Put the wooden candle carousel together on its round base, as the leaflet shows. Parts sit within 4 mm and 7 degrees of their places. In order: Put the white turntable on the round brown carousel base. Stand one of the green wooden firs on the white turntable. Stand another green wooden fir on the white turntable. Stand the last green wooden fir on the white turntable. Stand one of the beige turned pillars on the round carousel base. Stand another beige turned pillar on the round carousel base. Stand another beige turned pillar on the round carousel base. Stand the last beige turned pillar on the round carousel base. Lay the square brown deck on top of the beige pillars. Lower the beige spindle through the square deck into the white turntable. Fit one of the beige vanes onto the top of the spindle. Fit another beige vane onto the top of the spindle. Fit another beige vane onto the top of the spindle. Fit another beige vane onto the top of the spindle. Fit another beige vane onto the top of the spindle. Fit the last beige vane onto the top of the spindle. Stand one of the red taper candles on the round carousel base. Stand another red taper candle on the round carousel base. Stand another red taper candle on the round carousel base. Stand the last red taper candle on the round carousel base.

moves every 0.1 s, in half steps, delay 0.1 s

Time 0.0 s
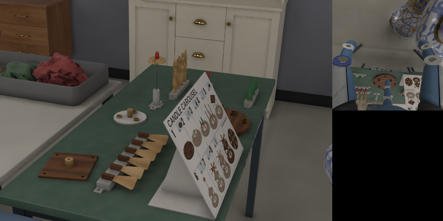C523 R667617628501600500432501426142t500418647i571541647m429541647e679534549

hold
R500494500
R500482500e500482500
R500464500e500464500
R500452500e500456500
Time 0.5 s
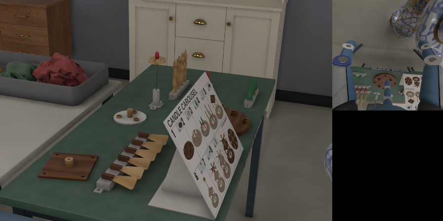C523 R667614628501600500432501426142t500418647i571541647m429541647e679533549

R500450500e501458498
R500452500e501458498
R500456500e500458500
R500466500e497458503
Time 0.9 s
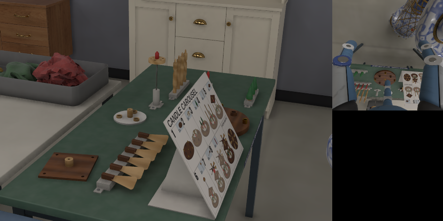C523 R667603628501600500432501426142t500418647i571541647m429541647e679523549

R500482500e496468505
hold
hold
R500500500
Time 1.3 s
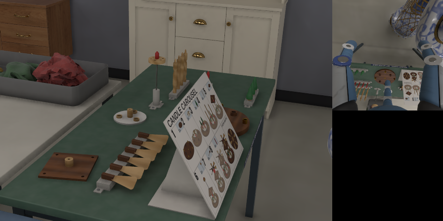C523 R667600628501600500432500426142t500418647i571541647m429541647e678517549

hold
hold
R499498504
R493492515503502497500
R482484534504506493500
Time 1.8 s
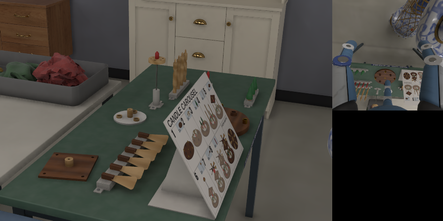C523 R666600629501600500432501427142t500418647i571541647m429541647e678517550

R468476554506510489500
R455474571509510489500
R436476585510512488500
R417482595512512489500
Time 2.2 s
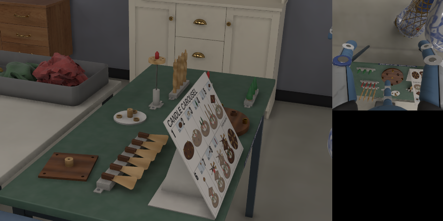C523 R659595642509599505428510432142t500418647i571541647m429541647e670516558

R395492603513512490500e419522586
R375508605511512493500e420534595
R363528597510512498500e419546599
R352546589509512502500e421558596
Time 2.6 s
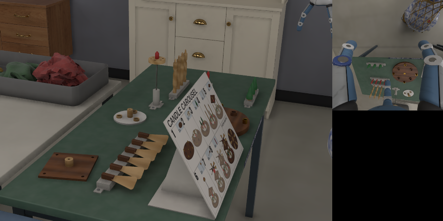C523 R635595663517598510423520440142t500418647i571541647m429541647e652521577

R351562575506512508500e427570593
R356576563503512513500e435578589
R364584549499514517500e446584582
R382582537496514517500e457584571
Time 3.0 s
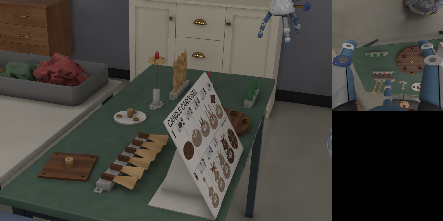C523 R603609678513599510417517448142t500418647i571541647m429541647e635537598

R400578527496514517500e467578559
R418570518496514517500e476568545
R437558511495514516500e484558536
R455544507494512513500e490544525
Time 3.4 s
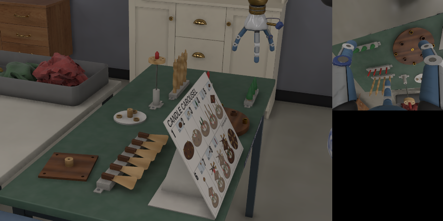C523 R584624683504600506411507455142t500418647i571541647m429541647e627555611

R472528506497506510500e495526516
R487512503499502504500e499512507
hold
hold
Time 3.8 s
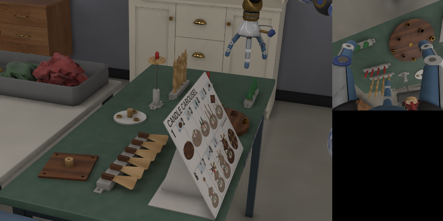C523 R577631684499600503408500461142t500418647i571541647m429541647e625562615

hold
B501500501
B505500504
B510499508
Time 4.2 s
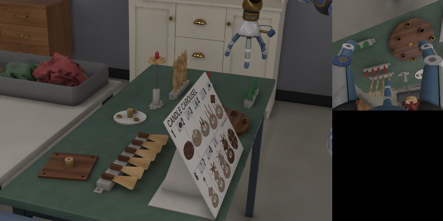C523 R577631684498600503408499460142t500418647i571541647m429541647e625562615

B515499513
B520499517
B524499521
B529499525
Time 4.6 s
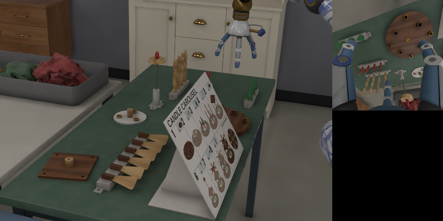C523 R566631685498600503410499456142t500418647i571541647m429541647e618562618

B532499528
B535499531
B539498533
B540498534
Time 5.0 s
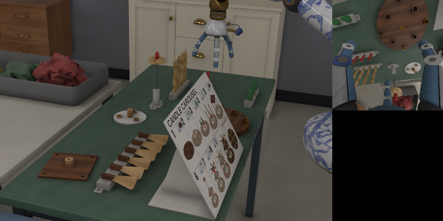C523 R544631684498600503414500449142t500418647i571541647m429541647e602562622

B542499536
B542499536
B543498537
B541498535
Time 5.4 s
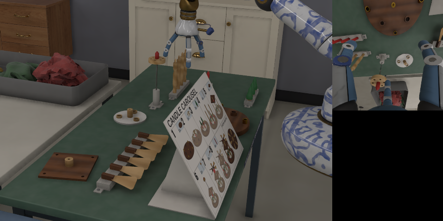C523 R516631681498600502420500440142t500418647i571541647m429541647e582562626

B540499534
B538499533
B536499530
B532499527
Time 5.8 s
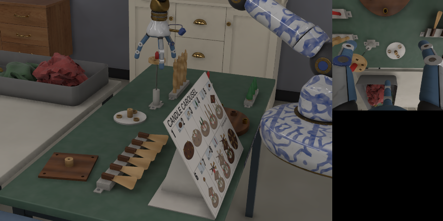C523 R490631676498600502427500432142t500418647i571541647m429541647e561562627

B528499524
B524498521
B520499517
B515499513
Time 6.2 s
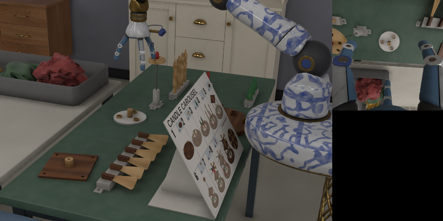C523 R473631671497600502432500427142t500418647i571541647m429541647e546562627

B509499508
hold
hold
hold
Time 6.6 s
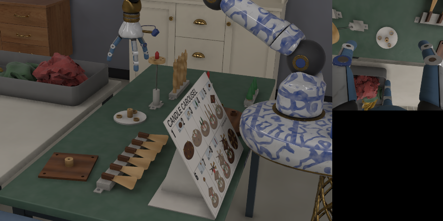C523 R469631669497600502433500426142t500418647i571541647m429541647e541562627

hold
hold
hold
R500526500500504500500t500505500i496498500m504498500
R500554503500510503500t500511500i491495500m509495500
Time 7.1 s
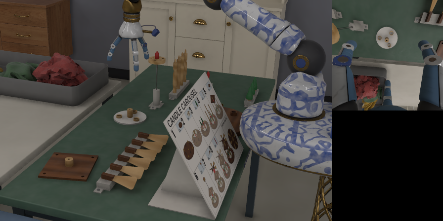C523 R469631669497600502433500426142t500418647i571541647m429541647e541562627

R498580506500514503500t500512500i490494500m510494500
R498592506500518503500t500510500i491495500m509495500
R496600505500518503500t500507500i491495500m509495500
R497600503502518504500t500505500i491495500m509495500
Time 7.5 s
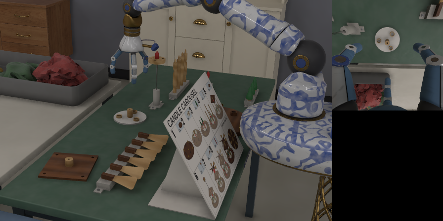C523 R468647670496600502426499433123t500431647i560535647m440535647e539566628

R499600504502518504500t500505500i491495500m509495500
R498596506500518503500t500506500i491495500m509495500
R499578504500512503500t500507500i491494500m509494500
R500554503500506503500t500508500i491494500m509494500
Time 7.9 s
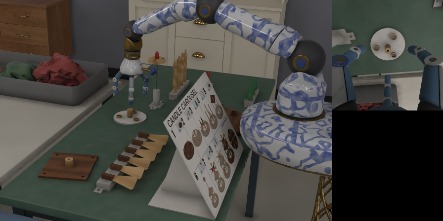C523 R468668671495600503418497443102t500438647i550529647m450529647e536575630

R500528500t500508500i490494500m510494500
Rt500508500i490494500m510494500
R500500500t500508500i489494500m511494500
Rt500508500i489494500m511494500
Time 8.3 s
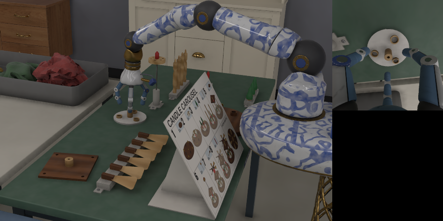C523 R468676672494600503416497446078t500448647i539522647m461522647e535579630

Rt500511500i489494500m511494500
Rt500512500i495497500m505497500
Rt500513499i495497499m505497499
Rt500513499i497498499m504498499
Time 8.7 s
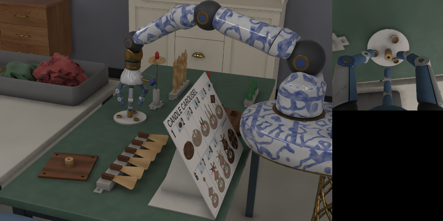C523 R468676672494600503416497445052t500460647i527515647m473515647e535579631

Rt500507498i488493496m512493496
Rt500501500i498499500m502499500
Rt500501500i498499500m502499500
R500508500t500513496i488493494m512493494
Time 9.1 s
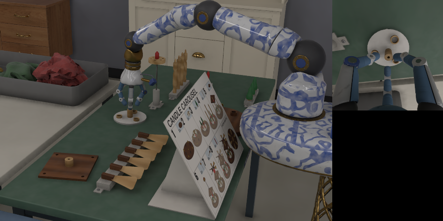C523 R468676672494600503416497445033t500471646i519511645m481511645e535579631

R498526499501500498500t500503501i503502501m497502501
R497536497t500502499i496498499m504498499
R498530499t500496503i505503504m495503504
R500520500t500502501i499500502m501500502
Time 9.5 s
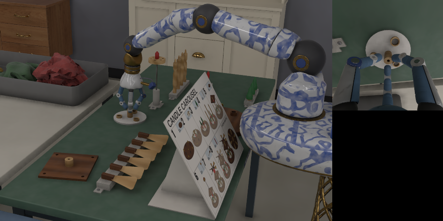C523 R467680671495600504416497445028t500476645i518510645m482510645e534583631

R500508500i499499502m501499502
Rt500505500i496498500m504498500
Rt500505500i495497500m504497500
Rt500505500i495497500m505497500
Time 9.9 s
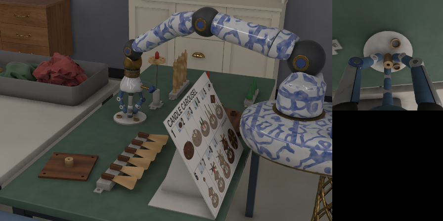C523 R467683671494600504416497445025t500478646i517510647m483510647e534585631

Rt500505500i498499500m502499500
Rt500505500i500500499m500501499
Rt500505498i492496496m508496496
Rt500511494i481489490m518490490
Rt500518489i473484482m527484482
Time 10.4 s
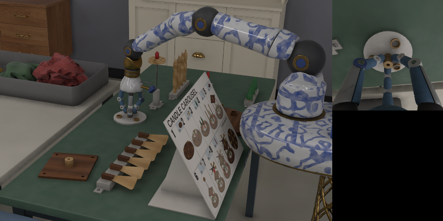C523 R468683671494600504416497445017t500484647i515509647m486508646e534584631

Rt500519489i472484481m527485482
R500488500t500519489i473485481
R500462500m526487482
R517444498502504501500m526488483
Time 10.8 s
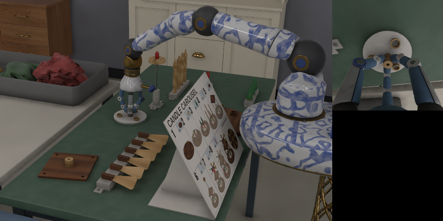C523 R468681671495600504416497445014t500484646i514507647m487506646e534584631

R550446492500508500500
R583462488500512500500
R601478487500516500500
R608488488498518499500
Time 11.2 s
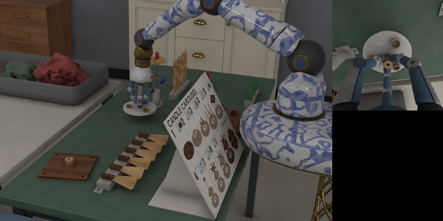C523 R477672670494600505413497450014t500485646i514508647m487506646e540567629

R608492488498518499500
R609492486500518497500
R609492486500518497500
R608492488498516499500
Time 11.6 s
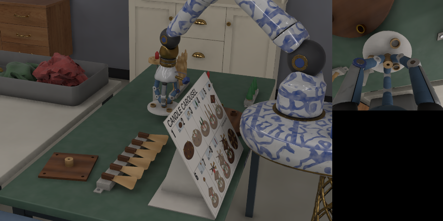C523 R503670667494600506407497463014t500485646i514508647m487506646e550550627

R610492489497516497500
R608492488497518497500
R607494487500518497500m527489483
R605494488500518497500
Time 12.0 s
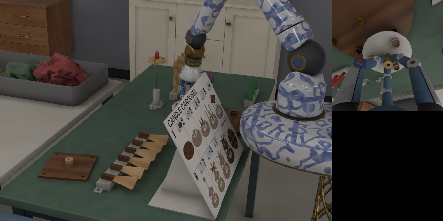C523 R526668665495600506403496476014t500485646i514508647m487506646e561540626

R605492488498518499500
R594498489498514499500
R565514494498510499500
R534520497
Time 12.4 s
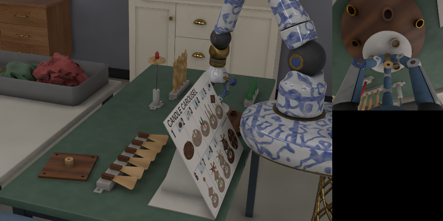C523 R547668662495600506401496487014t500485645i514508647m487507646e572533626

R514512499
hold
R500500500
hold
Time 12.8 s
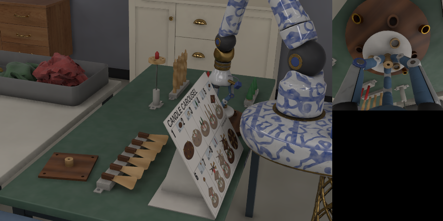C523 R550670662496600506401497488014t500485645i514508647m487507646e573534628

hold
R497508503497502500500
R496518507493502502500
R496522507493500505500
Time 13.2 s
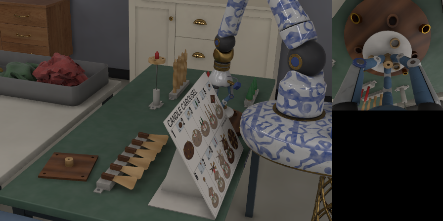C523 R550672662496600504401496489014t500485645i514508647m487507646e573535629

R500520503
R500518500499500502500
R498518499i472486480m527489483
R499510502
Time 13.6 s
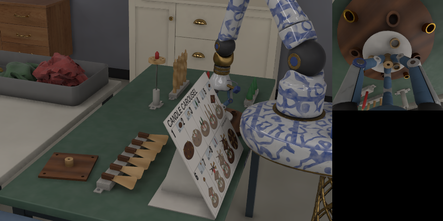C523 R550676663494600502401494489014t500485645i514508647m487507646e573538635

hold
hold
R500500500t500514493i478488486m521491488
R500502500t500505498i492496496m508497497
Rt500499500i501500500m499500500
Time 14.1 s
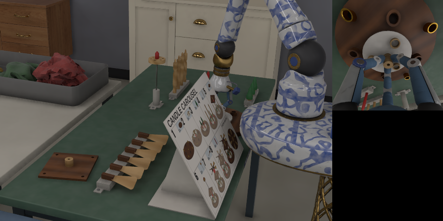C523 R550677663494600502401494489014t500485645i514508647m487507646e573539636

Rt500499500i501501500m499501500
Rt500498500i501501500m499501500
Rt500498499i501501499m499501499
Rt500494500i505503500m494503500
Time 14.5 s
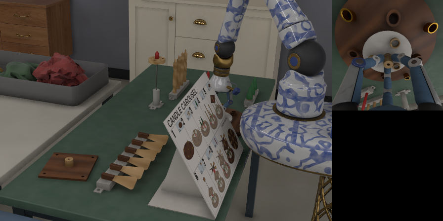C523 R550677663494600502401494489019t500483646i516509647m485508647e573539636

Ri505503500
Rt500496501i504502500m495503500
R501496498t500498501i502501500m497502500
R501474498t500496501i503502500m497503500e504484480
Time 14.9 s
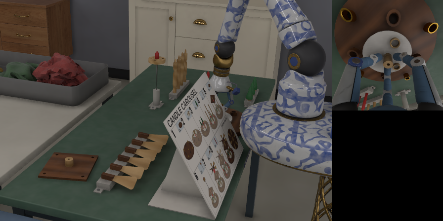C523 R550677663494600502401494489030t500477646i521512647m480511647e573539636

R505454504m497502500e513470469
R518452522t500497500e525474479
R536464548498498499500
R550476565500496497500
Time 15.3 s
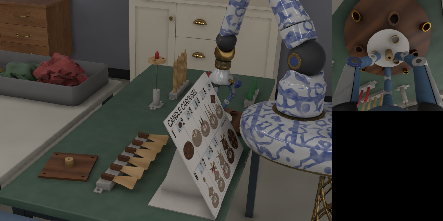C523 R551670665494600502401494489037t500473647i523513647m477513646e576534631

R559486574500496497500
R563490578500496497500
R562492579500496497500
R560490578500496497500
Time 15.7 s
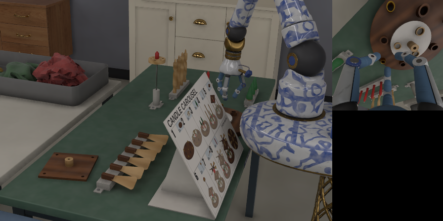C523 R564666680496600501401496486038t500473647i524514647m477513646e584535637

R563490578501496496500
R563490578501496496500
R562492579
R562492579500498497500
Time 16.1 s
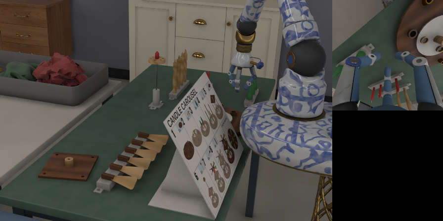C523 R577664697498600500401498483038t500473647i524514647m477513646e590539644

R559494574500496497500
R542506553
R526518532
R510516513
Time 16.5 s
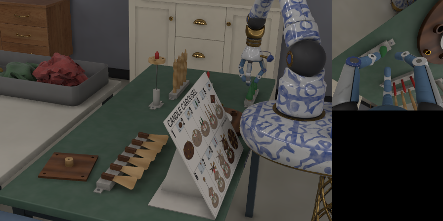C523 R589663711499600499402499481038t500473647i524514647m477513646e596546651

hold
R500500500
R500498500501500498500
hold
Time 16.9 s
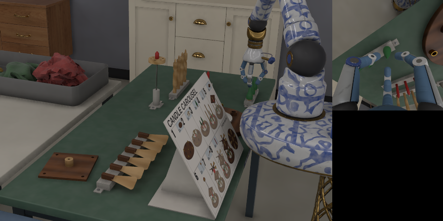C523 R591665714500600500402500481038t500473647i524514647m477513646e597548653

hold
R500526500
R500552500
R500562503
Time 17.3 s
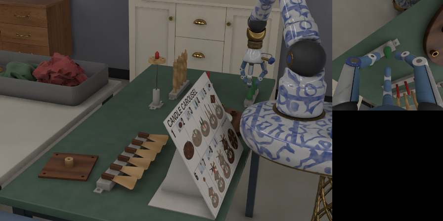C523 R591667714500600500402500481038t500473647i524514647m477513646e596549654

R500560503t500503500i497498500m502499500
R502546501t500505500i495497500m504498500
R500530500t500505500i495497500
R498514499t500505500i495497500m504498500
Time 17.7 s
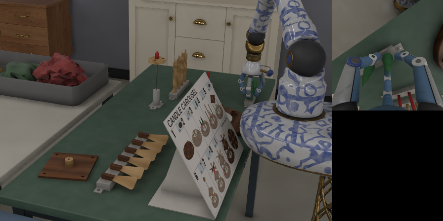C523 R591680714500600500402500481034t500475647i522512647m478513646e596556659

Rt500505500i495497500m504498500
R500500500t500505500i495497499m504498500
Rt500501500i498499499m501499500
Rt500505497i492495496m507496497
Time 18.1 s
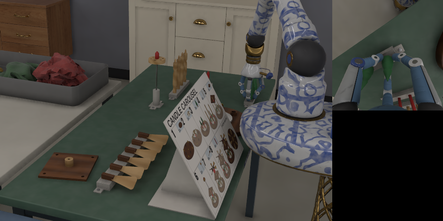C523 R591682714500600500402500481025t500480647i517510648m481511647e596557660

Rt500510495i486492492m513492493
R500496500t500514493i483490490m517490490
R500476500t500513494m516491491
R497458495500498500500
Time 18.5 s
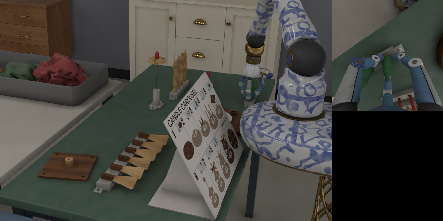C523 R591681714500600500402500481022t500481646i516509646m482510646e596557660

R481460469500492500500
R464472440500488500500
R451482421500484500500
R444486410500482500500
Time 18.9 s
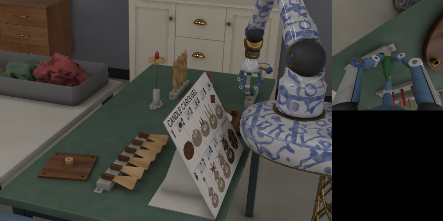C523 R587674708500600501403500476022t500481646i516509646m482510646e595549654

R442490406498480499500
R442490406497480500500
R442490406497482500500
R443490409498482499500
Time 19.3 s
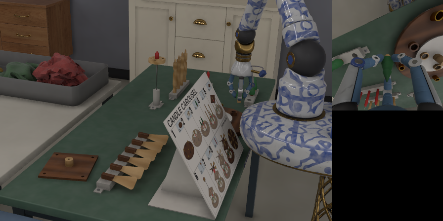C523 R574672688500600501407500462022t500481646i516509646m482510646e588540644

R443492409498480499500e460474451
R442492406497480500500
R444490408499482502500
R447492413500482500500
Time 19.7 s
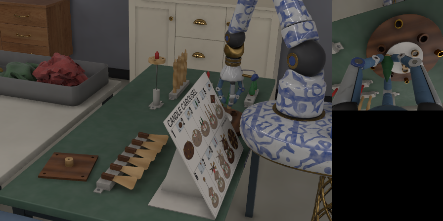C523 R562670668500600501414501450022t500481646i516509646m482510646e580534634

R459506433498486499500
R473520457497492500500
R488516483
hold
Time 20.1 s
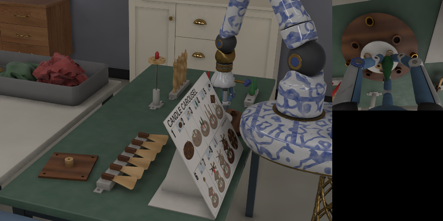C523 R553671653500600501419501441022t500481646i516509646m482510646e574533627

R500500500
hold
hold
R500506500502500501500
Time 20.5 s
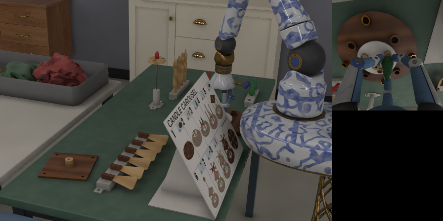C523 R552672653500600500419500441022t500481646i516509646m482510646e573533628

R498512499i485491492
R500516497
R501516498
R502510501
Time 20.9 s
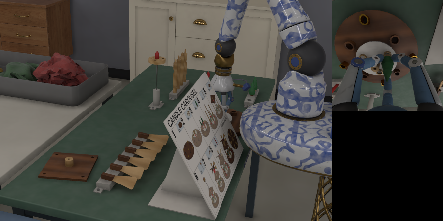C523 R552674652500600501419500441022t500481646i516509646m482510646e572535629

hold
R500500500
hold
Rt500509496i488493494m512493494
R500500500t500503498i496498498m504498498
R500502500t500499500i501500500m499500500
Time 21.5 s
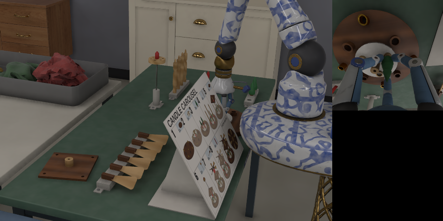C523 R552675652500600501419500441022t500481646i516509646m482510646e571536630

Rt500499500i501501500m499501500
Rt500498500i501501500m499501500
Rt500498500i502501500m498501500
Rt500497500i503502500m497502500
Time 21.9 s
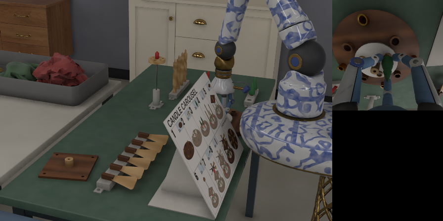C523 R552676652500600501419500441027t500479646i518510647m480511646e571536630

Ri502501500m498501500
Rt500498500i503502500
R500496500t500497500i503502500m499501500
R500472500t500497500i504502500m498501500
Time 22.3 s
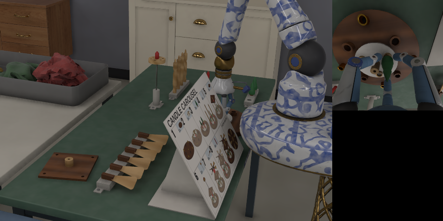C523 R552676652499600501419500441032t500476646i520512647m478513646e571536630

R500444500t500497500
R503424500
R505422507
R521450541
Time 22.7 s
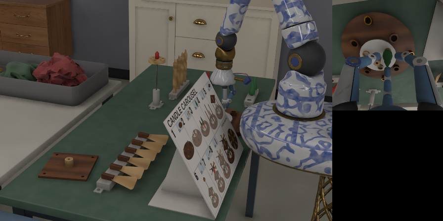C523 R552665652499600501419500441038t500473646i524513647m477513646e577529623

R542484575
R552502597
R554506598
R554506596
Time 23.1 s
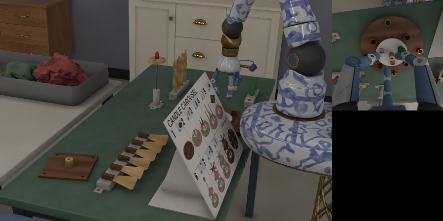C523 R558659663499600501419500441039t500472646i524514647m476514646e585528626

R554504596
R554504596
R555506597e518532548
R554506596
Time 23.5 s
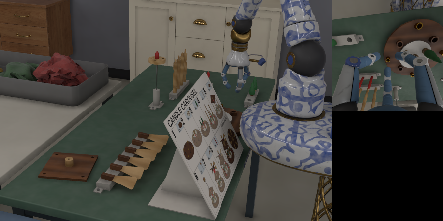C523 R572660687499600500419499441039t500472646i524514647m476514646e591534638

R552504594
R554504596
R554506596
R554506596
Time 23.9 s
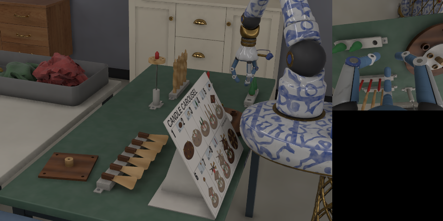C523 R584661708500600500419499441039t500472646i524514647m476514646e595543648

R552506591
R540516569
R523526542
R509520520
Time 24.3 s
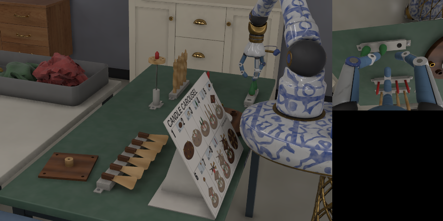C523 R594663726500600500419499441039t500472646i524514647m476514646e601554658

hold
hold
hold
hold
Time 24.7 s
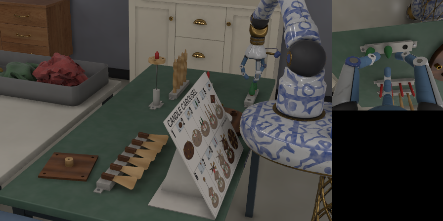C523 R596666728500600500419500441039t500472646i524514647m476514646e602557660

hold
hold
R498498499
hold
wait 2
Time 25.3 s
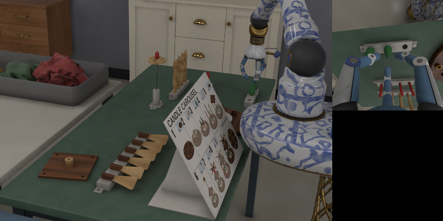C523 R595666728500600501419500441039t500472646i524514647m476514646e601557660

R500526500498500499500
R500552500
R500564500
R501558498t500502500i497499500m502499500
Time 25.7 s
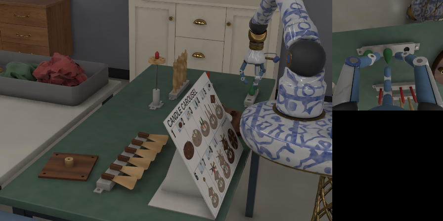C523 R595673728500600500419500441039t500472646i524514647m476514646e601560662

R501544498t500504500i495498500m504498500
R500528500t500504500
R500514500t500504500i496497500m504498500
Rt500504500i496497500m504498500
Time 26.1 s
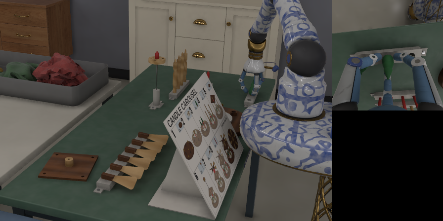C523 R596682728500600500419500441031t500476646i520512647m480512646e601566665

Rt500504500i496497500m504498500
Rt500504500i495497500m504498500
Rt500502499i497498498m503498498
Rt500506497i491495495m509495495
R500496500t500511495i485492491m515491492
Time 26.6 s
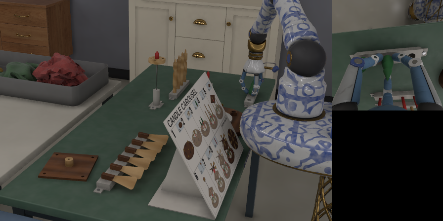C523 R596682728500600500419500441025t500479647i517510647m482510647e601567665

R500478500t500513494i484491491m516491492
R497460495
R476460473
R454472449t500511495m515491492
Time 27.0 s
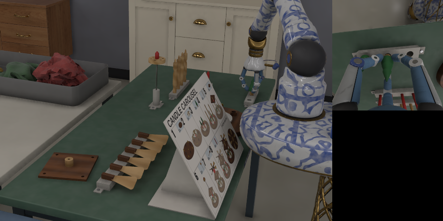C523 R595677728500600500419500441022t500480646i516509646m483510646e601563664

R438482431
R430488422
R428490418
R428490418
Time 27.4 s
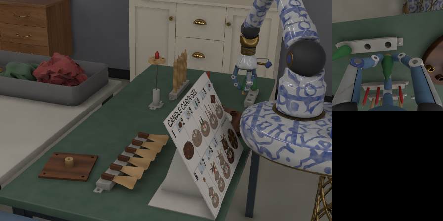C523 R583673714500600501419501441022t500480646i516509646m483510646e594553656

R428490418
R427492419
R427492419
R428492418e453476456
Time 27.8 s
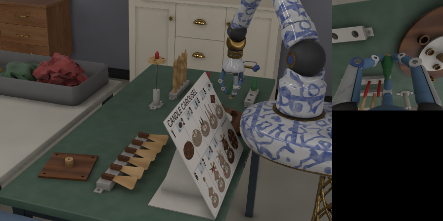C523 R569671699500600501419501441022t500480646i516509646m483510646e585544648

R429490419e451478455
R428490418
R429492419
R433496424
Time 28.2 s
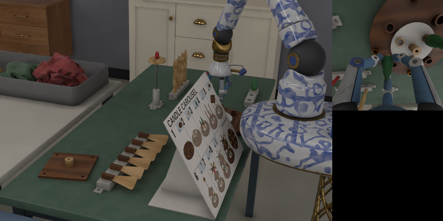C523 R551669679500600501419501441022t500480646i516509646m483510646e575539638

R449508443
R467518465
R484516485
hold
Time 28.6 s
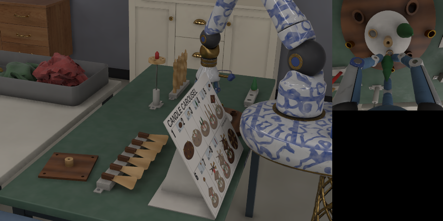C523 R540671666500600501419501441022t500480646i516509646m483510646e568539632

hold
hold
R501506498
R503514497501500498500
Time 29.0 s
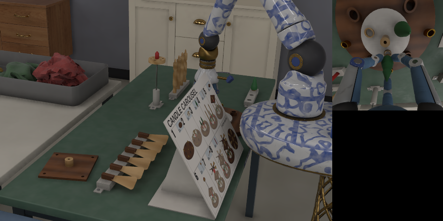C523 R539672666500600500419500441022t500480646i516509646m483510646e567539632

R501518498
R500516500
R500510500
hold
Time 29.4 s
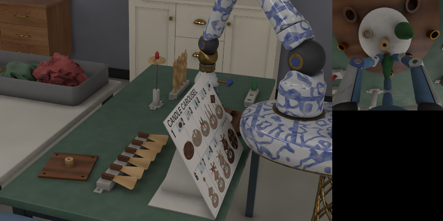C523 R539675666501600501419501441022t500480646i516509646m483510646e565541633

hold
R500500500t500509496i488494494m511493494
R502502501t500503499i496498499m504498499
Rt500499500i501500500m499500500
R500500500t500499500i501501500m499501500
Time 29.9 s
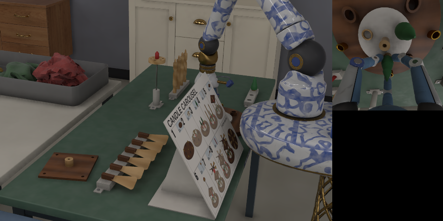C523 R539676666501600501419501441024t500480646i517509646m483510646e565542633

Rt500498500i501501500m499501500
Rt500498500i502501500m498501500
Rt500497500
Rt500499500i502501500
R500496500t500498500i503502500m498501500
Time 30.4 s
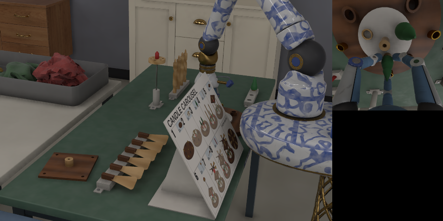C523 R539676666501600501419501441029t500477646i519511647m480511646e565542633

R500472500t500497500i504503500m496502500
R501444498
R501424498
R505422507t500499500
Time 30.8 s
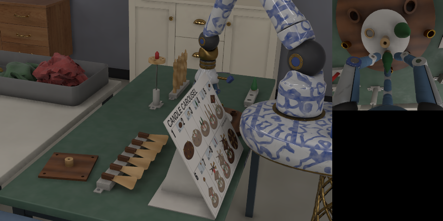C523 R539670665501600501419501441036t500474646i523513647m477513646e568538630

R526450537
R552484569
R565502584
R567504586
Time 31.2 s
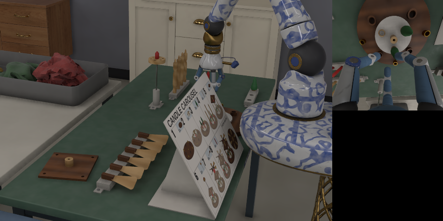C523 R545659673501600501419501441039t500473646i524514647m476514646e575533629

R568506584500500500500
R568506587
R567504586
R565504584
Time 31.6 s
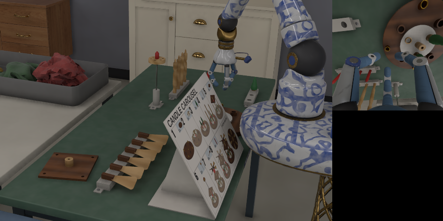C523 R560660692501600500419500441039t500473646i524514647m476514646e583538639

R567504586
R567506586e529538544
R567506586502500501500e527542543
R567504586
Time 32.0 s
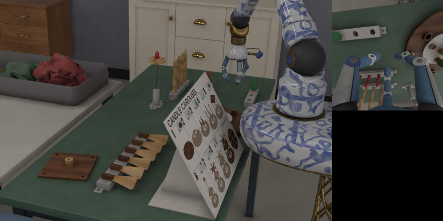C523 R575661710501600500419500441039t500473646i524514647m476514646e589545649

R567504586
R568504587
R568506587
R565508582500500500500
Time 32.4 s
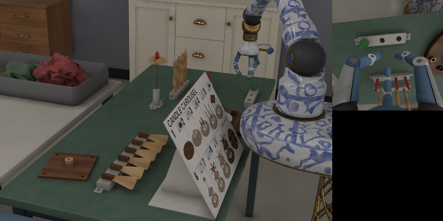C523 R589662729500600500419500441039t500473646i524514647m476514646e597556659

R547518559
R528526536
R512518517
hold
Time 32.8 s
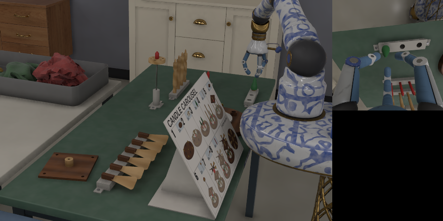C523 R600665741500600499420499441039t500473646i524514647m476514646e602571667

R500500500
hold
R500504500
R500526500
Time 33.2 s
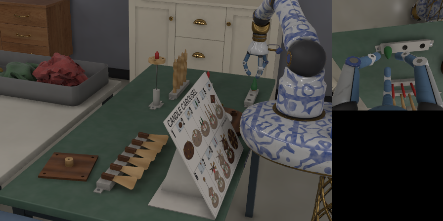C523 R600666742500600499420500441039t500473646i524514647m476514646e603572667

R498548499502502501500
R498558499
R498556499t500502500i498499500m502499500
R500544500t500504500i496498500m504498500
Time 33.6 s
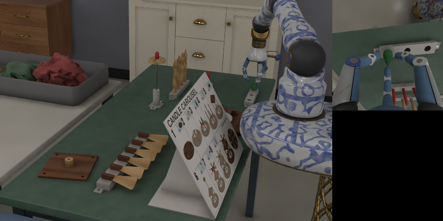C523 R600675742500600500419500441039t500473646i524514647m476514646e603576669

R500530500t500504500
R500514500t500504500i496497500m504498500
Rt500504500i496497500m504498500
Rt500504500i496497500m504498500
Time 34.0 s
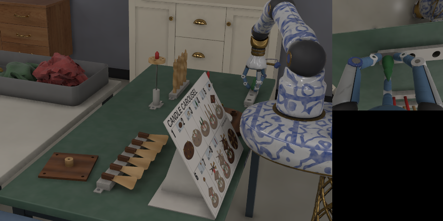C523 R600682742500600500419500441030t500477646i520512647m480512646e603581670

Rt500504500i495498500m504498500
Rt500501500i497499499m503498499
Rt500506497i491495495m509495495
R500496500t500511495i485491492m515491492
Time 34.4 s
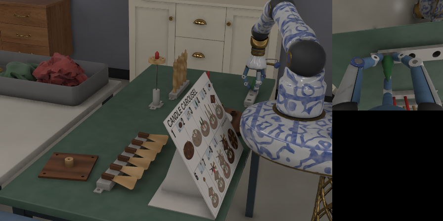C523 R600682742500600500419500441025t500479647i517510647m482510647e603580670

R500478500t500513494i484491491m516491491
R497460495
R481460469
R464472440500498500500
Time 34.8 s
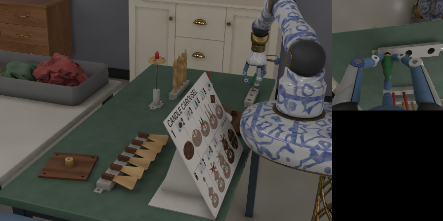C523 R600678742500600500419500441022t500481646i517509646m483510646e603577669

R452482419500496500500
R445486409498496499500
R444490405498496499500
R442490403
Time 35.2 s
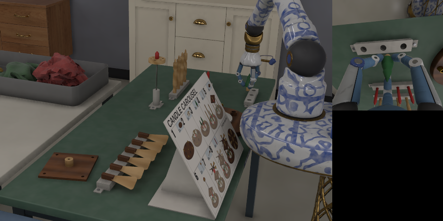C523 R589673724500600501420501440022t500481646i516509646m483510646e598560661

R442490403497496500500
R444490405497496500500
R442492406497496500500
R442492406e460462454
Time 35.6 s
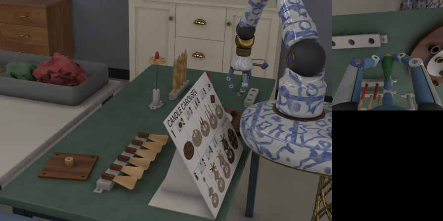C523 R577671703500600501422501438022t500481646i516509646m483510646e591547652

R444492408498496499500
R445490406
R444490408497496500500
R446494412
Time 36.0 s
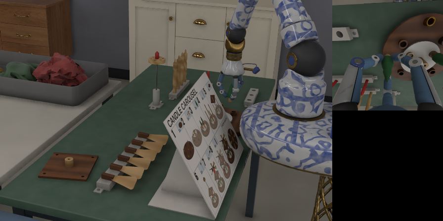C523 R565669683500600501423501436022t500481646i516509646m483510646e583539641

R459508433
R476520460500498500500
R490516481
hold
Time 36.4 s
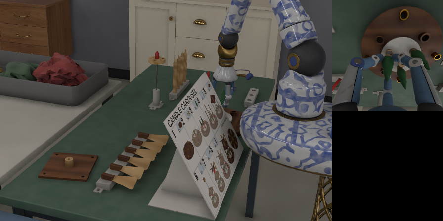C523 R557671671500600501425501434022t500481646i516509646m483510646e577537635

hold
hold
R502506501
R503514500498500499500
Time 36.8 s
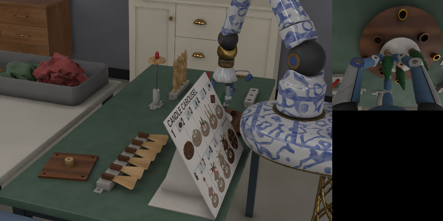C523 R557671670500600501425501434022t500481646i516509646m483510646e577537635

R503518500
R501518498
R501512498
hold
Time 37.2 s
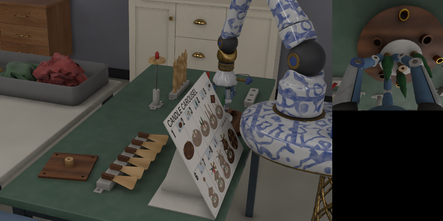C523 R557675670501600500425501434022t500481646i516509646m483510646e575539637

hold
hold
hold
hold
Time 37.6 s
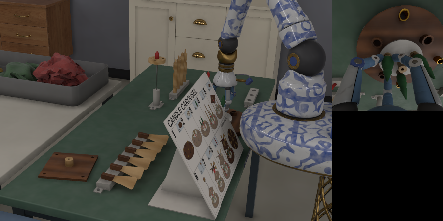C523 R557676670501600500425501434022t500481646i516509646m483510646e575539638

R500500500t500509496i488493494m511493494
R500502500t500503499i496498499m504498499
Rt500499500i501500500m499500500
Rt500499500i501501500m499501500
Rt500498500i501501500m499501500
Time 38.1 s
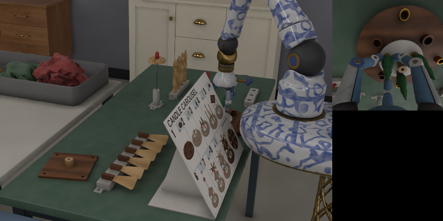C523 R557676670501600500425501434025t500479646i518510647m482510647e575540638

Rt500498500i502501500m498501500
Rt500497500i503502500m497502500
Rm498501500
R500494500
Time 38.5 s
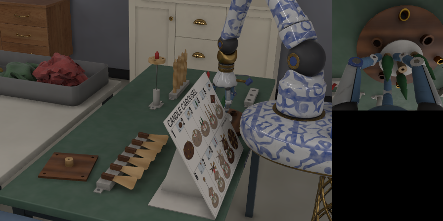C523 R557676670501600500425501434031t500476646i520511647m480512646e575540638

R500470500t500497500i503502500m497502500
R500444500t500502500i498499500m501499500
R500424500t500504499i494497498m505497498
R491418498t500502500i498499500m502499500
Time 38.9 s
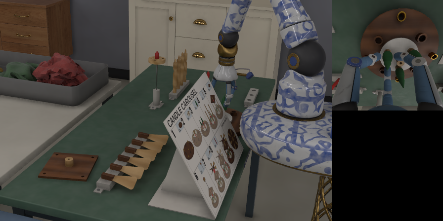C523 R557667670500600500424501434033t500476646i521512647m479512646e577536634

R457432486500502500500t500503499i496498498m504498499
R419450475500504500500t500500501i501501501m499501501
R402462469498506499500
R400462467498506499500
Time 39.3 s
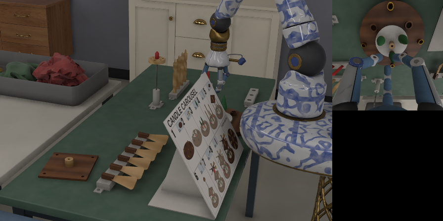C523 R546654666500600501423501436027t500478646i518510646m482511646e579529624

R400462467499506502500
R399462469499504502500
R399462469499504502500
R400462467499506502500
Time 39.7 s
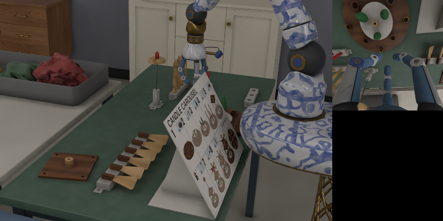C523 R527646660501600500421501439029t500478647i519511647m481511646e572529618

R402462469
R402462469500504500500
R400464467500506500500e454522483
R400462467499506502500e451526484
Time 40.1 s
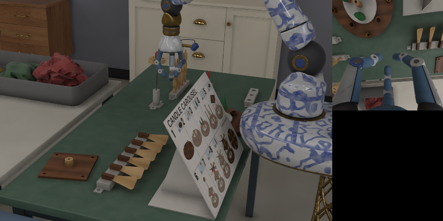C523 R502637652501600500418501442029t500478647i519511647m481511646e564532615

R399462469500504503500
R400462470500504503500
R402464469499506502500
R403464470499506502500
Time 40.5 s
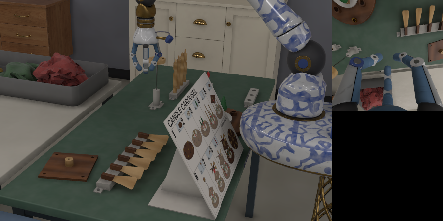C523 R481629645501600500416500446029t500478647i519511647m481511646e553539612

R419470475
R441478483500502503500
R469488493
hold
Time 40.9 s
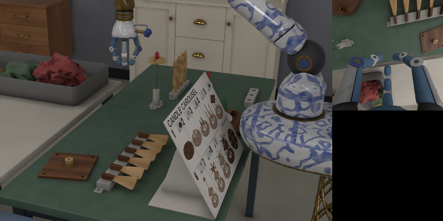C523 R465623640500600500415500448029t500478647i519511647m481511647e542550611

hold
hold
R500500500
hold
B500498500
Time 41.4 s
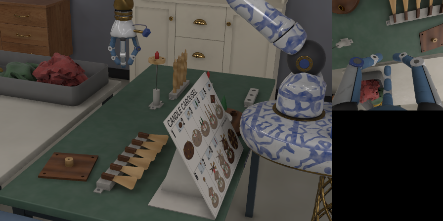C523 R465623640500600500415499448029t500478647i519511647m481511647e541550612

B499494500
B498488500
B497481500
B496474499
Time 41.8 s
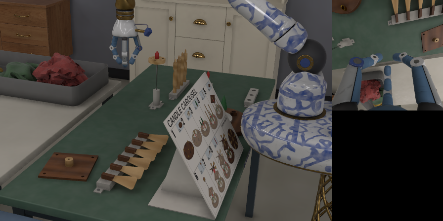C523 R467623643500600500415499448029t500478647i519511647m481511647e543550614

B495469499
B494464499
B493458499
B493453499
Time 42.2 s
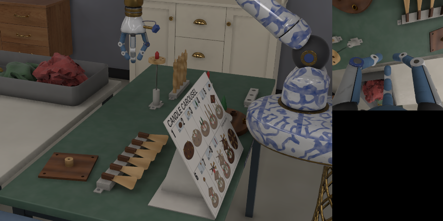C523 R473623656500600500415500448029t500478647i519511647m481511647e549550626

B492450499
B491448499
B491446499
B491444499
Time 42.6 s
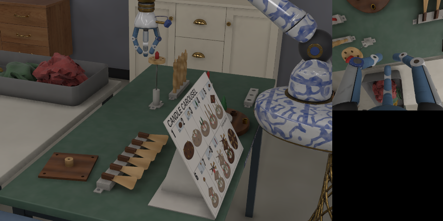C523 R484623676500600500414499448029t500478647i519511647m481511647e559550645

B491444499
B491445499
B492447499
B492448499
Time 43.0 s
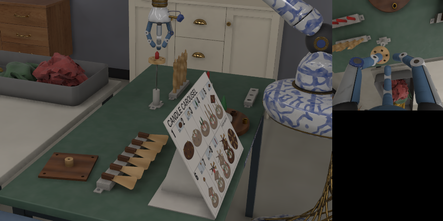C523 R495623699499600500414499449029t500478647i519511647m481511647e570550667

B492450499
B492455499
B493459499
B494464499
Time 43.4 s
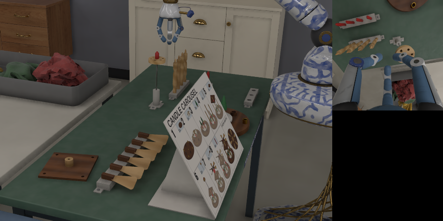C523 R505623718499600499414499449029t500478647i519511647m481511647e581550686

B496470500
B496476500
B497482499
B498489499
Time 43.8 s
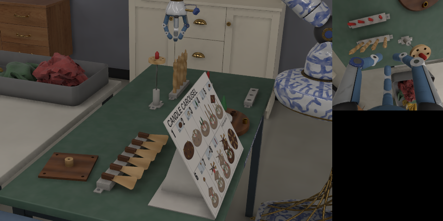C523 R511623729499600499414499449029t500478647i519511647m481511647e587550698

B499495500
hold
hold
hold
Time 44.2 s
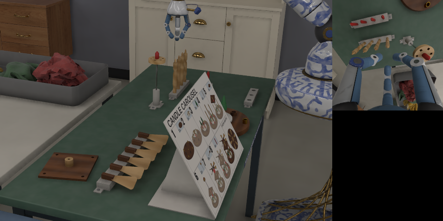C523 R512623730499600500414499449029t500478647i519511647m481511647e588550701

R500522500
R500548500
R499570502
R497578503
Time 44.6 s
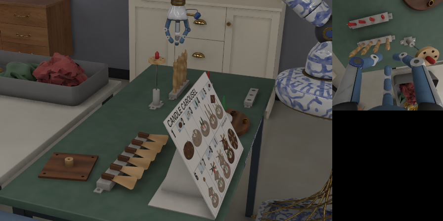C523 R512628730500600500414499449029t500478647i519511647m481511647e588551701

R499568502
R500548500
R502524501
hold
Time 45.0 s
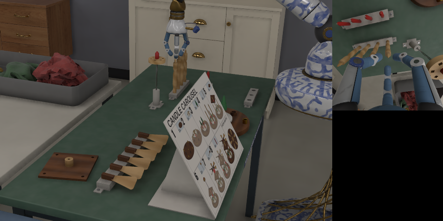C523 R512642731500600499414500449029t500478647i519511647m481511647e585555703

R500500500500498500500
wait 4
R502498501
hold
hold
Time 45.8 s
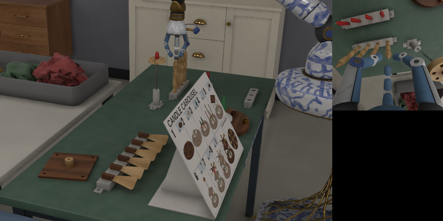C523 R512643731500600500415499448029t500478647i519511647m481511647e585556703

hold
R501520498
R500538497501502498500
R497542497
R498536499t500504500i497498500m502499500
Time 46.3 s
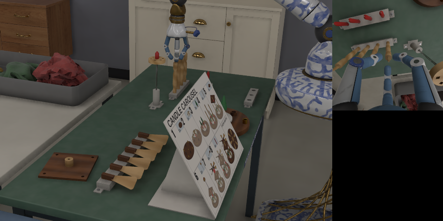C523 R512647731500600500414500449029t500478647i519511647m481511647e584557703

R501528498t500506500i495497500m504497500
R500522500t500506500
R500512500t500506500i495497500m504497500
Rt500506500i495497500m504498500
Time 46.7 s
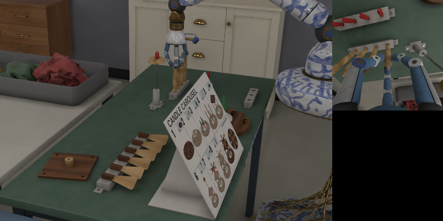C523 R512654731501600500414500449020t500483647i515509647m483509647e583560703

Rt500506500i495497500m504498500
Rt500504498i496497498m504498498
Rt500509494i488493492m512493493
Rt500515491i481489487m519489488
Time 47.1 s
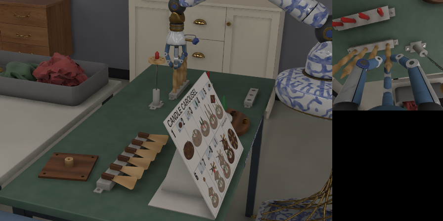C523 R512654731500600500414500449014t500487648i513508648m485509647e583560703

R500496500t500516491i480488486m520488487
R500478500
R504460495
R523460478m520489488
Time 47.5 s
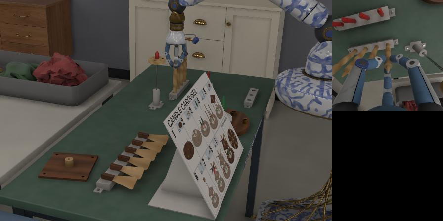C523 R512652731500600500414500449012t500488646i512507646m486507646e583559703

R544470459
R561478441
R573486433
R577488428
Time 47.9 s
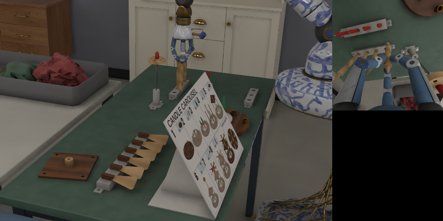C523 R520646723500600500414500449012t500488646i512507646m486508646e590547698

R577488428
R578490427
R577490428
R577490428
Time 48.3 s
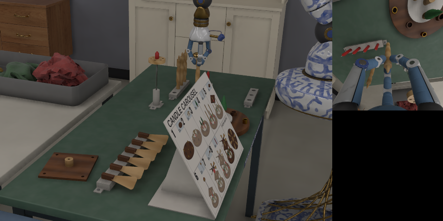C523 R536643708499600500414500449012t500488646i512507646m486507646e602534690

R578490427
R577490428500498497500
R575488427
R574488429
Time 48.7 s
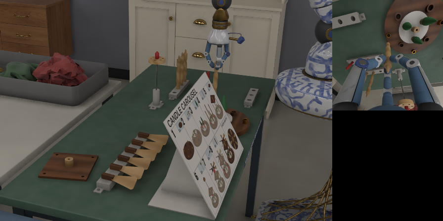C523 R553641692499600500414500449012t500488646i512507646m486507646e615525683

R571490426
R553494417
R532498407
R502502403
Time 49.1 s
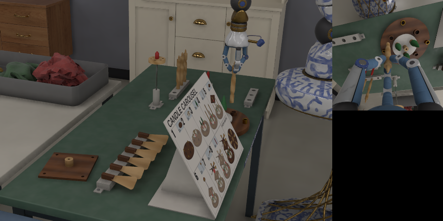C523 R566639678499600501414500448012t500488646i512507646m486507646e627520677

R476504403
R462508404
R461510409
R472518433
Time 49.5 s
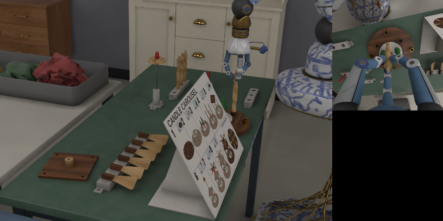C523 R564640654501600501414501448012t500488646i512507646m486507646e622522671

R483526460i481490488m520489487
R493518484
R497506495
hold
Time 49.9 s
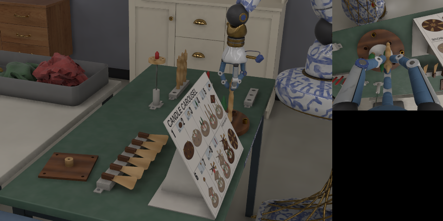C523 R560645644501600501414501448012t500488646i512507646m486507646e615525667

hold
R498504496500500503500
R499508492
R501514493
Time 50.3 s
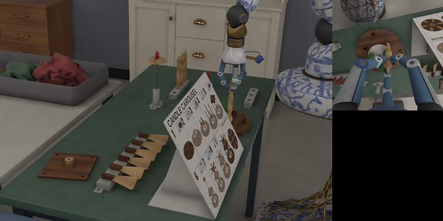C523 R560645644500600500414500448012t500488646i512507646m486507646e614525667

R498516499
R499518502
R502516501
R500510500
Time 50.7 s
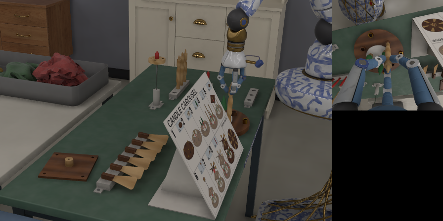C523 R559649643499600500414500449012t500488646i511507646m486507646e612527666

R500502500
hold
hold
R500502500t500511494i486492491m516492491
Rt500504498i495497497m506497497
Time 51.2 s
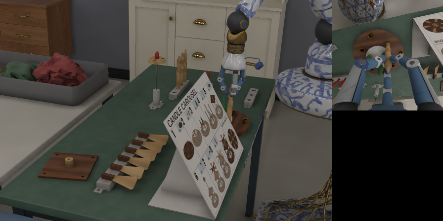C523 R559650643499600500414500448012t500488646i512507646m486507646e611527666

Rt500499500i501500500m499500500
Rt500499500i501501500m499500500
Rt500498500i501501500m499501500
Rt500498500i501501500m498501500
Rt500495500i504502500m496502500
Rt500495500m496502500
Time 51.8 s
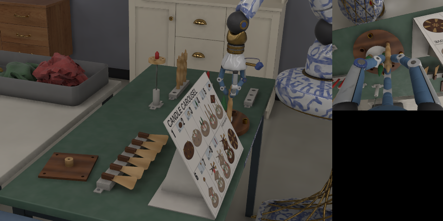C523 R559650643499600500414500448017t500485647i514508647m484509646e611527666

Rm499501500
R500496500t500497500i502501500m500501500
R500474500t500497500i502501500m500501500
R500448503t500498500i502501500
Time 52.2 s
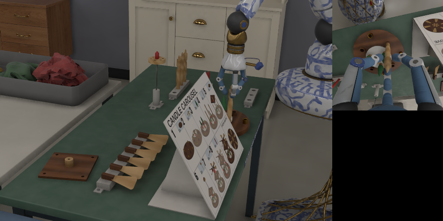C523 R559650643499600500414500448025t500480647i517510647m481511646e611527666

R497430510
R489428522
R477456551501500498500
R464488582
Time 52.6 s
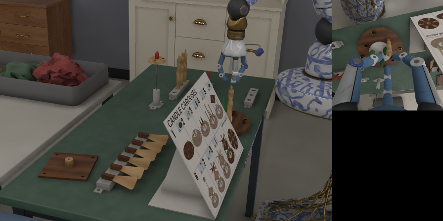C523 R559637645499600500414499448028t500478647i519511647m481511647e619523669

R457504594
R456506598
R457506597
R458504595e473514524
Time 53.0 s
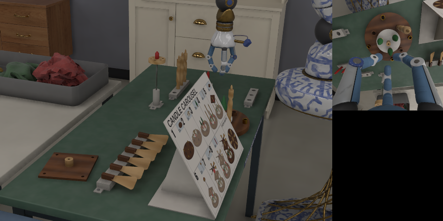C523 R550636664500600500414500448029t500478647i519511647m481511647e616524675

R458504595e471516523
R457504597
R457504597
R457504597
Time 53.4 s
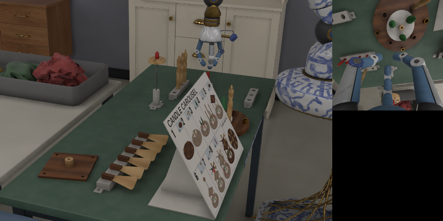C523 R541637685500600500414500448029t500478647i519511647m481511647e609528681

R458504595
R457504597499500502500
R456504598
R457506597
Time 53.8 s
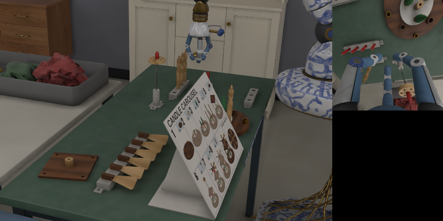C523 R532638706500600500414500448029t500478647i519511647m481511647e601534690

R458506595
R457504597
R457504597
R459506591
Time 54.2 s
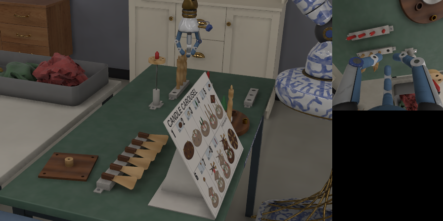C523 R523639727500600500414500448029t500478647i519511647m481511647e593544700

R470516568
R481526542
R492520516502502501500
hold
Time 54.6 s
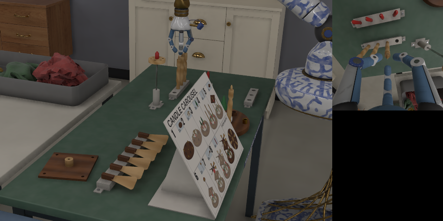C523 R517641742501600500415500448029t500478647i519511647m481511647e587556709

hold
hold
R498518499
R498536499
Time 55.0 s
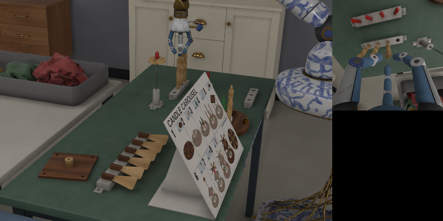C523 R516643743500600500414500449029t500478647i519511647m481511647e587557709

R498542499
R498536499t500503500i498499500m502498500
R498528499t500505500i496497500m504497500
R498522499t500505500
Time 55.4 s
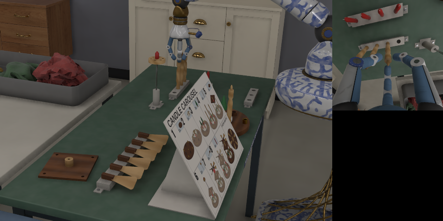C523 R516650743500600500414500449029t500478647i519511647m481511647e585560709

R500512500t500505500i496497500m504498500
Rt500505500i495498500m504498500
Rt500505500i495498500m504498500
Rt500503500i497499500m502499500
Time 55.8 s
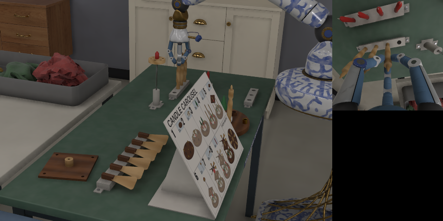C523 R516654742500600500414500449017t500485647i515508647m485508647e585561710

Rt500505497i492495496m508495496
Rt500511493i485491490m516491490
R500496500t500516491i480488486m521488486
R500476500t500515492
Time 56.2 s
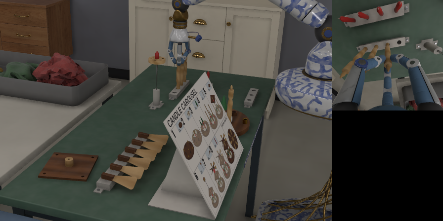C523 R516654742500600500414500449013t500486646i513507647m487507647e585561710

R502458494
R507462467
R511474436
R514484413
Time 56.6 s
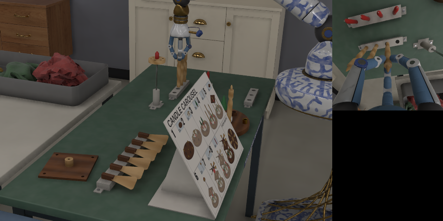C523 R516648740500600500414500449012t500487646i512507646m487507646e586557707

R517488400
R518492396
R518494396
R518494396
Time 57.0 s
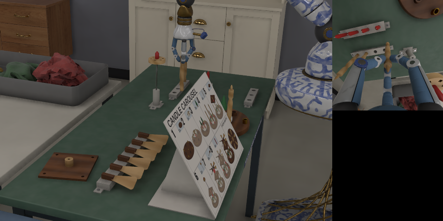C523 R519645719499600501414500449012t500487646i512507646m487507646e590546697

R518492396
R517492397
R517492397
R516494395
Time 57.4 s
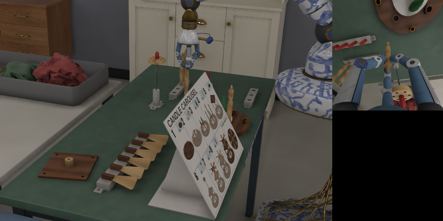C523 R523644697499600501414500449012t500487646i512507646m487507646e594540687

R516494395
R518492396
R518492396
R517492397
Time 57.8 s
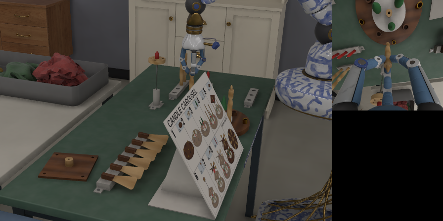C523 R526642674499600500414500449012t500487646i512507646m487507646e597536677

R515496403
R511510426
R508520455
R502516481
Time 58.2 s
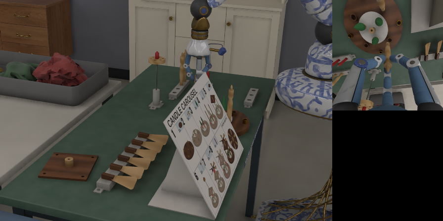C523 R530642654500600501414500449012t500487646i512507646m487507646e598536668

hold
hold
hold
R503506503
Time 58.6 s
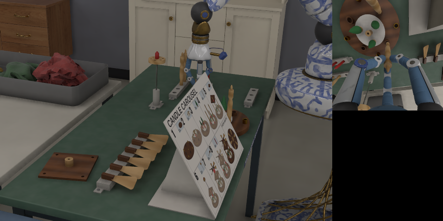C523 R530645651500600500414500449012t500487646i512507646m487507646e597537667

R507512504500500503500
R506516502
R502516501
R500516500
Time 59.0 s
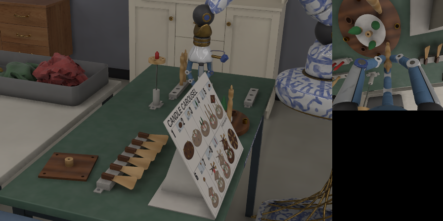C523 R531647651498600500414499449012t500487646i512507646m487507646e597537667

R500516500
R502510501
hold
hold
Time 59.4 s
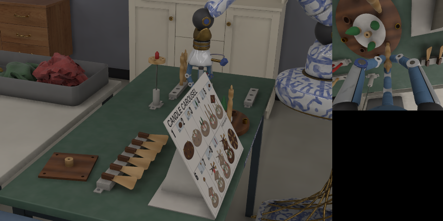C523 R531650652499600500414499449012t500487646i512507646m487507646e596538667

hold
R500500500t500507497i490495495m510494495
R500502500t500501500i499500500m501500500
Rt500499500i501500500m499500500
Rt500499500i501501500m499501500
Rt500498499i501501499m499501499
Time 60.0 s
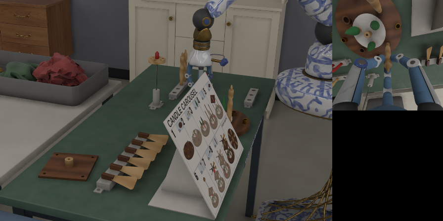C523 R531650652498600500414499449016t500485647i514508647m486508647e596538667

Rt500497499i502501499m498501499
Rt500496499i503502499m497502499
Rt500497500i503501500m498501500
Rt500498501i502501501
R500494500t500497501i503502501m498501501
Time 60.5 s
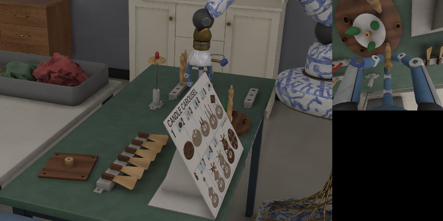C523 R531650652498600500414499449022t500481646i516509646m483510646e596538667

R500470500e514490493
R499444502m498501500e524480496
R500430513t500499500
R496432533m499501500
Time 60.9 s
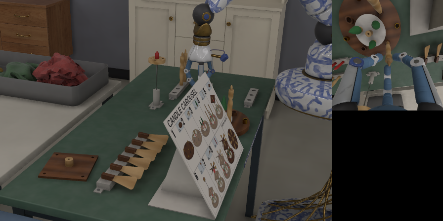C523 R531644652498600500414499449027t500478647i519511647m481510647e599536667

R492460566
R490490595
R488504606
R487506611501500498500
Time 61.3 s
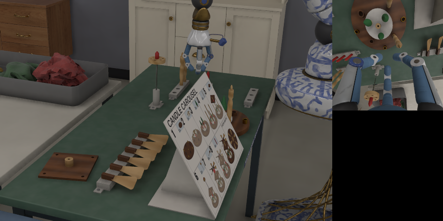C523 R529635665498600500414498449028t500478646i519511647m481511646e602533673

R488506609
R488504609
R488504609
R487504608
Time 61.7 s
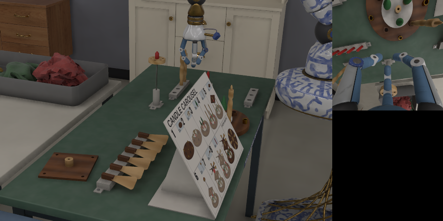C523 R527636689499600500414500449029t500478646i519511647m481511646e599535682

R487506611500500500500
R487506611
R488506609
R488506609
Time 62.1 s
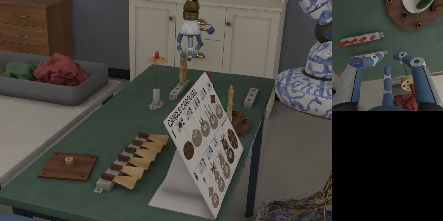C523 R524638713500600500414500449029t500478646i519511647m481511646e596540693

R488504609
R487504611
R487506611
R488508604
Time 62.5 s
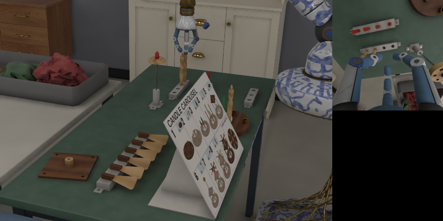C523 R521639736500600500414500449029t500478646i519511647m481511646e592548704

R491518578
R495526550
R498518522
hold
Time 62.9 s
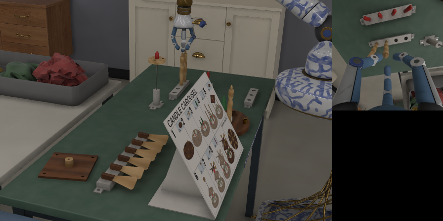C523 R520642754500600500414500449029t500478646i519511647m481511646e588559714

R500500500
hold
hold
R501518498
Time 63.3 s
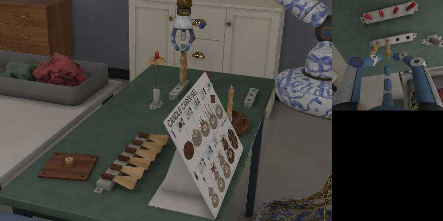C523 R519643754500600500414500449029t500478646i519511647m481511646e588560714

R501538498
R501542498
R500536500t500503500i498499500m502499500
R500528500500502500500t500505500i496497500m504498500
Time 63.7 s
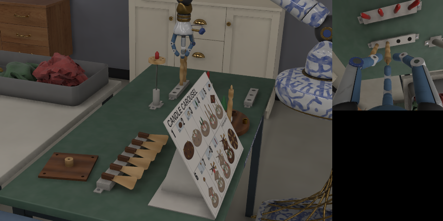C523 R520650754500600500414500449028t500478646i519511647m481511646e587561715

R500522500i496497500
Rt500505500i495497500m504498500
R501502498t500505500i495498500m504497500
Rt500505500i495498500m504497500
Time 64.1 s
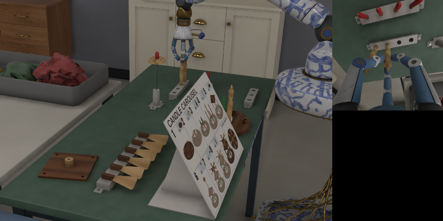C523 R520654754500600500414500449018t500484647i515508647m485509647e586564715

Rt500503500i497499500m502499500
Rt500505497i492495495m507496496
Rt500511494i485491490m515491491
R500496500t500515491i480488486m521488486
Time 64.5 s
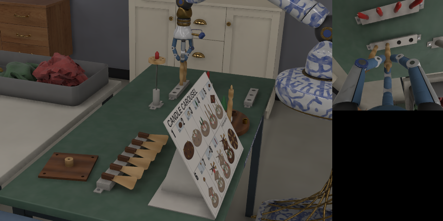C523 R520654754500600500414500449014t500486647i512507647m486508647e586563715

R500476500m520489487
R501458496
R511460465i482489488
R522474432
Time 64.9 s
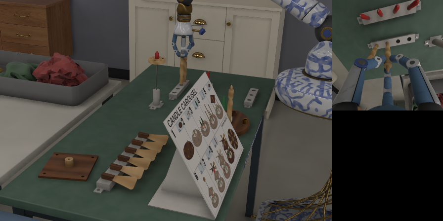C523 R520649753500600500414500449012t500487646i512507646m487508646e587561714

R529484408
R532490397
R532492394
R533492393
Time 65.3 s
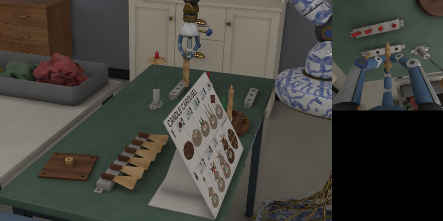C523 R526645733499600501414499449012t500487646i512507646m487508646e593547704

R535492394
R539492395
R548494400
R558494408500498497500
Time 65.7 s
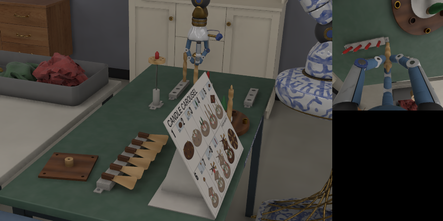C523 R534644710499600501414499450012t500487646i512507646m487508646e599536693

R568492414
R576492417
R577492421
R576494423
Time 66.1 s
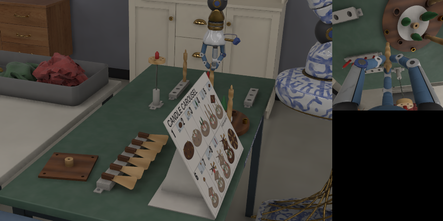C523 R549642692499600501414500449012t500487646i512507646m487508646e610528684

R576494420
R573496423
R555508442
R534520465
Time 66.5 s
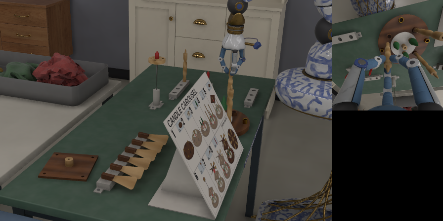C523 R564642675499600501414500449012t500487646i512507646m487508646e622521678

R514516486
R504504495
R500500500498500499500
hold
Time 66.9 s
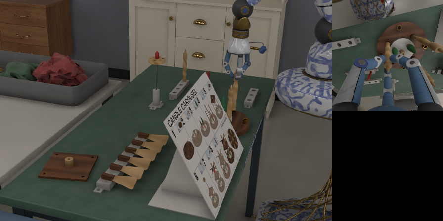C523 R567644672500600500414500449012t500487646i512507646m487508646e623521676

hold
R501506498
R504512498
R501516498500500503500
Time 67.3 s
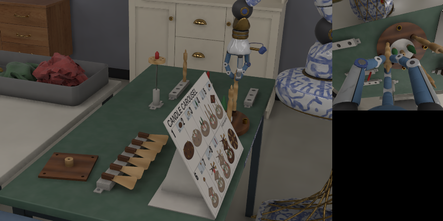C523 R568645672500600500414500449012t500487646i512507646m487508646e623521676

R500516500
R502516501
R500516500
hold
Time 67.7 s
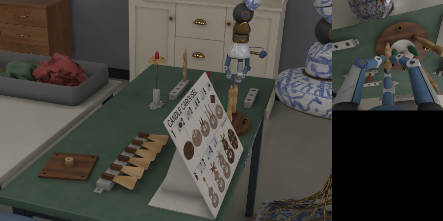C523 R568649672499600500414499449012t500487646i512507646m487508646e620522676

R500502500
hold
Ri481490488m519489488
Rt500511495i486493492m515491492
R500500500t500504499i495497498m505497498
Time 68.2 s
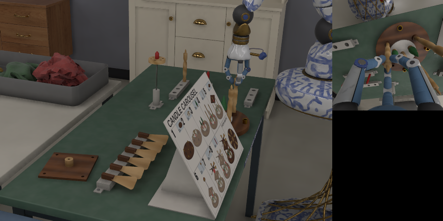C523 R568650672499600500414499449012t500487646i512507646m487508646e619523676

R500502500t500499500i501500500m500501500
Rt500499500m499501500
Rt500498499i501501499m499501499
Rt500498499i502501499m498501499
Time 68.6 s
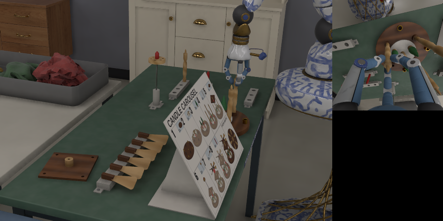C523 R568650672499600500414499449015t500485646i513507647m486509647e619523676

Rt500497500i503502500m497501500
Rm498501500
Rt500497500
R500494500t500496500i503502500m498501500
R500470500
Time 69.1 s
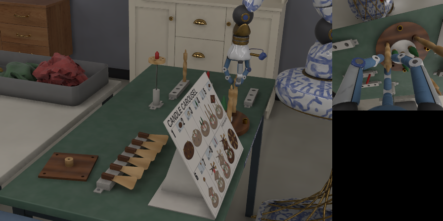C523 R568650672499600500414499449022t500482646i516509646m483510646e619523676

R499444502t500497501
R494432513
R486434530i501501501
R471460561m499501501
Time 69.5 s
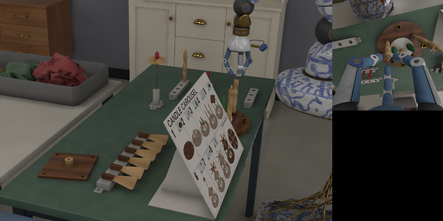C523 R567640673498600500414499449028t500478647i519511646m481511646e627520677

R459490588
R453504598
R452506600
R452506600e449522528
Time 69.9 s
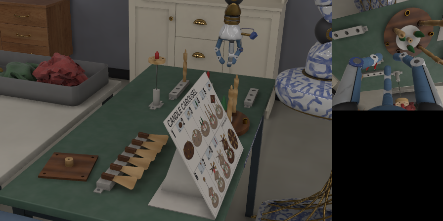C523 R559635689499600500414499449029t500477647i520512647m480512647e624521681

R452506603
R452506603
R453506601
R452506600
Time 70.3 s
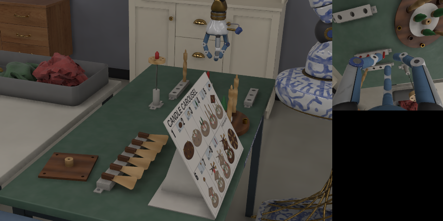C523 R549637711500600500414500449029t500477647i520512647m480512647e613527688

R450506602500500500500
R452506603
R452506603
R452506603
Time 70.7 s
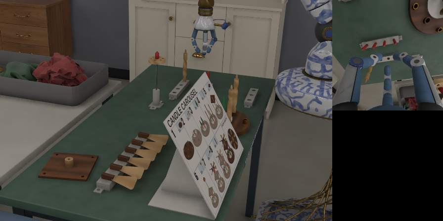C523 R539638733501600499414500449029t500477647i520512647m480512647e603536699

R452506603
R452506603
R453508598
R465518575
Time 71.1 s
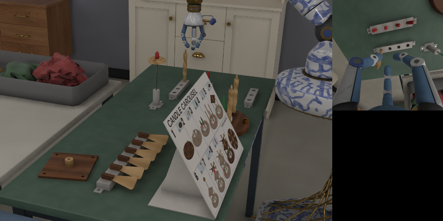C523 R529639755501600499414500448029t500477647i520512647m480512647e593551712

R478528546
R489520520
hold
hold
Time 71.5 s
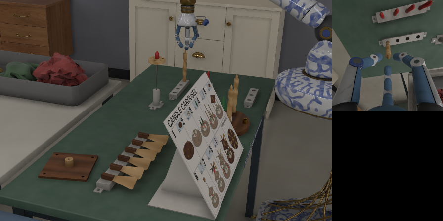C523 R524643766501600499414500448029t500477647i520512647m480512647e589564720

hold
hold
R498518499
R498536499500502500500
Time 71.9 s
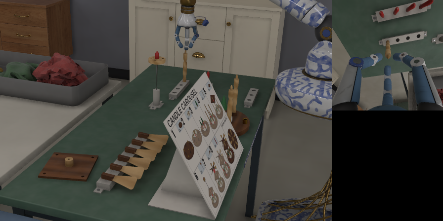C523 R524643766500600500414500448029t500477647i520512647m480512647e589564719

R498542499
R498538499t500504500i497498500m503498500
R498528499t500506500i495497500m505497500
R500520500t500506500
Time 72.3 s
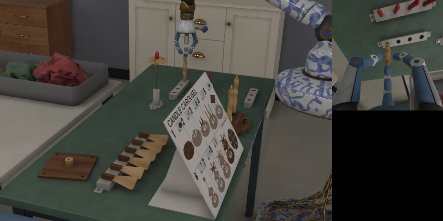C523 R524651766500600500414500449028t500478647i519511647m481511647e588567720

R500510500t500506500i495497500m505497500
R500504500t500506500i495497500m505497500
R500500500t500506500i495497500m505497500
Rt500503498i495497497m505497497
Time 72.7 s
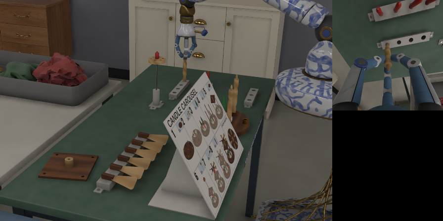C523 R524654766500600500414500449016t500485647i514509647m486509647e587568720

Rt500509495i487492492m513492492
Rt500515491i480488486m520488486
R500496500t500516490i480488486m521488486
R500478500t500516491i480489487
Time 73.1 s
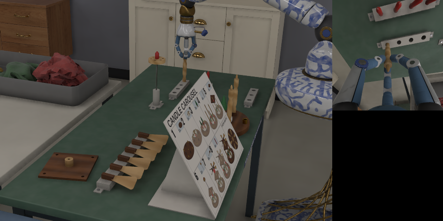C523 R524654766500600500414500449012t500487647i513507647m487507647e587568720

R499460494
R500460469t500515492
R497472441
R493482417
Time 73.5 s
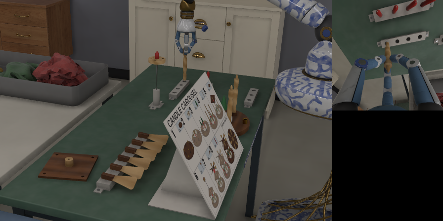C523 R523648763500600500414500449012t500487646i512507646m487507647e588563718

R492488403
R492492396
R492492396
R495492395
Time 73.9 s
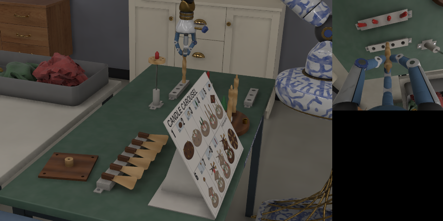C523 R522645744500600500414500449012t500487646i512507646m487507647e589553707

R500494396
R508494398
R518492399e517464441
R531492402e524462445
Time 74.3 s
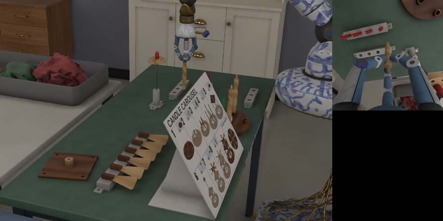C523 R521644721499600500414500449012t500487646i512507646m487507647e591545696

R539492402i480491488m520488487
R542492408
R542492408
R543492406
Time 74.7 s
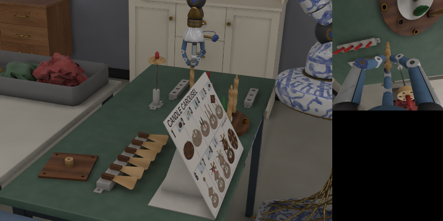C523 R529642700499600500414499449012t500487646i512507646m487507647e598536685

R541496412500498497500
R529508436
R519520461
R508516484
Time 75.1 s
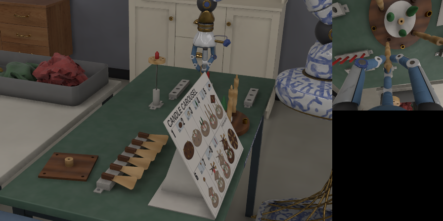C523 R537642682500600500414500449012t500487646i512507646m487507647e604531677

hold
hold
hold
R504506501500500503500
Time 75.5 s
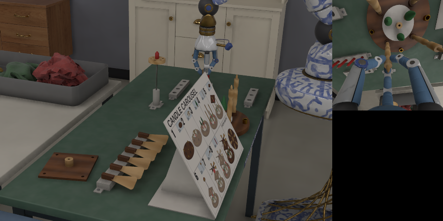C523 R538644680500600500414500449012t500487646i512507646m487507647e603532677

R507512504501500506500
R506514502
R502516501
R500520500
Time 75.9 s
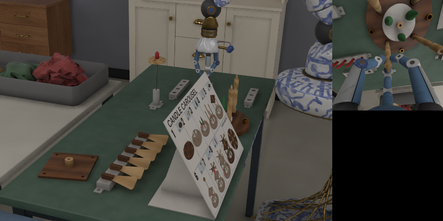C523 R539647680498600500414498449012t500487646i512507646m487507647e604531677

R500518500
hold
hold
hold
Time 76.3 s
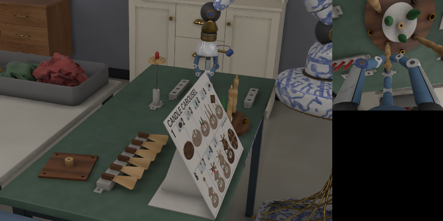C523 R539650680498600500414498449012t500487646i512507646m487507647e602533677

R502502501t500507497i489496495m511493494
Rt500501500i499500500m501500500
R500502500t500499500i501500500m499500500
Rt500498500i501501500m499501500
Rt500498499i502501499m499501499
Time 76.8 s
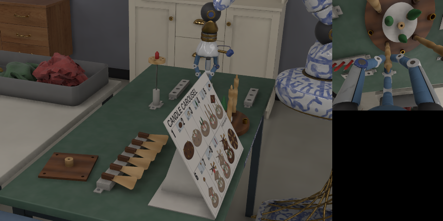C523 R539650681498600500414498449015t500486647i513508647m486508647e602533677

R500500500t500497499m498501499
Rt500496500i504502500m497502500
Ri503502500
R500496500t500497500i503502500m497501500
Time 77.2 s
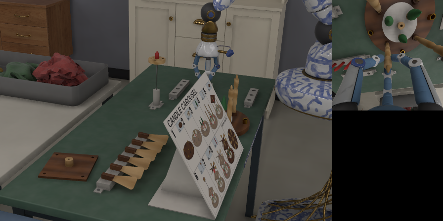C523 R539650681498600500414498449022t500482646i516509646m483510647e602533677

R500474500t500497500i503502500m498501500
R499450502t500497501m498501500
R490442512500494503500t500492501i506504501m494504500
R474446525502488504500
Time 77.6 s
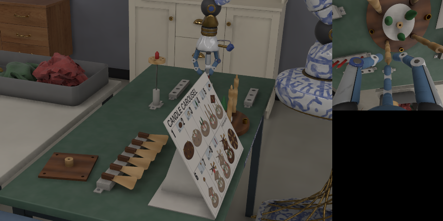C523 R539643681497600500414498448028t500478647i519511646m481511647e605531677

R453468544503478505500
R440490557504470508500i502501500
R443500554504472508500
R457500540504480508500
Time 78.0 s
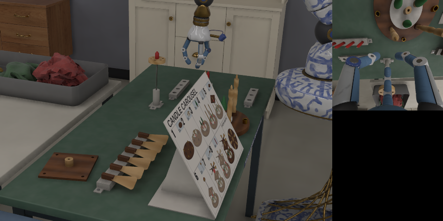C523 R528638691493600501425495434040t500472647i524514647m476514647e604531681

R478500521501490506500
R492500506500496503500
R500500500
hold
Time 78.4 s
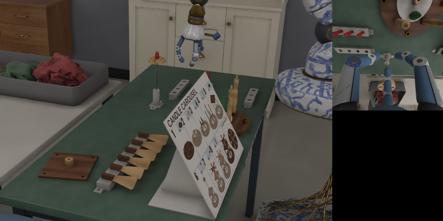C523 R524638695490599501430494429040t500472647i524514647m476514647e601534684

hold
B500502500
B501507500
B502513500
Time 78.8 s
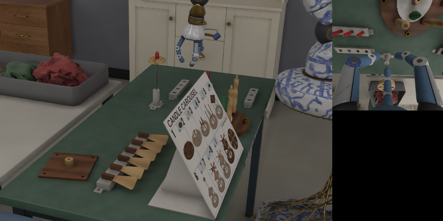C523 R524638694490599501430494429040t500472647i524514647m476514647e601534684

B502519500
B503524500
B504528500
B504533500
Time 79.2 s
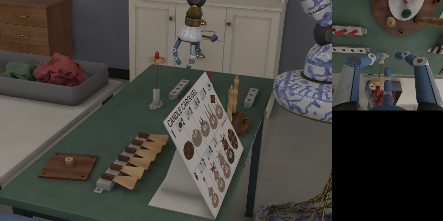C523 R521638688490599502430494429040t500472647i524514647m476514647e597534677

B505538500
B505542500
B506546500
B506549500
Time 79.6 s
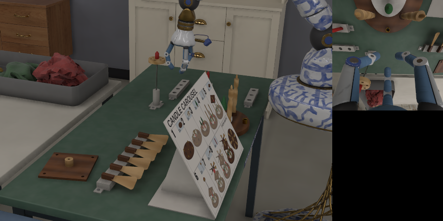C523 R512638671490599501430494429040t500472647i524514647m476514647e590534662

B507552500
B507555500
B507556500
B507557500
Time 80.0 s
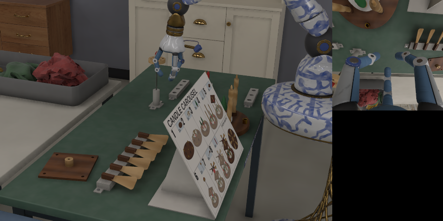C523 R502638650490599502430494429040t500472647i524514647m476514647e580534642

B508559500
B508560500
B508559500
B507558500
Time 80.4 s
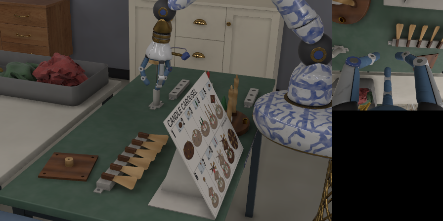C523 R491638627490599502430494429040t500472647i524514647m476514647e569534619

B507558500
B507557500
B507555500
B507552500
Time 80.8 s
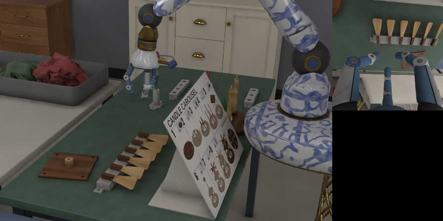C523 R480638605490599502430494429040t500472647i524514647m476514647e558534597

B506548501
B506545500
B505541500
B504536500
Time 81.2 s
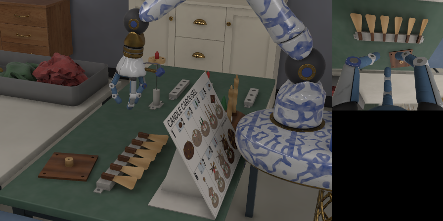C523 R471638586490599502430494429040t500472647i524514647m476514647e549534578

B504533500
B504528500
B503522500
B502516500
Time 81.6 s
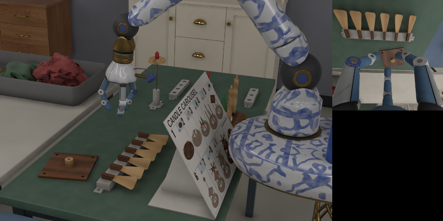C523 R465638574490599502430494429040t500472647i524514647m476514647e542534565

B501512500
B501507500
hold
hold
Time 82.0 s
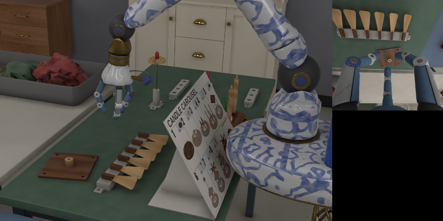C523 R463638570490599502430494429040t500472647i524514647m476514647e540534560

hold
hold
hold
hold
R482518503
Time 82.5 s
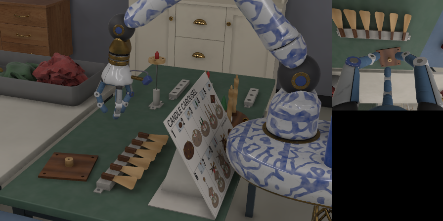C523 R463638570490599502430494429040t500472647i524514647m476514647e540534560

R462538505
R444554508
R434564511
R430568513
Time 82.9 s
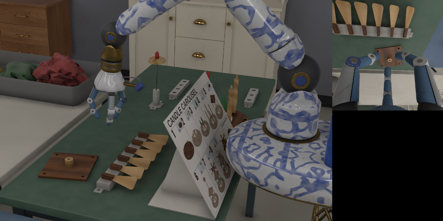C523 R456645571490600502430494429040t500472647i524514647m476514647e532540561

R430570513
R430570513
R427570513
R427568513
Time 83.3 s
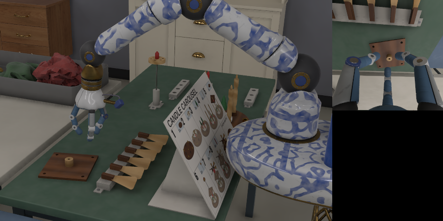C523 R441660574491600502430495429040t500472647i524514647m476514647e518558563

R433568512
R454560509
R475548505
R490526502
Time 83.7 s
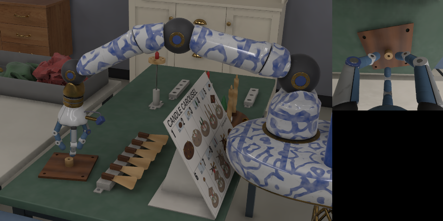C523 R428675576491600502430495429040t500472647i524514647m476514647e509581565

R496508502
hold
hold
R498516499
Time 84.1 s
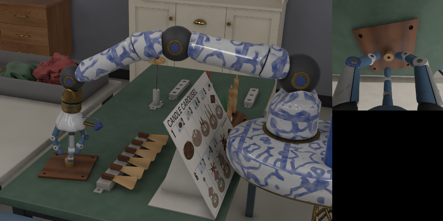C523 R427678576490599502430494429040t500472647i524514647m476514647e508585565

R497534497t500504500i497498500m502498500
R497536497t500506500i495497500m504497500
R498524499499498502500t500506500m504497500
R500512500t500506500i495497500m505498500
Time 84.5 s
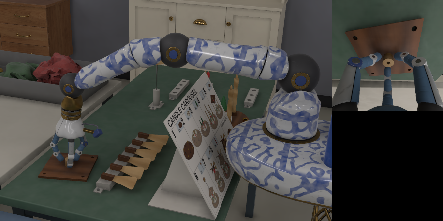C523 R426684576490599502430494428033t500476647i521512647m478513647e508589565

R502504501500500500500t500506500i495497500m505498500
Rt500506500i495497500m505498500
Rt500506500i495497500m505497500
Rt500501500i499499499m505497500
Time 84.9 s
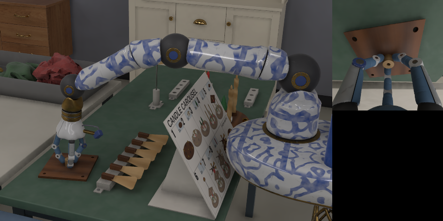C523 R427684576490599502431494428023t500482647i517510647m482511647e508590565

Rt500505497i493496496m505497497
Rt500513493i483490490m515491491
Rt500521489i474485484m523486484
Rt500522488i472484481m525485482
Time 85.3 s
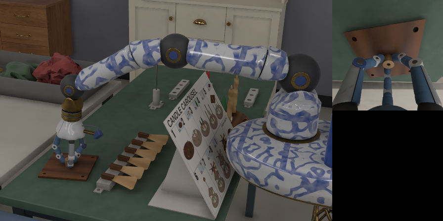C523 R426685576490599502431494428020t500483646i516510647m484509646e508590565

Ri473484482m525486483
Rt500520489
hold
R498502499
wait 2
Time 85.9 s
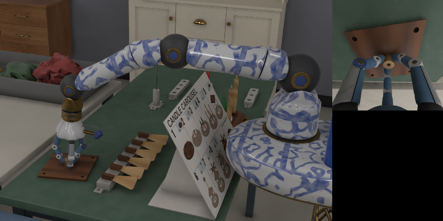C523 R426685576490599501431494428018t500485646i516510646m485508646e507591565

R498474499
R503444503
R526430522
R553432543500502500500i474483482m525488484
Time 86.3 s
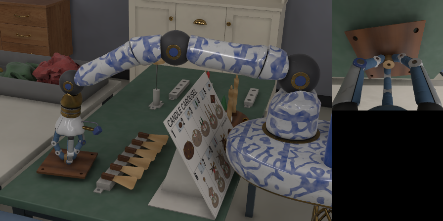C523 R426679576490599501431494428018t500485646i516510646m485508646e508586565

R571442558500504500500
R580452566
R582458567498504499500
R581458569
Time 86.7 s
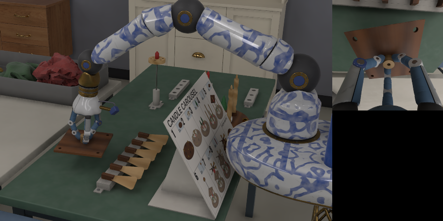C523 R440667587489599502429493430018t500485646i516509646m485509646e517564571

R582458567500504497500
R584460568
R581460569501504498500
R581460569
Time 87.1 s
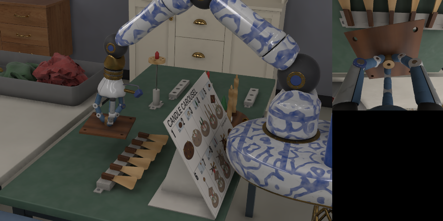C523 R457658602489599502427493432018t500485646i516509646m485509646e528550578

R581458569500504497500
R581458569498504499500e551462516
R582460570500504500500e553466515
R579460567501504498500
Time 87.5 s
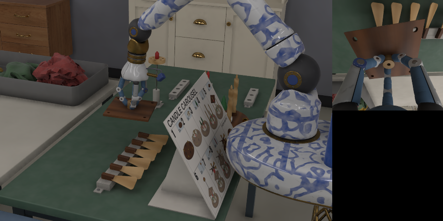C523 R475650617489599502426493434018t500485646i516509646m485509646e541540583

R581460569500504497500
R581460569
R581460569500504500500
R581460569
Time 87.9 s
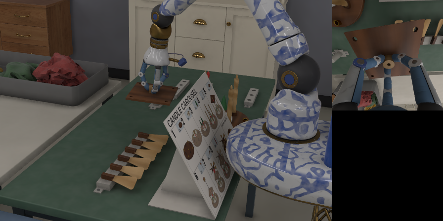C523 R492641632489599502424493435018t500485646i516509646m485509646e552534587

R579460567501504498500
R579462567500504497500
R586466563498504499500m525488484
R592474558500504500500
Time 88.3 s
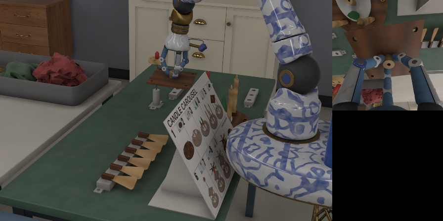C523 R510633647489599503422493438018t500485646i516509646m485509646e562531589

R601488547501504498500
R605500536501504498500
R604504531500504500500
R604508528500504500500
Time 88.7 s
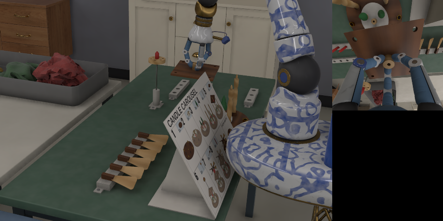C523 R531630657489599503420493440018t500485646i516509646m486509646e571528591

R577520519
R545526511
R522518505
R509506502
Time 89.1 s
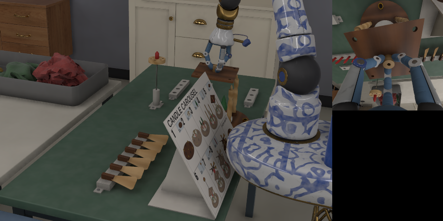C523 R548634662489599503419493441018t500485646i516509646m486509646e576528593

hold
hold
R502508504497502495500
R504518508494504492500
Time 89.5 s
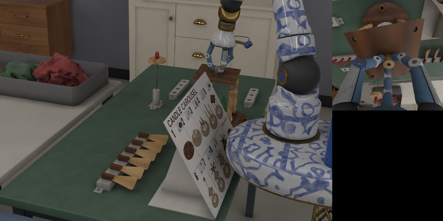C523 R549635662490599503419493441018t500485646i516509646m486509646e577529594

R502522507
R500522503
R501520498
R500518500
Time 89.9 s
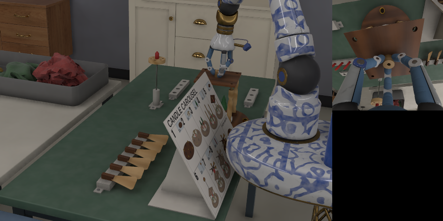C523 R550639663493600500418494443018t500485646i516509646m486509646e575531597

R500510500
hold
hold
R500500500t501515492i479487487m520491488
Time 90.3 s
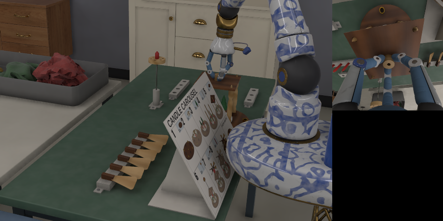C523 R550642663493600500418494443018t500485646i516509646m486509646e574532598

R500502500t500505498i492495497m507497497
R501502498t500499500i501500500m499500500
Rt500499500i501501500m499500500
Rt500498500i501501500m499501500
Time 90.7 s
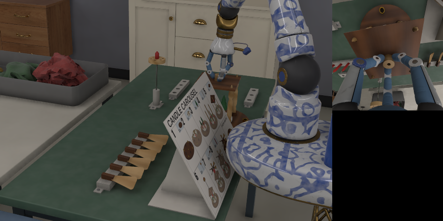C523 R550642663493600500418494443021t500483646i518510647m484510646e574532598

Rt500498500i501501500m499501500
Rt500493500i504502500m495503500
Rt500492500i505503499m494503500
Rt500491500i506503499m496502500
Rt500493500i504502499
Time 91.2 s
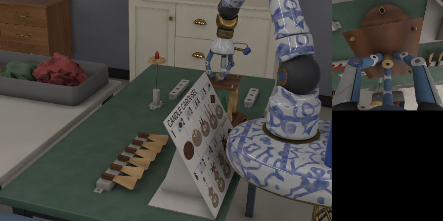C523 R550642663493600500418495443032t500477646i521512646m479512646e574532598

Rt500494501i500500501
hold
Rt500498501
Rt500496501
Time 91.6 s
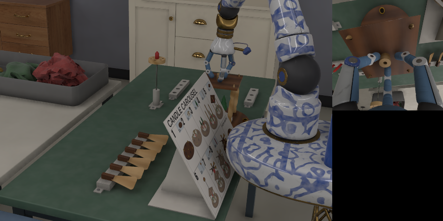C523 R550642663493600501418495443037t500472646i523513647m478513646e574532598

Rt500505499i490494496m509494497
R500486500t500505499i491495496m508495497
R500460500t500503500i497499498m502499499
R480450496t500493501i510506502m489506502
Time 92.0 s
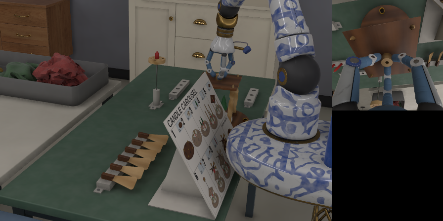C523 R550640663493600500418495443024t500476645i516509644m484509644e574532598

R449458489500500497500t500485501i518511502m482511502
R423472484t500481501i520512502m480512502
R407482478500500497500t500482501i518511501m482511501
R402488477t500489500i512507500
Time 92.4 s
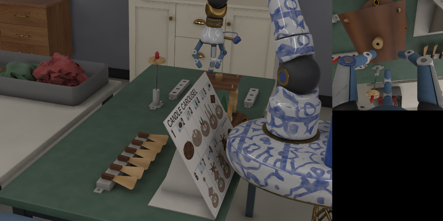C523 R538631660495600501418496443062t500459647i533519647m467519647e572530594

R400490477498500499500
R400490477498500499500
R400490477500500497500
R401490479
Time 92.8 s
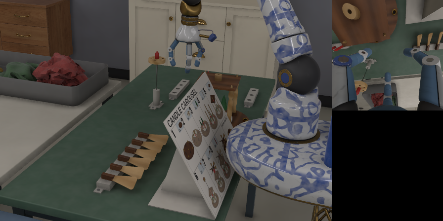C523 R516629655497600500418497443081t500451647i542525646m458525647e563533593

R403490480
R401490479500500500500
R402490477500500497500
R400490477
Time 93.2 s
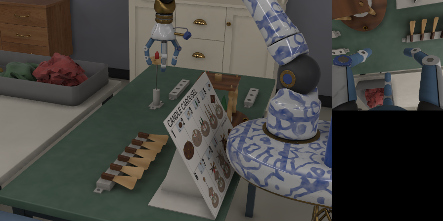C523 R495627650498600500418499443082t500451647i542525646m458525647e552538594

R401490479
R414490482500500500500
R435492485
R461496491500500500500
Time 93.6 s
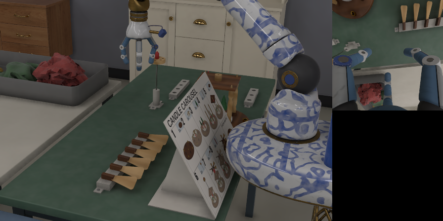C523 R476625646500600500418500443082t500451647i542525646m458525647e540549595

hold
hold
hold
hold
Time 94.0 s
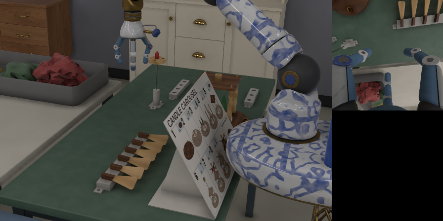C523 R472625645500600500418500443082t500451647i542525646m458525647e536552595

hold
B500495500
B500486500
R500500503 B500476500
B500468500
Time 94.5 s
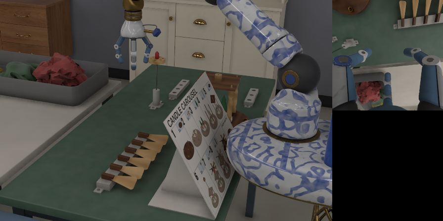C523 R473624646500600500418500443082t500451647i542525646m458525647e537552598

B500461501
B500455501
B500450500
B500447500
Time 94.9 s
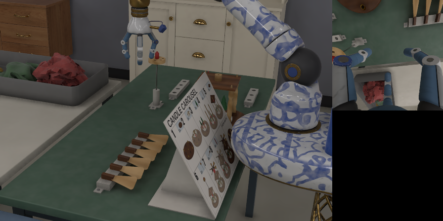C523 R478625663500600500418500443082t500451647i542525646m458525647e543552613

B500445501
B500446501
B500448500
B500453500
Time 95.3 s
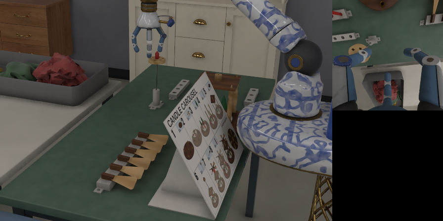C523 R486625685500600500418500443082t500451647i542525646m458525647e550552635

B500459501
B500465501
B500473500
B500483500
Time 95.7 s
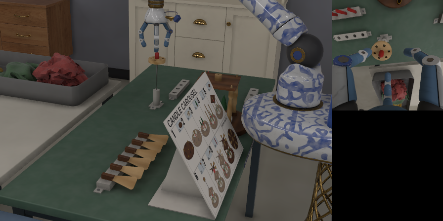C523 R491625702500600500418500443082t500451647i542525646m458525647e556552652

B500493500
hold
hold
hold
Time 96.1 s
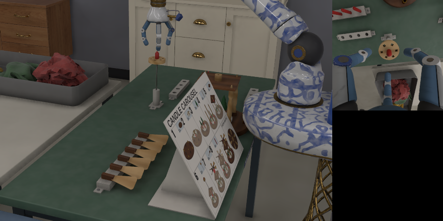C523 R493625706500600500418500443082t500451647i542525646m458525647e557552656

R500524497
R498550493
R498562496
R498560499t500503500i498498500m502498500
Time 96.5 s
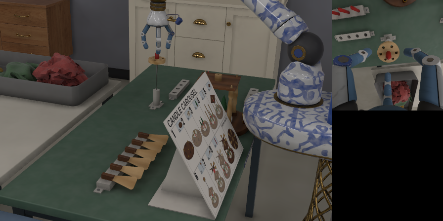C523 R493630705500600500418500443082t500451647i542525646m458525647e557553656

R501546498t500505500i496497500m504497500
R501530498t500505500i496497500
R500514500t500505500i496498500m504497500
Rt500505500i496498500m505497500
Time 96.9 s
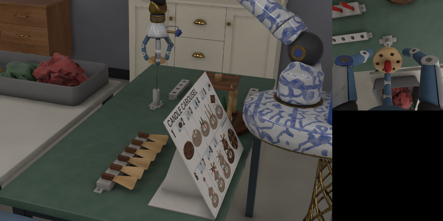C523 R493640705500600500418500443074t500455647i539523646m461522647e555555657

Rt500505500i496498500m505497500
Rt500505500i496498500m505498500
Rt500505500i496498500m505497500
Rt500503499i496498499m505497498
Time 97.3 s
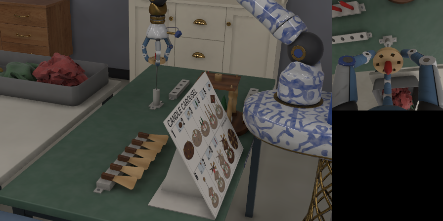C523 R492641705500600500418500443065t500460647i536521647m465520647e555555657

Rt500509498i488493497m513492496
Rt500516495i480488493m520488492
Rt500517495i478488493m522487492
Rm521488493
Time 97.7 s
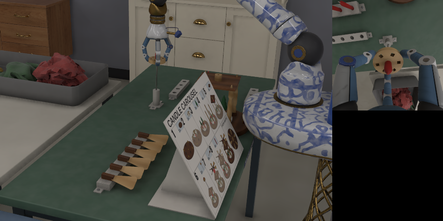C523 R492641705500600500418500443061t500462646i535520646m467519646e555555657

hold
hold
R502498501
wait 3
R500476500
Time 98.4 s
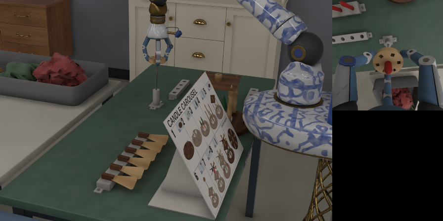C523 R493641705500600500418500443061t500462646i534520646m467519646e555555657

R500454500
R500444500
R500442500
R500444500
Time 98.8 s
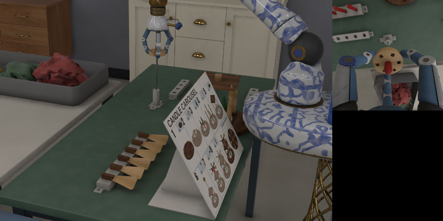C523 R493631705500600500418500443061t500462646i534520646m467519646e556553656

R504442501
R525440507
R550440515500498500500
R569438520
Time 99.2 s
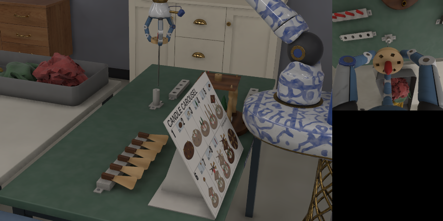C523 R496619706500600500418500443061t500462646i534520646m467519646e559550655

R579438523500498500500
R584438527
R584438527500498497500
R583438524
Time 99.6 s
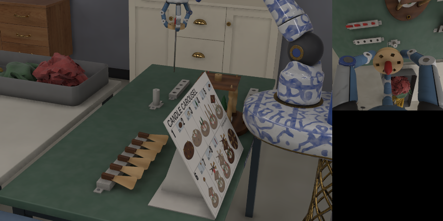C523 R511607711499600500419499442061t500462646i534520646m467519646e570539654

R583438524498498499500
R585438526500498500500
R579442526
R564452519500498497500
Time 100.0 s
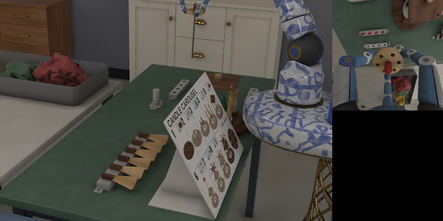C523 R531592717499600500420500441061t500462646i534520646m467519646e581532652

R547464515
R526482509
hold
hold
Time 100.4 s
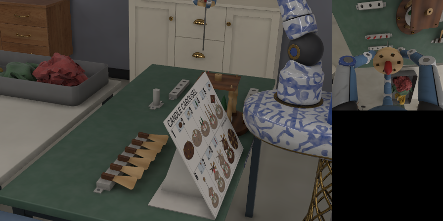C523 R540586720500600500420500440061t500462646i534520646m467519646e585530652

hold
hold
R500498500m520487493
B498503500
B495509500
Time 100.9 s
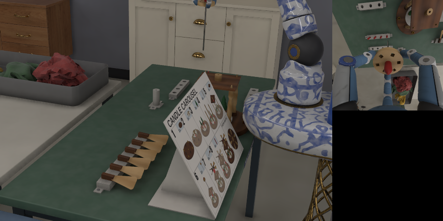C523 R540586720501600500420500440061t500462646i534520646m467519646e585531652

B491517500
B488523500
B485529500
B482533500
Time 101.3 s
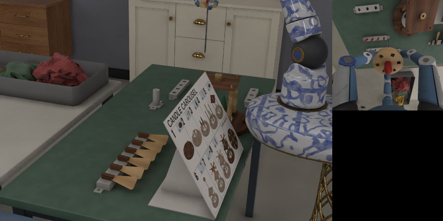C523 R541586711501600500420500440061t500462646i534520646m467519646e586531644

B480537500
B479540500
B478541500
B477541500
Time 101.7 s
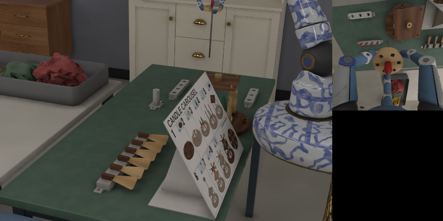C523 R544586692501600500420500440061t500462646i534520646m467519646e589531627

B478540500
B480537500
B482534500
B484530500
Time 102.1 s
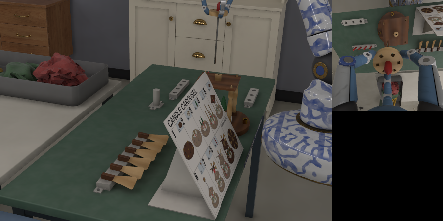C523 R548586674501600500420500440061t500462646i534520646m467519646e593531608

B488523500
B491517500
B494511500
hold
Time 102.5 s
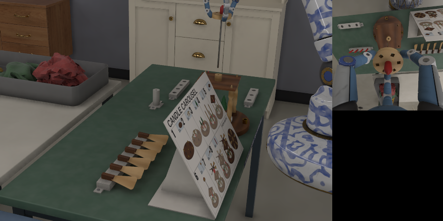C523 R549586663501600500420501440061t500462646i534520646m467519646e595530596

hold
hold
hold
R501512498
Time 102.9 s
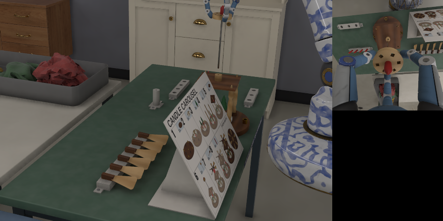C523 R549586663501600500420500440061t500462646i534520646m467519646e595531595

R501526498
R501528498500502497500
R501526498
R501528498t500517495i480487493m521488493
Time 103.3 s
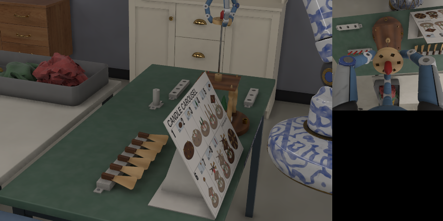C523 R550591663502600500420501441061t500462646i534520646m467519646e595530595

R500530500
R498544499
R498560499
R500568500
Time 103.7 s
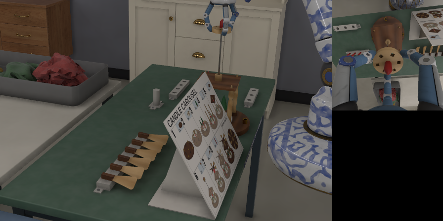C523 R550600663502600500419501441061t500462646i534519646m467519646e595531595

R501572498
R501574498
R500570500
R500564500
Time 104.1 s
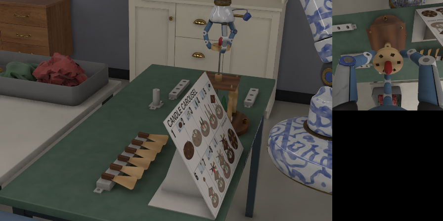C523 R550616663502600500420501441061t500462646i534519646m467519646e593532596

R500552500
R500528500
hold
R501500498
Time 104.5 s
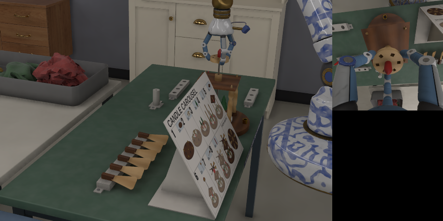C523 R550625663502600500420501441061t500462646i534519646m467519646e592534599

hold
hold
R500504500
R500510500500502500500
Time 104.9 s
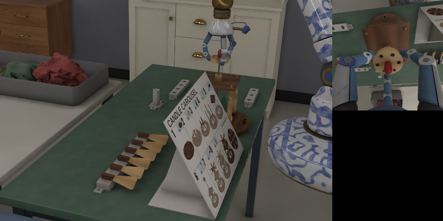C523 R550625663502600500420501441061t500462646i534519646m467519646e592534599

R500514500
R500514500
R500510500i479489493m520487493
R500510500
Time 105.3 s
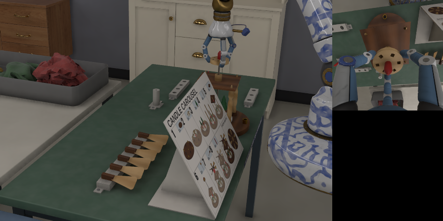C523 R550627663502600500419501441061t500462646i534519646m467519646e592534599

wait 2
R500504500
R500498500
R500492500
R500488500
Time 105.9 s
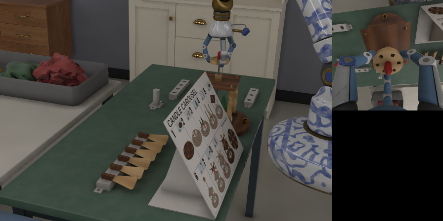C523 R550626663502600500419501441061t500462646i534520646m467519646e592534599

hold
hold
hold
R501504498502498501500
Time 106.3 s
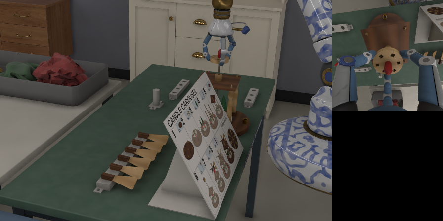C523 R550625663502600500419501441061t500462646i534520646m467519646e592534599

R501510498
R500514500500498500500
R500514500
Ri480487493m521488493
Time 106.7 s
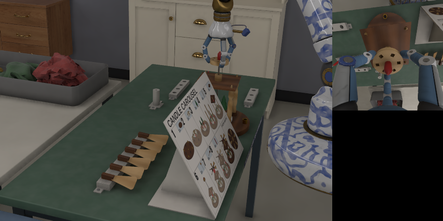C523 R550627663501600500420501440061t500462646i534520646m467519646e592534599

hold
hold
R500508500
R500516500t500513497i485490496m516491496
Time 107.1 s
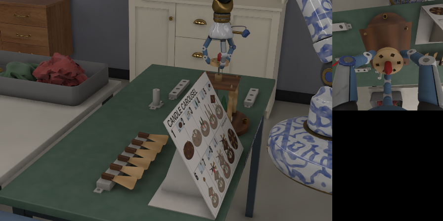C523 R550628663501600500420501440061t500462646i534520646m467519646e592534599

R500514500t500504499i495497499m505497499
R500508500t500499500i500501500m499500500
Rt500499500i501501500m499500500
Rt500498500i501501500m499501500
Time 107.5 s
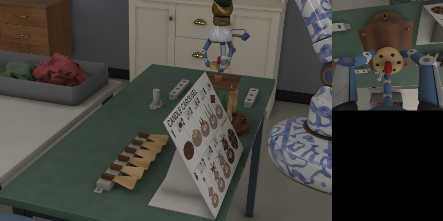C523 R550631663501600500420501440064t500461646i535521646m465520647e591535600

Rt500498500i502501500m498501500
Rt500494500i505502500m495503500
hold
Ri502501500
R500494500t500498500i501501500
R500470500t500497500i502501500m498502500
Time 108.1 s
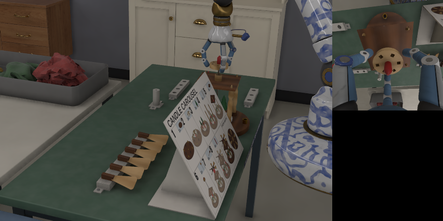C523 R550631663502600500420501440075t500455646i540523646m461522647e591535600

R498446499t500503500i498499500m503499500
R486434499502496501500t500509500i492496500m508496500
R464438499502494501500t500512500i490494500m510494500
R432460498503488503500t500512500i490494500m510494500
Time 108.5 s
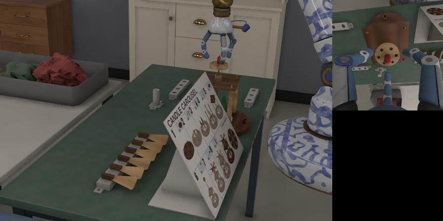C523 R548621662501600501420501439071t500457646i538522646m462522647e592533598

R406486495503482505500t500512500i490494500m510494500
R401516479505480507500t500511500i490494500m510494500
R412540462506480508500t500505500i492495500m504497500
R427556448506480508500t500504500i496498500m505497500
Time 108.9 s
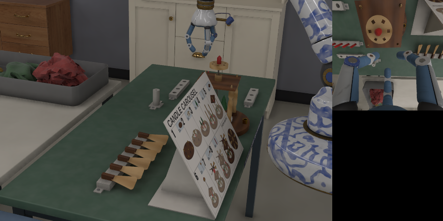C523 R531618661498600503428501431043t500472647i526515646m474515647e586537599

R437566441505482507500m502499500
R441572439505482507500t500507498i493496497m509495497
R441570439505482507500t500502499i497498499m503498499
R443568440504482508500t500507497i490494496m510494496
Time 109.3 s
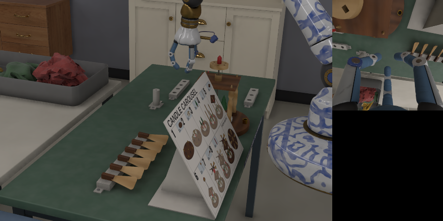C523 R516631649493600507438501421032t500477646i521512646m479512646e580539596

R443570440504482508500t500497501i502501502m497502501
R441570439505482509500
R441570439504482508500
R442570442504482508500
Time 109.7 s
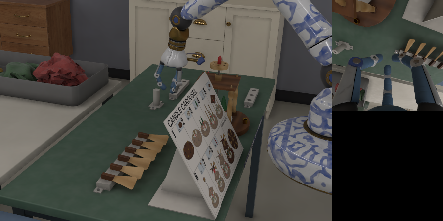C523 R503646636486599508450500414027t500478646i518510646m482510645e572543594

R440570443504482508500
R443568440504482508500
R446568443504482508500
R459562459502486507500
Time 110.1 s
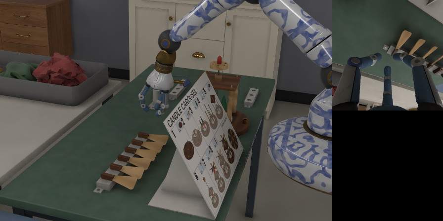C523 R490662623481598509462500408031t500476646i520512647m479512646e563551592

R475550477
R491528492500498503500
hold
hold
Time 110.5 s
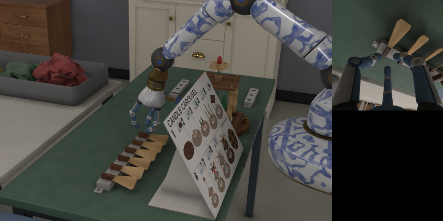C523 R484672617477597508468500405031t500476646i520512647m479512646e557558592

hold
R497520500
R494540501501500498500t500502500i497499500m501499500
R496540502t500504500i496498500m503498500
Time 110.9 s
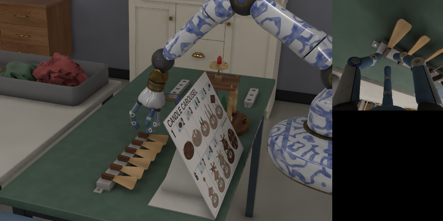C523 R484674617477597508468500405031t500476646i520512647m479512646e557559592

R499528502t500504500i496497500
R500514500t500504501i496497500m503498501
Rt500504501i495497500m503498501
Rt500505500m504498500
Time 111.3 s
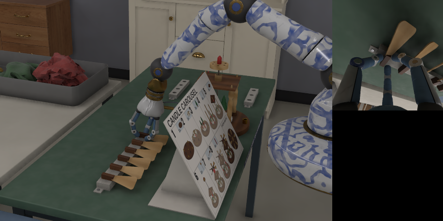C523 R483681617478597509468501405023t500480647i516509647m482510646e554564592

Rt500501500i495498500m505497500
Rt500500499i495497500m505497500
Ri495497500m505497500
Ri495496499m505497499
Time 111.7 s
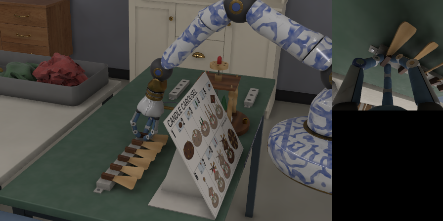C523 R483681617477597509468501405016t500481647i511507647m486508647e554564592

R502500501i500499499m506497499
Rm505497499
R500500500m505497500
Rm505496500
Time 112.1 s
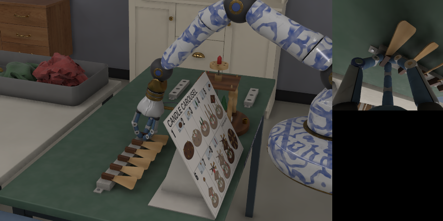C523 R483681617477597509468501405011t500480647i509506647m492506647e554564592

Rt500505498i496497498m505496497
R500486500t500513494i486491491m514491489
R502464501t500521490i477486484m522486481
R512448517500502500500t500522488i476486481m523485480
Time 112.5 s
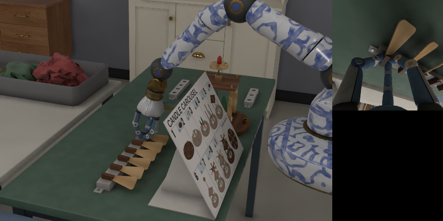C523 R483680617477597509468501405007t500481647i508505645m495505646e554563592

R524442546498508499500t500522488m522485481
R538440567498512499500
R549438573500514497500e540462517
R557434562500514497500e544456510
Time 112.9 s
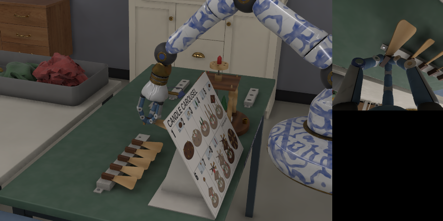C523 R488668626478597509463501407005t500482646i506504645m496504646e561556595

R566432549498514496500e550450505
R574432540498514496500e555446499
R578432531500514497500e557444490
R581432525500514497500e558446486
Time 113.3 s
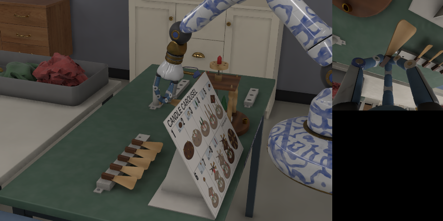C523 R502653637481598511454501411005t500482646i506504645m496504646e572545596

R582432523497514497500e561450483
R581432525497514497500
R582432526498514496500
R581432525498514496500
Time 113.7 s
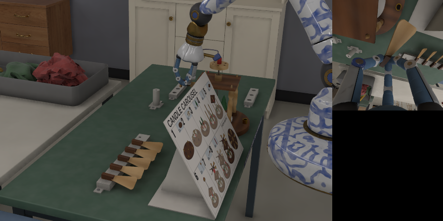C523 R519638643482598512445500417005t500482646i506504645m496504646e585533592

R581432525498514496500
R582432526498514496500
R582432526497514497500
R582442526497514497500
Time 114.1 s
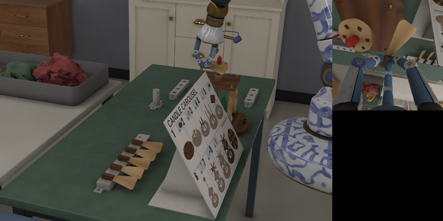C523 R537624648485598513436501423005t500482646i506504645m496504646e597526586

R584462527498516496500
R568494522498512496500
R535528511498506499500
R510538503t500521489
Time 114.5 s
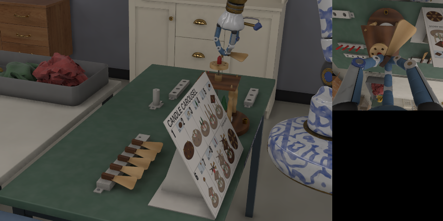C523 R553615653488598513429500430005t500482646i506504645m496504646e604523583

hold
R500504500
hold
hold
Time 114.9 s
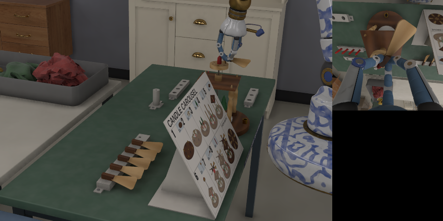C523 R555621654488599512428500430005t500482646i506504645m496504646e604523584

hold
R499502502503502497500
R497506503502502494500
R497508503502502494500
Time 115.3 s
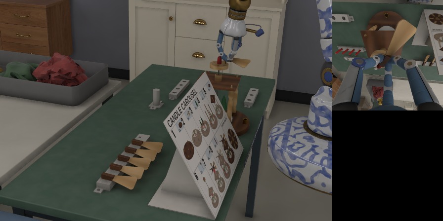C523 R555621654489599513428501431005t500482646i506504645m496504646e603523584

R499510502
R500510500501502498500
R500508500501500498500
hold
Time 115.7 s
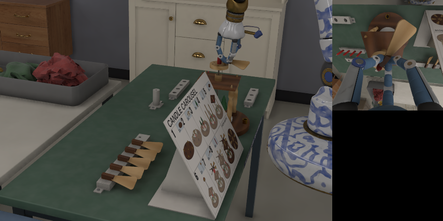C523 R555623654492599514427504432005t500482646i506504645m496504646e602524585

hold
hold
R500506500
R500510500t500516492i483489487m517488486
R500510500t500506498i494496497m506496496
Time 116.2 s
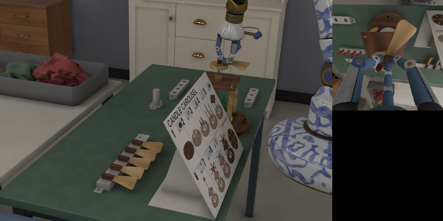C523 R555624654493599515427505432005t500482646i506504645m496504646e602524585

R501508498t500499500i501500500m499500500
Rt500499500i501501500m499501500
Rt500499499i502501499m499501499
Rt500499499m499501499
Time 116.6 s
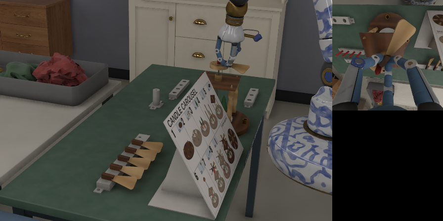C523 R555626654493599515427505432009t500480647i508506645m494506646e601524586

Rt500495499i506503500m494503500
Rt500491500i511505501m487506501
R502498501t500493501i510505502m487505501
Rt500498501i508504502
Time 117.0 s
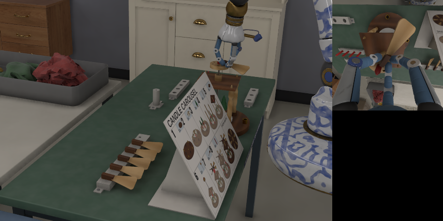C523 R555626654493599515427505432020t500475646i513508645m489508646e601524586

Rt500503500i504502501
Rt500504500
Rt500503500
R500496500
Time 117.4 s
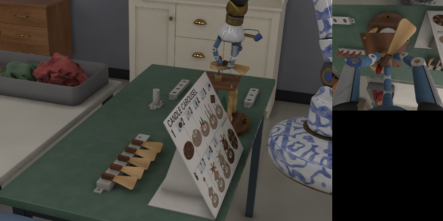C523 R555626654493599515427505432032t500474647i520512647m480512646e601524586

R500472500
R494450498
R468454479500496500500
R439470461499492502500
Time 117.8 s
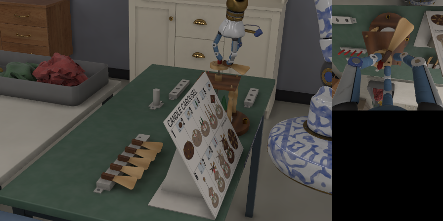C523 R555620654492599515427505432032t500476647i521512647m480512646e603523584

R421484448500488503500
R415492443500486503500
R413494442500488503500
R412496441500488503500
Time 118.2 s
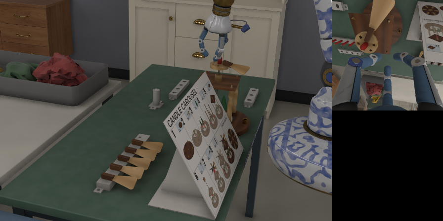C523 R542616646490598515432504427032t500476647i521512647m480512646e599523581

R413502442500486503500
R415510443500486503500
R419532447500486503500
R427554450501486506500
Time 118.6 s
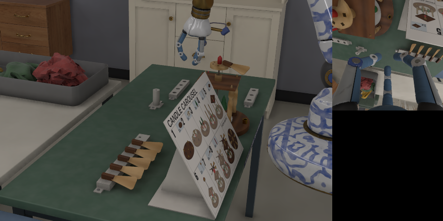C523 R520616631487598514440503420032t500476647i521512647m480512646e592525580

R436570458501486506500
R444578462499486504500
R444580464499486504500
R444580464499488504500
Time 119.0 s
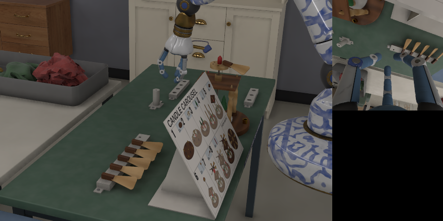C523 R506630621484598512449502414032t500476647i521512647m480512646e582531583

R444582462502488504500
R445582463502486504500
R444582464499486504500
R445582466499488504500
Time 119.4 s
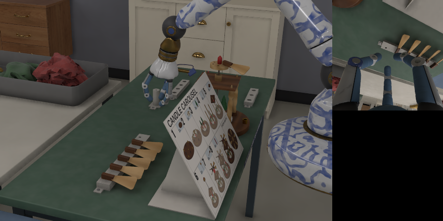C523 R493648613481598511457502410032t500476647i521512647m480512646e569540585

R444582464501488506500
R448578465502488504500
R465568476500490503500
R480554489
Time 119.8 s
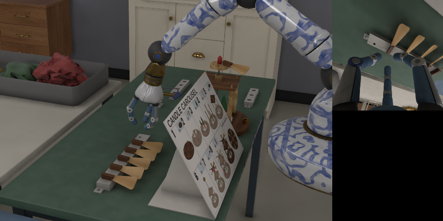C523 R481666605479597509466501406032t500476647i521512647m480512646e557553585

R491530498
hold
hold
hold
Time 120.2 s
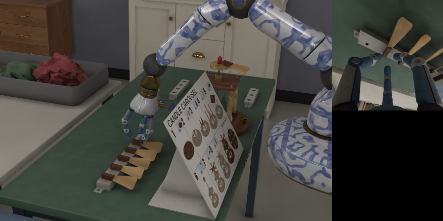C523 R478673604478597508468500405032t500476647i521512647m480512646e554559586

R500520500
R501538498t500503500i498499500m502499500
R500540500t500505500i496497500m504498500
R500528500t500506500
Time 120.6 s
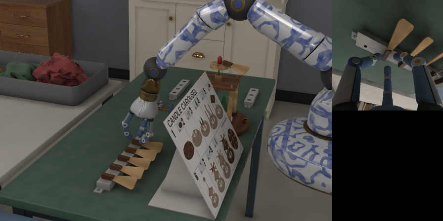C523 R478677603478597508468500405031t500476647i520512647m480512646e552561586

R501514498t500506500i496497500m504498500
Rt500505500i495498500m504498500
R500502500t500500499i496498500m504498500
Rt500500499i496498500m504497500
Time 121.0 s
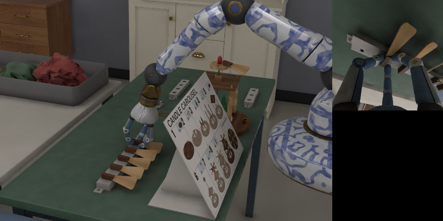C523 R478681603477597508468500405020t500482647i516509647m484509647e551564586

Ri496497500m504497500
Ri496497500m504497500
Ri496497500m505497500
Ri496497500m505497500
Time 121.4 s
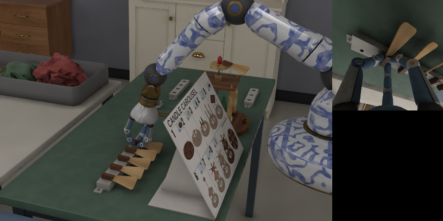C523 R478681603477597508468500405014t500481647i511507647m488507647e551564586

Ri496497500m501499500
Ri496497500m500500499
R500496500m502498499
R500478500t500510496i491493494m512492493
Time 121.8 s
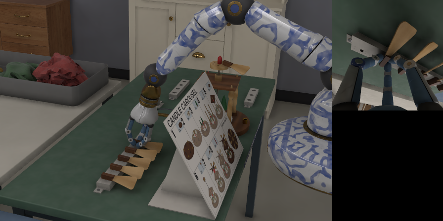C523 R478681603477597508468500405011t500480647i507505647m491506647e551564586

R502454501t500517492i482488486m521487486
R508434512500506500500t500523488i476485479m526484480
R518422525500514500500m525485480
R536428545500528497500
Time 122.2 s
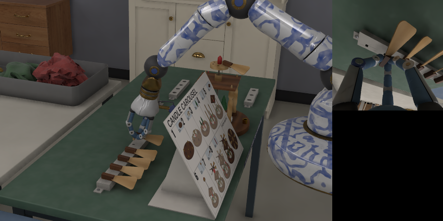C523 R479672604477597509466500406005t500482647i505504646m494504646e554558586

R549440563500540497500
R555446571497546497500
R555446571497548497500
R554446573500548497500
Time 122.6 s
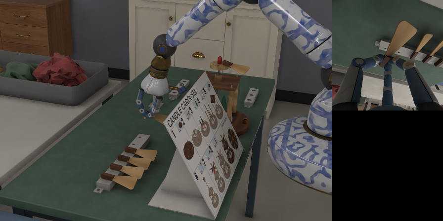C523 R489658616481597513443500418005t500482647i505504646m495504646e562548586

R555448571500546497500
R560448569498546496500
R563446565497548497500
R568446556498548499500
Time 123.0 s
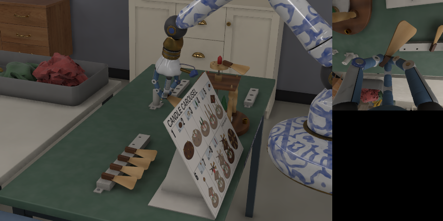C523 R501647632488598518418500443005t500482647i505504646m495504646e569541586

R576446546498548499500
R579446539497546497500
R582446536497546497500
R585446536497546497500
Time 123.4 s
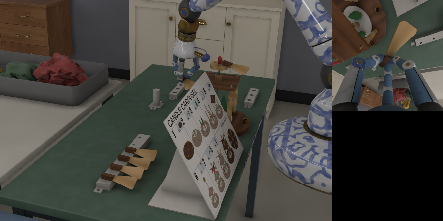C523 R517635643494598519403499475005t500482647i505504646m495504646e577535585

R583448534497546497500
R581448533498546499500
R577452532498544499500
R559476525498532499500
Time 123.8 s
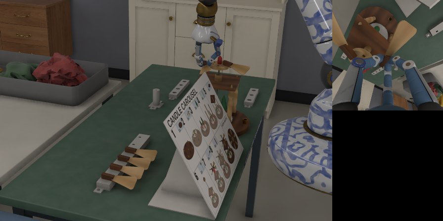C523 R536623650501598518401499510005t500482647i505504646m495504646e586529583

R537500518500520497500
R516508508500510497500
hold
hold
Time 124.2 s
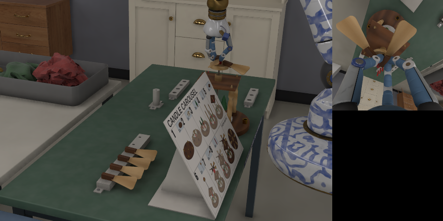C523 R545621654505598517404500527005t500482647i505504646m495504646e589528583

hold
hold
R503504497498502496500
R501510496498502493500
R500512497
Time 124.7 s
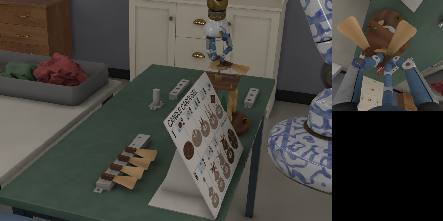C523 R545621654506598516404501528005t500482647i505504646m495504646e588528583

R500512500
hold
hold
hold
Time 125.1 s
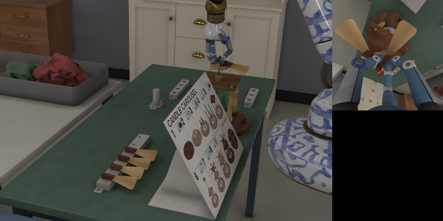C523 R545623653508598516404503528005t500482647i505504646m495504646e587529584

hold
R500504500
R498510499
R501510498t500516492i485490487m516490487
R501508498t500504497i502500497m499500497
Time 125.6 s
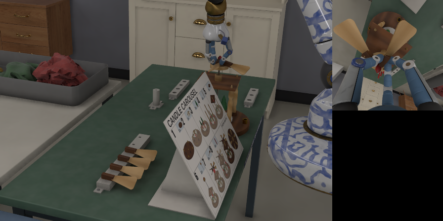C523 R545624653508598516404503528005t500482647i505504646m495504646e586529584

R500504500t500495500i514507501m486507501
Rt500494500i515507501m485507501
Rt500494501i515507502m484507502
Rt500497500i507504501m492504501
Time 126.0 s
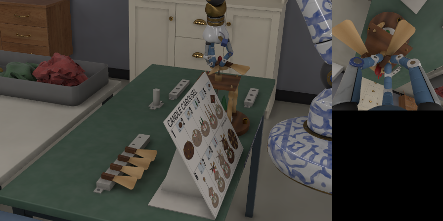C523 R545626653508598516404503528021t500478646i514509646m486509646e586530584

Ri502501500m497501500
R503498500t500501500m501500500
hold
hold
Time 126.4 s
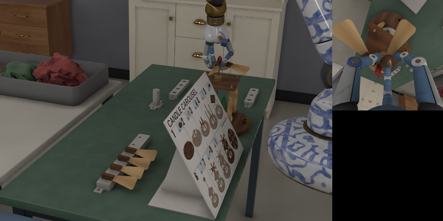C523 R545626653508598516404503528033t500475646i521512646m478512646e586529584

hold
R499474502
R495452496499502502500
R477468478495516503500
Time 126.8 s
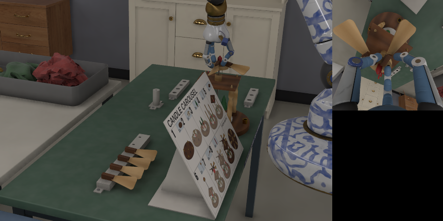C523 R545623653508598516404503528032t500476647i521512646m479512646e587529584

R450498459490532502500
R432524447489544504500
R429534442489548507500e454522493
R429536439488548508500
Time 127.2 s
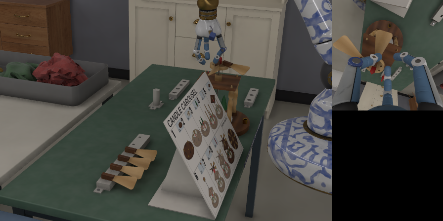C523 R536622646508599509412503547032t500476647i521512646m479512646e583530583

R429538439490548510500
R427540440490548512500
R429540439490548512500
R427538438493548512500
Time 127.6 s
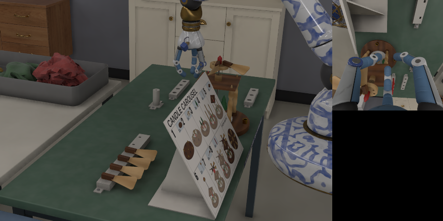C523 R522629634504600501431502572032t500476647i521512646m479512646e574535581

R427538438494550513500
R429538439496550515500
R429538439497548516500
R429538439497548516500
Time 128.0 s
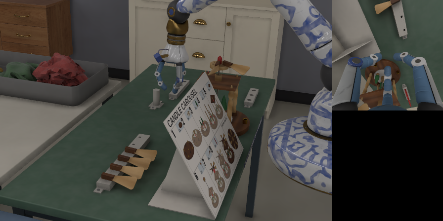C523 R504638618493600496466502594032t500476647i521512646m479512646e567539577

R429538439499548514500
R429540439500548516500
R429540439503548515500
R433548443503550515500
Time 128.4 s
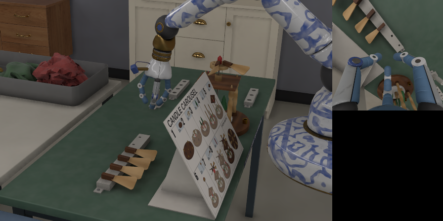C523 R488647605482598499501501600032t500476647i521512646m480512646e560544569

R441560449504546514500
R458576466505530509500
R477588481
R491578492
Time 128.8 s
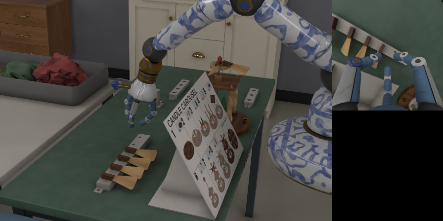C523 R476660594475597508531500595032t500476647i521512646m480512646e551553559

R497558500
R502532501
hold
hold
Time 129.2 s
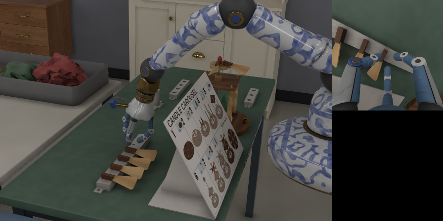C523 R474673593475596509532500595032t500476647i521512646m480512646e547560559

hold
R498518499499498502500
R498538496t500503500i498499500m501499500
R498538496499498502500t500505500i496498500m503498500
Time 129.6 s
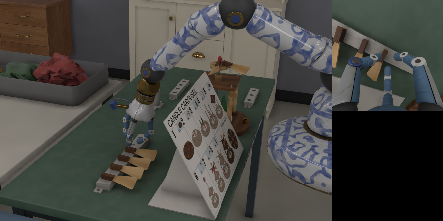C523 R474674593474596508531500595032t500476647i521512646m480512646e547561560

R498528499t500505500
R500514500t500505500i496498500m503498500
Rt500505500i496498500m503498500
Rt500499500i496498500m502498501
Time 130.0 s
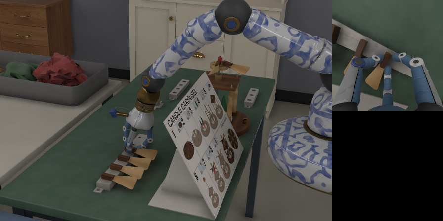C523 R474680593473596508531501595023t500481647i517510646m483510646e545564562

Rt500499499i496498500m502498501
Ri496498500m502498501
Ri496497500m503498501
Ri496497500m503498501
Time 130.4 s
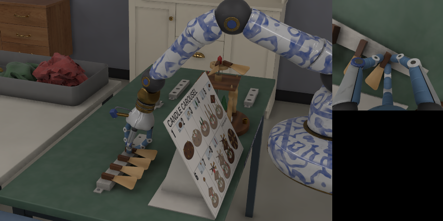C523 R474681593473596508531501595017t500481647i513508647m487508646e545565562

Ri496497500m503498501
Ri495497500m504498500
Rt500500501i495497500m499500500
R500498500t500508497i491494494m508495495
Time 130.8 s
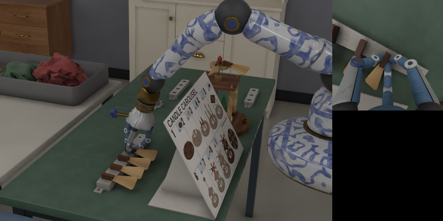C523 R474681593473596508531501595012t500480647i509506647m491506647e545565562

R500478500t500517492i483489487m516489488
R503456505t500523487i478486480m524486481
R518442528500496500500t500516492i486490489m516490489
R535440552501490498500t500514493i486490489m514491490
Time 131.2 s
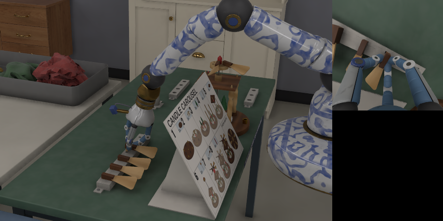C523 R474676593473596508531501595005t500482646i505504645m494504644e546561561

R544436567500488497500t500515493i484490488m515490489
R548436571500488497500t500517491i482488485m518489487
R547436572500490497500t500519490i480487483m520487485
R547436572498490499500t500520489i479486481m521487483
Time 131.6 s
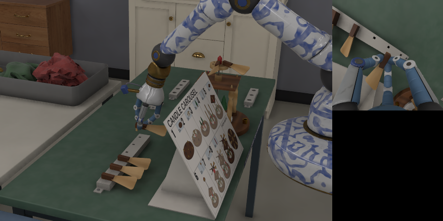C523 R483663606473596506523500597005t500482646i505504645m494504644e554551569

R547436572498488499500i479486482
R547436572500488497500
R545438571500488497500
R545438571500488497500
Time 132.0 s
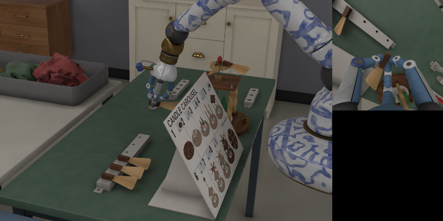C523 R493649622474596503515501599005t500482646i505504645m494504644e564543578

R546436574500490497500
R546436574500490497500
R547436572500488497500
R545438571500488497500
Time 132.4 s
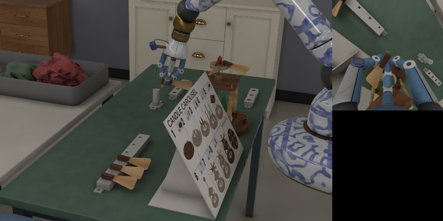C523 R503635638475597501506500600005t500482646i505504645m495504644e571539584

R544436572501488498500
R546436574501488498500
R547438572500490497500
R550438572498490499500
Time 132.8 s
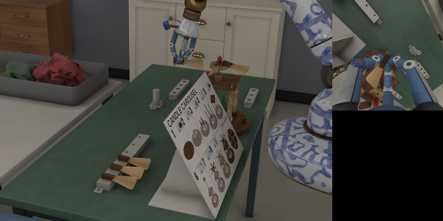C523 R513621653476597500497500600005t500482646i505504645m495504644e577538591

R555440568498488499500
R566448559501488498500m520487484
R582468536501488498500
R596486512501486498500t500517491i482488485m518488486
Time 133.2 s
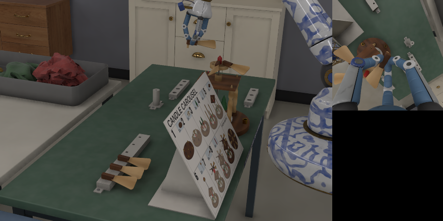C523 R526608667478597497489500599005t500482646i505504645m495504644e582539599

R603498497500486497500t500515493i485490488m515490489
R604510490500488497500t500517492i482488486m517489488
R593534488500490497500t500519490i480487483m519488485
R574552488500492497500t500520489i479486482m520487484
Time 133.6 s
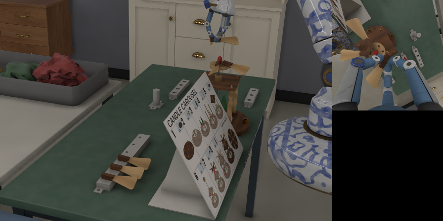C523 R548608668479598496479500598005t500482646i505504645m495504644e592532596

R543558494
R518552497e492506506
R506532499
Rt500514493i485490489m514490490
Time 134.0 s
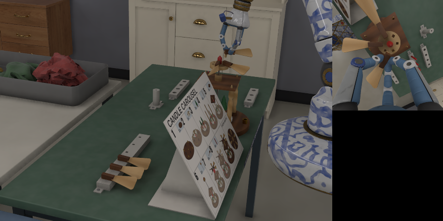C523 R558619667480598495476500597005t500482646i505504645m495504644e595531596

Rm514491491
Ri486490489
R498500499
R497502497499500494500
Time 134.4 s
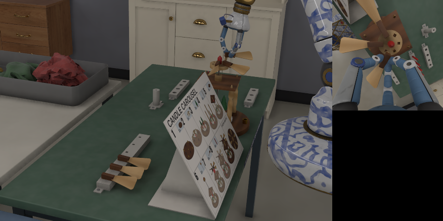C523 R559620667480598495476500597005t500482646i505504645m494505644e594531596

R497504497502500488500
R495506496503500487500
R495506496502500488500
hold
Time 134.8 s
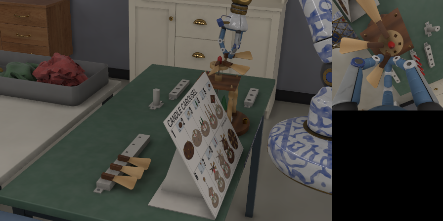C523 R558621666485599496476501597005t500482646i505504645m495505644e592532596

R500502500500502497500
hold
hold
hold
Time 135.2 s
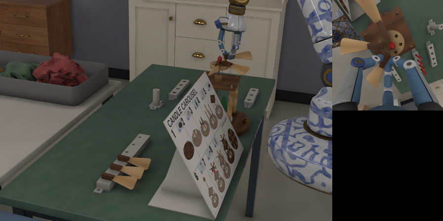C523 R558622666490599496477501597005t500482646i505504645m495505644e591532596

hold
hold
R501500498
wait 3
R500502500498500499500
R500504500
R500506500
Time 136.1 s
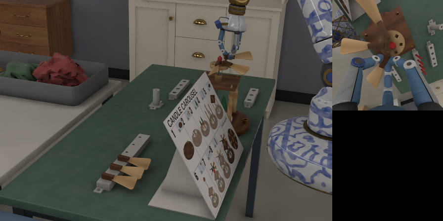C523 R558622666490599496477501597005t500482646i505504645m495505644e591533596

R500506500
R500504500
hold
hold
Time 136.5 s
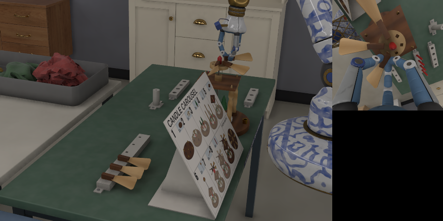C523 R558623666490599495477502597005t500482646i505504645m495505644e591533596

hold
R500504500
R500510500t500510495i489493492m511493493
R501510498t500504499i496497498m504497498
R501508498t500499500i501500500m499500500
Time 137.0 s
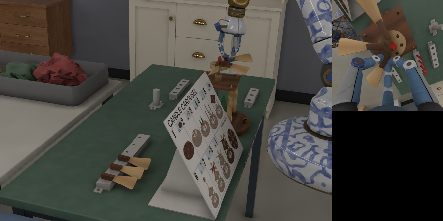C523 R558625666490599495477502597006t500482646i505504645m495505644e590533597

R500504500t500499500i501501500m499501500
Rt500499499i501501499m498501499
Rt500499499i501501499
Rt500495500i506503500m493503501
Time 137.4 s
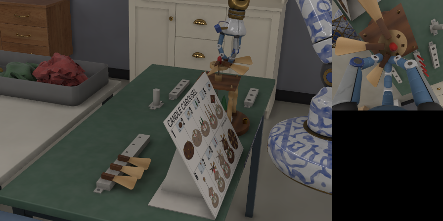C523 R558626666490599495477502597010t500479646i507506645m493506645e590533597

R500498497t500492500i512506501m489505502
Rt500494501m489505502
Rt500499500i508504501m492504501
Rt500502501i504502501
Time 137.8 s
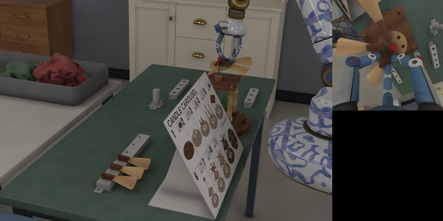C523 R558626666490599495477502597025t500473646i514509645m486509646e590533596

Rt500504500
hold
R500494500i501500500
R500470500
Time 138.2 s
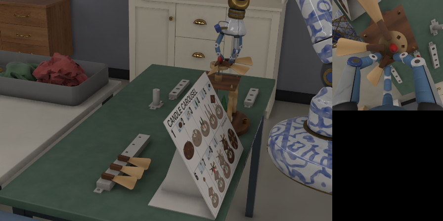C523 R558625666490599495477502597032t500475647i520512646m480512646e590533596

R500440500
R495418493
R483416483499502502500
R458462460499508502500
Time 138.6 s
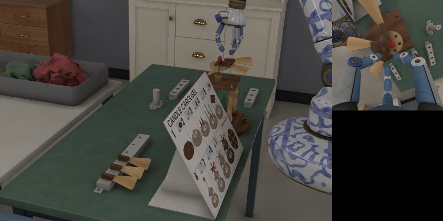C523 R558617665490599496477502597032t500476647i520512646m480512646e592531594

R437514438497512503500
R427542428499514504500
R429548429499514504500
R430548427499512504500
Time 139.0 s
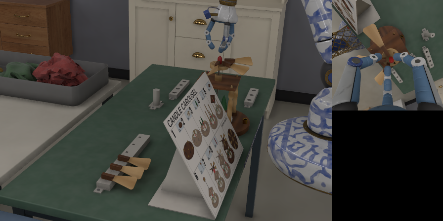C523 R548612655488599496483502599032t500476647i521512646m480512646e591528587

R429550429500512503500
R427548428502514504500
R429548429501514506500
R432548429499512504500
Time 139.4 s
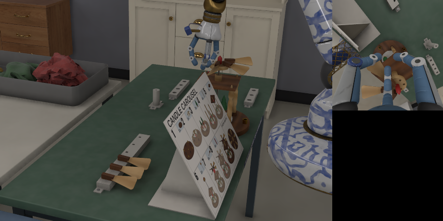C523 R532623640485599497493502600032t500476647i521512646m480512646e586528581

R431548430499512504500
R427548428501514506500
R429550429501514506500
R431548430502512504500
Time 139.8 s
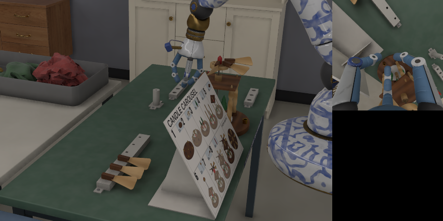C523 R514635623481598499504502600032t500476647i521512646m480512646e579531576

R431548430502512504500
R429548429501512506500
R429548429501514506500
R428548430502514504500
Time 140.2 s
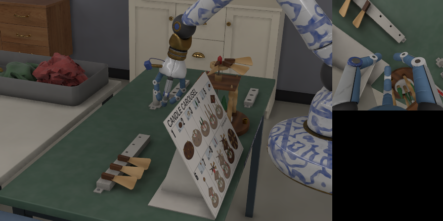C523 R499646607479598502514501599032t500476647i521512646m480512646e568536570

R429548432503512505500
R428548430502512507500
R429550429501514506500
R431554433502514504500
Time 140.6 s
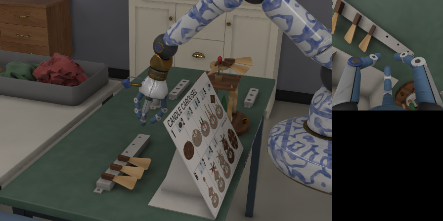C523 R483656592476597505523500597032t500476647i521512646m480512646e557546561

R437558441502512504500
R458558460502508504500
R481554482
R495532496
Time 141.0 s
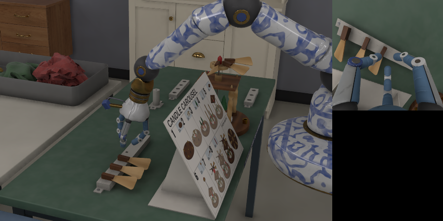C523 R470669579475596509532500595032t500476647i521512646m480512646e548559552

hold
hold
hold
R499500502
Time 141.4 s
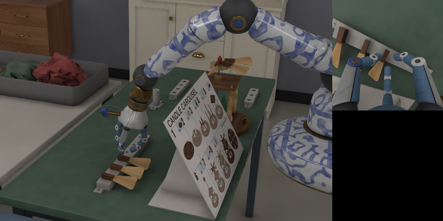C523 R470673578474596509532500595032t500476647i521512646m480512646e546561552

hold
R499510502
R500530503499498502500
R499540504t500505500i496498500m503498500
R499532502
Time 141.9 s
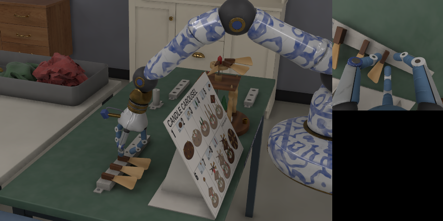C523 R469676579474596508531500595032t500476647i521512646m480512646e545563553

R500520500t500505500i496498500m503498500
Rt500505500i496497500m504498500
Rt500501500i496497500m502498501
Rt500499500i496497500m502498501
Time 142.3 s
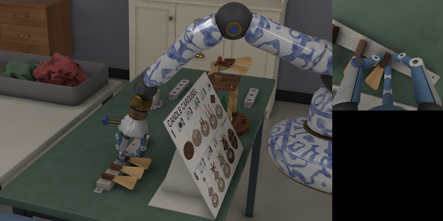C523 R469681579474596508531501595021t500481647i516510647m485509645e544566554

Ri496498500m502498501
Ri496498500m502498501
Ri495498500m503498501
Ri495497500m503498501
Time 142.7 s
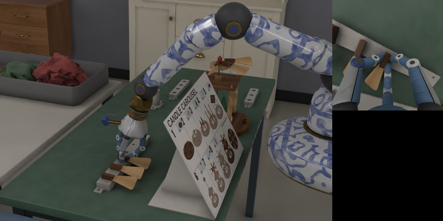C523 R469681579474596508531501595016t500480647i512507647m488507646e544566554

Ri495497500m503498501
Ri495497500m503498501
Ri500499499m504497500
R498488499t500502499m504497500
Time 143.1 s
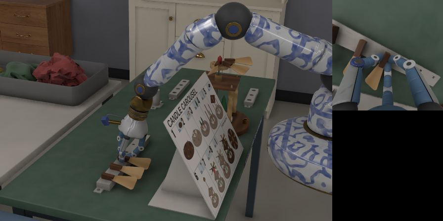C523 R469681579474596508531501595010t500479647i507505648m492505647e544566554

R498466499t500510496i489493493m509494494
R505440509500496500500t500518492i479488486m518489486
R516424528500488500500t500518492i478488486m518489485
R527428553500480500500t500517492i480488486
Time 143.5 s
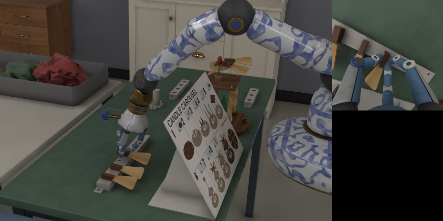C523 R470674580473596508530501595006t500480647i506504646m494504646e546561554

R538444577500470497500t500519490i478487483m520488483
R544456588500466497500t500521489i476486481m523487481
R548458593500464497500t500522488i475485479m524486480
R548458593500464497500
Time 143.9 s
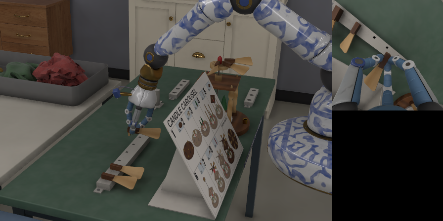C523 R476662592473596504514500599005t500481646i505504646m494503646e554551567

R546458595500464497500t500521489
R545458594498464499500
R546458595498464499500
R546458595500466497500
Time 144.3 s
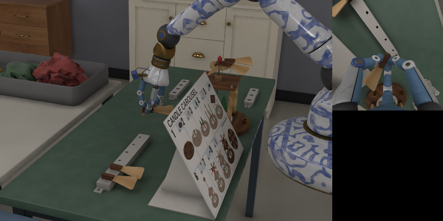C523 R487652615475597496484500599005t500481646i505504646m494503646e563546583

R545458594501464498500
R545458594501464498500
R546458595501464498500
R545460594500466497500
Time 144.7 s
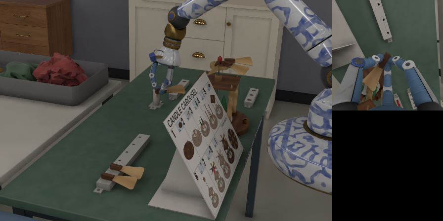C523 R498643635478597490458500591005t500481646i505504646m494503646e570546595

R545460594500466497500
R546458595501464498500
R548458593503464500500
R557460582503464500500
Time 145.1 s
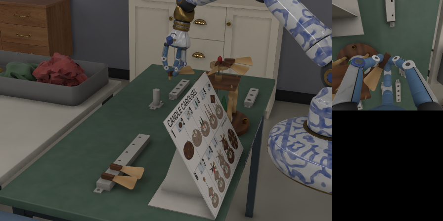C523 R508634655482597485436500576005t500481646i505504646m494503646e574553607

R574462568501462498500
R588462547501462498500
R598466523503464497500
R605468508503464497500
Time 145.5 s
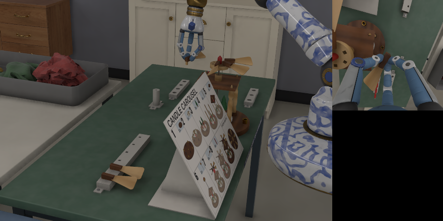C523 R524625670487598482417500556005t500481646i504504646m494503646e580557616

R606468504501464498500
R590480504501468498500
R564502504501478498500
R536512501501488498500
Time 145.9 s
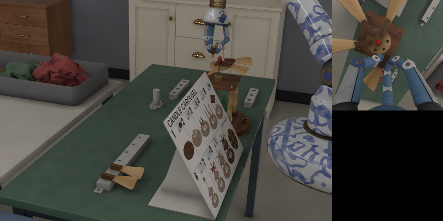C523 R546619672493598481405499533005t500481646i504504646m494503646e591547614

Rt500519490i478486483m521488483
Rt500515493i482489487m517490488
R498502499
hold
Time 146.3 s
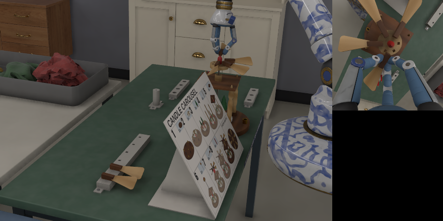C523 R550620672494598481404500527005t500481646i505504646m494503646e593545613

R500500500
R501502498498498499500
R504510495498496496500
R504516495498496496500
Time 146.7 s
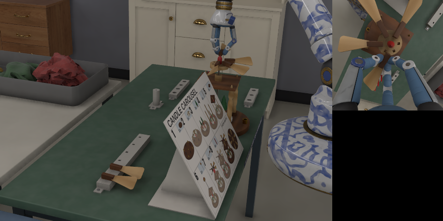C523 R550621672495598481404500527005t500481646i505504646m494504646e593545613

R503516497
R500510500
R500504500
hold
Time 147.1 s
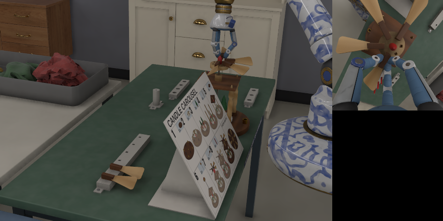C523 R551624671497598480403502525005t500481646i505504646m494504646e592546614

hold
R497504500500496500500
R496508499500492500500t500512495i486491491m513492491
R497508500500494500500t500504498i495497497m505497497
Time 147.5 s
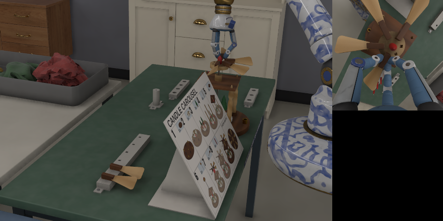C523 R551625671497598480403502523005t500481646i505504646m494504646e592546614

R500506500t500499500i501500500m499500500
R500504500t500499500i501501500m499501500
Rt500499500i502501500m499501500
Rt500498499m499501499
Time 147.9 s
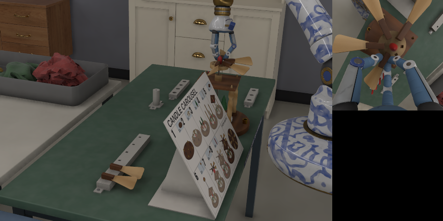C523 R550626671498598480402502522009t500479647i506505646m492505647e592547615

Rt500495500i506503500m494503500
R503498500t500491500i513507500m488507500
Rt500494500
Rt500499500i509504500
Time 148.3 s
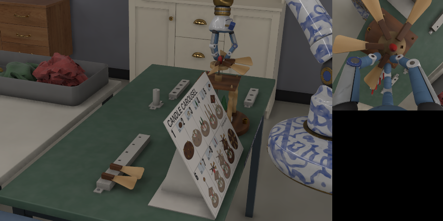C523 R551626671498598480402502522025t500472647i514509646m485509646e592547614

Rt500503500
Rt500504500i502500500
Rt500504500
R500494500
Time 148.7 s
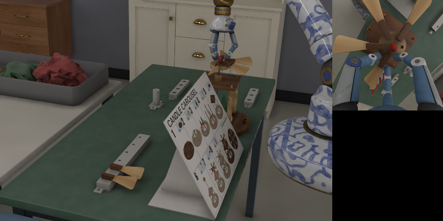C523 R551626671498598480402502522032t500474647i520512646m480512647e592547614

R500470500
R495446493
R474450466500512500500
R450470435499526502500
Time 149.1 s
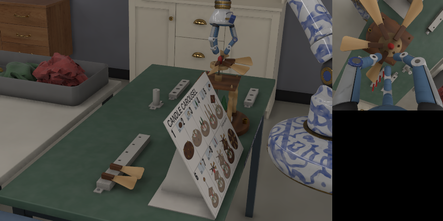C523 R550618670497598480403502523031t500476647i520512646m480512647e592545613

R435484418499534502500
R432494413497536500500
R432508413497538500500
R433522414499538502500
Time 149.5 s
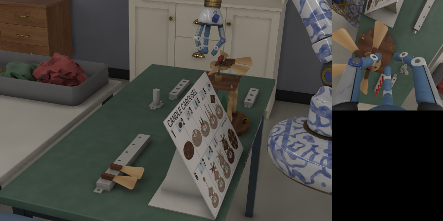C523 R535616653492598480411502546031t500476647i520512646m480512647e590538603

R436534417499538502500
R438544418497536503500
R440550422497536503500
R440548422499536502500
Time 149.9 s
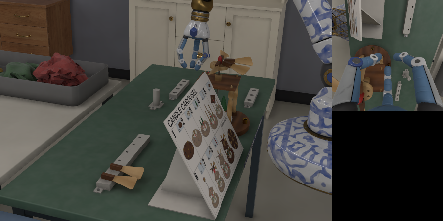C523 R521624635485597483428502569031t500476647i520512646m480512647e586534594

R440548422499536502500
R438550421500536503500
R438550421500536503500
R438548421500538503500
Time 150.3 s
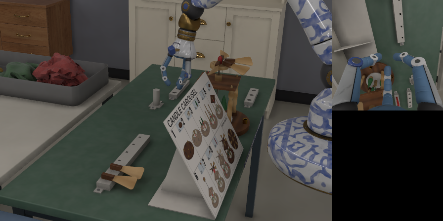C523 R508635618481597487449501586031t500476647i520512646m480512647e580534587

R438548421500538503500
R438550421500536503500
R440550422500536503500
R438550424500536503500
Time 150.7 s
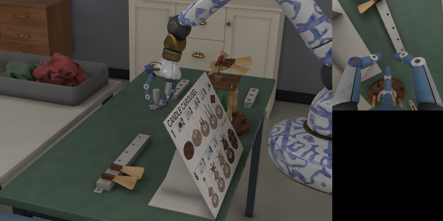C523 R494646601477597493475501597031t500476647i520512646m480512647e571537579

R437550422500536503500
R437550422500536503500
R437550422500536503500
R437550422500536503500
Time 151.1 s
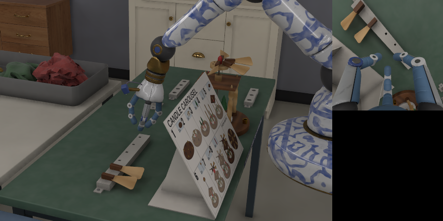C523 R480657584474597499502501600031t500476647i520512646m480512647e559544566

R435550421503536503500
R438550424503534503500
R455548445502526501500
R473544470500516503500
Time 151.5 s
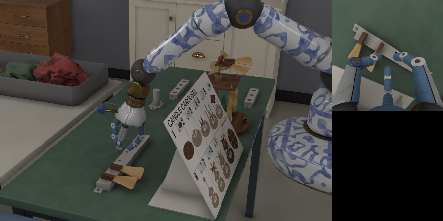C523 R467668567474596507527500596031t500476647i520512646m480512647e549557550

R489528488
hold
R500500500
R499498502500500500500
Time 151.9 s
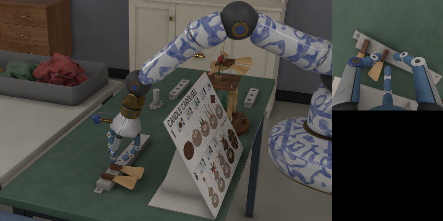C523 R465673565474596508532500595031t500476647i520512646m480512647e546564545

hold
hold
hold
hold
R499520502
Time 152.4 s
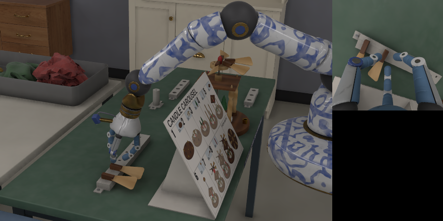C523 R465673565474596508532500595031t500476647i520512646m480512647e546564545

R500540503499498502500t500503500i498499500m502498500
R500540503t500505500i496498500m504497500
R501528498t500505500
R501516498t500505500i496498500m504498500
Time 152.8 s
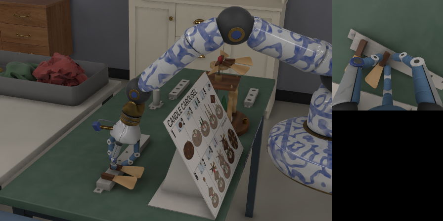C523 R465680565473596508531501595025t500480647i518510646m482510647e544567547

Rt500500499i496498500m504498500
Rt500499500i496498500m502498501
Ri496498500m502498501
Ri496498500m502498501
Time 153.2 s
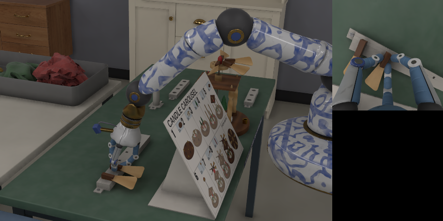C523 R465681565473596508531501595018t500480647i514508646m488507646e544568547

Ri496497500m502498501
Ri496497500m503498501
Ri496497500m503498501
Ri495497500m503498501
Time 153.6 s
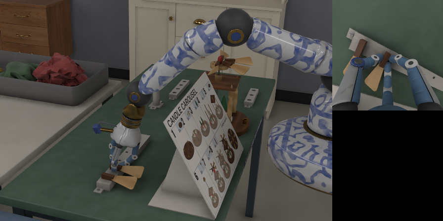C523 R465681565473596508531501595012t500479647i510506647m492505646e543568547

Ri495497500m504497500
R500496500t500506498i495497497m503497498
R500478500t500514494i486492490m512492491
R505456507500496500500t500521489i478487481m522487482
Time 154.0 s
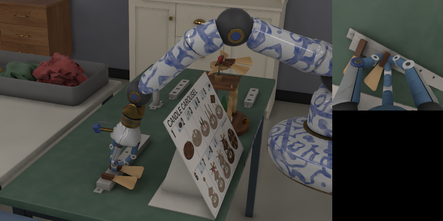C523 R465680565473596508531501595008t500479647i507504647m494504647e544568547

R523448532500476500500t500517491i482489486m518489486
R543450558501456498500t500516493i483490488m517490488
R556452574500444497500t500518492i481489486m519489486
R560450578498440499500t500520490i479487483m521487483
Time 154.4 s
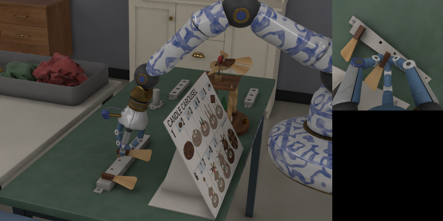C523 R471670574473596502510500600005t500481647i506504646m495504646e548558555

R559450579498440499500t500522488i477486480m523486480
R558452581500440497500
R559452582500438497500m523486481
R559452582500438497500i477486481
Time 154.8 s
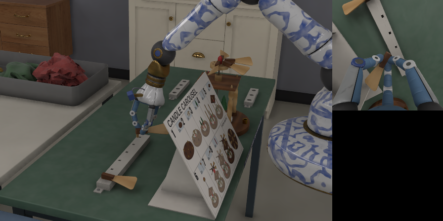C523 R484659591475596491466500594005t500482646i505504645m495504645e559547576

R558452581500440497500
R558452578500440497500
R558450581500440497500
R559452582501440498500
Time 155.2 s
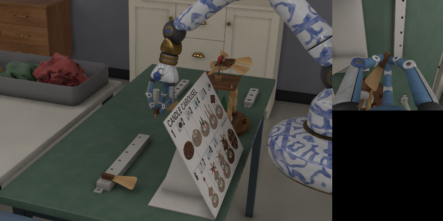C523 R495650605481597483433500574005t500482646i505504646m495504645e569543590

R558454581501440498500
R558452581501440498500
R558454581500440497500
R559454579501440498500
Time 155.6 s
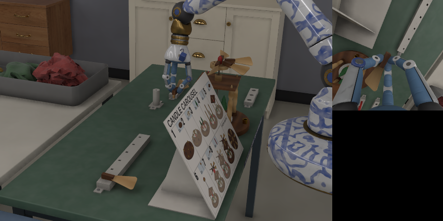C523 R510639625492597477406500533005t500482646i505504646m495504645e577543599

R558454581501440498500
R558452581503440497500
R558452581503440497500
R559452579501440498500
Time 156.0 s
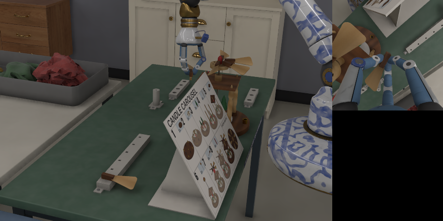C523 R522628642503597477401500489005t500482646i505504646m495504645e582545606

R559454579503440500500
R558456578503440500500
R554460576501440498500
R551472567501444498500
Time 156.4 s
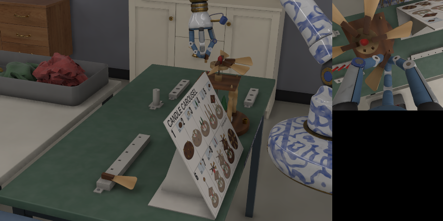C523 R535619659511598482415500448005t500482646i505504646m495504645e586548612

R534504546501462498500
R519530524501484498500
R506528508t500519491i479487484m520487484
Rt500515493i484490488m516490488
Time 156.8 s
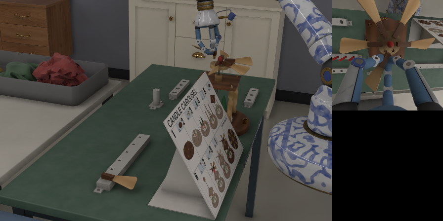C523 R542621667516598485429501430005t500482646i505504646m495504645e587552616

R500500500
hold
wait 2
R502502501501502498500
R500506503502504494500
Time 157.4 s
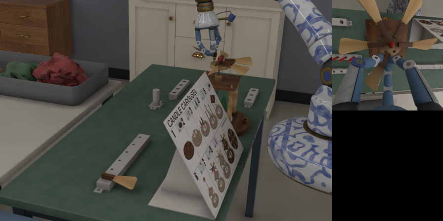C523 R542621667516598485429501430005t500481646i506504646m495504645e587552616

R500508503501504493500
R500508503499502494500
R502510501
R500510500
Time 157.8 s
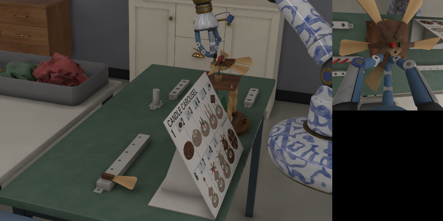C523 R542622668519597485427504432005t500481646i506504646m495504645e585554617

hold
hold
hold
hold
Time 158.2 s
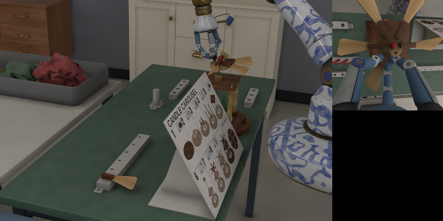C523 R542624668520597485427505432005t500481646i506504646m495504645e585554617

R500504500
R500510500t500512494i487492491m512492491
R500510500t500504498i495497497m504497497
R500508500t500499500i501500500m499500500
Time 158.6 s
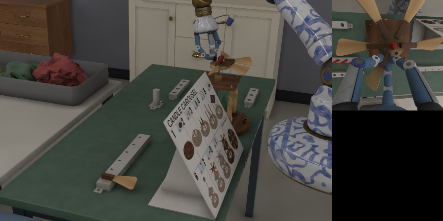C523 R542625668520597485427505432006t500481646i506504646m495504645e585555617

Rt500499500i501500500m499500500
Rt500499500i502501500m499501500
Rt500498500i502501500m498501500
Rt500495500i506503500m494503500
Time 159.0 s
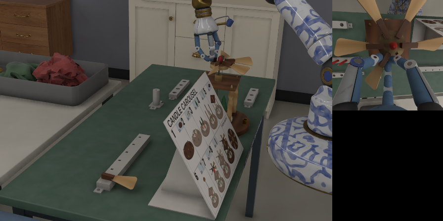C523 R542626668520597485427505432011t500479647i508505646m493505646e585555617

R502498501t500492499i512506500m487507500
Rt500495499
Rt500499500m491504501
Rt500503501
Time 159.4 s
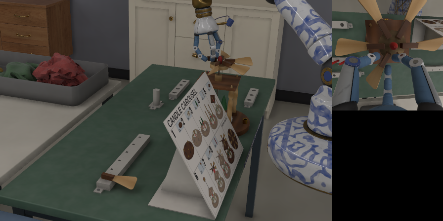C523 R542626668520597485427505432031t500472646i518511646m482511646e585555617

Rt500504500
Rt500503500
R501494498i501500500
R501472498
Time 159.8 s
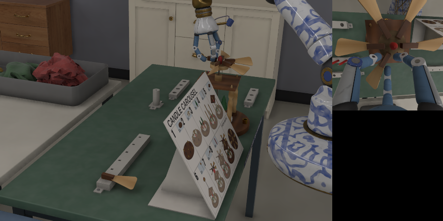C523 R542626668520597485427505432031t500476647i520512646m479512647e585555617

R497452495
R480468468503496503500
R460500439505494504500
R447522420505492507500
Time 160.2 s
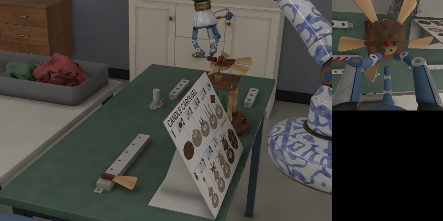C523 R539620664519597487428505430032t500476647i521512646m479512647e585551615

R443532415506490508500
R443536415506490508500
R444534413505490509500
R443534415505490509500
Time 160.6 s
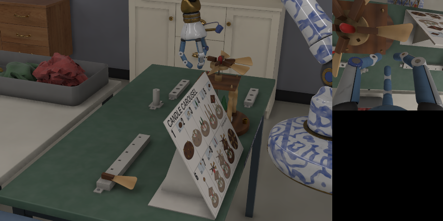C523 R527627646515599493433505426032t500476647i521512646m479512647e583544606

R443536415505490509500
R443536415505490509500
R445534416505490509500
R445534416505488509500
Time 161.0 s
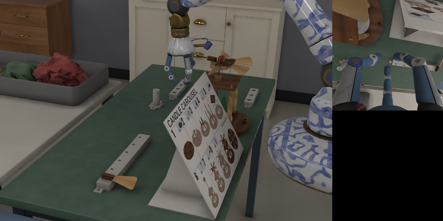C523 R514635627508600498439504421032t500476647i521512646m479512647e579541599

R443536415504490508500
R443536415502490510500
R443536415504490511500
R444536413504490511500
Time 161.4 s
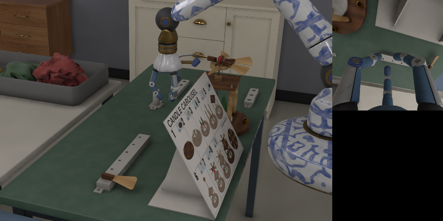C523 R501643609502600502445503416032t500476647i521512646m479512647e573542593

R445534416504490511500
R442536416504490511500
R443536415504490511500
R443536418502490510500
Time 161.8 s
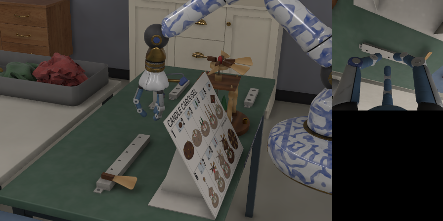C523 R489651591495600505451502413032t500476647i521512646m479512647e564546585

R445536416502490510500
R442534416504490511500
R443534415504490511500
R445536416504490511500
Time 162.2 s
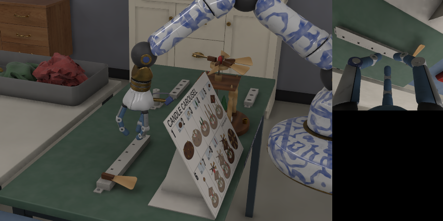C523 R476658572488599507458501409032t500476647i521512646m479512647e555552576

R443536418501490511500
R443536418501488511500
R445536422502490510500
R460538441502492510500
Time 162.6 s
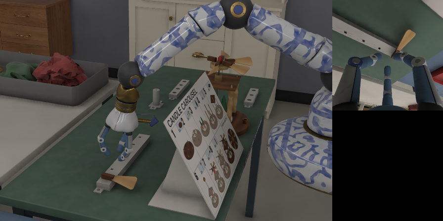C523 R464667554481598508466500406032t500476647i521512646m479512647e547562566

R475538467
R489524488
hold
hold
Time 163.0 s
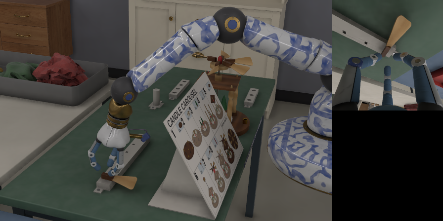C523 R459673548477597508468500405032t500476647i521512646m479512647e542570560

hold
hold
hold
R502520501
R502540504t500503500i498499500m503499500
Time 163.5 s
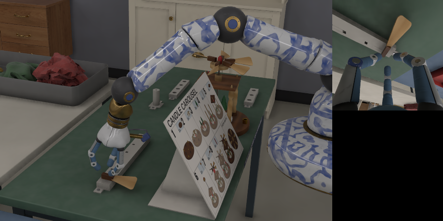C523 R459673548477597508468500405032t500476647i521512646m479512647e542570560

R502540504503500500500t500505500i496498500m505498500
R503528503t500505500m505497500
R500514500t500505500i496498500m505497500
Rt500505500i496498500m505497500
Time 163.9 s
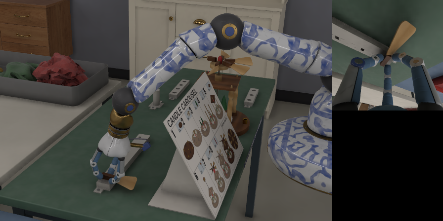C523 R460681548477597509468501405023t500481647i517510646m484510647e541574559

R500502500t500500499m505497500
Rt500499500i497498501m505497500
Ri497498500m505497499
Ri497498501m505497500
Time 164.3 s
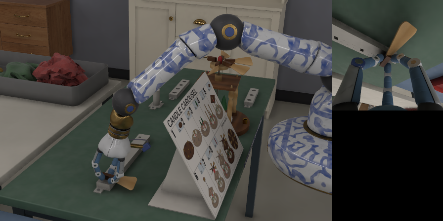C523 R460681548477597509468501405016t500480647i513508646m489507647e541575559

Ri496498500m505497499
Ri496498500m500499499
Ri496497500m499500499
Ri496497500
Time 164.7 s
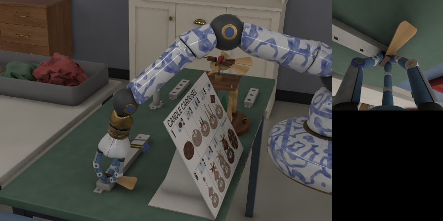C523 R460681548477597509468501405011t500480647i509506647m492506647e541575559

R500496500i496497500
R502476501t500503499i499499499m500499500
R506454508500504500500t500511495i490493493m510494494
R525448536498522499500t500519491i482488486m519488487
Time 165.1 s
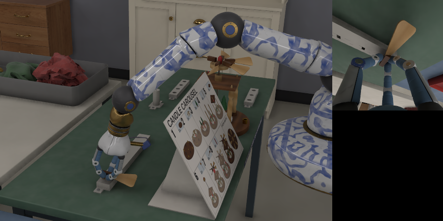C523 R460678548477597509468501405010t500480647i507505647m491506646e541573559

R545454565498542499500t500523488i476485480m525485481e528440526
R556458580498552499500t500522488m523486482
R560458585500556497500
R561456583500558497500
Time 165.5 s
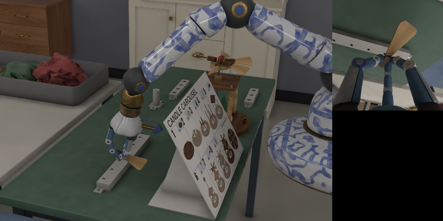C523 R469668562480597514441500419005t500482646i505505646m494505645e547561563

R561456586500558497500
R561456586500556497500
R560458588498556499500
R561456586497558497500
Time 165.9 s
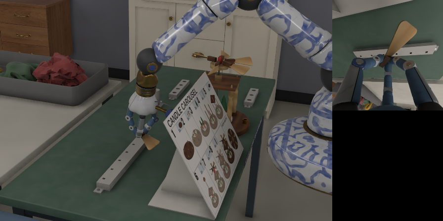C523 R481660578487597520416500446005t500483646i505505646m494505645e555549567

R561456586498558496500
R558458587500556497500
R558456587498558499500
R560456585498556499500
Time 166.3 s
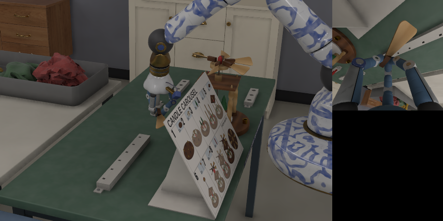C523 R496649599498598521400499491005t500483646i505505645m495505645e563542571

R560458585498556499500
R558458587498556499500
R558456587498556499500
R558458584500556500500
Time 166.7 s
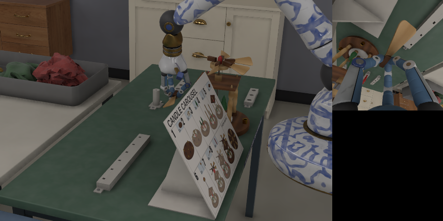C523 R507641615505598519404499528005t500483646i505505645m494505645e569537576

R560458585500556500500
R558458587498556499500
R558456587498556499500
R558458587500556500500
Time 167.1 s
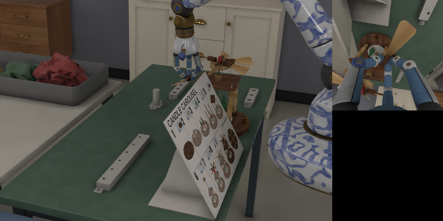C523 R522630636513598514427500569005t500483646i505505645m494505645e574536582

R558458587500556500500
R560458585500554500500
R557462582500552500500
R545482562500540500500
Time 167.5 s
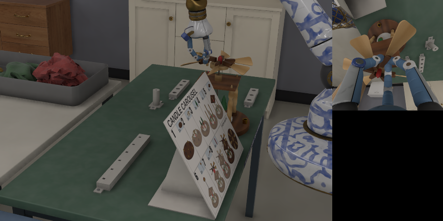C523 R533622652516598508457500590005t500483646i505505645m494505645e576537589

R527504540500526500500
R512510517
R503504505
hold
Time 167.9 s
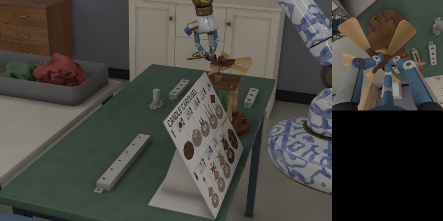C523 R540621662517598504477500597005t500483646i505505645m494505645e577540595

hold
R500502500499500504500
R502504501496500507500
R502504501494500508500
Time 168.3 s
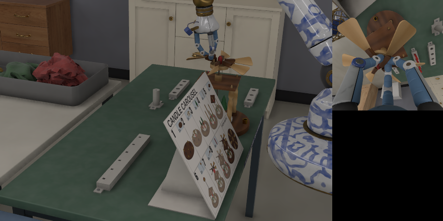C523 R540621662516599504477500597005t500483646i505505645m494505645e577540595

R500506500494500508500
R500510500
R500510500
R500506500
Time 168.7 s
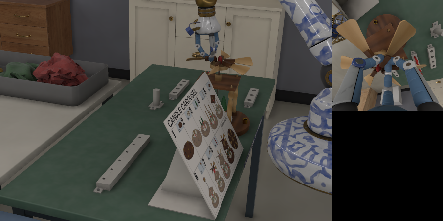C523 R540623662512599501477502597005t500483646i505505645m494505645e578540596

hold
hold
R500504497500496500500
R500510497500494500500t500516492i482488487m517489488
R501510498t500506497i494496496m506496496
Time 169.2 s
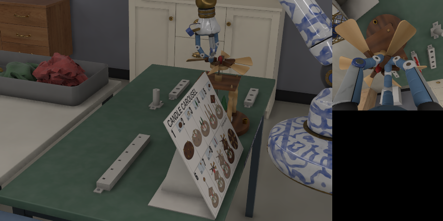C523 R540624662512599501476502597005t500483646i505505645m494505645e578540596

R500508500t500499500i501500500m499500500
Rt500499500i501501500m499501500
Rt500499500i501501500m499501500
Rt500499499i501501499m498501499
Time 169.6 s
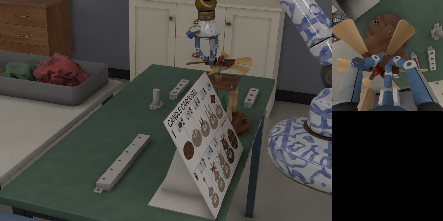C523 R540626661512599501474502597009t500480647i506506646m493506645e578540597

Rt500495500i506503500m494503500
R498496499t500491500i512506500m489505501
R497492497t500493500i512505501m488505502
R495488496t500498500i509503501
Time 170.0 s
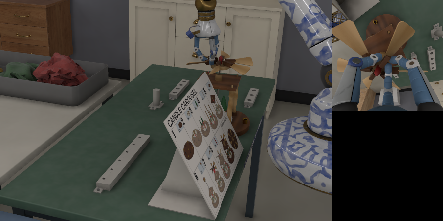C523 R540625661512599501474502597020t500475647i511509646m488508645e578540596

R495486496t500503500
R497484497t500504500
R498482499
R500482500
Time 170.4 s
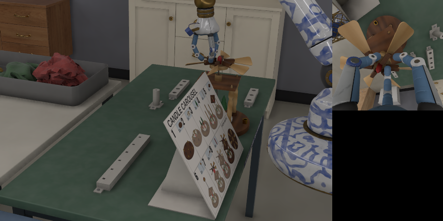C523 R539623661512599501474502597032t500475647i520512647m480512647e578540596

R500484500
R500490500
hold
hold
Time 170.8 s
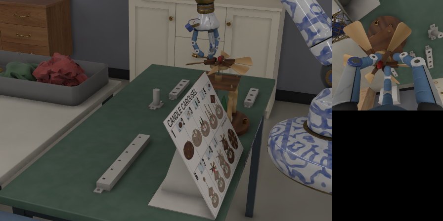C523 R539619661511599501474502597031t500476646i520512647m479512647e579539595

hold
R487490484498510496500i499499500m501500500
R469482465495524493500t500506498i492495497m508496497
R449484443492538488500t500502500i498499500m502499500
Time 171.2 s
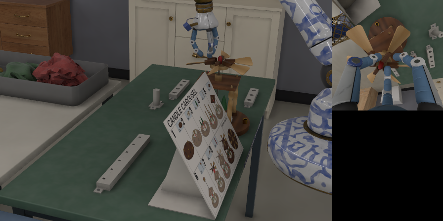C523 R537618658513599499479503598031t500476646i519511647m480512647e578539595

R436490427490548484500t500504499i495497498m505497498
R431494420489554486500t500510496i487493493m513492493
R431494420487554487500t500501500i499499500m501499500
R432492421485554487500t500506498i493496497m507496497
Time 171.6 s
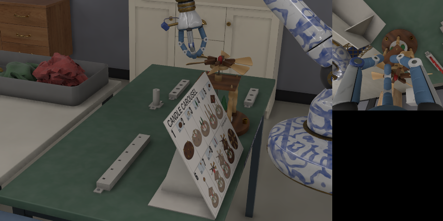C523 R523616642520597487516510598010t500484644i510506642m490506642e569545593

R432494421483556489500t500494503i509505505m492505505
R431494420482556490500t500496502
R434494423481552492500
R445494437484544495500
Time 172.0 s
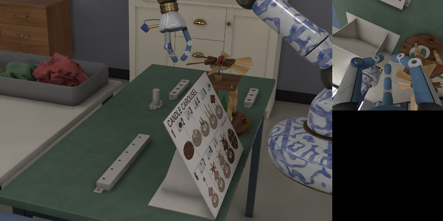C523 R509614624519593468554517582021t500480646i515509646m485509646e561554593

R461496456488532498500
R481498476492518501500m499500500
R494498492
hold
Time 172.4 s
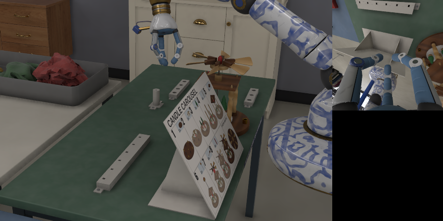C523 R502613616513590458569522569024t500480646i517510647m483510647e558557593

hold
hold
B500497500
B500491500
B500484500
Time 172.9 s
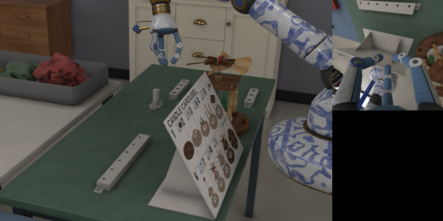C523 R502613616513590458569522569024t500480646i517510647m482510647e559557593

B500478500
B500472500
B500466500
B500460500
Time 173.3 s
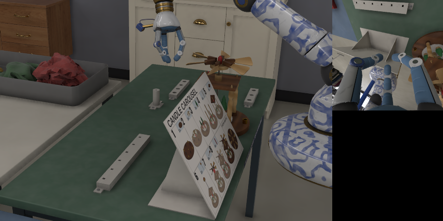C523 R504613625513590458569522569024t500480646i517510647m482510647e562557602

B500455500
B500451500
B500448500
B500445500
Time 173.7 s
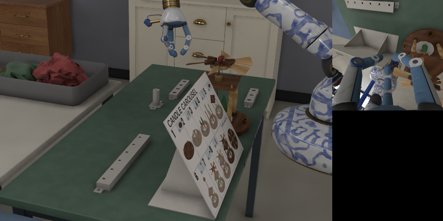C523 R510613640513590458569522569024t500480646i517510647m482510647e568557620

B500441500
B500440500
B500440500
B500440500
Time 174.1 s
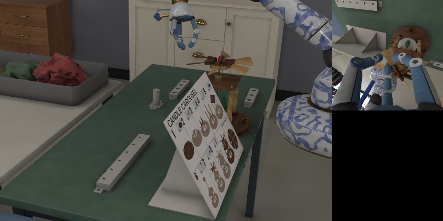C523 R519613667513590458569522568024t500480646i517510647m482510647e576557643

B500441500
B500443500
R500500497 B500444501
B499447501
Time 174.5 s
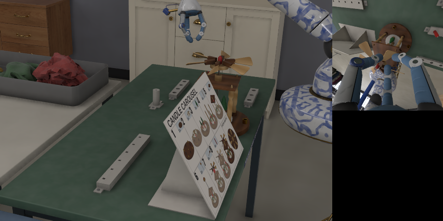C523 R527613690513590458569522569024t500480646i517510647m482510647e584557667

B499451500
B500455500
B500460500
B500467500
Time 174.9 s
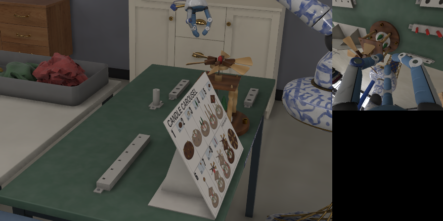C523 R534613710513590458569522569024t500480646i517510647m482510647e591557688

B500472500
B500478500
B500483500
B500490500
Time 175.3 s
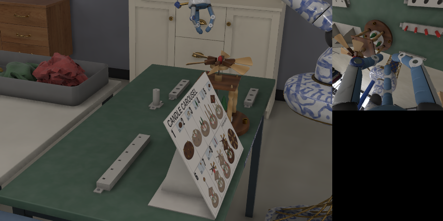C523 R538613722513590458569522569024t500480646i517510647m482510647e595557699

hold
hold
hold
hold
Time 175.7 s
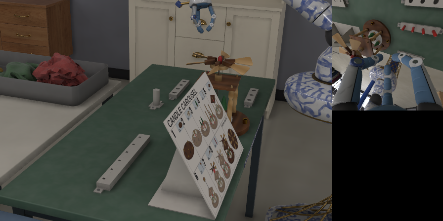C523 R538613725513590458569522569024t500480646i517510647m482510647e596557702

hold
hold
R500530497
R500562497
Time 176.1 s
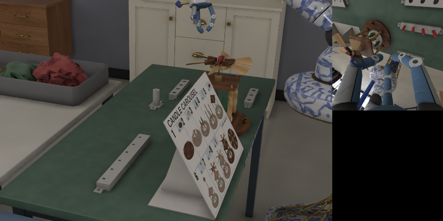C523 R538614725513590458569522569025t500480646i517510647m482510647e596557702

R498588496
R498602496
R499610494
R499610494
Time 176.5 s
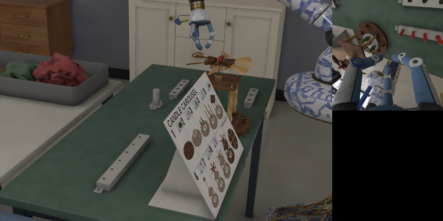C523 R538634724513589457569522569025t500480646i517510647m482510647e593560701

R498608496
R498604496
R498586496
R500564497
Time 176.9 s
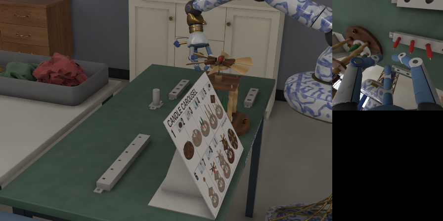C523 R538657723514589457569522569025t500480646i517510647m482510647e589569703

R500534500502502501500
hold
hold
hold
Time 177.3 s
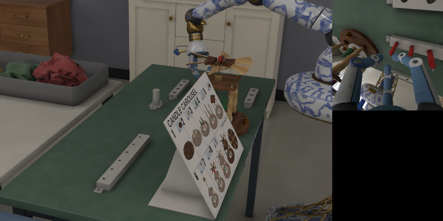C523 R538664723513590458570522568025t500480646i517510647m482510647e588573703

hold
hold
hold
R499498502
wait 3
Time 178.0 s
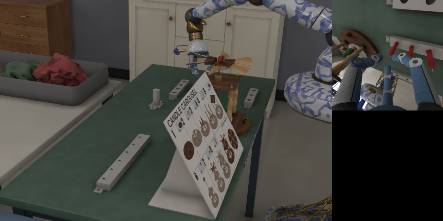C523 R538663723513590458570522568025t500480646i517510647m482510647e588573703

R500526497
R499554494
R500566497
R500562500t500502500i497498500m503498500
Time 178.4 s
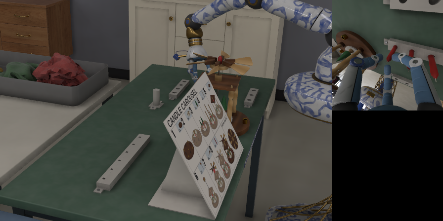C523 R537671722513590458570522568025t500480646i517510647m482510647e587576704

R500548500t500505500i495497500m505497500
R500532500
Rt500505500i495497499m505497499
Rt500505500i495497499m505497499
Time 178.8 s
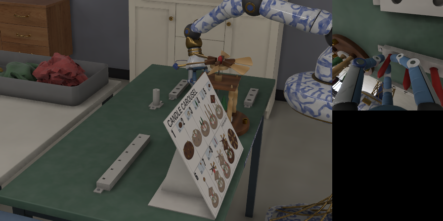C523 R537680722513590458570522568016t500484646i514508647m486508647e585583705

R500500500t500505500i495497500m505497500
Rt500501499i497499499m503499499
Rt500504497i493496496m507496496
R500500500501500498500t500507496i490494493m511494493
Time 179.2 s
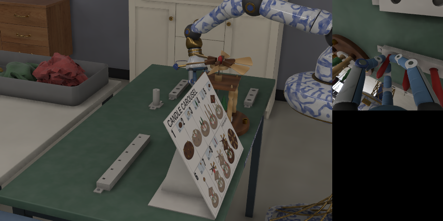C523 R538680722513590458570522568011t500486647i511506647m488507647e585583705

Rt500508496i489494493m511494493
Rm510494494
R501496498i490495494
R501476498
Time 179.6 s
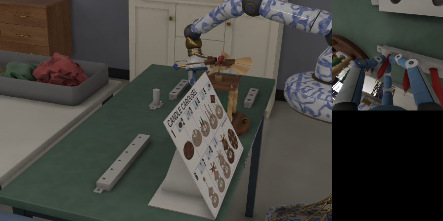C523 R538680722513590458570521568009t500486646i511506646m489506646e585583705

R504454495
R520450472500506500500
R538460444502512501500
R552472421503516500500
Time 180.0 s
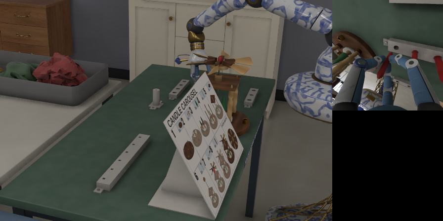C523 R540672718511590458572522566009t500487646i511506646m490506646e587574702

R561482410503518500500
R566488407503518500500
R562492411501518498500
R544504427501514498500
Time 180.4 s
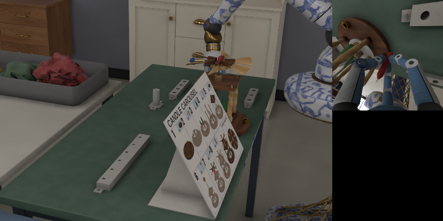C523 R553668699505591459580521556009t500487646i511506646m490506646e593553692

R525516448501508498500
R509512474m509493494
R504504493
hold
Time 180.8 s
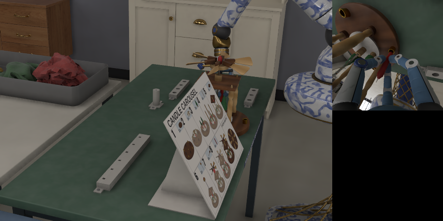C523 R557671690503591460583520552009t500487646i510506646m489506646e596548687

hold
R498504499502500501500
R497508497503500505500
R498510496503500505500
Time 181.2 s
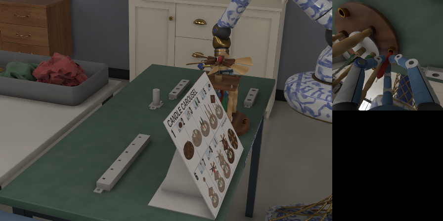C523 R557671690502592460583521552009t500486646i510506646m489506646e596548686

R501508498
R500510500
R500510500
R500506500
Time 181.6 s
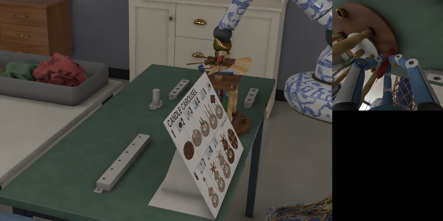C523 R557674690501592461582522552009t500486646i510506646m489506646e596548687

hold
hold
R500506500
R500512500t500506497i493497496m506495496
R500510500t500502499i498499499m502498499
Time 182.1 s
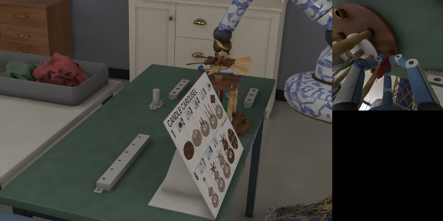C523 R557675690500592461582522552009t500486646i510506646m489506646e595549687

R500506500t500499500i501500500m499500500
Rt500498500i501500500m499500500
Rt500498500i502501500m499501500
Rt500498500i502501500m498501500
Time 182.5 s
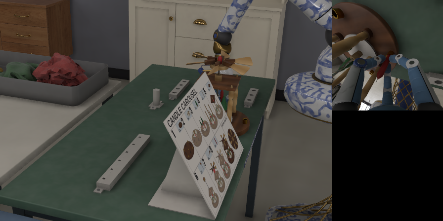C523 R557676690501592461582522552012t500485646i512506646m488507646e594550688

Rt500497500i503502500m498502500
Rt500498500i503502500m497502500
hold
R500496500t500498500i503502500m497502500
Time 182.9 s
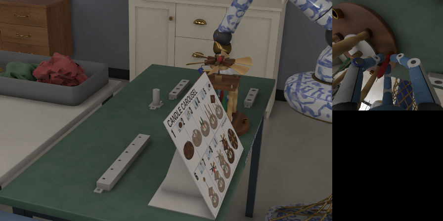C523 R557676690500592461582522552017t500482646i514507646m486508646e594550688

R499480504t500493500i506504500m494504500
R501462508m494503500
R501452511
R499450517t500503500i499499500m502499500
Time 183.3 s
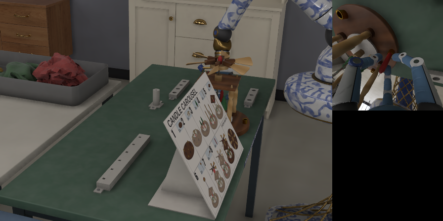C523 R557672691500592461582522552029t500476646i519511646m481511646e596548687

R490452538501496498500t500503499i496498499m504498499
R479460563503492500500t500501500i499500500m501499500
R470470584506490499500t500501500i499500500m501500500
R464482595507486498500t500504499i496498498m504498498
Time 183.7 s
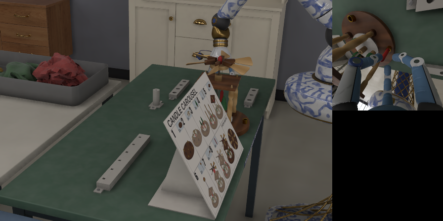C523 R555662699501593463581521555027t500478646i518510646m482511646e599545687

R460486596507484498500t500499500i501500500m499500500
R459488598507484501500t500502499i497498499m504498499
R461494598507484501500t500500501i501501502m499501502
R464502592507484501500t500502500i499499500m501499500
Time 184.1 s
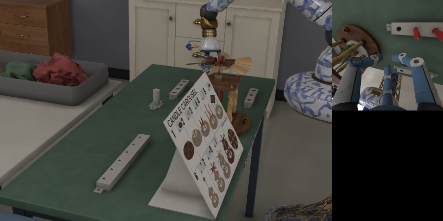C523 R547658720506594468574517565025t500479646i517510645m483510645e594554695

R475524562507490501500t500505499i495497498m505497498
R489540530t500500501i501500501m499500501
R496528507i502501501m498501501
R499510502t500497501
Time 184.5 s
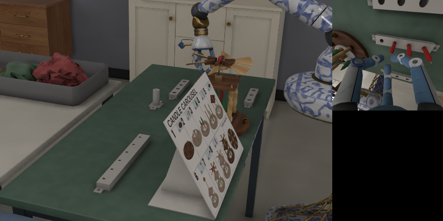C523 R542662734510596472569514571018t500482645i514508645m486508645e590566702

hold
hold
R498526499
R498552499
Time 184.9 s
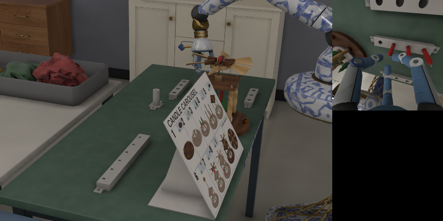C523 R542664734509596472569514571024t500480646i518510646m483510646e590566702

R499564502
R499560502499498502500t500503500i498499500m502499500
R500546500t500505500i496498500m504498500
R500530500
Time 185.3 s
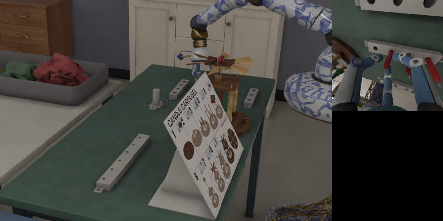C523 R541676734509595472569514571024t500480646i517510646m483510646e588574704

R501514498t500505500i496498500m504498500
Rt500505500i496498500m504497500
Rt500505500i496498500m504497500
Rt500505500i496497500m504497500
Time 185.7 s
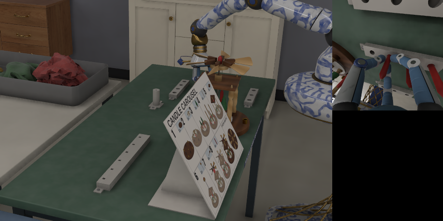C523 R541680734509595472568515571014t500486647i514508647m487508647e587577705

Rt500502499i497498499m503499499
Rt500505497i493496496m507496496
Rt500508495i490494493m511494493
Ri489494493
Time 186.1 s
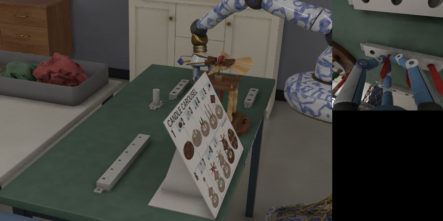C523 R541680734509596472568515571010t500488647i512507647m489507647e587576705

R500496500i490494494
R500478500m510494494
R497462495
R488464467500488500500
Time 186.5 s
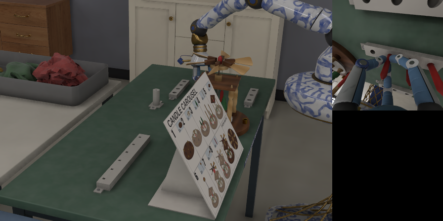C523 R541678734509596472568515571009t500489646i511507646m489506646e588575705

R479476434500476500500
R471486412503468500500
R469488405503466500500
R468490404502464501500
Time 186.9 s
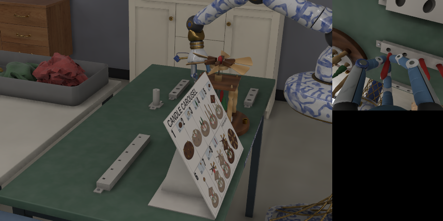C523 R538673724511596473560515579008t500489646i511506646m489506646e586570697

R468490404500464500500
R466490402500464500500
R468490404500464500500
R468490404502466501500
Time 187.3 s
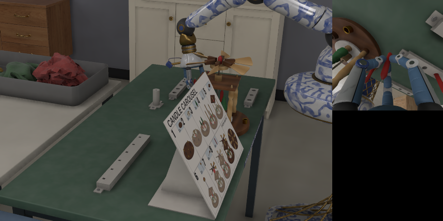C523 R530671701518596479533514593008t500489646i511506646m489506646e583568684

R468490404500466503500
R468492404499466502500
R471494409500466500500
R485504430502474501500
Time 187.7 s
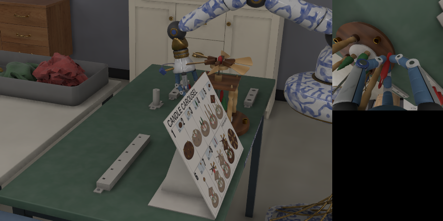C523 R523669680522596485508514599008t500489646i511506646m489506646e580569673

R499516458500484503500
R504512483
hold
hold
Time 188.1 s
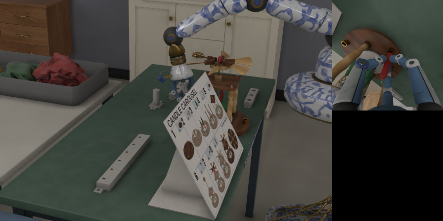C523 R522671670523597489494513599008t500489646i511506646m489506646e579571667

hold
R503504500500500503500
R504508498502500504500
R504510498
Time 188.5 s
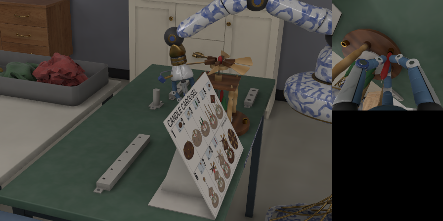C523 R522671670522597489494513599008t500489646i511506646m489506646e579570667

R502510501
R502512501
R502510501
R500506500
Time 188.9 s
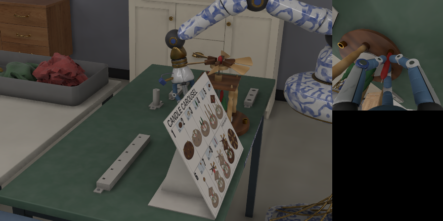C523 R523674670521597489494512599008t500489646i511506646m489506646e579571667

hold
hold
hold
R500506500
R500512500t500506497i492496496m507495496
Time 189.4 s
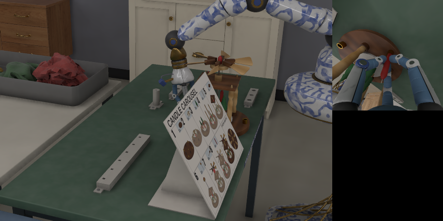C523 R522674670521597489494512599008t500489646i511506646m489506646e579571667

R500510500t500502499i497499499m502498499
R500506500t500499500i501500500m499500500
Rt500499500i501500500m499501500
Rt500498500i502501500m499501500
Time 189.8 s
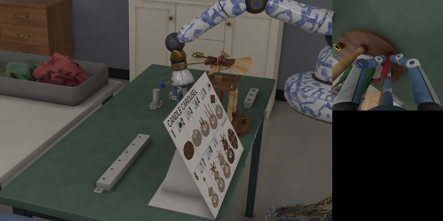C523 R522676670521597489494512599011t500487646i512507647m488507647e578572667

Rt500498500i502501500m498501500
Rt500495500i504502500m496502500
Ri503502500
hold
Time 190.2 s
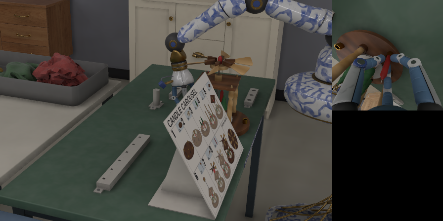C523 R522676670521597489494512599018t500483647i515508646m485508647e578573667

R502496501t500498500i502501500m498501500
R499478502t500493500i506503500m494504500
R496460502
R492450504
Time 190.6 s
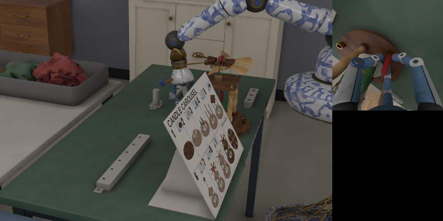C523 R522673670521597489494512599027t500478647i519511646m481511647e579571667

R488450508t500501500i499500500m501500500
R480452528503500500500t500505499i494497498m506497498
R476458548504500498500t500502500i498499500m502499500
R499476571509500495500t500501500i499499500m502499500
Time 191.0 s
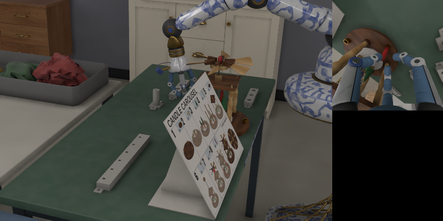C523 R519663674521597490494511599027t500478646i518510646m482511646e580568668

R526492591514500493500t500504498i496498498m504497498
R540498597514498493500t500501500i499500500m501499500
R541498598514498493500t500503499i496498498m504497498
R541500598514500493500t500505498i493496497m507496497
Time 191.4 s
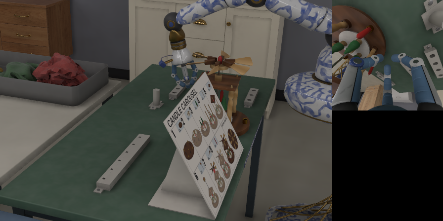C523 R524661693525597499494503600022t500480645i516510645m484509645e581568673

R541500598515500491500t500499501i502501501m498501501
R541500598516500493500t500500501i500500501m500500501
R540500600516500493500t500496502i505503503m495503503
R541498598515498491500
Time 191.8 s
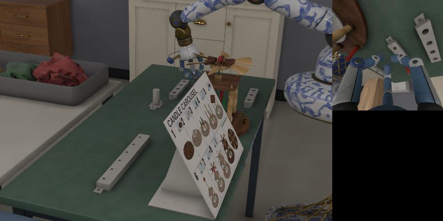C523 R533661715530595509494492600019t500481646i515509645m485508645e582567679

R540500600515498491500
R540500597515500494500
R538502593515500494500
R528512570512498495500
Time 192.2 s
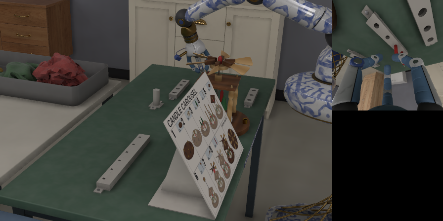C523 R542660737535592519493482598024t500479646i517510646m483510647e583568685

R517524540
R508518519504500498500
hold
hold
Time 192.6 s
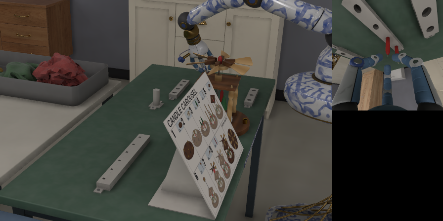C523 R545664745537590523492478597024t500479646i517510647m483510647e582572689

hold
hold
R500526500
R500552500
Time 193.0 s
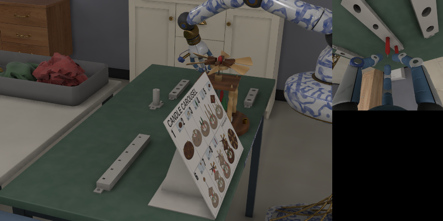C523 R545664745537590523492478597024t500479646i517510647m483510647e582572689

R500564500
R503560500t500502500i498499500m503499500
R503546500t500505500i496497500m504498500
R500530500m505497500
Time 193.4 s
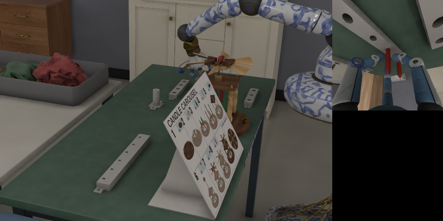C523 R545677745538590523492478597023t500480646i517510647m484509647e580579690

R500514500t500505500i496497500m505497500
R500504500t500505500i496498500m505497500
Rt500505500i495498500m505497500
Rt500501500i499499499m502499499
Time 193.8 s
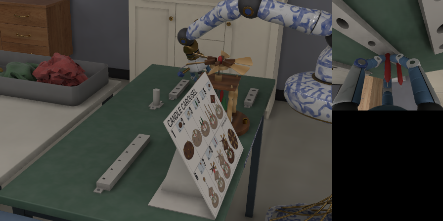C523 R545680745537590523492478597012t500486647i513507647m489507647e579582690

Rt500503498i495497497m506497496
Rt500506496i491494494m510494493
Rt500508495i488494493m511493493
Rt500508496m510494495
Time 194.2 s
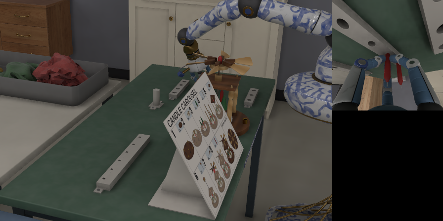C523 R545680745537590523492478597009t500487646i512506646m491506646e579582690

R500498500i489494494m509495495
R500484500
R500468500
R502456501
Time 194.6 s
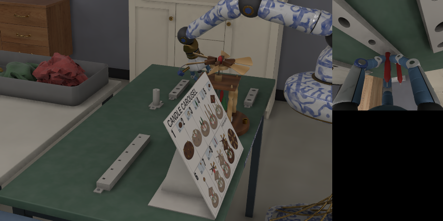C523 R545678745537590523492478597009t500487646i512506646m491505646e580581690

R502452501
R500456500
R500464500
R500480500
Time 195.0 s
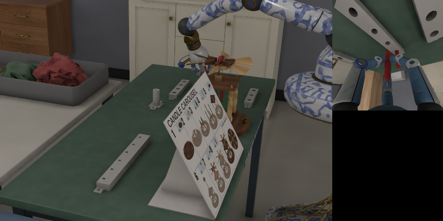C523 R545669745537590523492478597009t500487646i512506646m491505646e581575689

hold
hold
hold
B505508500
B513521500
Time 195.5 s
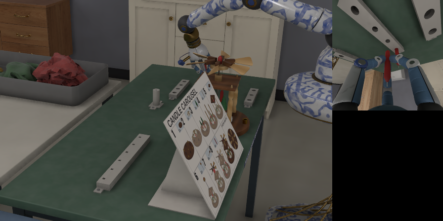C523 R545667745537590523492478597009t500487646i512506646m491505646e582573689

B520531500
B522534501
R502498501 B519529501
Ri490493494 B511517500
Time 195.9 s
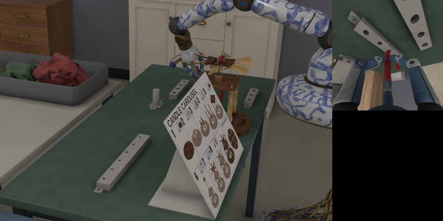C523 R534667736537590523492478597009t500487646i512506646m491505646e571573680

hold
hold
hold
hold
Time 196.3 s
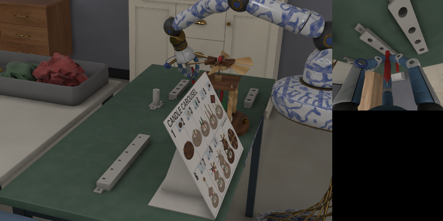C523 R531667733537590523492478597009t500487646i512506646m491505646e567573677

Rm508496496
hold
hold
R498500496
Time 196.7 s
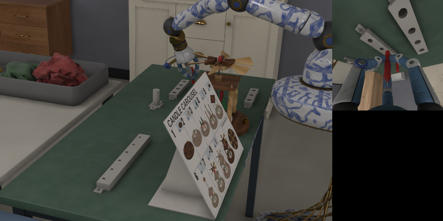C523 R530667733537590523492478597009t500487646i512506646m491505646e567573677

R493498474500504500500
R486498447500506500500
R478496423500510500500
R474496409500512500500
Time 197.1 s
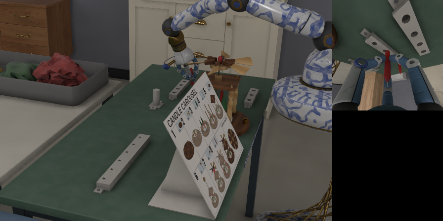C523 R529667727538590523494478597009t500487646i512506646m491505646e566573674

R472496402499512502500
R473496400497512500500
R471496399498514499500
R472496402500514500500
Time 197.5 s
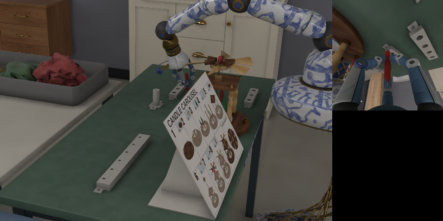C523 R523666707539590519503478598009t500487646i512506646m491505646e565572664

R472496402499512502500
R472494402499512502500t501509495m507495496
R470496401497512500500
R470496401498514499500
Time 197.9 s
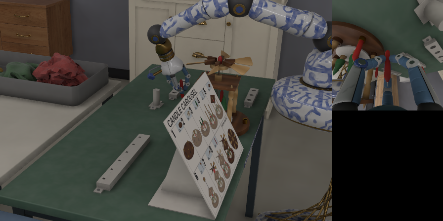C523 R517665685540591515513478597009t500487646i512506646m491505646e563574655

R470496403500514500500
R473496403499512502500
R483496401499512502500
R499498401499514502500
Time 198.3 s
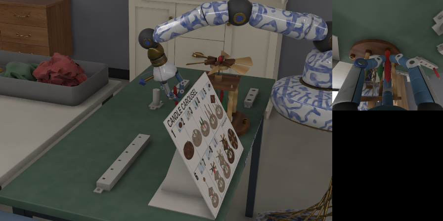C523 R511664663541591511522479595009t500487646i512506646m491505646e562580648

R528496409499516502500
R558496423500514500500
R579496432500514500500
R587500442499512502500
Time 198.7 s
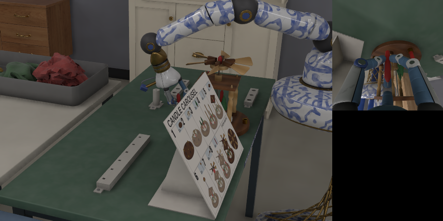C523 R516664644541591507532479592009t500487646i512506646m491505646e565573638

R590514460497510500500
R589526477498508499500
R570532493
R550530502
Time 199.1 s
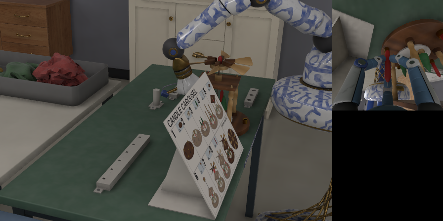C523 R534667634540591503539480590009t500487646i512506646m491505646e574559631

R525518505
Rt501509496i489493494m506495497
hold
hold
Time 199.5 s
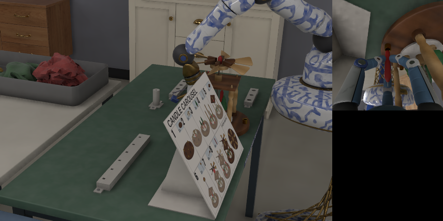C523 R541671635541591503540480590009t500487646i512506646m491505646e575557631

R499502502502500501500
R496506502500500503500
R499508502
R502510501
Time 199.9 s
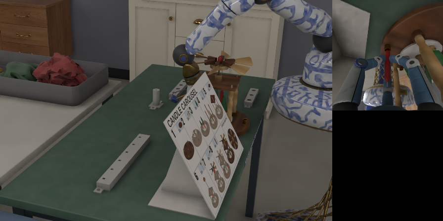C523 R540672635540592503540480590009t500487646i511506646m490505646e575557630

R503510500
R501510498
R500506500
hold
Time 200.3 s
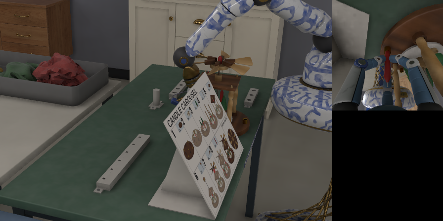C523 R541674635540592503540480590009t500487646i511506646m490505646e574559630

hold
R500506500
R502512501t501507497i492494496m505497498
R502510501t500502499i497498499m502499499
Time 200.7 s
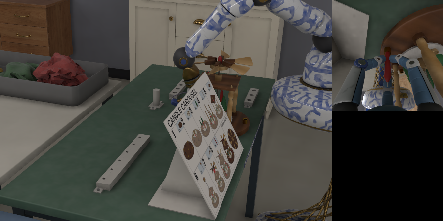C523 R541675635540592503540480590009t500487646i511506646m490505646e574559630

R502506501t500499500i501500500m499500500
Rt500499500i501501500m499500500
Rt500498500i501501500m498501500
R500500500t500498500i502501500m498501500
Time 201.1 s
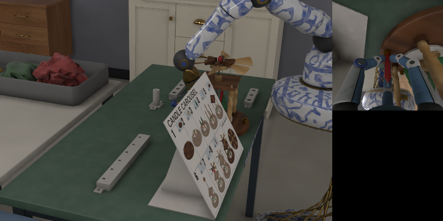C523 R541676635540592503540480590012t500485646i513507647m489506647e573560630

Rt500497500i503502500m497502500
Rm496502500
Rm497502500
R500496500t500498500i502501500m497502500
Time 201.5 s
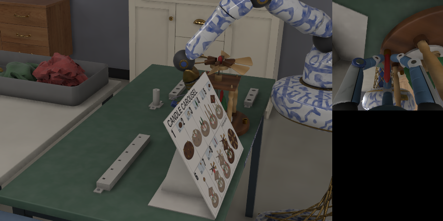C523 R541677635540592503540480590018t500483646i515508647m486507647e573560630

R496480499t500493500i506504500m493504500
R491460498m494504500
R487452497
R481452492t500503500i498499500m502499500
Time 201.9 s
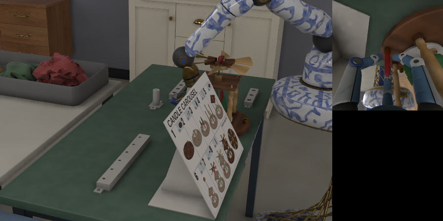C523 R540672635539592503540480590030t500477646i520511647m480511647e574558631

R459458474t500504499i495497498m506497498
R436464458t500501500i498499500m502499500
R418468461500498500500t500501500i498499500m502499500
R411472479500494500500t500504499i496497498m504498498
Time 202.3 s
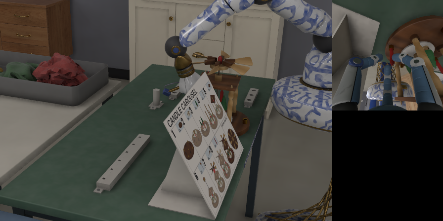C523 R531663630539592503540480590025t500479646i518510646m483510646e574559630

R415482521498484499500t500501500i499499500m501500500
R427494564498476499500t500503499i495497498m505497498
R436500587500472500500t500498501i502502501m498501501
R444502594500472500500t500499501
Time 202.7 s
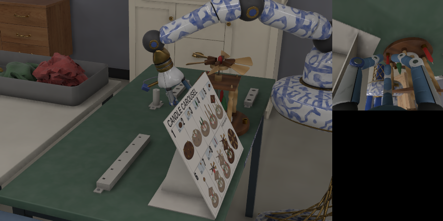C523 R514658633540591507529480593021t500481646i516509645m485509645e566573634

R461504598500472500500i503502502
R482504604500472500500m498501501
R510502604500472500500
R531502601502472501500
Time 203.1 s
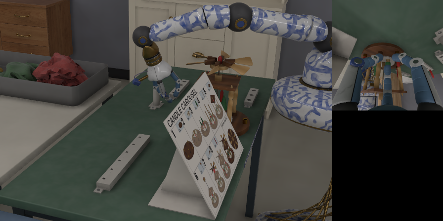C523 R506659651538591514512480597024t500480647i517510646m483510646e561583644

R543500600502472501500
R547500598503472500500
R548500599501472498500
R547500598501472498500
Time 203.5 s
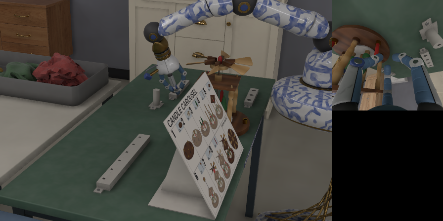C523 R513659676534591523489480597025t500480647i518510647m483510646e565569648

R548500599503472500500
R548500596502474501500
R548500596500474500500
R547500598501474498500
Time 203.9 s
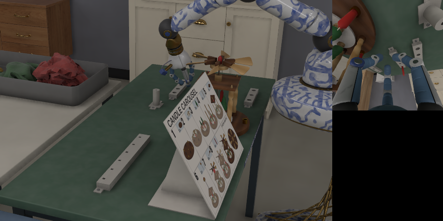C523 R523659698529591530470479593025t500480647i518510647m483510646e570559655

R547500598503472500500
R545500596502472501500
R545500596502474501500
R545500596503474500500
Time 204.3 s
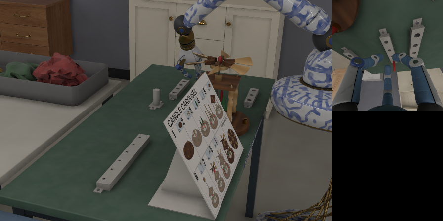C523 R533660719523591536452479585025t500480647i518510647m482510646e574553663

R545500596503474500500
R545500596502474501500
R545500596500474500500
R543502592501474498500
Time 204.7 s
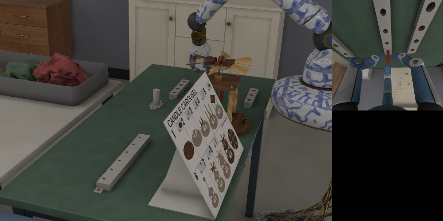C523 R542660741516590540436478574025t500480647i518510647m482510646e579550674

R532514568503480500500
R520522542502488501500
R508516519
hold
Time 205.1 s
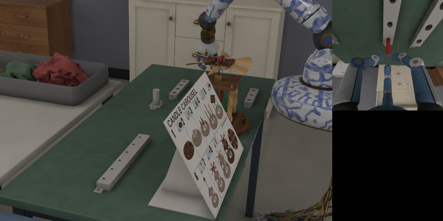C523 R549662755511590543426479564025t500480647i518510647m482510646e582551683

hold
R501500498
R502504501
R499526504
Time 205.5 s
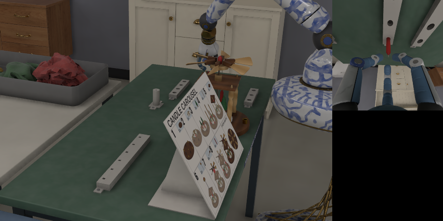C523 R550663757510590543426478563025t500480647i518510647m482510646e582551684

R498550506
R496562505
R500560500t500503500i497498500m502499500
R500548500t500505500i495497500m504498500
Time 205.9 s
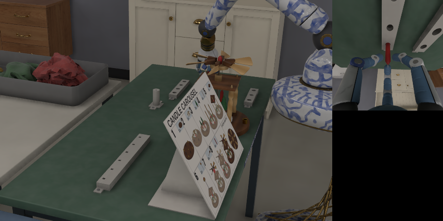C523 R549673758511590543426479563025t500480647i518510647m482510646e578557686

R500532500t500505500
R500514500t500505500i495497499m504498500
R501504498t500505500i495497499m504498500
Rt500505500i495497500m504498500
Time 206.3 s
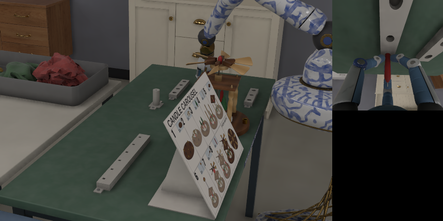C523 R549680758510590543426478563015t500485647i513508647m486508647e576563687

Rt500499500i500499500m504497500
Rt500503499i497497498m503498499
Rt500506497i493495495m506496496
Rt500510495i489494493m509495494
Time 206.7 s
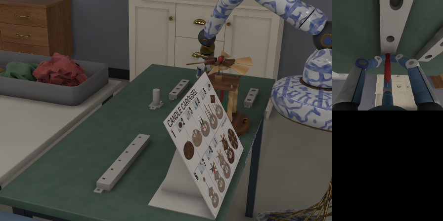C523 R549680757510590543426478563011t500486647i512507647m489506647e576563687

Rt500507496i492495495m507497496
R502496501m506497497
R502484501i493494496
R500470500
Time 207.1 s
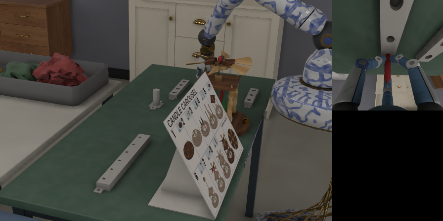C523 R549680757510590543426478563009t500487646i511507646m489506646e576562687

R500456500
R500450500
R500456500
R500466500
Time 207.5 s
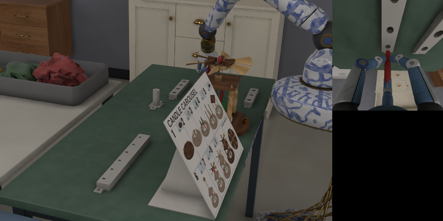C523 R549672758510590543426478563009t500487646i511507646m489506646e579557685

R500480500
hold
hold
hold
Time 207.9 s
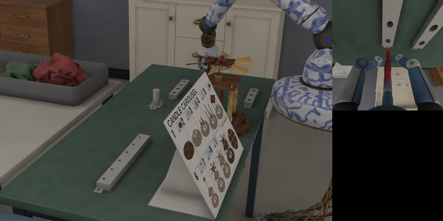C523 R550667757510590543426478563009t500487646i511507646m489506646e581554685

hold
B499500500
Ri493493496 B490500500
B475500500
R504496498 B462500500
B456499500
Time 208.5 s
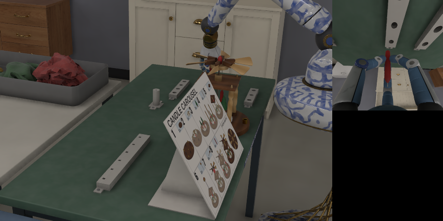C523 R554667756510590543426479563009t500487646i511507646m490506646e585554683

B458499501
B468499501
B483500500
hold
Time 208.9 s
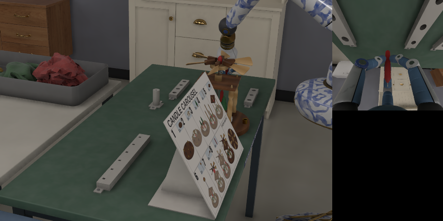C523 R569667751510590543426478563009t500487646i511507646m490506646e601554678

hold
hold
hold
hold
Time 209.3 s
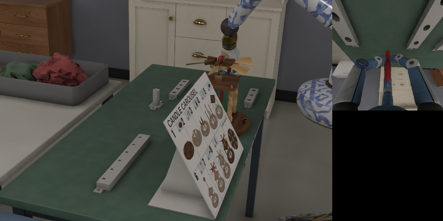C523 R571667750510590543426478563009t500487646i511507646m490506646e602554677

hold
hold
R516500474500494500500
R532500446500490500500
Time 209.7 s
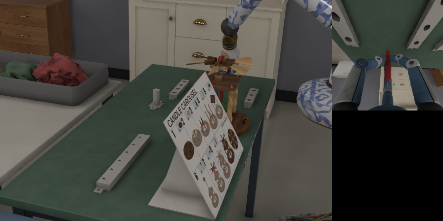C523 R571667750510590543426478563009t500487646i511507646m490506646e602554677

R546498421500486500500
R555500411497482500500t501507497i492492495
R558502408497482500500
R559502406498482499500t501508496i491492494m507496496
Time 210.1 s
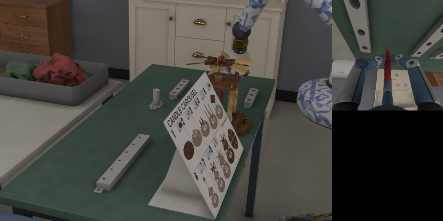C523 R580667735505590543419478555009t500487646i511507646m490506646e605545667

R557502405498482499500t501509496i490491494m508495495
R556502403498482499500
R544502402497482497500t501510496
R530500398497482497500
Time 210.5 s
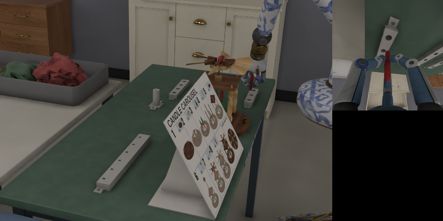C523 R592667715498590543413478543009t500487647i511506646m490506645e608539650

R504502397498480499500i489491493m507496496
R480502398498480499500
R465502401500482497500
R458502403498482499500t501508496i491492494m505496497
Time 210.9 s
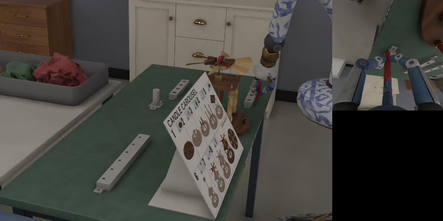C523 R593667692492591541407479530009t500487647i511506646m490506645e611538631

R455502401498480499500t501507496i492493495m504497498
R455500404498480499500t501507497m503498499
R455500404497482500500t501508496
R457504408497482500500t501508496
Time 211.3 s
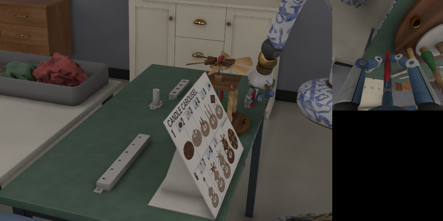C523 R583668671488591540403480516009t500487647i511506646m490506646e617538618

R470512426498486499500t501508496
R484520450500492500500
R493514474t501508496i491492494m505497497
Rt501508496
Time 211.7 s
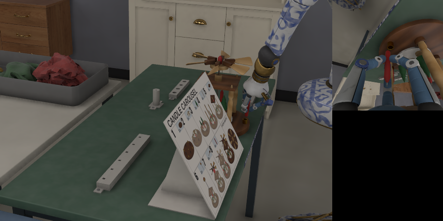C523 R577670654484591538402480507009t500487647i511506646m489506646e619541610

R500500500t501509496m505496497
Rt501509496
R499500502498500499500t501509496i490492494m505496497
R497502503497500497500t501509496i490491494
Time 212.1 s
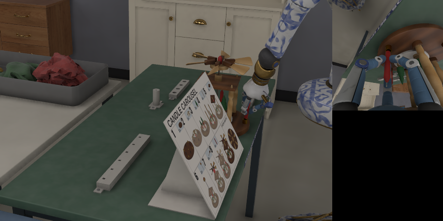C523 R576671653484591538402480507009t500487647i511506646m489506646e619541609

R495504503495500496500t501509496
R495506503494500498500t501509496
R497508503
R499510502
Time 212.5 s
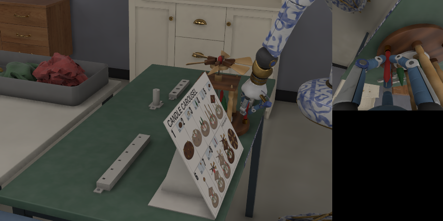C523 R576672653486592535402482507009t500487647i511506646m489506646e616541613

R500512500t501509495i492492494
Rt501510495i491491494m507497497
Rt501510495
Rt501510495
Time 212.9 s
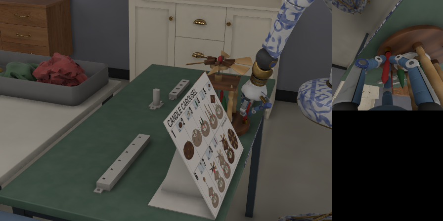C523 R576673653486593535402482507008t500487646i509506645m489505646e615541613

Rt501510495i493491495
hold
R497500503
R499494502
R499490502
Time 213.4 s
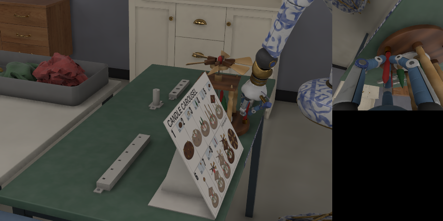C523 R576673653486593534402482507008t500487646i510506645m489506646e616541614

R500488500
R500490500
hold
hold
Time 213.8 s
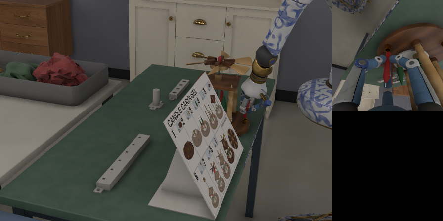C523 R575671654486593534402482507008t500488646i510506646m489506646e617540615

hold
R501506498500500497500
R504510498
R503510500498500499500
R502510501
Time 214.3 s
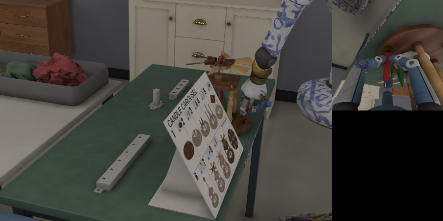C523 R576672653487593534402483508008t500488646i510506646m489506646e616540615

R499510502
R500510500
hold
R500502500
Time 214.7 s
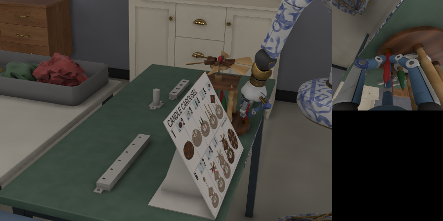C523 R576674653487593534402483508008t500488646i510506646m489506646e614542614

Rt501510495i493490495
hold
hold
R499506502
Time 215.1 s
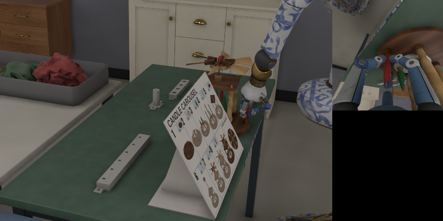C523 R576675653487593534402483508009t500488646i511506646m490506646e614542614

R497512503t501507496i494493496m504497497
R497510503t500503499i498498499m501499499
R499506502t500499500i501500500m499500500
R499502502t500499500i501501500m499501500
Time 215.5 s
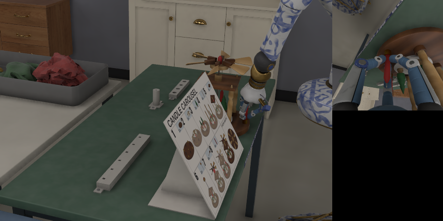C523 R575676654487593534402483508010t500487646i511506646m489506646e613543614

Rt500498500i502501500m499501500
Rt500498500i502501500m498501500
Rt500496500i503502500m497502500
Ri502501500
Ri502501500m497501500
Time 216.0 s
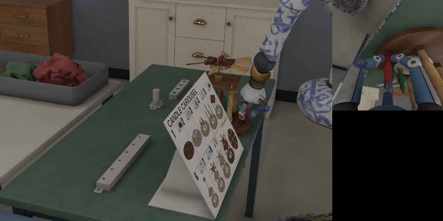C523 R575677654487593534402483508016t500484647i514508646m487508646e612544614

R500496500t500498500i502501500m497501500
R503482497t500493500i507504500m493504500
R504464493
R505454491
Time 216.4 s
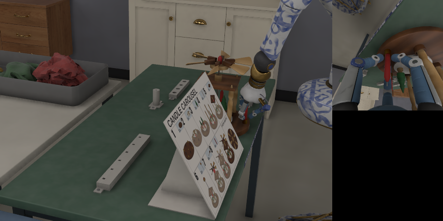C523 R575675654487593534402483508023t500480647i517510646m483510646e614542614

R508452491
R517448483
R527440473e566452518
R532430461
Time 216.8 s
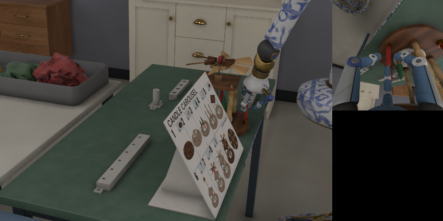C523 R577664651486593533402483507034t500475647i522513646m479513646e623534617

R530422454
R528418450501500498500
R526418449t500497500i503501500m497502500
R525420448t500491500i508504500m492504500
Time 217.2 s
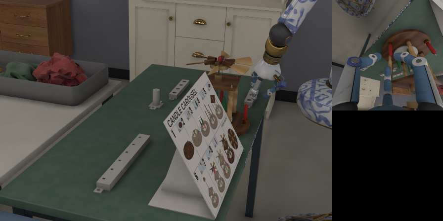C523 R583650643486593533402483508034t500475647i522513646m479513646e641523624

R525418448t500488500i511506500m489506500
R523418449
R524422452501500498500
R519438461
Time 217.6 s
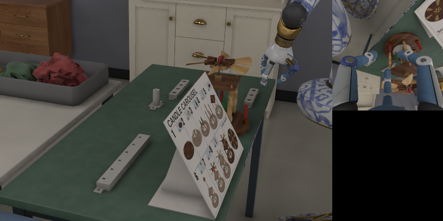C523 R589630630486593533402483508056t500464647i531518646m469518646e654518636

R513454472
R507476485
R502492494
hold
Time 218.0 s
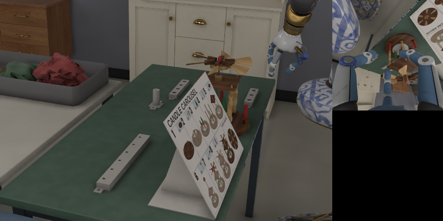C523 R593620624486593533402483507060t500462647i533519646m467519646e658517642

hold
R490502525497490497500t500503500i498499500m502499500
R477502553491478495500t500505500i496498500m504498500
R467502579487468494500t500505500
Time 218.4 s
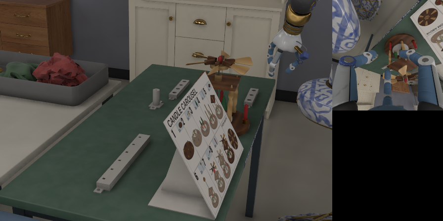C523 R592620625486594533401484505059t500463647i533519646m467519646e658517643

R462502590485462493500t500505500i496498500m504498500
R458502595486460491500t500505500i496498500m504498500
R458502595488460490500t500505500i496498500m504498500
R457502597488460490500t500505500i496498500m504498500
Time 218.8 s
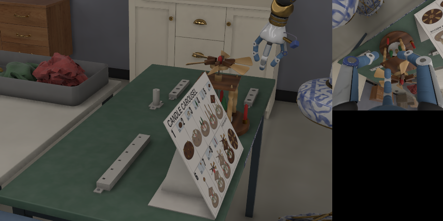C523 R584620644486597519403490480048t500469647i528516646m472516646e660517650

R456502598489462488500t500505500i496498500m504497500
R455502600489460488500t500505500i496498500m504497500
R453504598492460488500t500505500i496498500m504497500
R456510595493458486500t500505500i496498500m504498500
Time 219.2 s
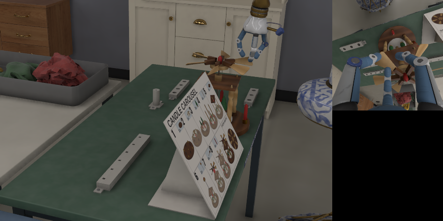C523 R576621662491599508410495457038t500475647i524514646m476514646e649518641

R462518585495460488500t500505500i496498500m504498500
R473534558496474492500t500505500i497498500m504498500
R488542527t500505500i497498501m504498500
R498532506t500505500i499501502m504498500
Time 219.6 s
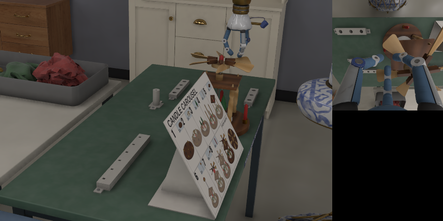C523 R567625682501600500426500433023t500482647i517508644m481511646e627526640

Rt500505500m504498500
Rt500505500i506507508m504498500
Rt500505500m504497500
Rt500505500m504497500
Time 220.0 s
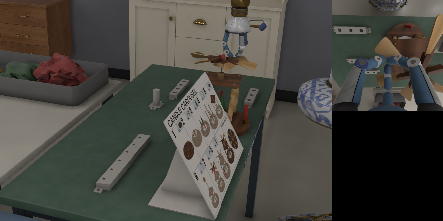C523 R567627683500600500427500432010t500487647i508502639m485509646e625527640

R498514496t500506499i506506507m504497500
R498510496t500506499i505506507m504498500
R498508496m504498500
R499506494m505498500
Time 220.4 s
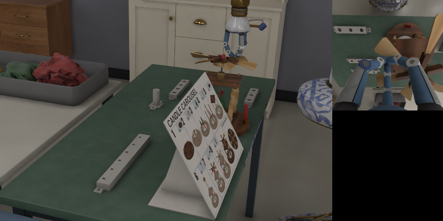C523 R567627683500600500427500432003t500492647i508501640m490506647e625527640

R499504494i504506506m505497500
R499504494m505497500
R499502494i503505505
R499500494
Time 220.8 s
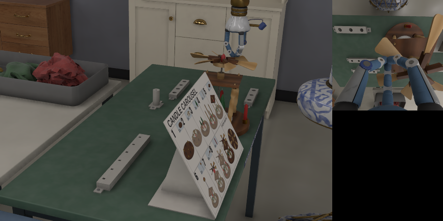C523 R567626683501600500427500432000t500492647i508501641m493504648e626527640

R498498496t500504499i502504505
R498496496
R498494493i501502504
R496494492i499501503m503498498
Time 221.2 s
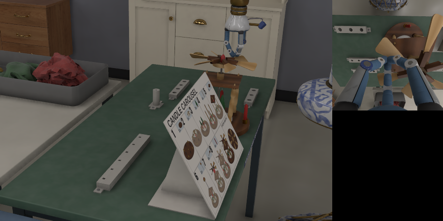C523 R566625683501600500427501432000t500492648i507502644m494504649e626527640

R496494492i498500502
R497492495i497499501
R497492495t500505497i499500499m505497497
R497492495t500508496i495498497m508495495
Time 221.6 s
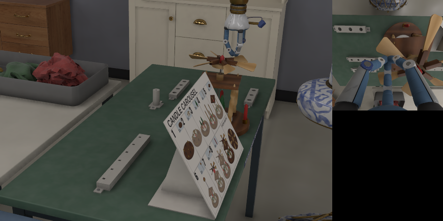C523 R566624681501600500427501432000t500492648i507503647m493504648e627526640

R498492496t500507497i496498497m507495496
R498490496m507495496e501500493
R497486495
R497480495t500506497
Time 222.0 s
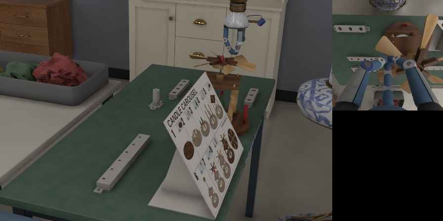C523 R565622680500600500427501432000t500493648i507503646m494504648e627526639

R497474497
R497474497i496499498m507496496
R497484497
Rt500505497m506496496
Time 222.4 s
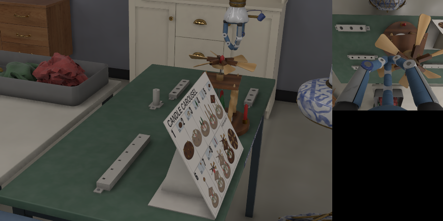C523 R564617679500600500427501432000t500493648i507504646m494504648e629525639

hold
hold
B495500500
B483500500
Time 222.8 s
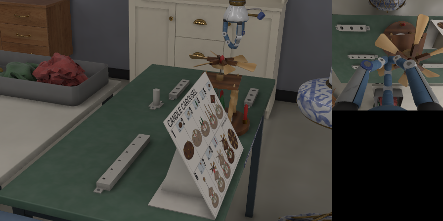C523 R564616679500600500427501432000t500493648i507504646m494504648e629525639

B468500500
B457500500
Rm506496496 B452500500
B457500500
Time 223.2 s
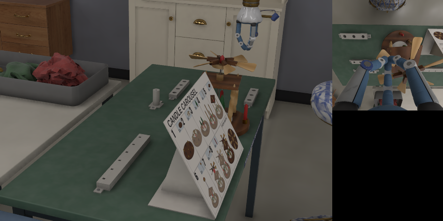C523 R578616675500600500427501432000t500493648i507504646m494504648e641525635

Rt500504497 B468500500
Rm506497497 B484500500
hold
hold
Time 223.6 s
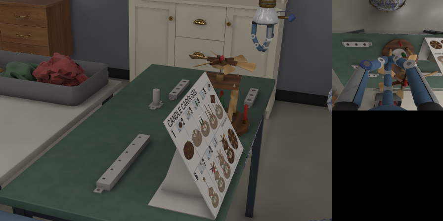C523 R589616671500600500427500432000t500493647i507504646m494504647e654525631

hold
hold
hold
hold
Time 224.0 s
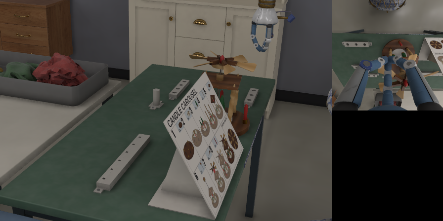C523 R589616671500600500427501432000t500493647i507504646m494504647e654525631

hold
R514506493496500502500t500504498i497499499m505497497
R526514487490500502500t500490503i509506503m493504502
R533516485487498503500t500458505i534521506m465520505
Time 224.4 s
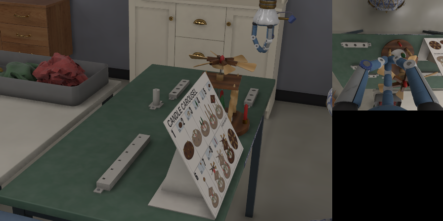C523 R590617670500600498427499432000t500493647i507504646m494505647e655525631

R530516486487498503500t500439501i547528503m451528502
R530516486489500504500i548528497m450529497
R533516485489500504500t500468494
R533516485487498503500t500487496m484509495
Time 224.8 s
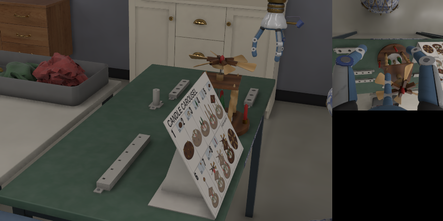C523 R596620667497600491427492432099t500439650i548528651m452528652e660522634

R530516486487498503500t500495498i506503498
R527518486486500504500
R529522487486500504500i500499500m500499500
R524526489487500503500m500499500
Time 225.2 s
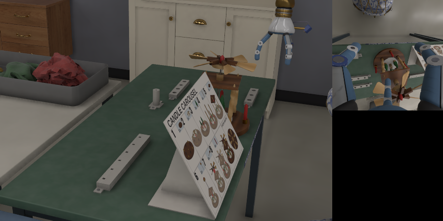C523 R603625664494598480428482433131t500427647i563537647m437537647e664521637

R519526492489500504500
R515526494493498502500
R511524496
R508524496
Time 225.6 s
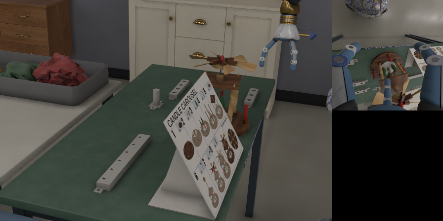C523 R607630662492596474429476433130t500427647i563536647m437537647e664521638

R505526497
R504526498
R501526498
R500524500
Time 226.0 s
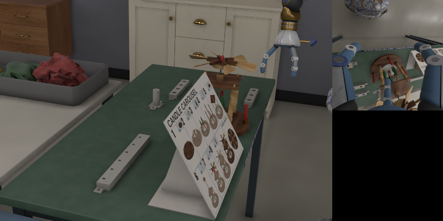C523 R608636661493596474429476433130t500427647i563536647m437536647e660522638

R499526502500502500500
R499526502
R499526502e474512494
R499526502
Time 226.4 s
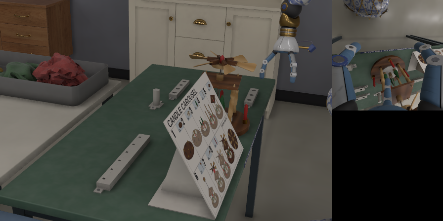C523 R608642661493596474429476434130t500427647i563536647m437536647e655524638

R497524500
R499524502
R499526502
R497526500
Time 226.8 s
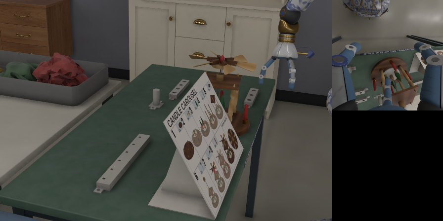C523 R607648662493596473429476434130t500427647i563536647m437536647e650527638

R497524500
R497524500
R496526502
R494526501
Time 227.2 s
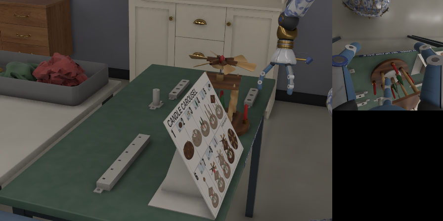C523 R607654662493596474429476434130t500427647i563536647m437536647e645529639

R494524501
R494522501
R494522501
R494520501
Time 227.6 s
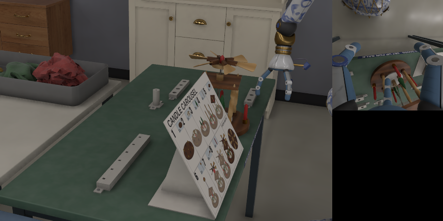C523 R605659662493596473429476434130t500427647i563536647m437536647e641533640

R496520499
R493520499
R493520499
R492520501
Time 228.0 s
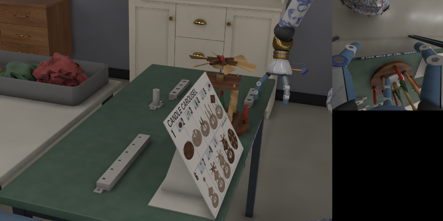C523 R604663662493596473429476434130t500427647i563536647m437536647e637535641

R492518501
R490518500
R491518498e483516496
R491520498
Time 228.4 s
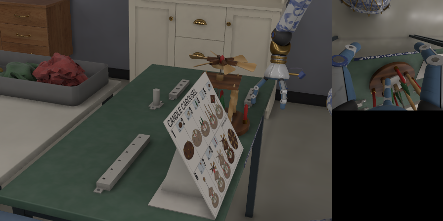C523 R602668662492596473429476434130t500427647i563536647m437536647e633538642

R490520500
R492520501
R490518500
R491518498
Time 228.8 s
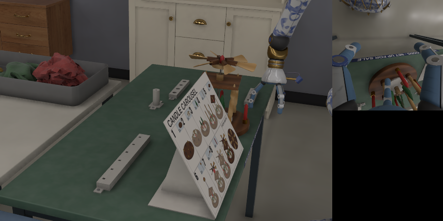C523 R600672661492596473429476434130t500427647i563536647m437536647e629542642

R493518499
R494510501
hold
hold
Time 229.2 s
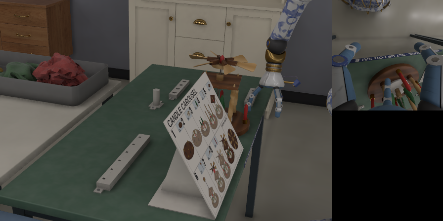C523 R598675661492596473429476434130t500427647i563536647m437536647e627545643

hold
R488506495
R475514493
R469516490
R472514490
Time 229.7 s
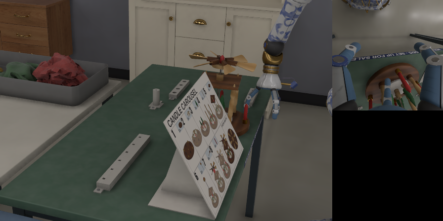C523 R595677660493596473429476434130t500427647i563536647m437536647e625547642

R474512491
R474512491
R478510492
R481506492
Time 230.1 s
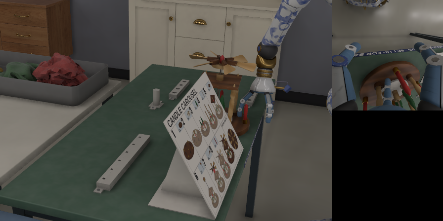C523 R589680658493596473429476434130t500427647i563536647m437536647e622550641

R484506492
R484504495
R491502498
hold
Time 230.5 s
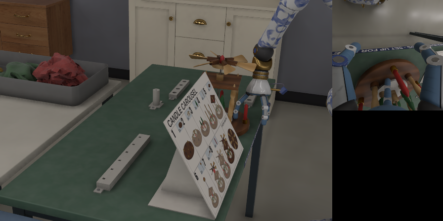C523 R586681656493596473429476434130t500427647i563536647m437536647e621552640

R500500500
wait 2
R497500500
R494500501
R494500501
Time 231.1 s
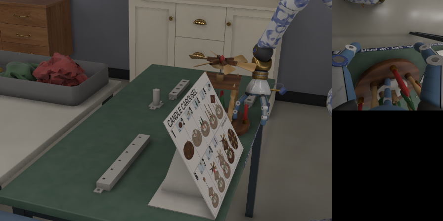C523 R585681656492596473429476434130t500427647i563536647m437536647e621553640

R496500499
hold
R498500499
R498500499
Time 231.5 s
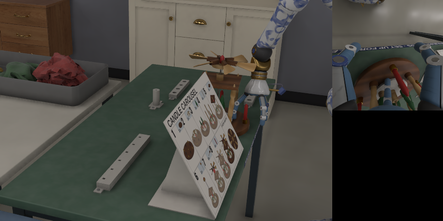C523 R584682656492596473429476434130t500427647i563536647m437536647e620553640

R498500496
hold
R500500497
R500500497m499501499
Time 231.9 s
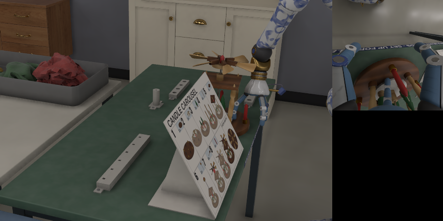C523 R584682656492596473429476434130t500427647i563536647m437536647e620553640

R498500496
hold
Rm499502500
Rm498502500
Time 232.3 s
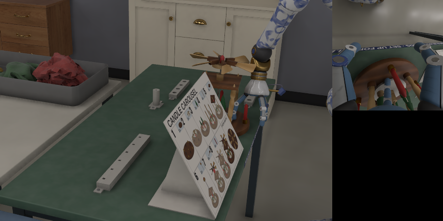C523 R584682655492596473429476434129t500427647i563536647m438536646e620553639

hold
hold
R500500497
R499500494m497502499
R499500494
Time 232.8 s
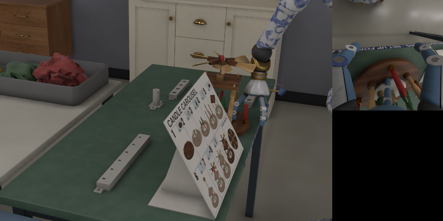C523 R584682655492596473429476434129t500427647i563536647m438536647e620553639

R498500496e497502487
R498500496m497502499e497502487
R499500494e499500494
Re501498498
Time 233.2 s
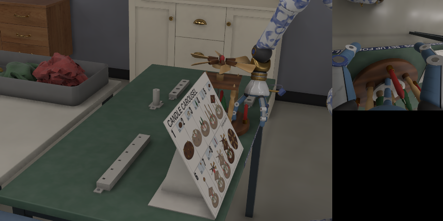C523 R584682654492596473429476434130t500427647i563536647m437536647e620553637

R503500500
R504500498
hold
R503498500m501500500
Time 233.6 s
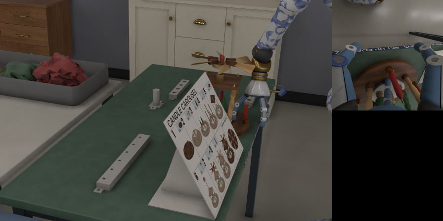C523 R584682653492596473429476434131t500427647i563536647m435537646e620553637

Rm501499500
Rm502499500
hold
hold
R507500501
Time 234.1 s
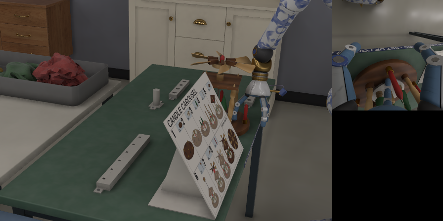C523 R584681653492596473429476434130t500427647i563536647m437537646e620553637

R516496503
R525490510
R533486517
R538482520501500498500
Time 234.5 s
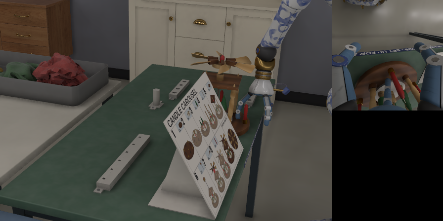C523 R588680655492596473429476434130t500427647i563536647m437537646e622551639

R542478521t500503500i498499500m503498500
R542470521t500508500i493496500m508495500
R537462518t500512500i490494500m511493500
R532454511t500510500i490494500m511493500
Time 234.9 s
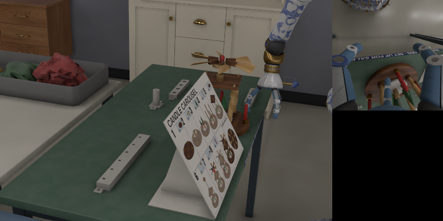C523 R597675660492596474429476434120t500432647i559534647m442534646e627545641

R527446504t500507500i490494500m511493500
R523442501t500504500i489494500m511494500e542462483
R518442500t500505500i489494500m511494500e544464481
R514440499t500507500i489494500m511494500e545466486
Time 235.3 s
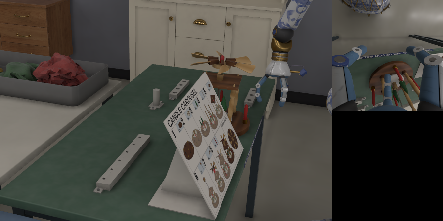C523 R603663660492596474429476434093t500441647i546527647m455526646e636536640

R511440499t500508500i490494500m511494500e547468490
R507440498t500509500i490494500m510494500e546470491
R503442500t500509500i490494500m510494500e545474493
R500440500t500511500i489494500m510494500e545476493
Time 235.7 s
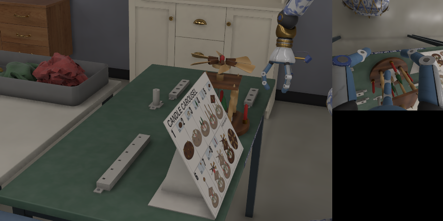C523 R605649660492596474429477434068t500451647i535520647m467519646e646529637

R500440497t500512500i489494500m510494500e545478496
R500440497t500512500i490494500m508495500e545480498
R498440499t500512500i495497500m504498500e546482501
R500440497497498500500t500512500i496498500m503499500e543484504
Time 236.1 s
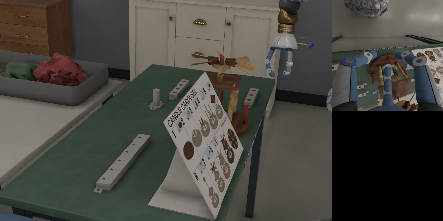C523 R605636660492596475429477434041t500465647i523513647m478512646e657523636

R500440497t500503499i495497498m504498499
R493442499t500512495i482490491m518490492
R486442499t500504500i499500500m500500501
R474448500503498500500t500510497i491495496m509495496
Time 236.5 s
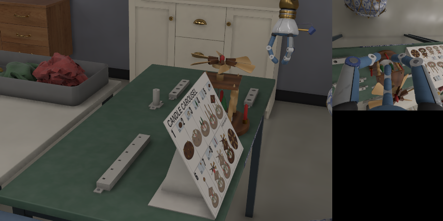C523 R604623660492596474429476434018t500477644i512507643m488507643e666520637

R466454501506496499500t500496503i509505505m491505504
R458466501506494499500t500498502i507504503
R451476504507494501500
R445484504507492501500
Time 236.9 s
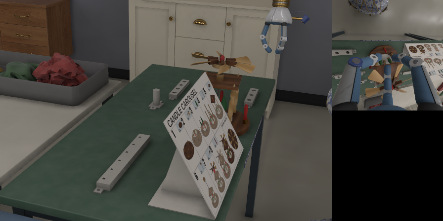C523 R596614660493597477431479430027t500477647i518510646m482510646e666520637

R443490503507492501500
R442494504509494502500
R444496506509494502500
R444496506507494501500e453524485
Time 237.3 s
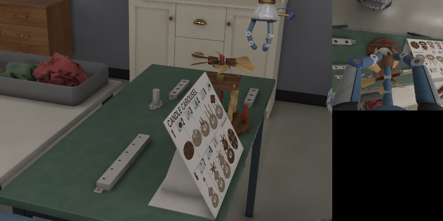C523 R584612661494598483435484426030t500477647i520512647m480512647e657524634

R445496504507494501500e453524485
R443494503509494502500e456524490
R444494506509492502500e460526495
R444494506507492504500e458528497
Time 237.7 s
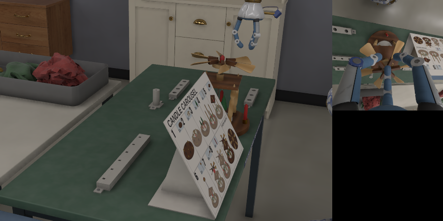C523 R572611662495599489439488421030t500477647i520512647m480512647e646529631

R444496506506494502500
R444496506507494501500
R444498506509494502500
R453504503507496504500
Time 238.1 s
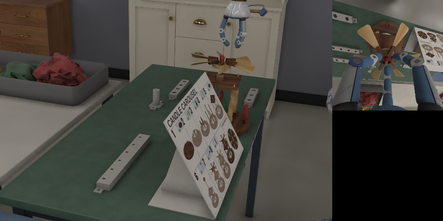C523 R560610663496600494444493418030t500477647i520512647m480512647e637536631

R466510501503496503500
R477514502502498501500
R485518503
R489518501
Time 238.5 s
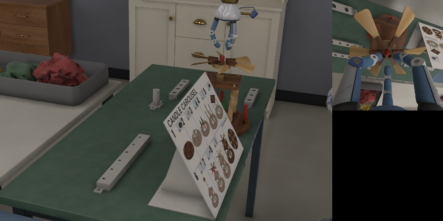C523 R553613663495600497446495416030t500477647i520512647m480512647e630541632

R493518499
R496512502
hold
hold
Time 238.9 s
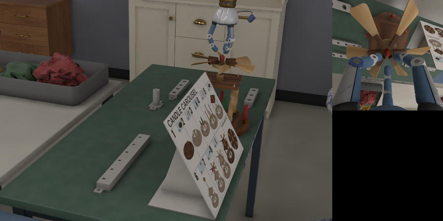C523 R551616663495600497446495416030t500477647i520512647m480512647e629543632

hold
R504508501
R507516501
R506518499500498500500
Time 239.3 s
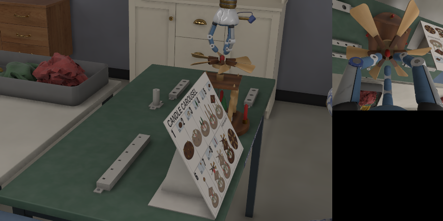C523 R552617664495600497445494416030t500477647i520512647m480512647e629543632

R502514501
R500514500
R500512500
R500512500
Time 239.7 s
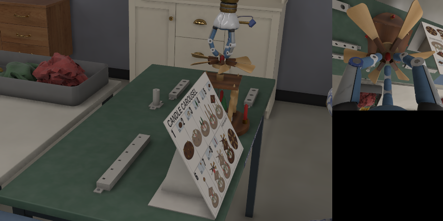C523 R552620663495600496446494416030t500477647i520512647m480512647e629543632

R500512500
R500508500
hold
hold
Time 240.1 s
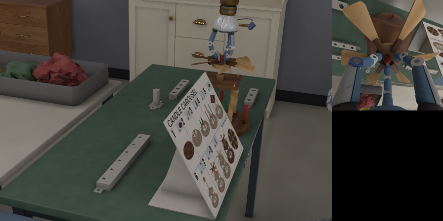C523 R552622663495600497446494416030t500477647i520512647m480512647e628544632

R500500500t500506500i495497500m505497500
hold
Rt500506500
Rt500506500i495497500m505497500
Rt500506500i495497500m505497500
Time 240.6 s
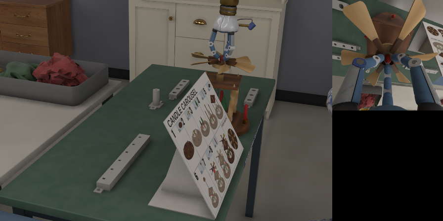C523 R552622663495600497446494416019t500483647i515509647m485509647e628544632

Rt500506500i495497500m505497500
Rt500501499i499499499
Rt500504498i495497497m505497497
Rt500506496i492495495m508495495
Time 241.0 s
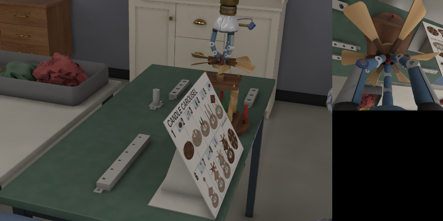C523 R552622663495600497446494416013t500487648i513508648m487508648e628544632

hold
Ri493496497m506497497
Rt500505498
hold
Rm506496497
hold
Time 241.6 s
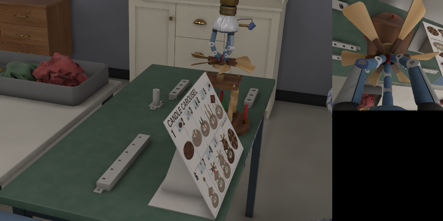C523 R552622663495600497446494416012t500487647i513507647m488507647e628544632

hold
R500500500500502500500i493496496m506496496
R498500499500504500500t500506497m507496496
R497498497501506498500
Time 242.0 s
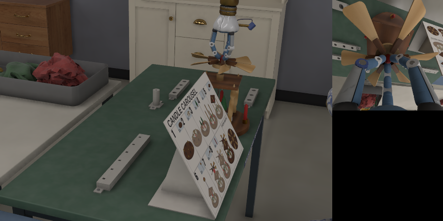C523 R552623663495600497445494416012t500487647i512507647m488507647e628544632

R497498497501508498500
R497498497501510498500
R497498497501510498500
R495498496501510498500
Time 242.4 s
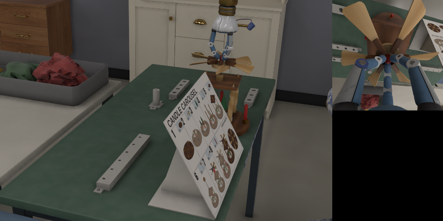C523 R552622663496600498441496419011t500487647i512507647m488507647e627545631

R495500496501510498500
R495500496501512496500
R495498496501512496500e489514491
R496498499501510498500
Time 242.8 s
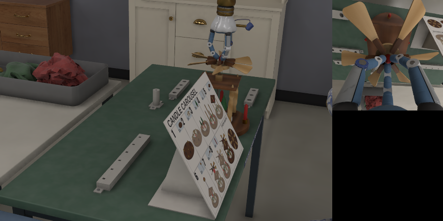C523 R551622662498600499434498425011t500487646i512507647m488507647e626546631

R497498497501508498500
R498500499501508498500
R497500500501506498500
R497498500500504500500
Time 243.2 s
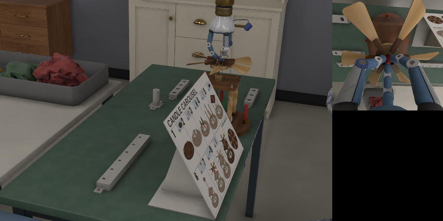C523 R550622662499600500429500430011t500487646i512507647m488507647e625548629

R498498499500504500500
R500498500500502500500
hold
hold
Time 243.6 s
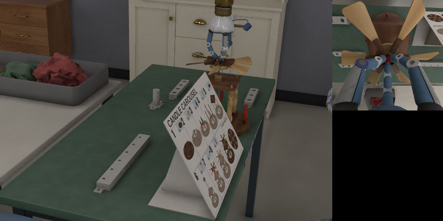C523 R550622661500600500428500431011t500487646i512507647m488507647e624549629

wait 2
R498500499
hold
R500498500t500504498i494497497m505497497
Rt500501499i498499499m502499499
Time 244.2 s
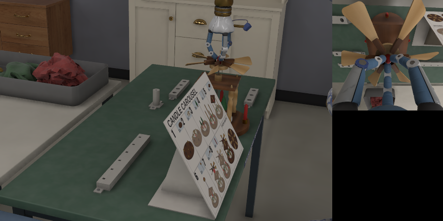C523 R549622661500600500428500431011t500487646i512507647m488507647e624549629

Rt500499500i501500500m499500500
Rt500499500i501501500m499501500
Rt500498500i502501500m498501500
Rt500498500i502501500m498501500
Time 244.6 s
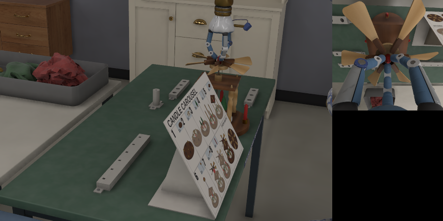C523 R549622661499600500428500431014t500486647i514508647m487508647e624549629

Rt500494500i505503500m495503500
Ri504502500
Rt500495500
Rm497501500
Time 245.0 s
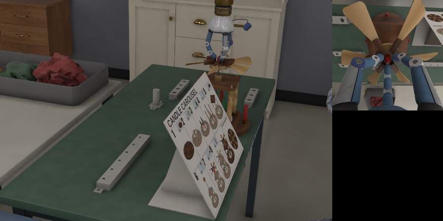C523 R549622661499600500428500431024t500480647i517510647m483510646e624549629

R500498500m498501500
hold
R500496500
R500492500m501500500
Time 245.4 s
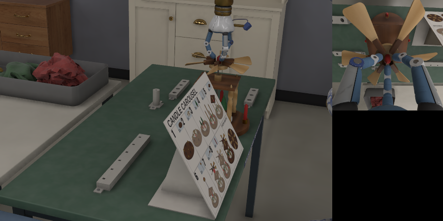C523 R549622661499600500428500431027t500479647i518510647m481511646e624549629

R502490501m501500500
R502486501
R500480500
R500476500
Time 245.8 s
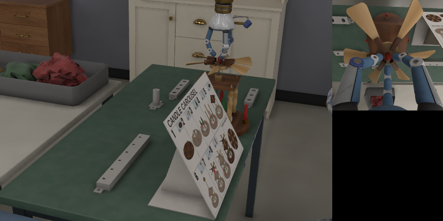C523 R549619661499600500428500431026t500479647i518510647m482511646e624548630

R500474500
R500484500
hold
R500500500
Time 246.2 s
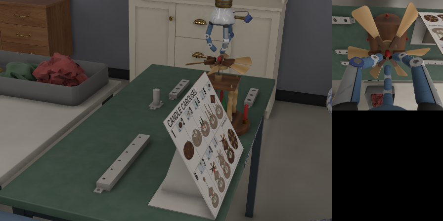C523 R549615661499600500428500431026t500479647i518510647m482511646e625547630

hold
R503496500
R510480498
R522464495t500497500i502502500m497501500
R546464491t500492500i507504500m492504500
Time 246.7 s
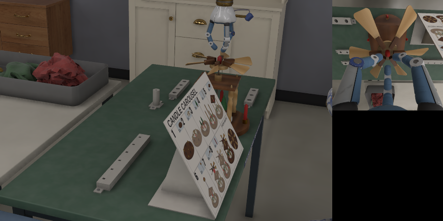C523 R551613661499600500428500431027t500479647i518510647m482511646e626546630

R567474488t500487500i512507500m488507500
R576482482t500487500i513507500m488507500e566448474
R581488483t500491500i509505500e569452476
R581492483
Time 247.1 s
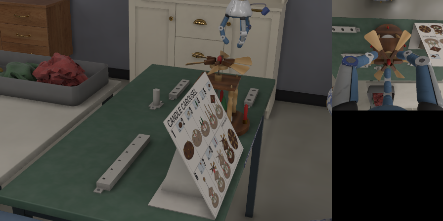C523 R565607658498600500428499431053t500465647i530517647m470517647e638536626

R582490485m498501500
R582490485500498497500
R579490482
R567492485
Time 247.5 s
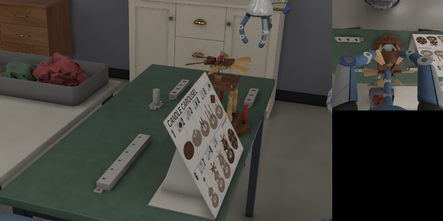C523 R582605655498600500428499431059t500462647i533519647m468519647e655525626

R552494491
R528496494
hold
R500500500
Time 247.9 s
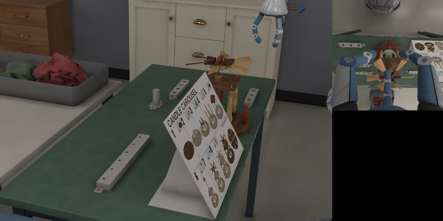C523 R591604653499600500428499431059t500462647i533519647m468519647e667520630

hold
hold
hold
hold
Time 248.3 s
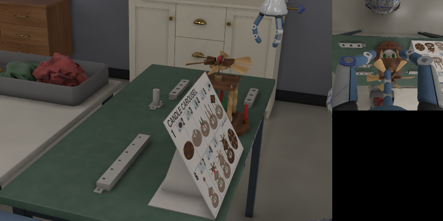C523 R591604653499600500428499431059t500462647i533519647m468519647e667520630

hold
hold
hold
hold
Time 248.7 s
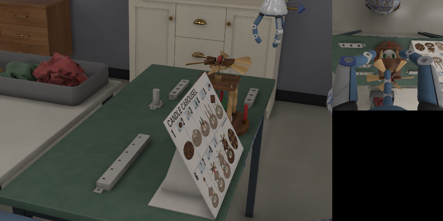C523 R591604653499600500428499431059t500462647i533519647m468519647e667520630

done
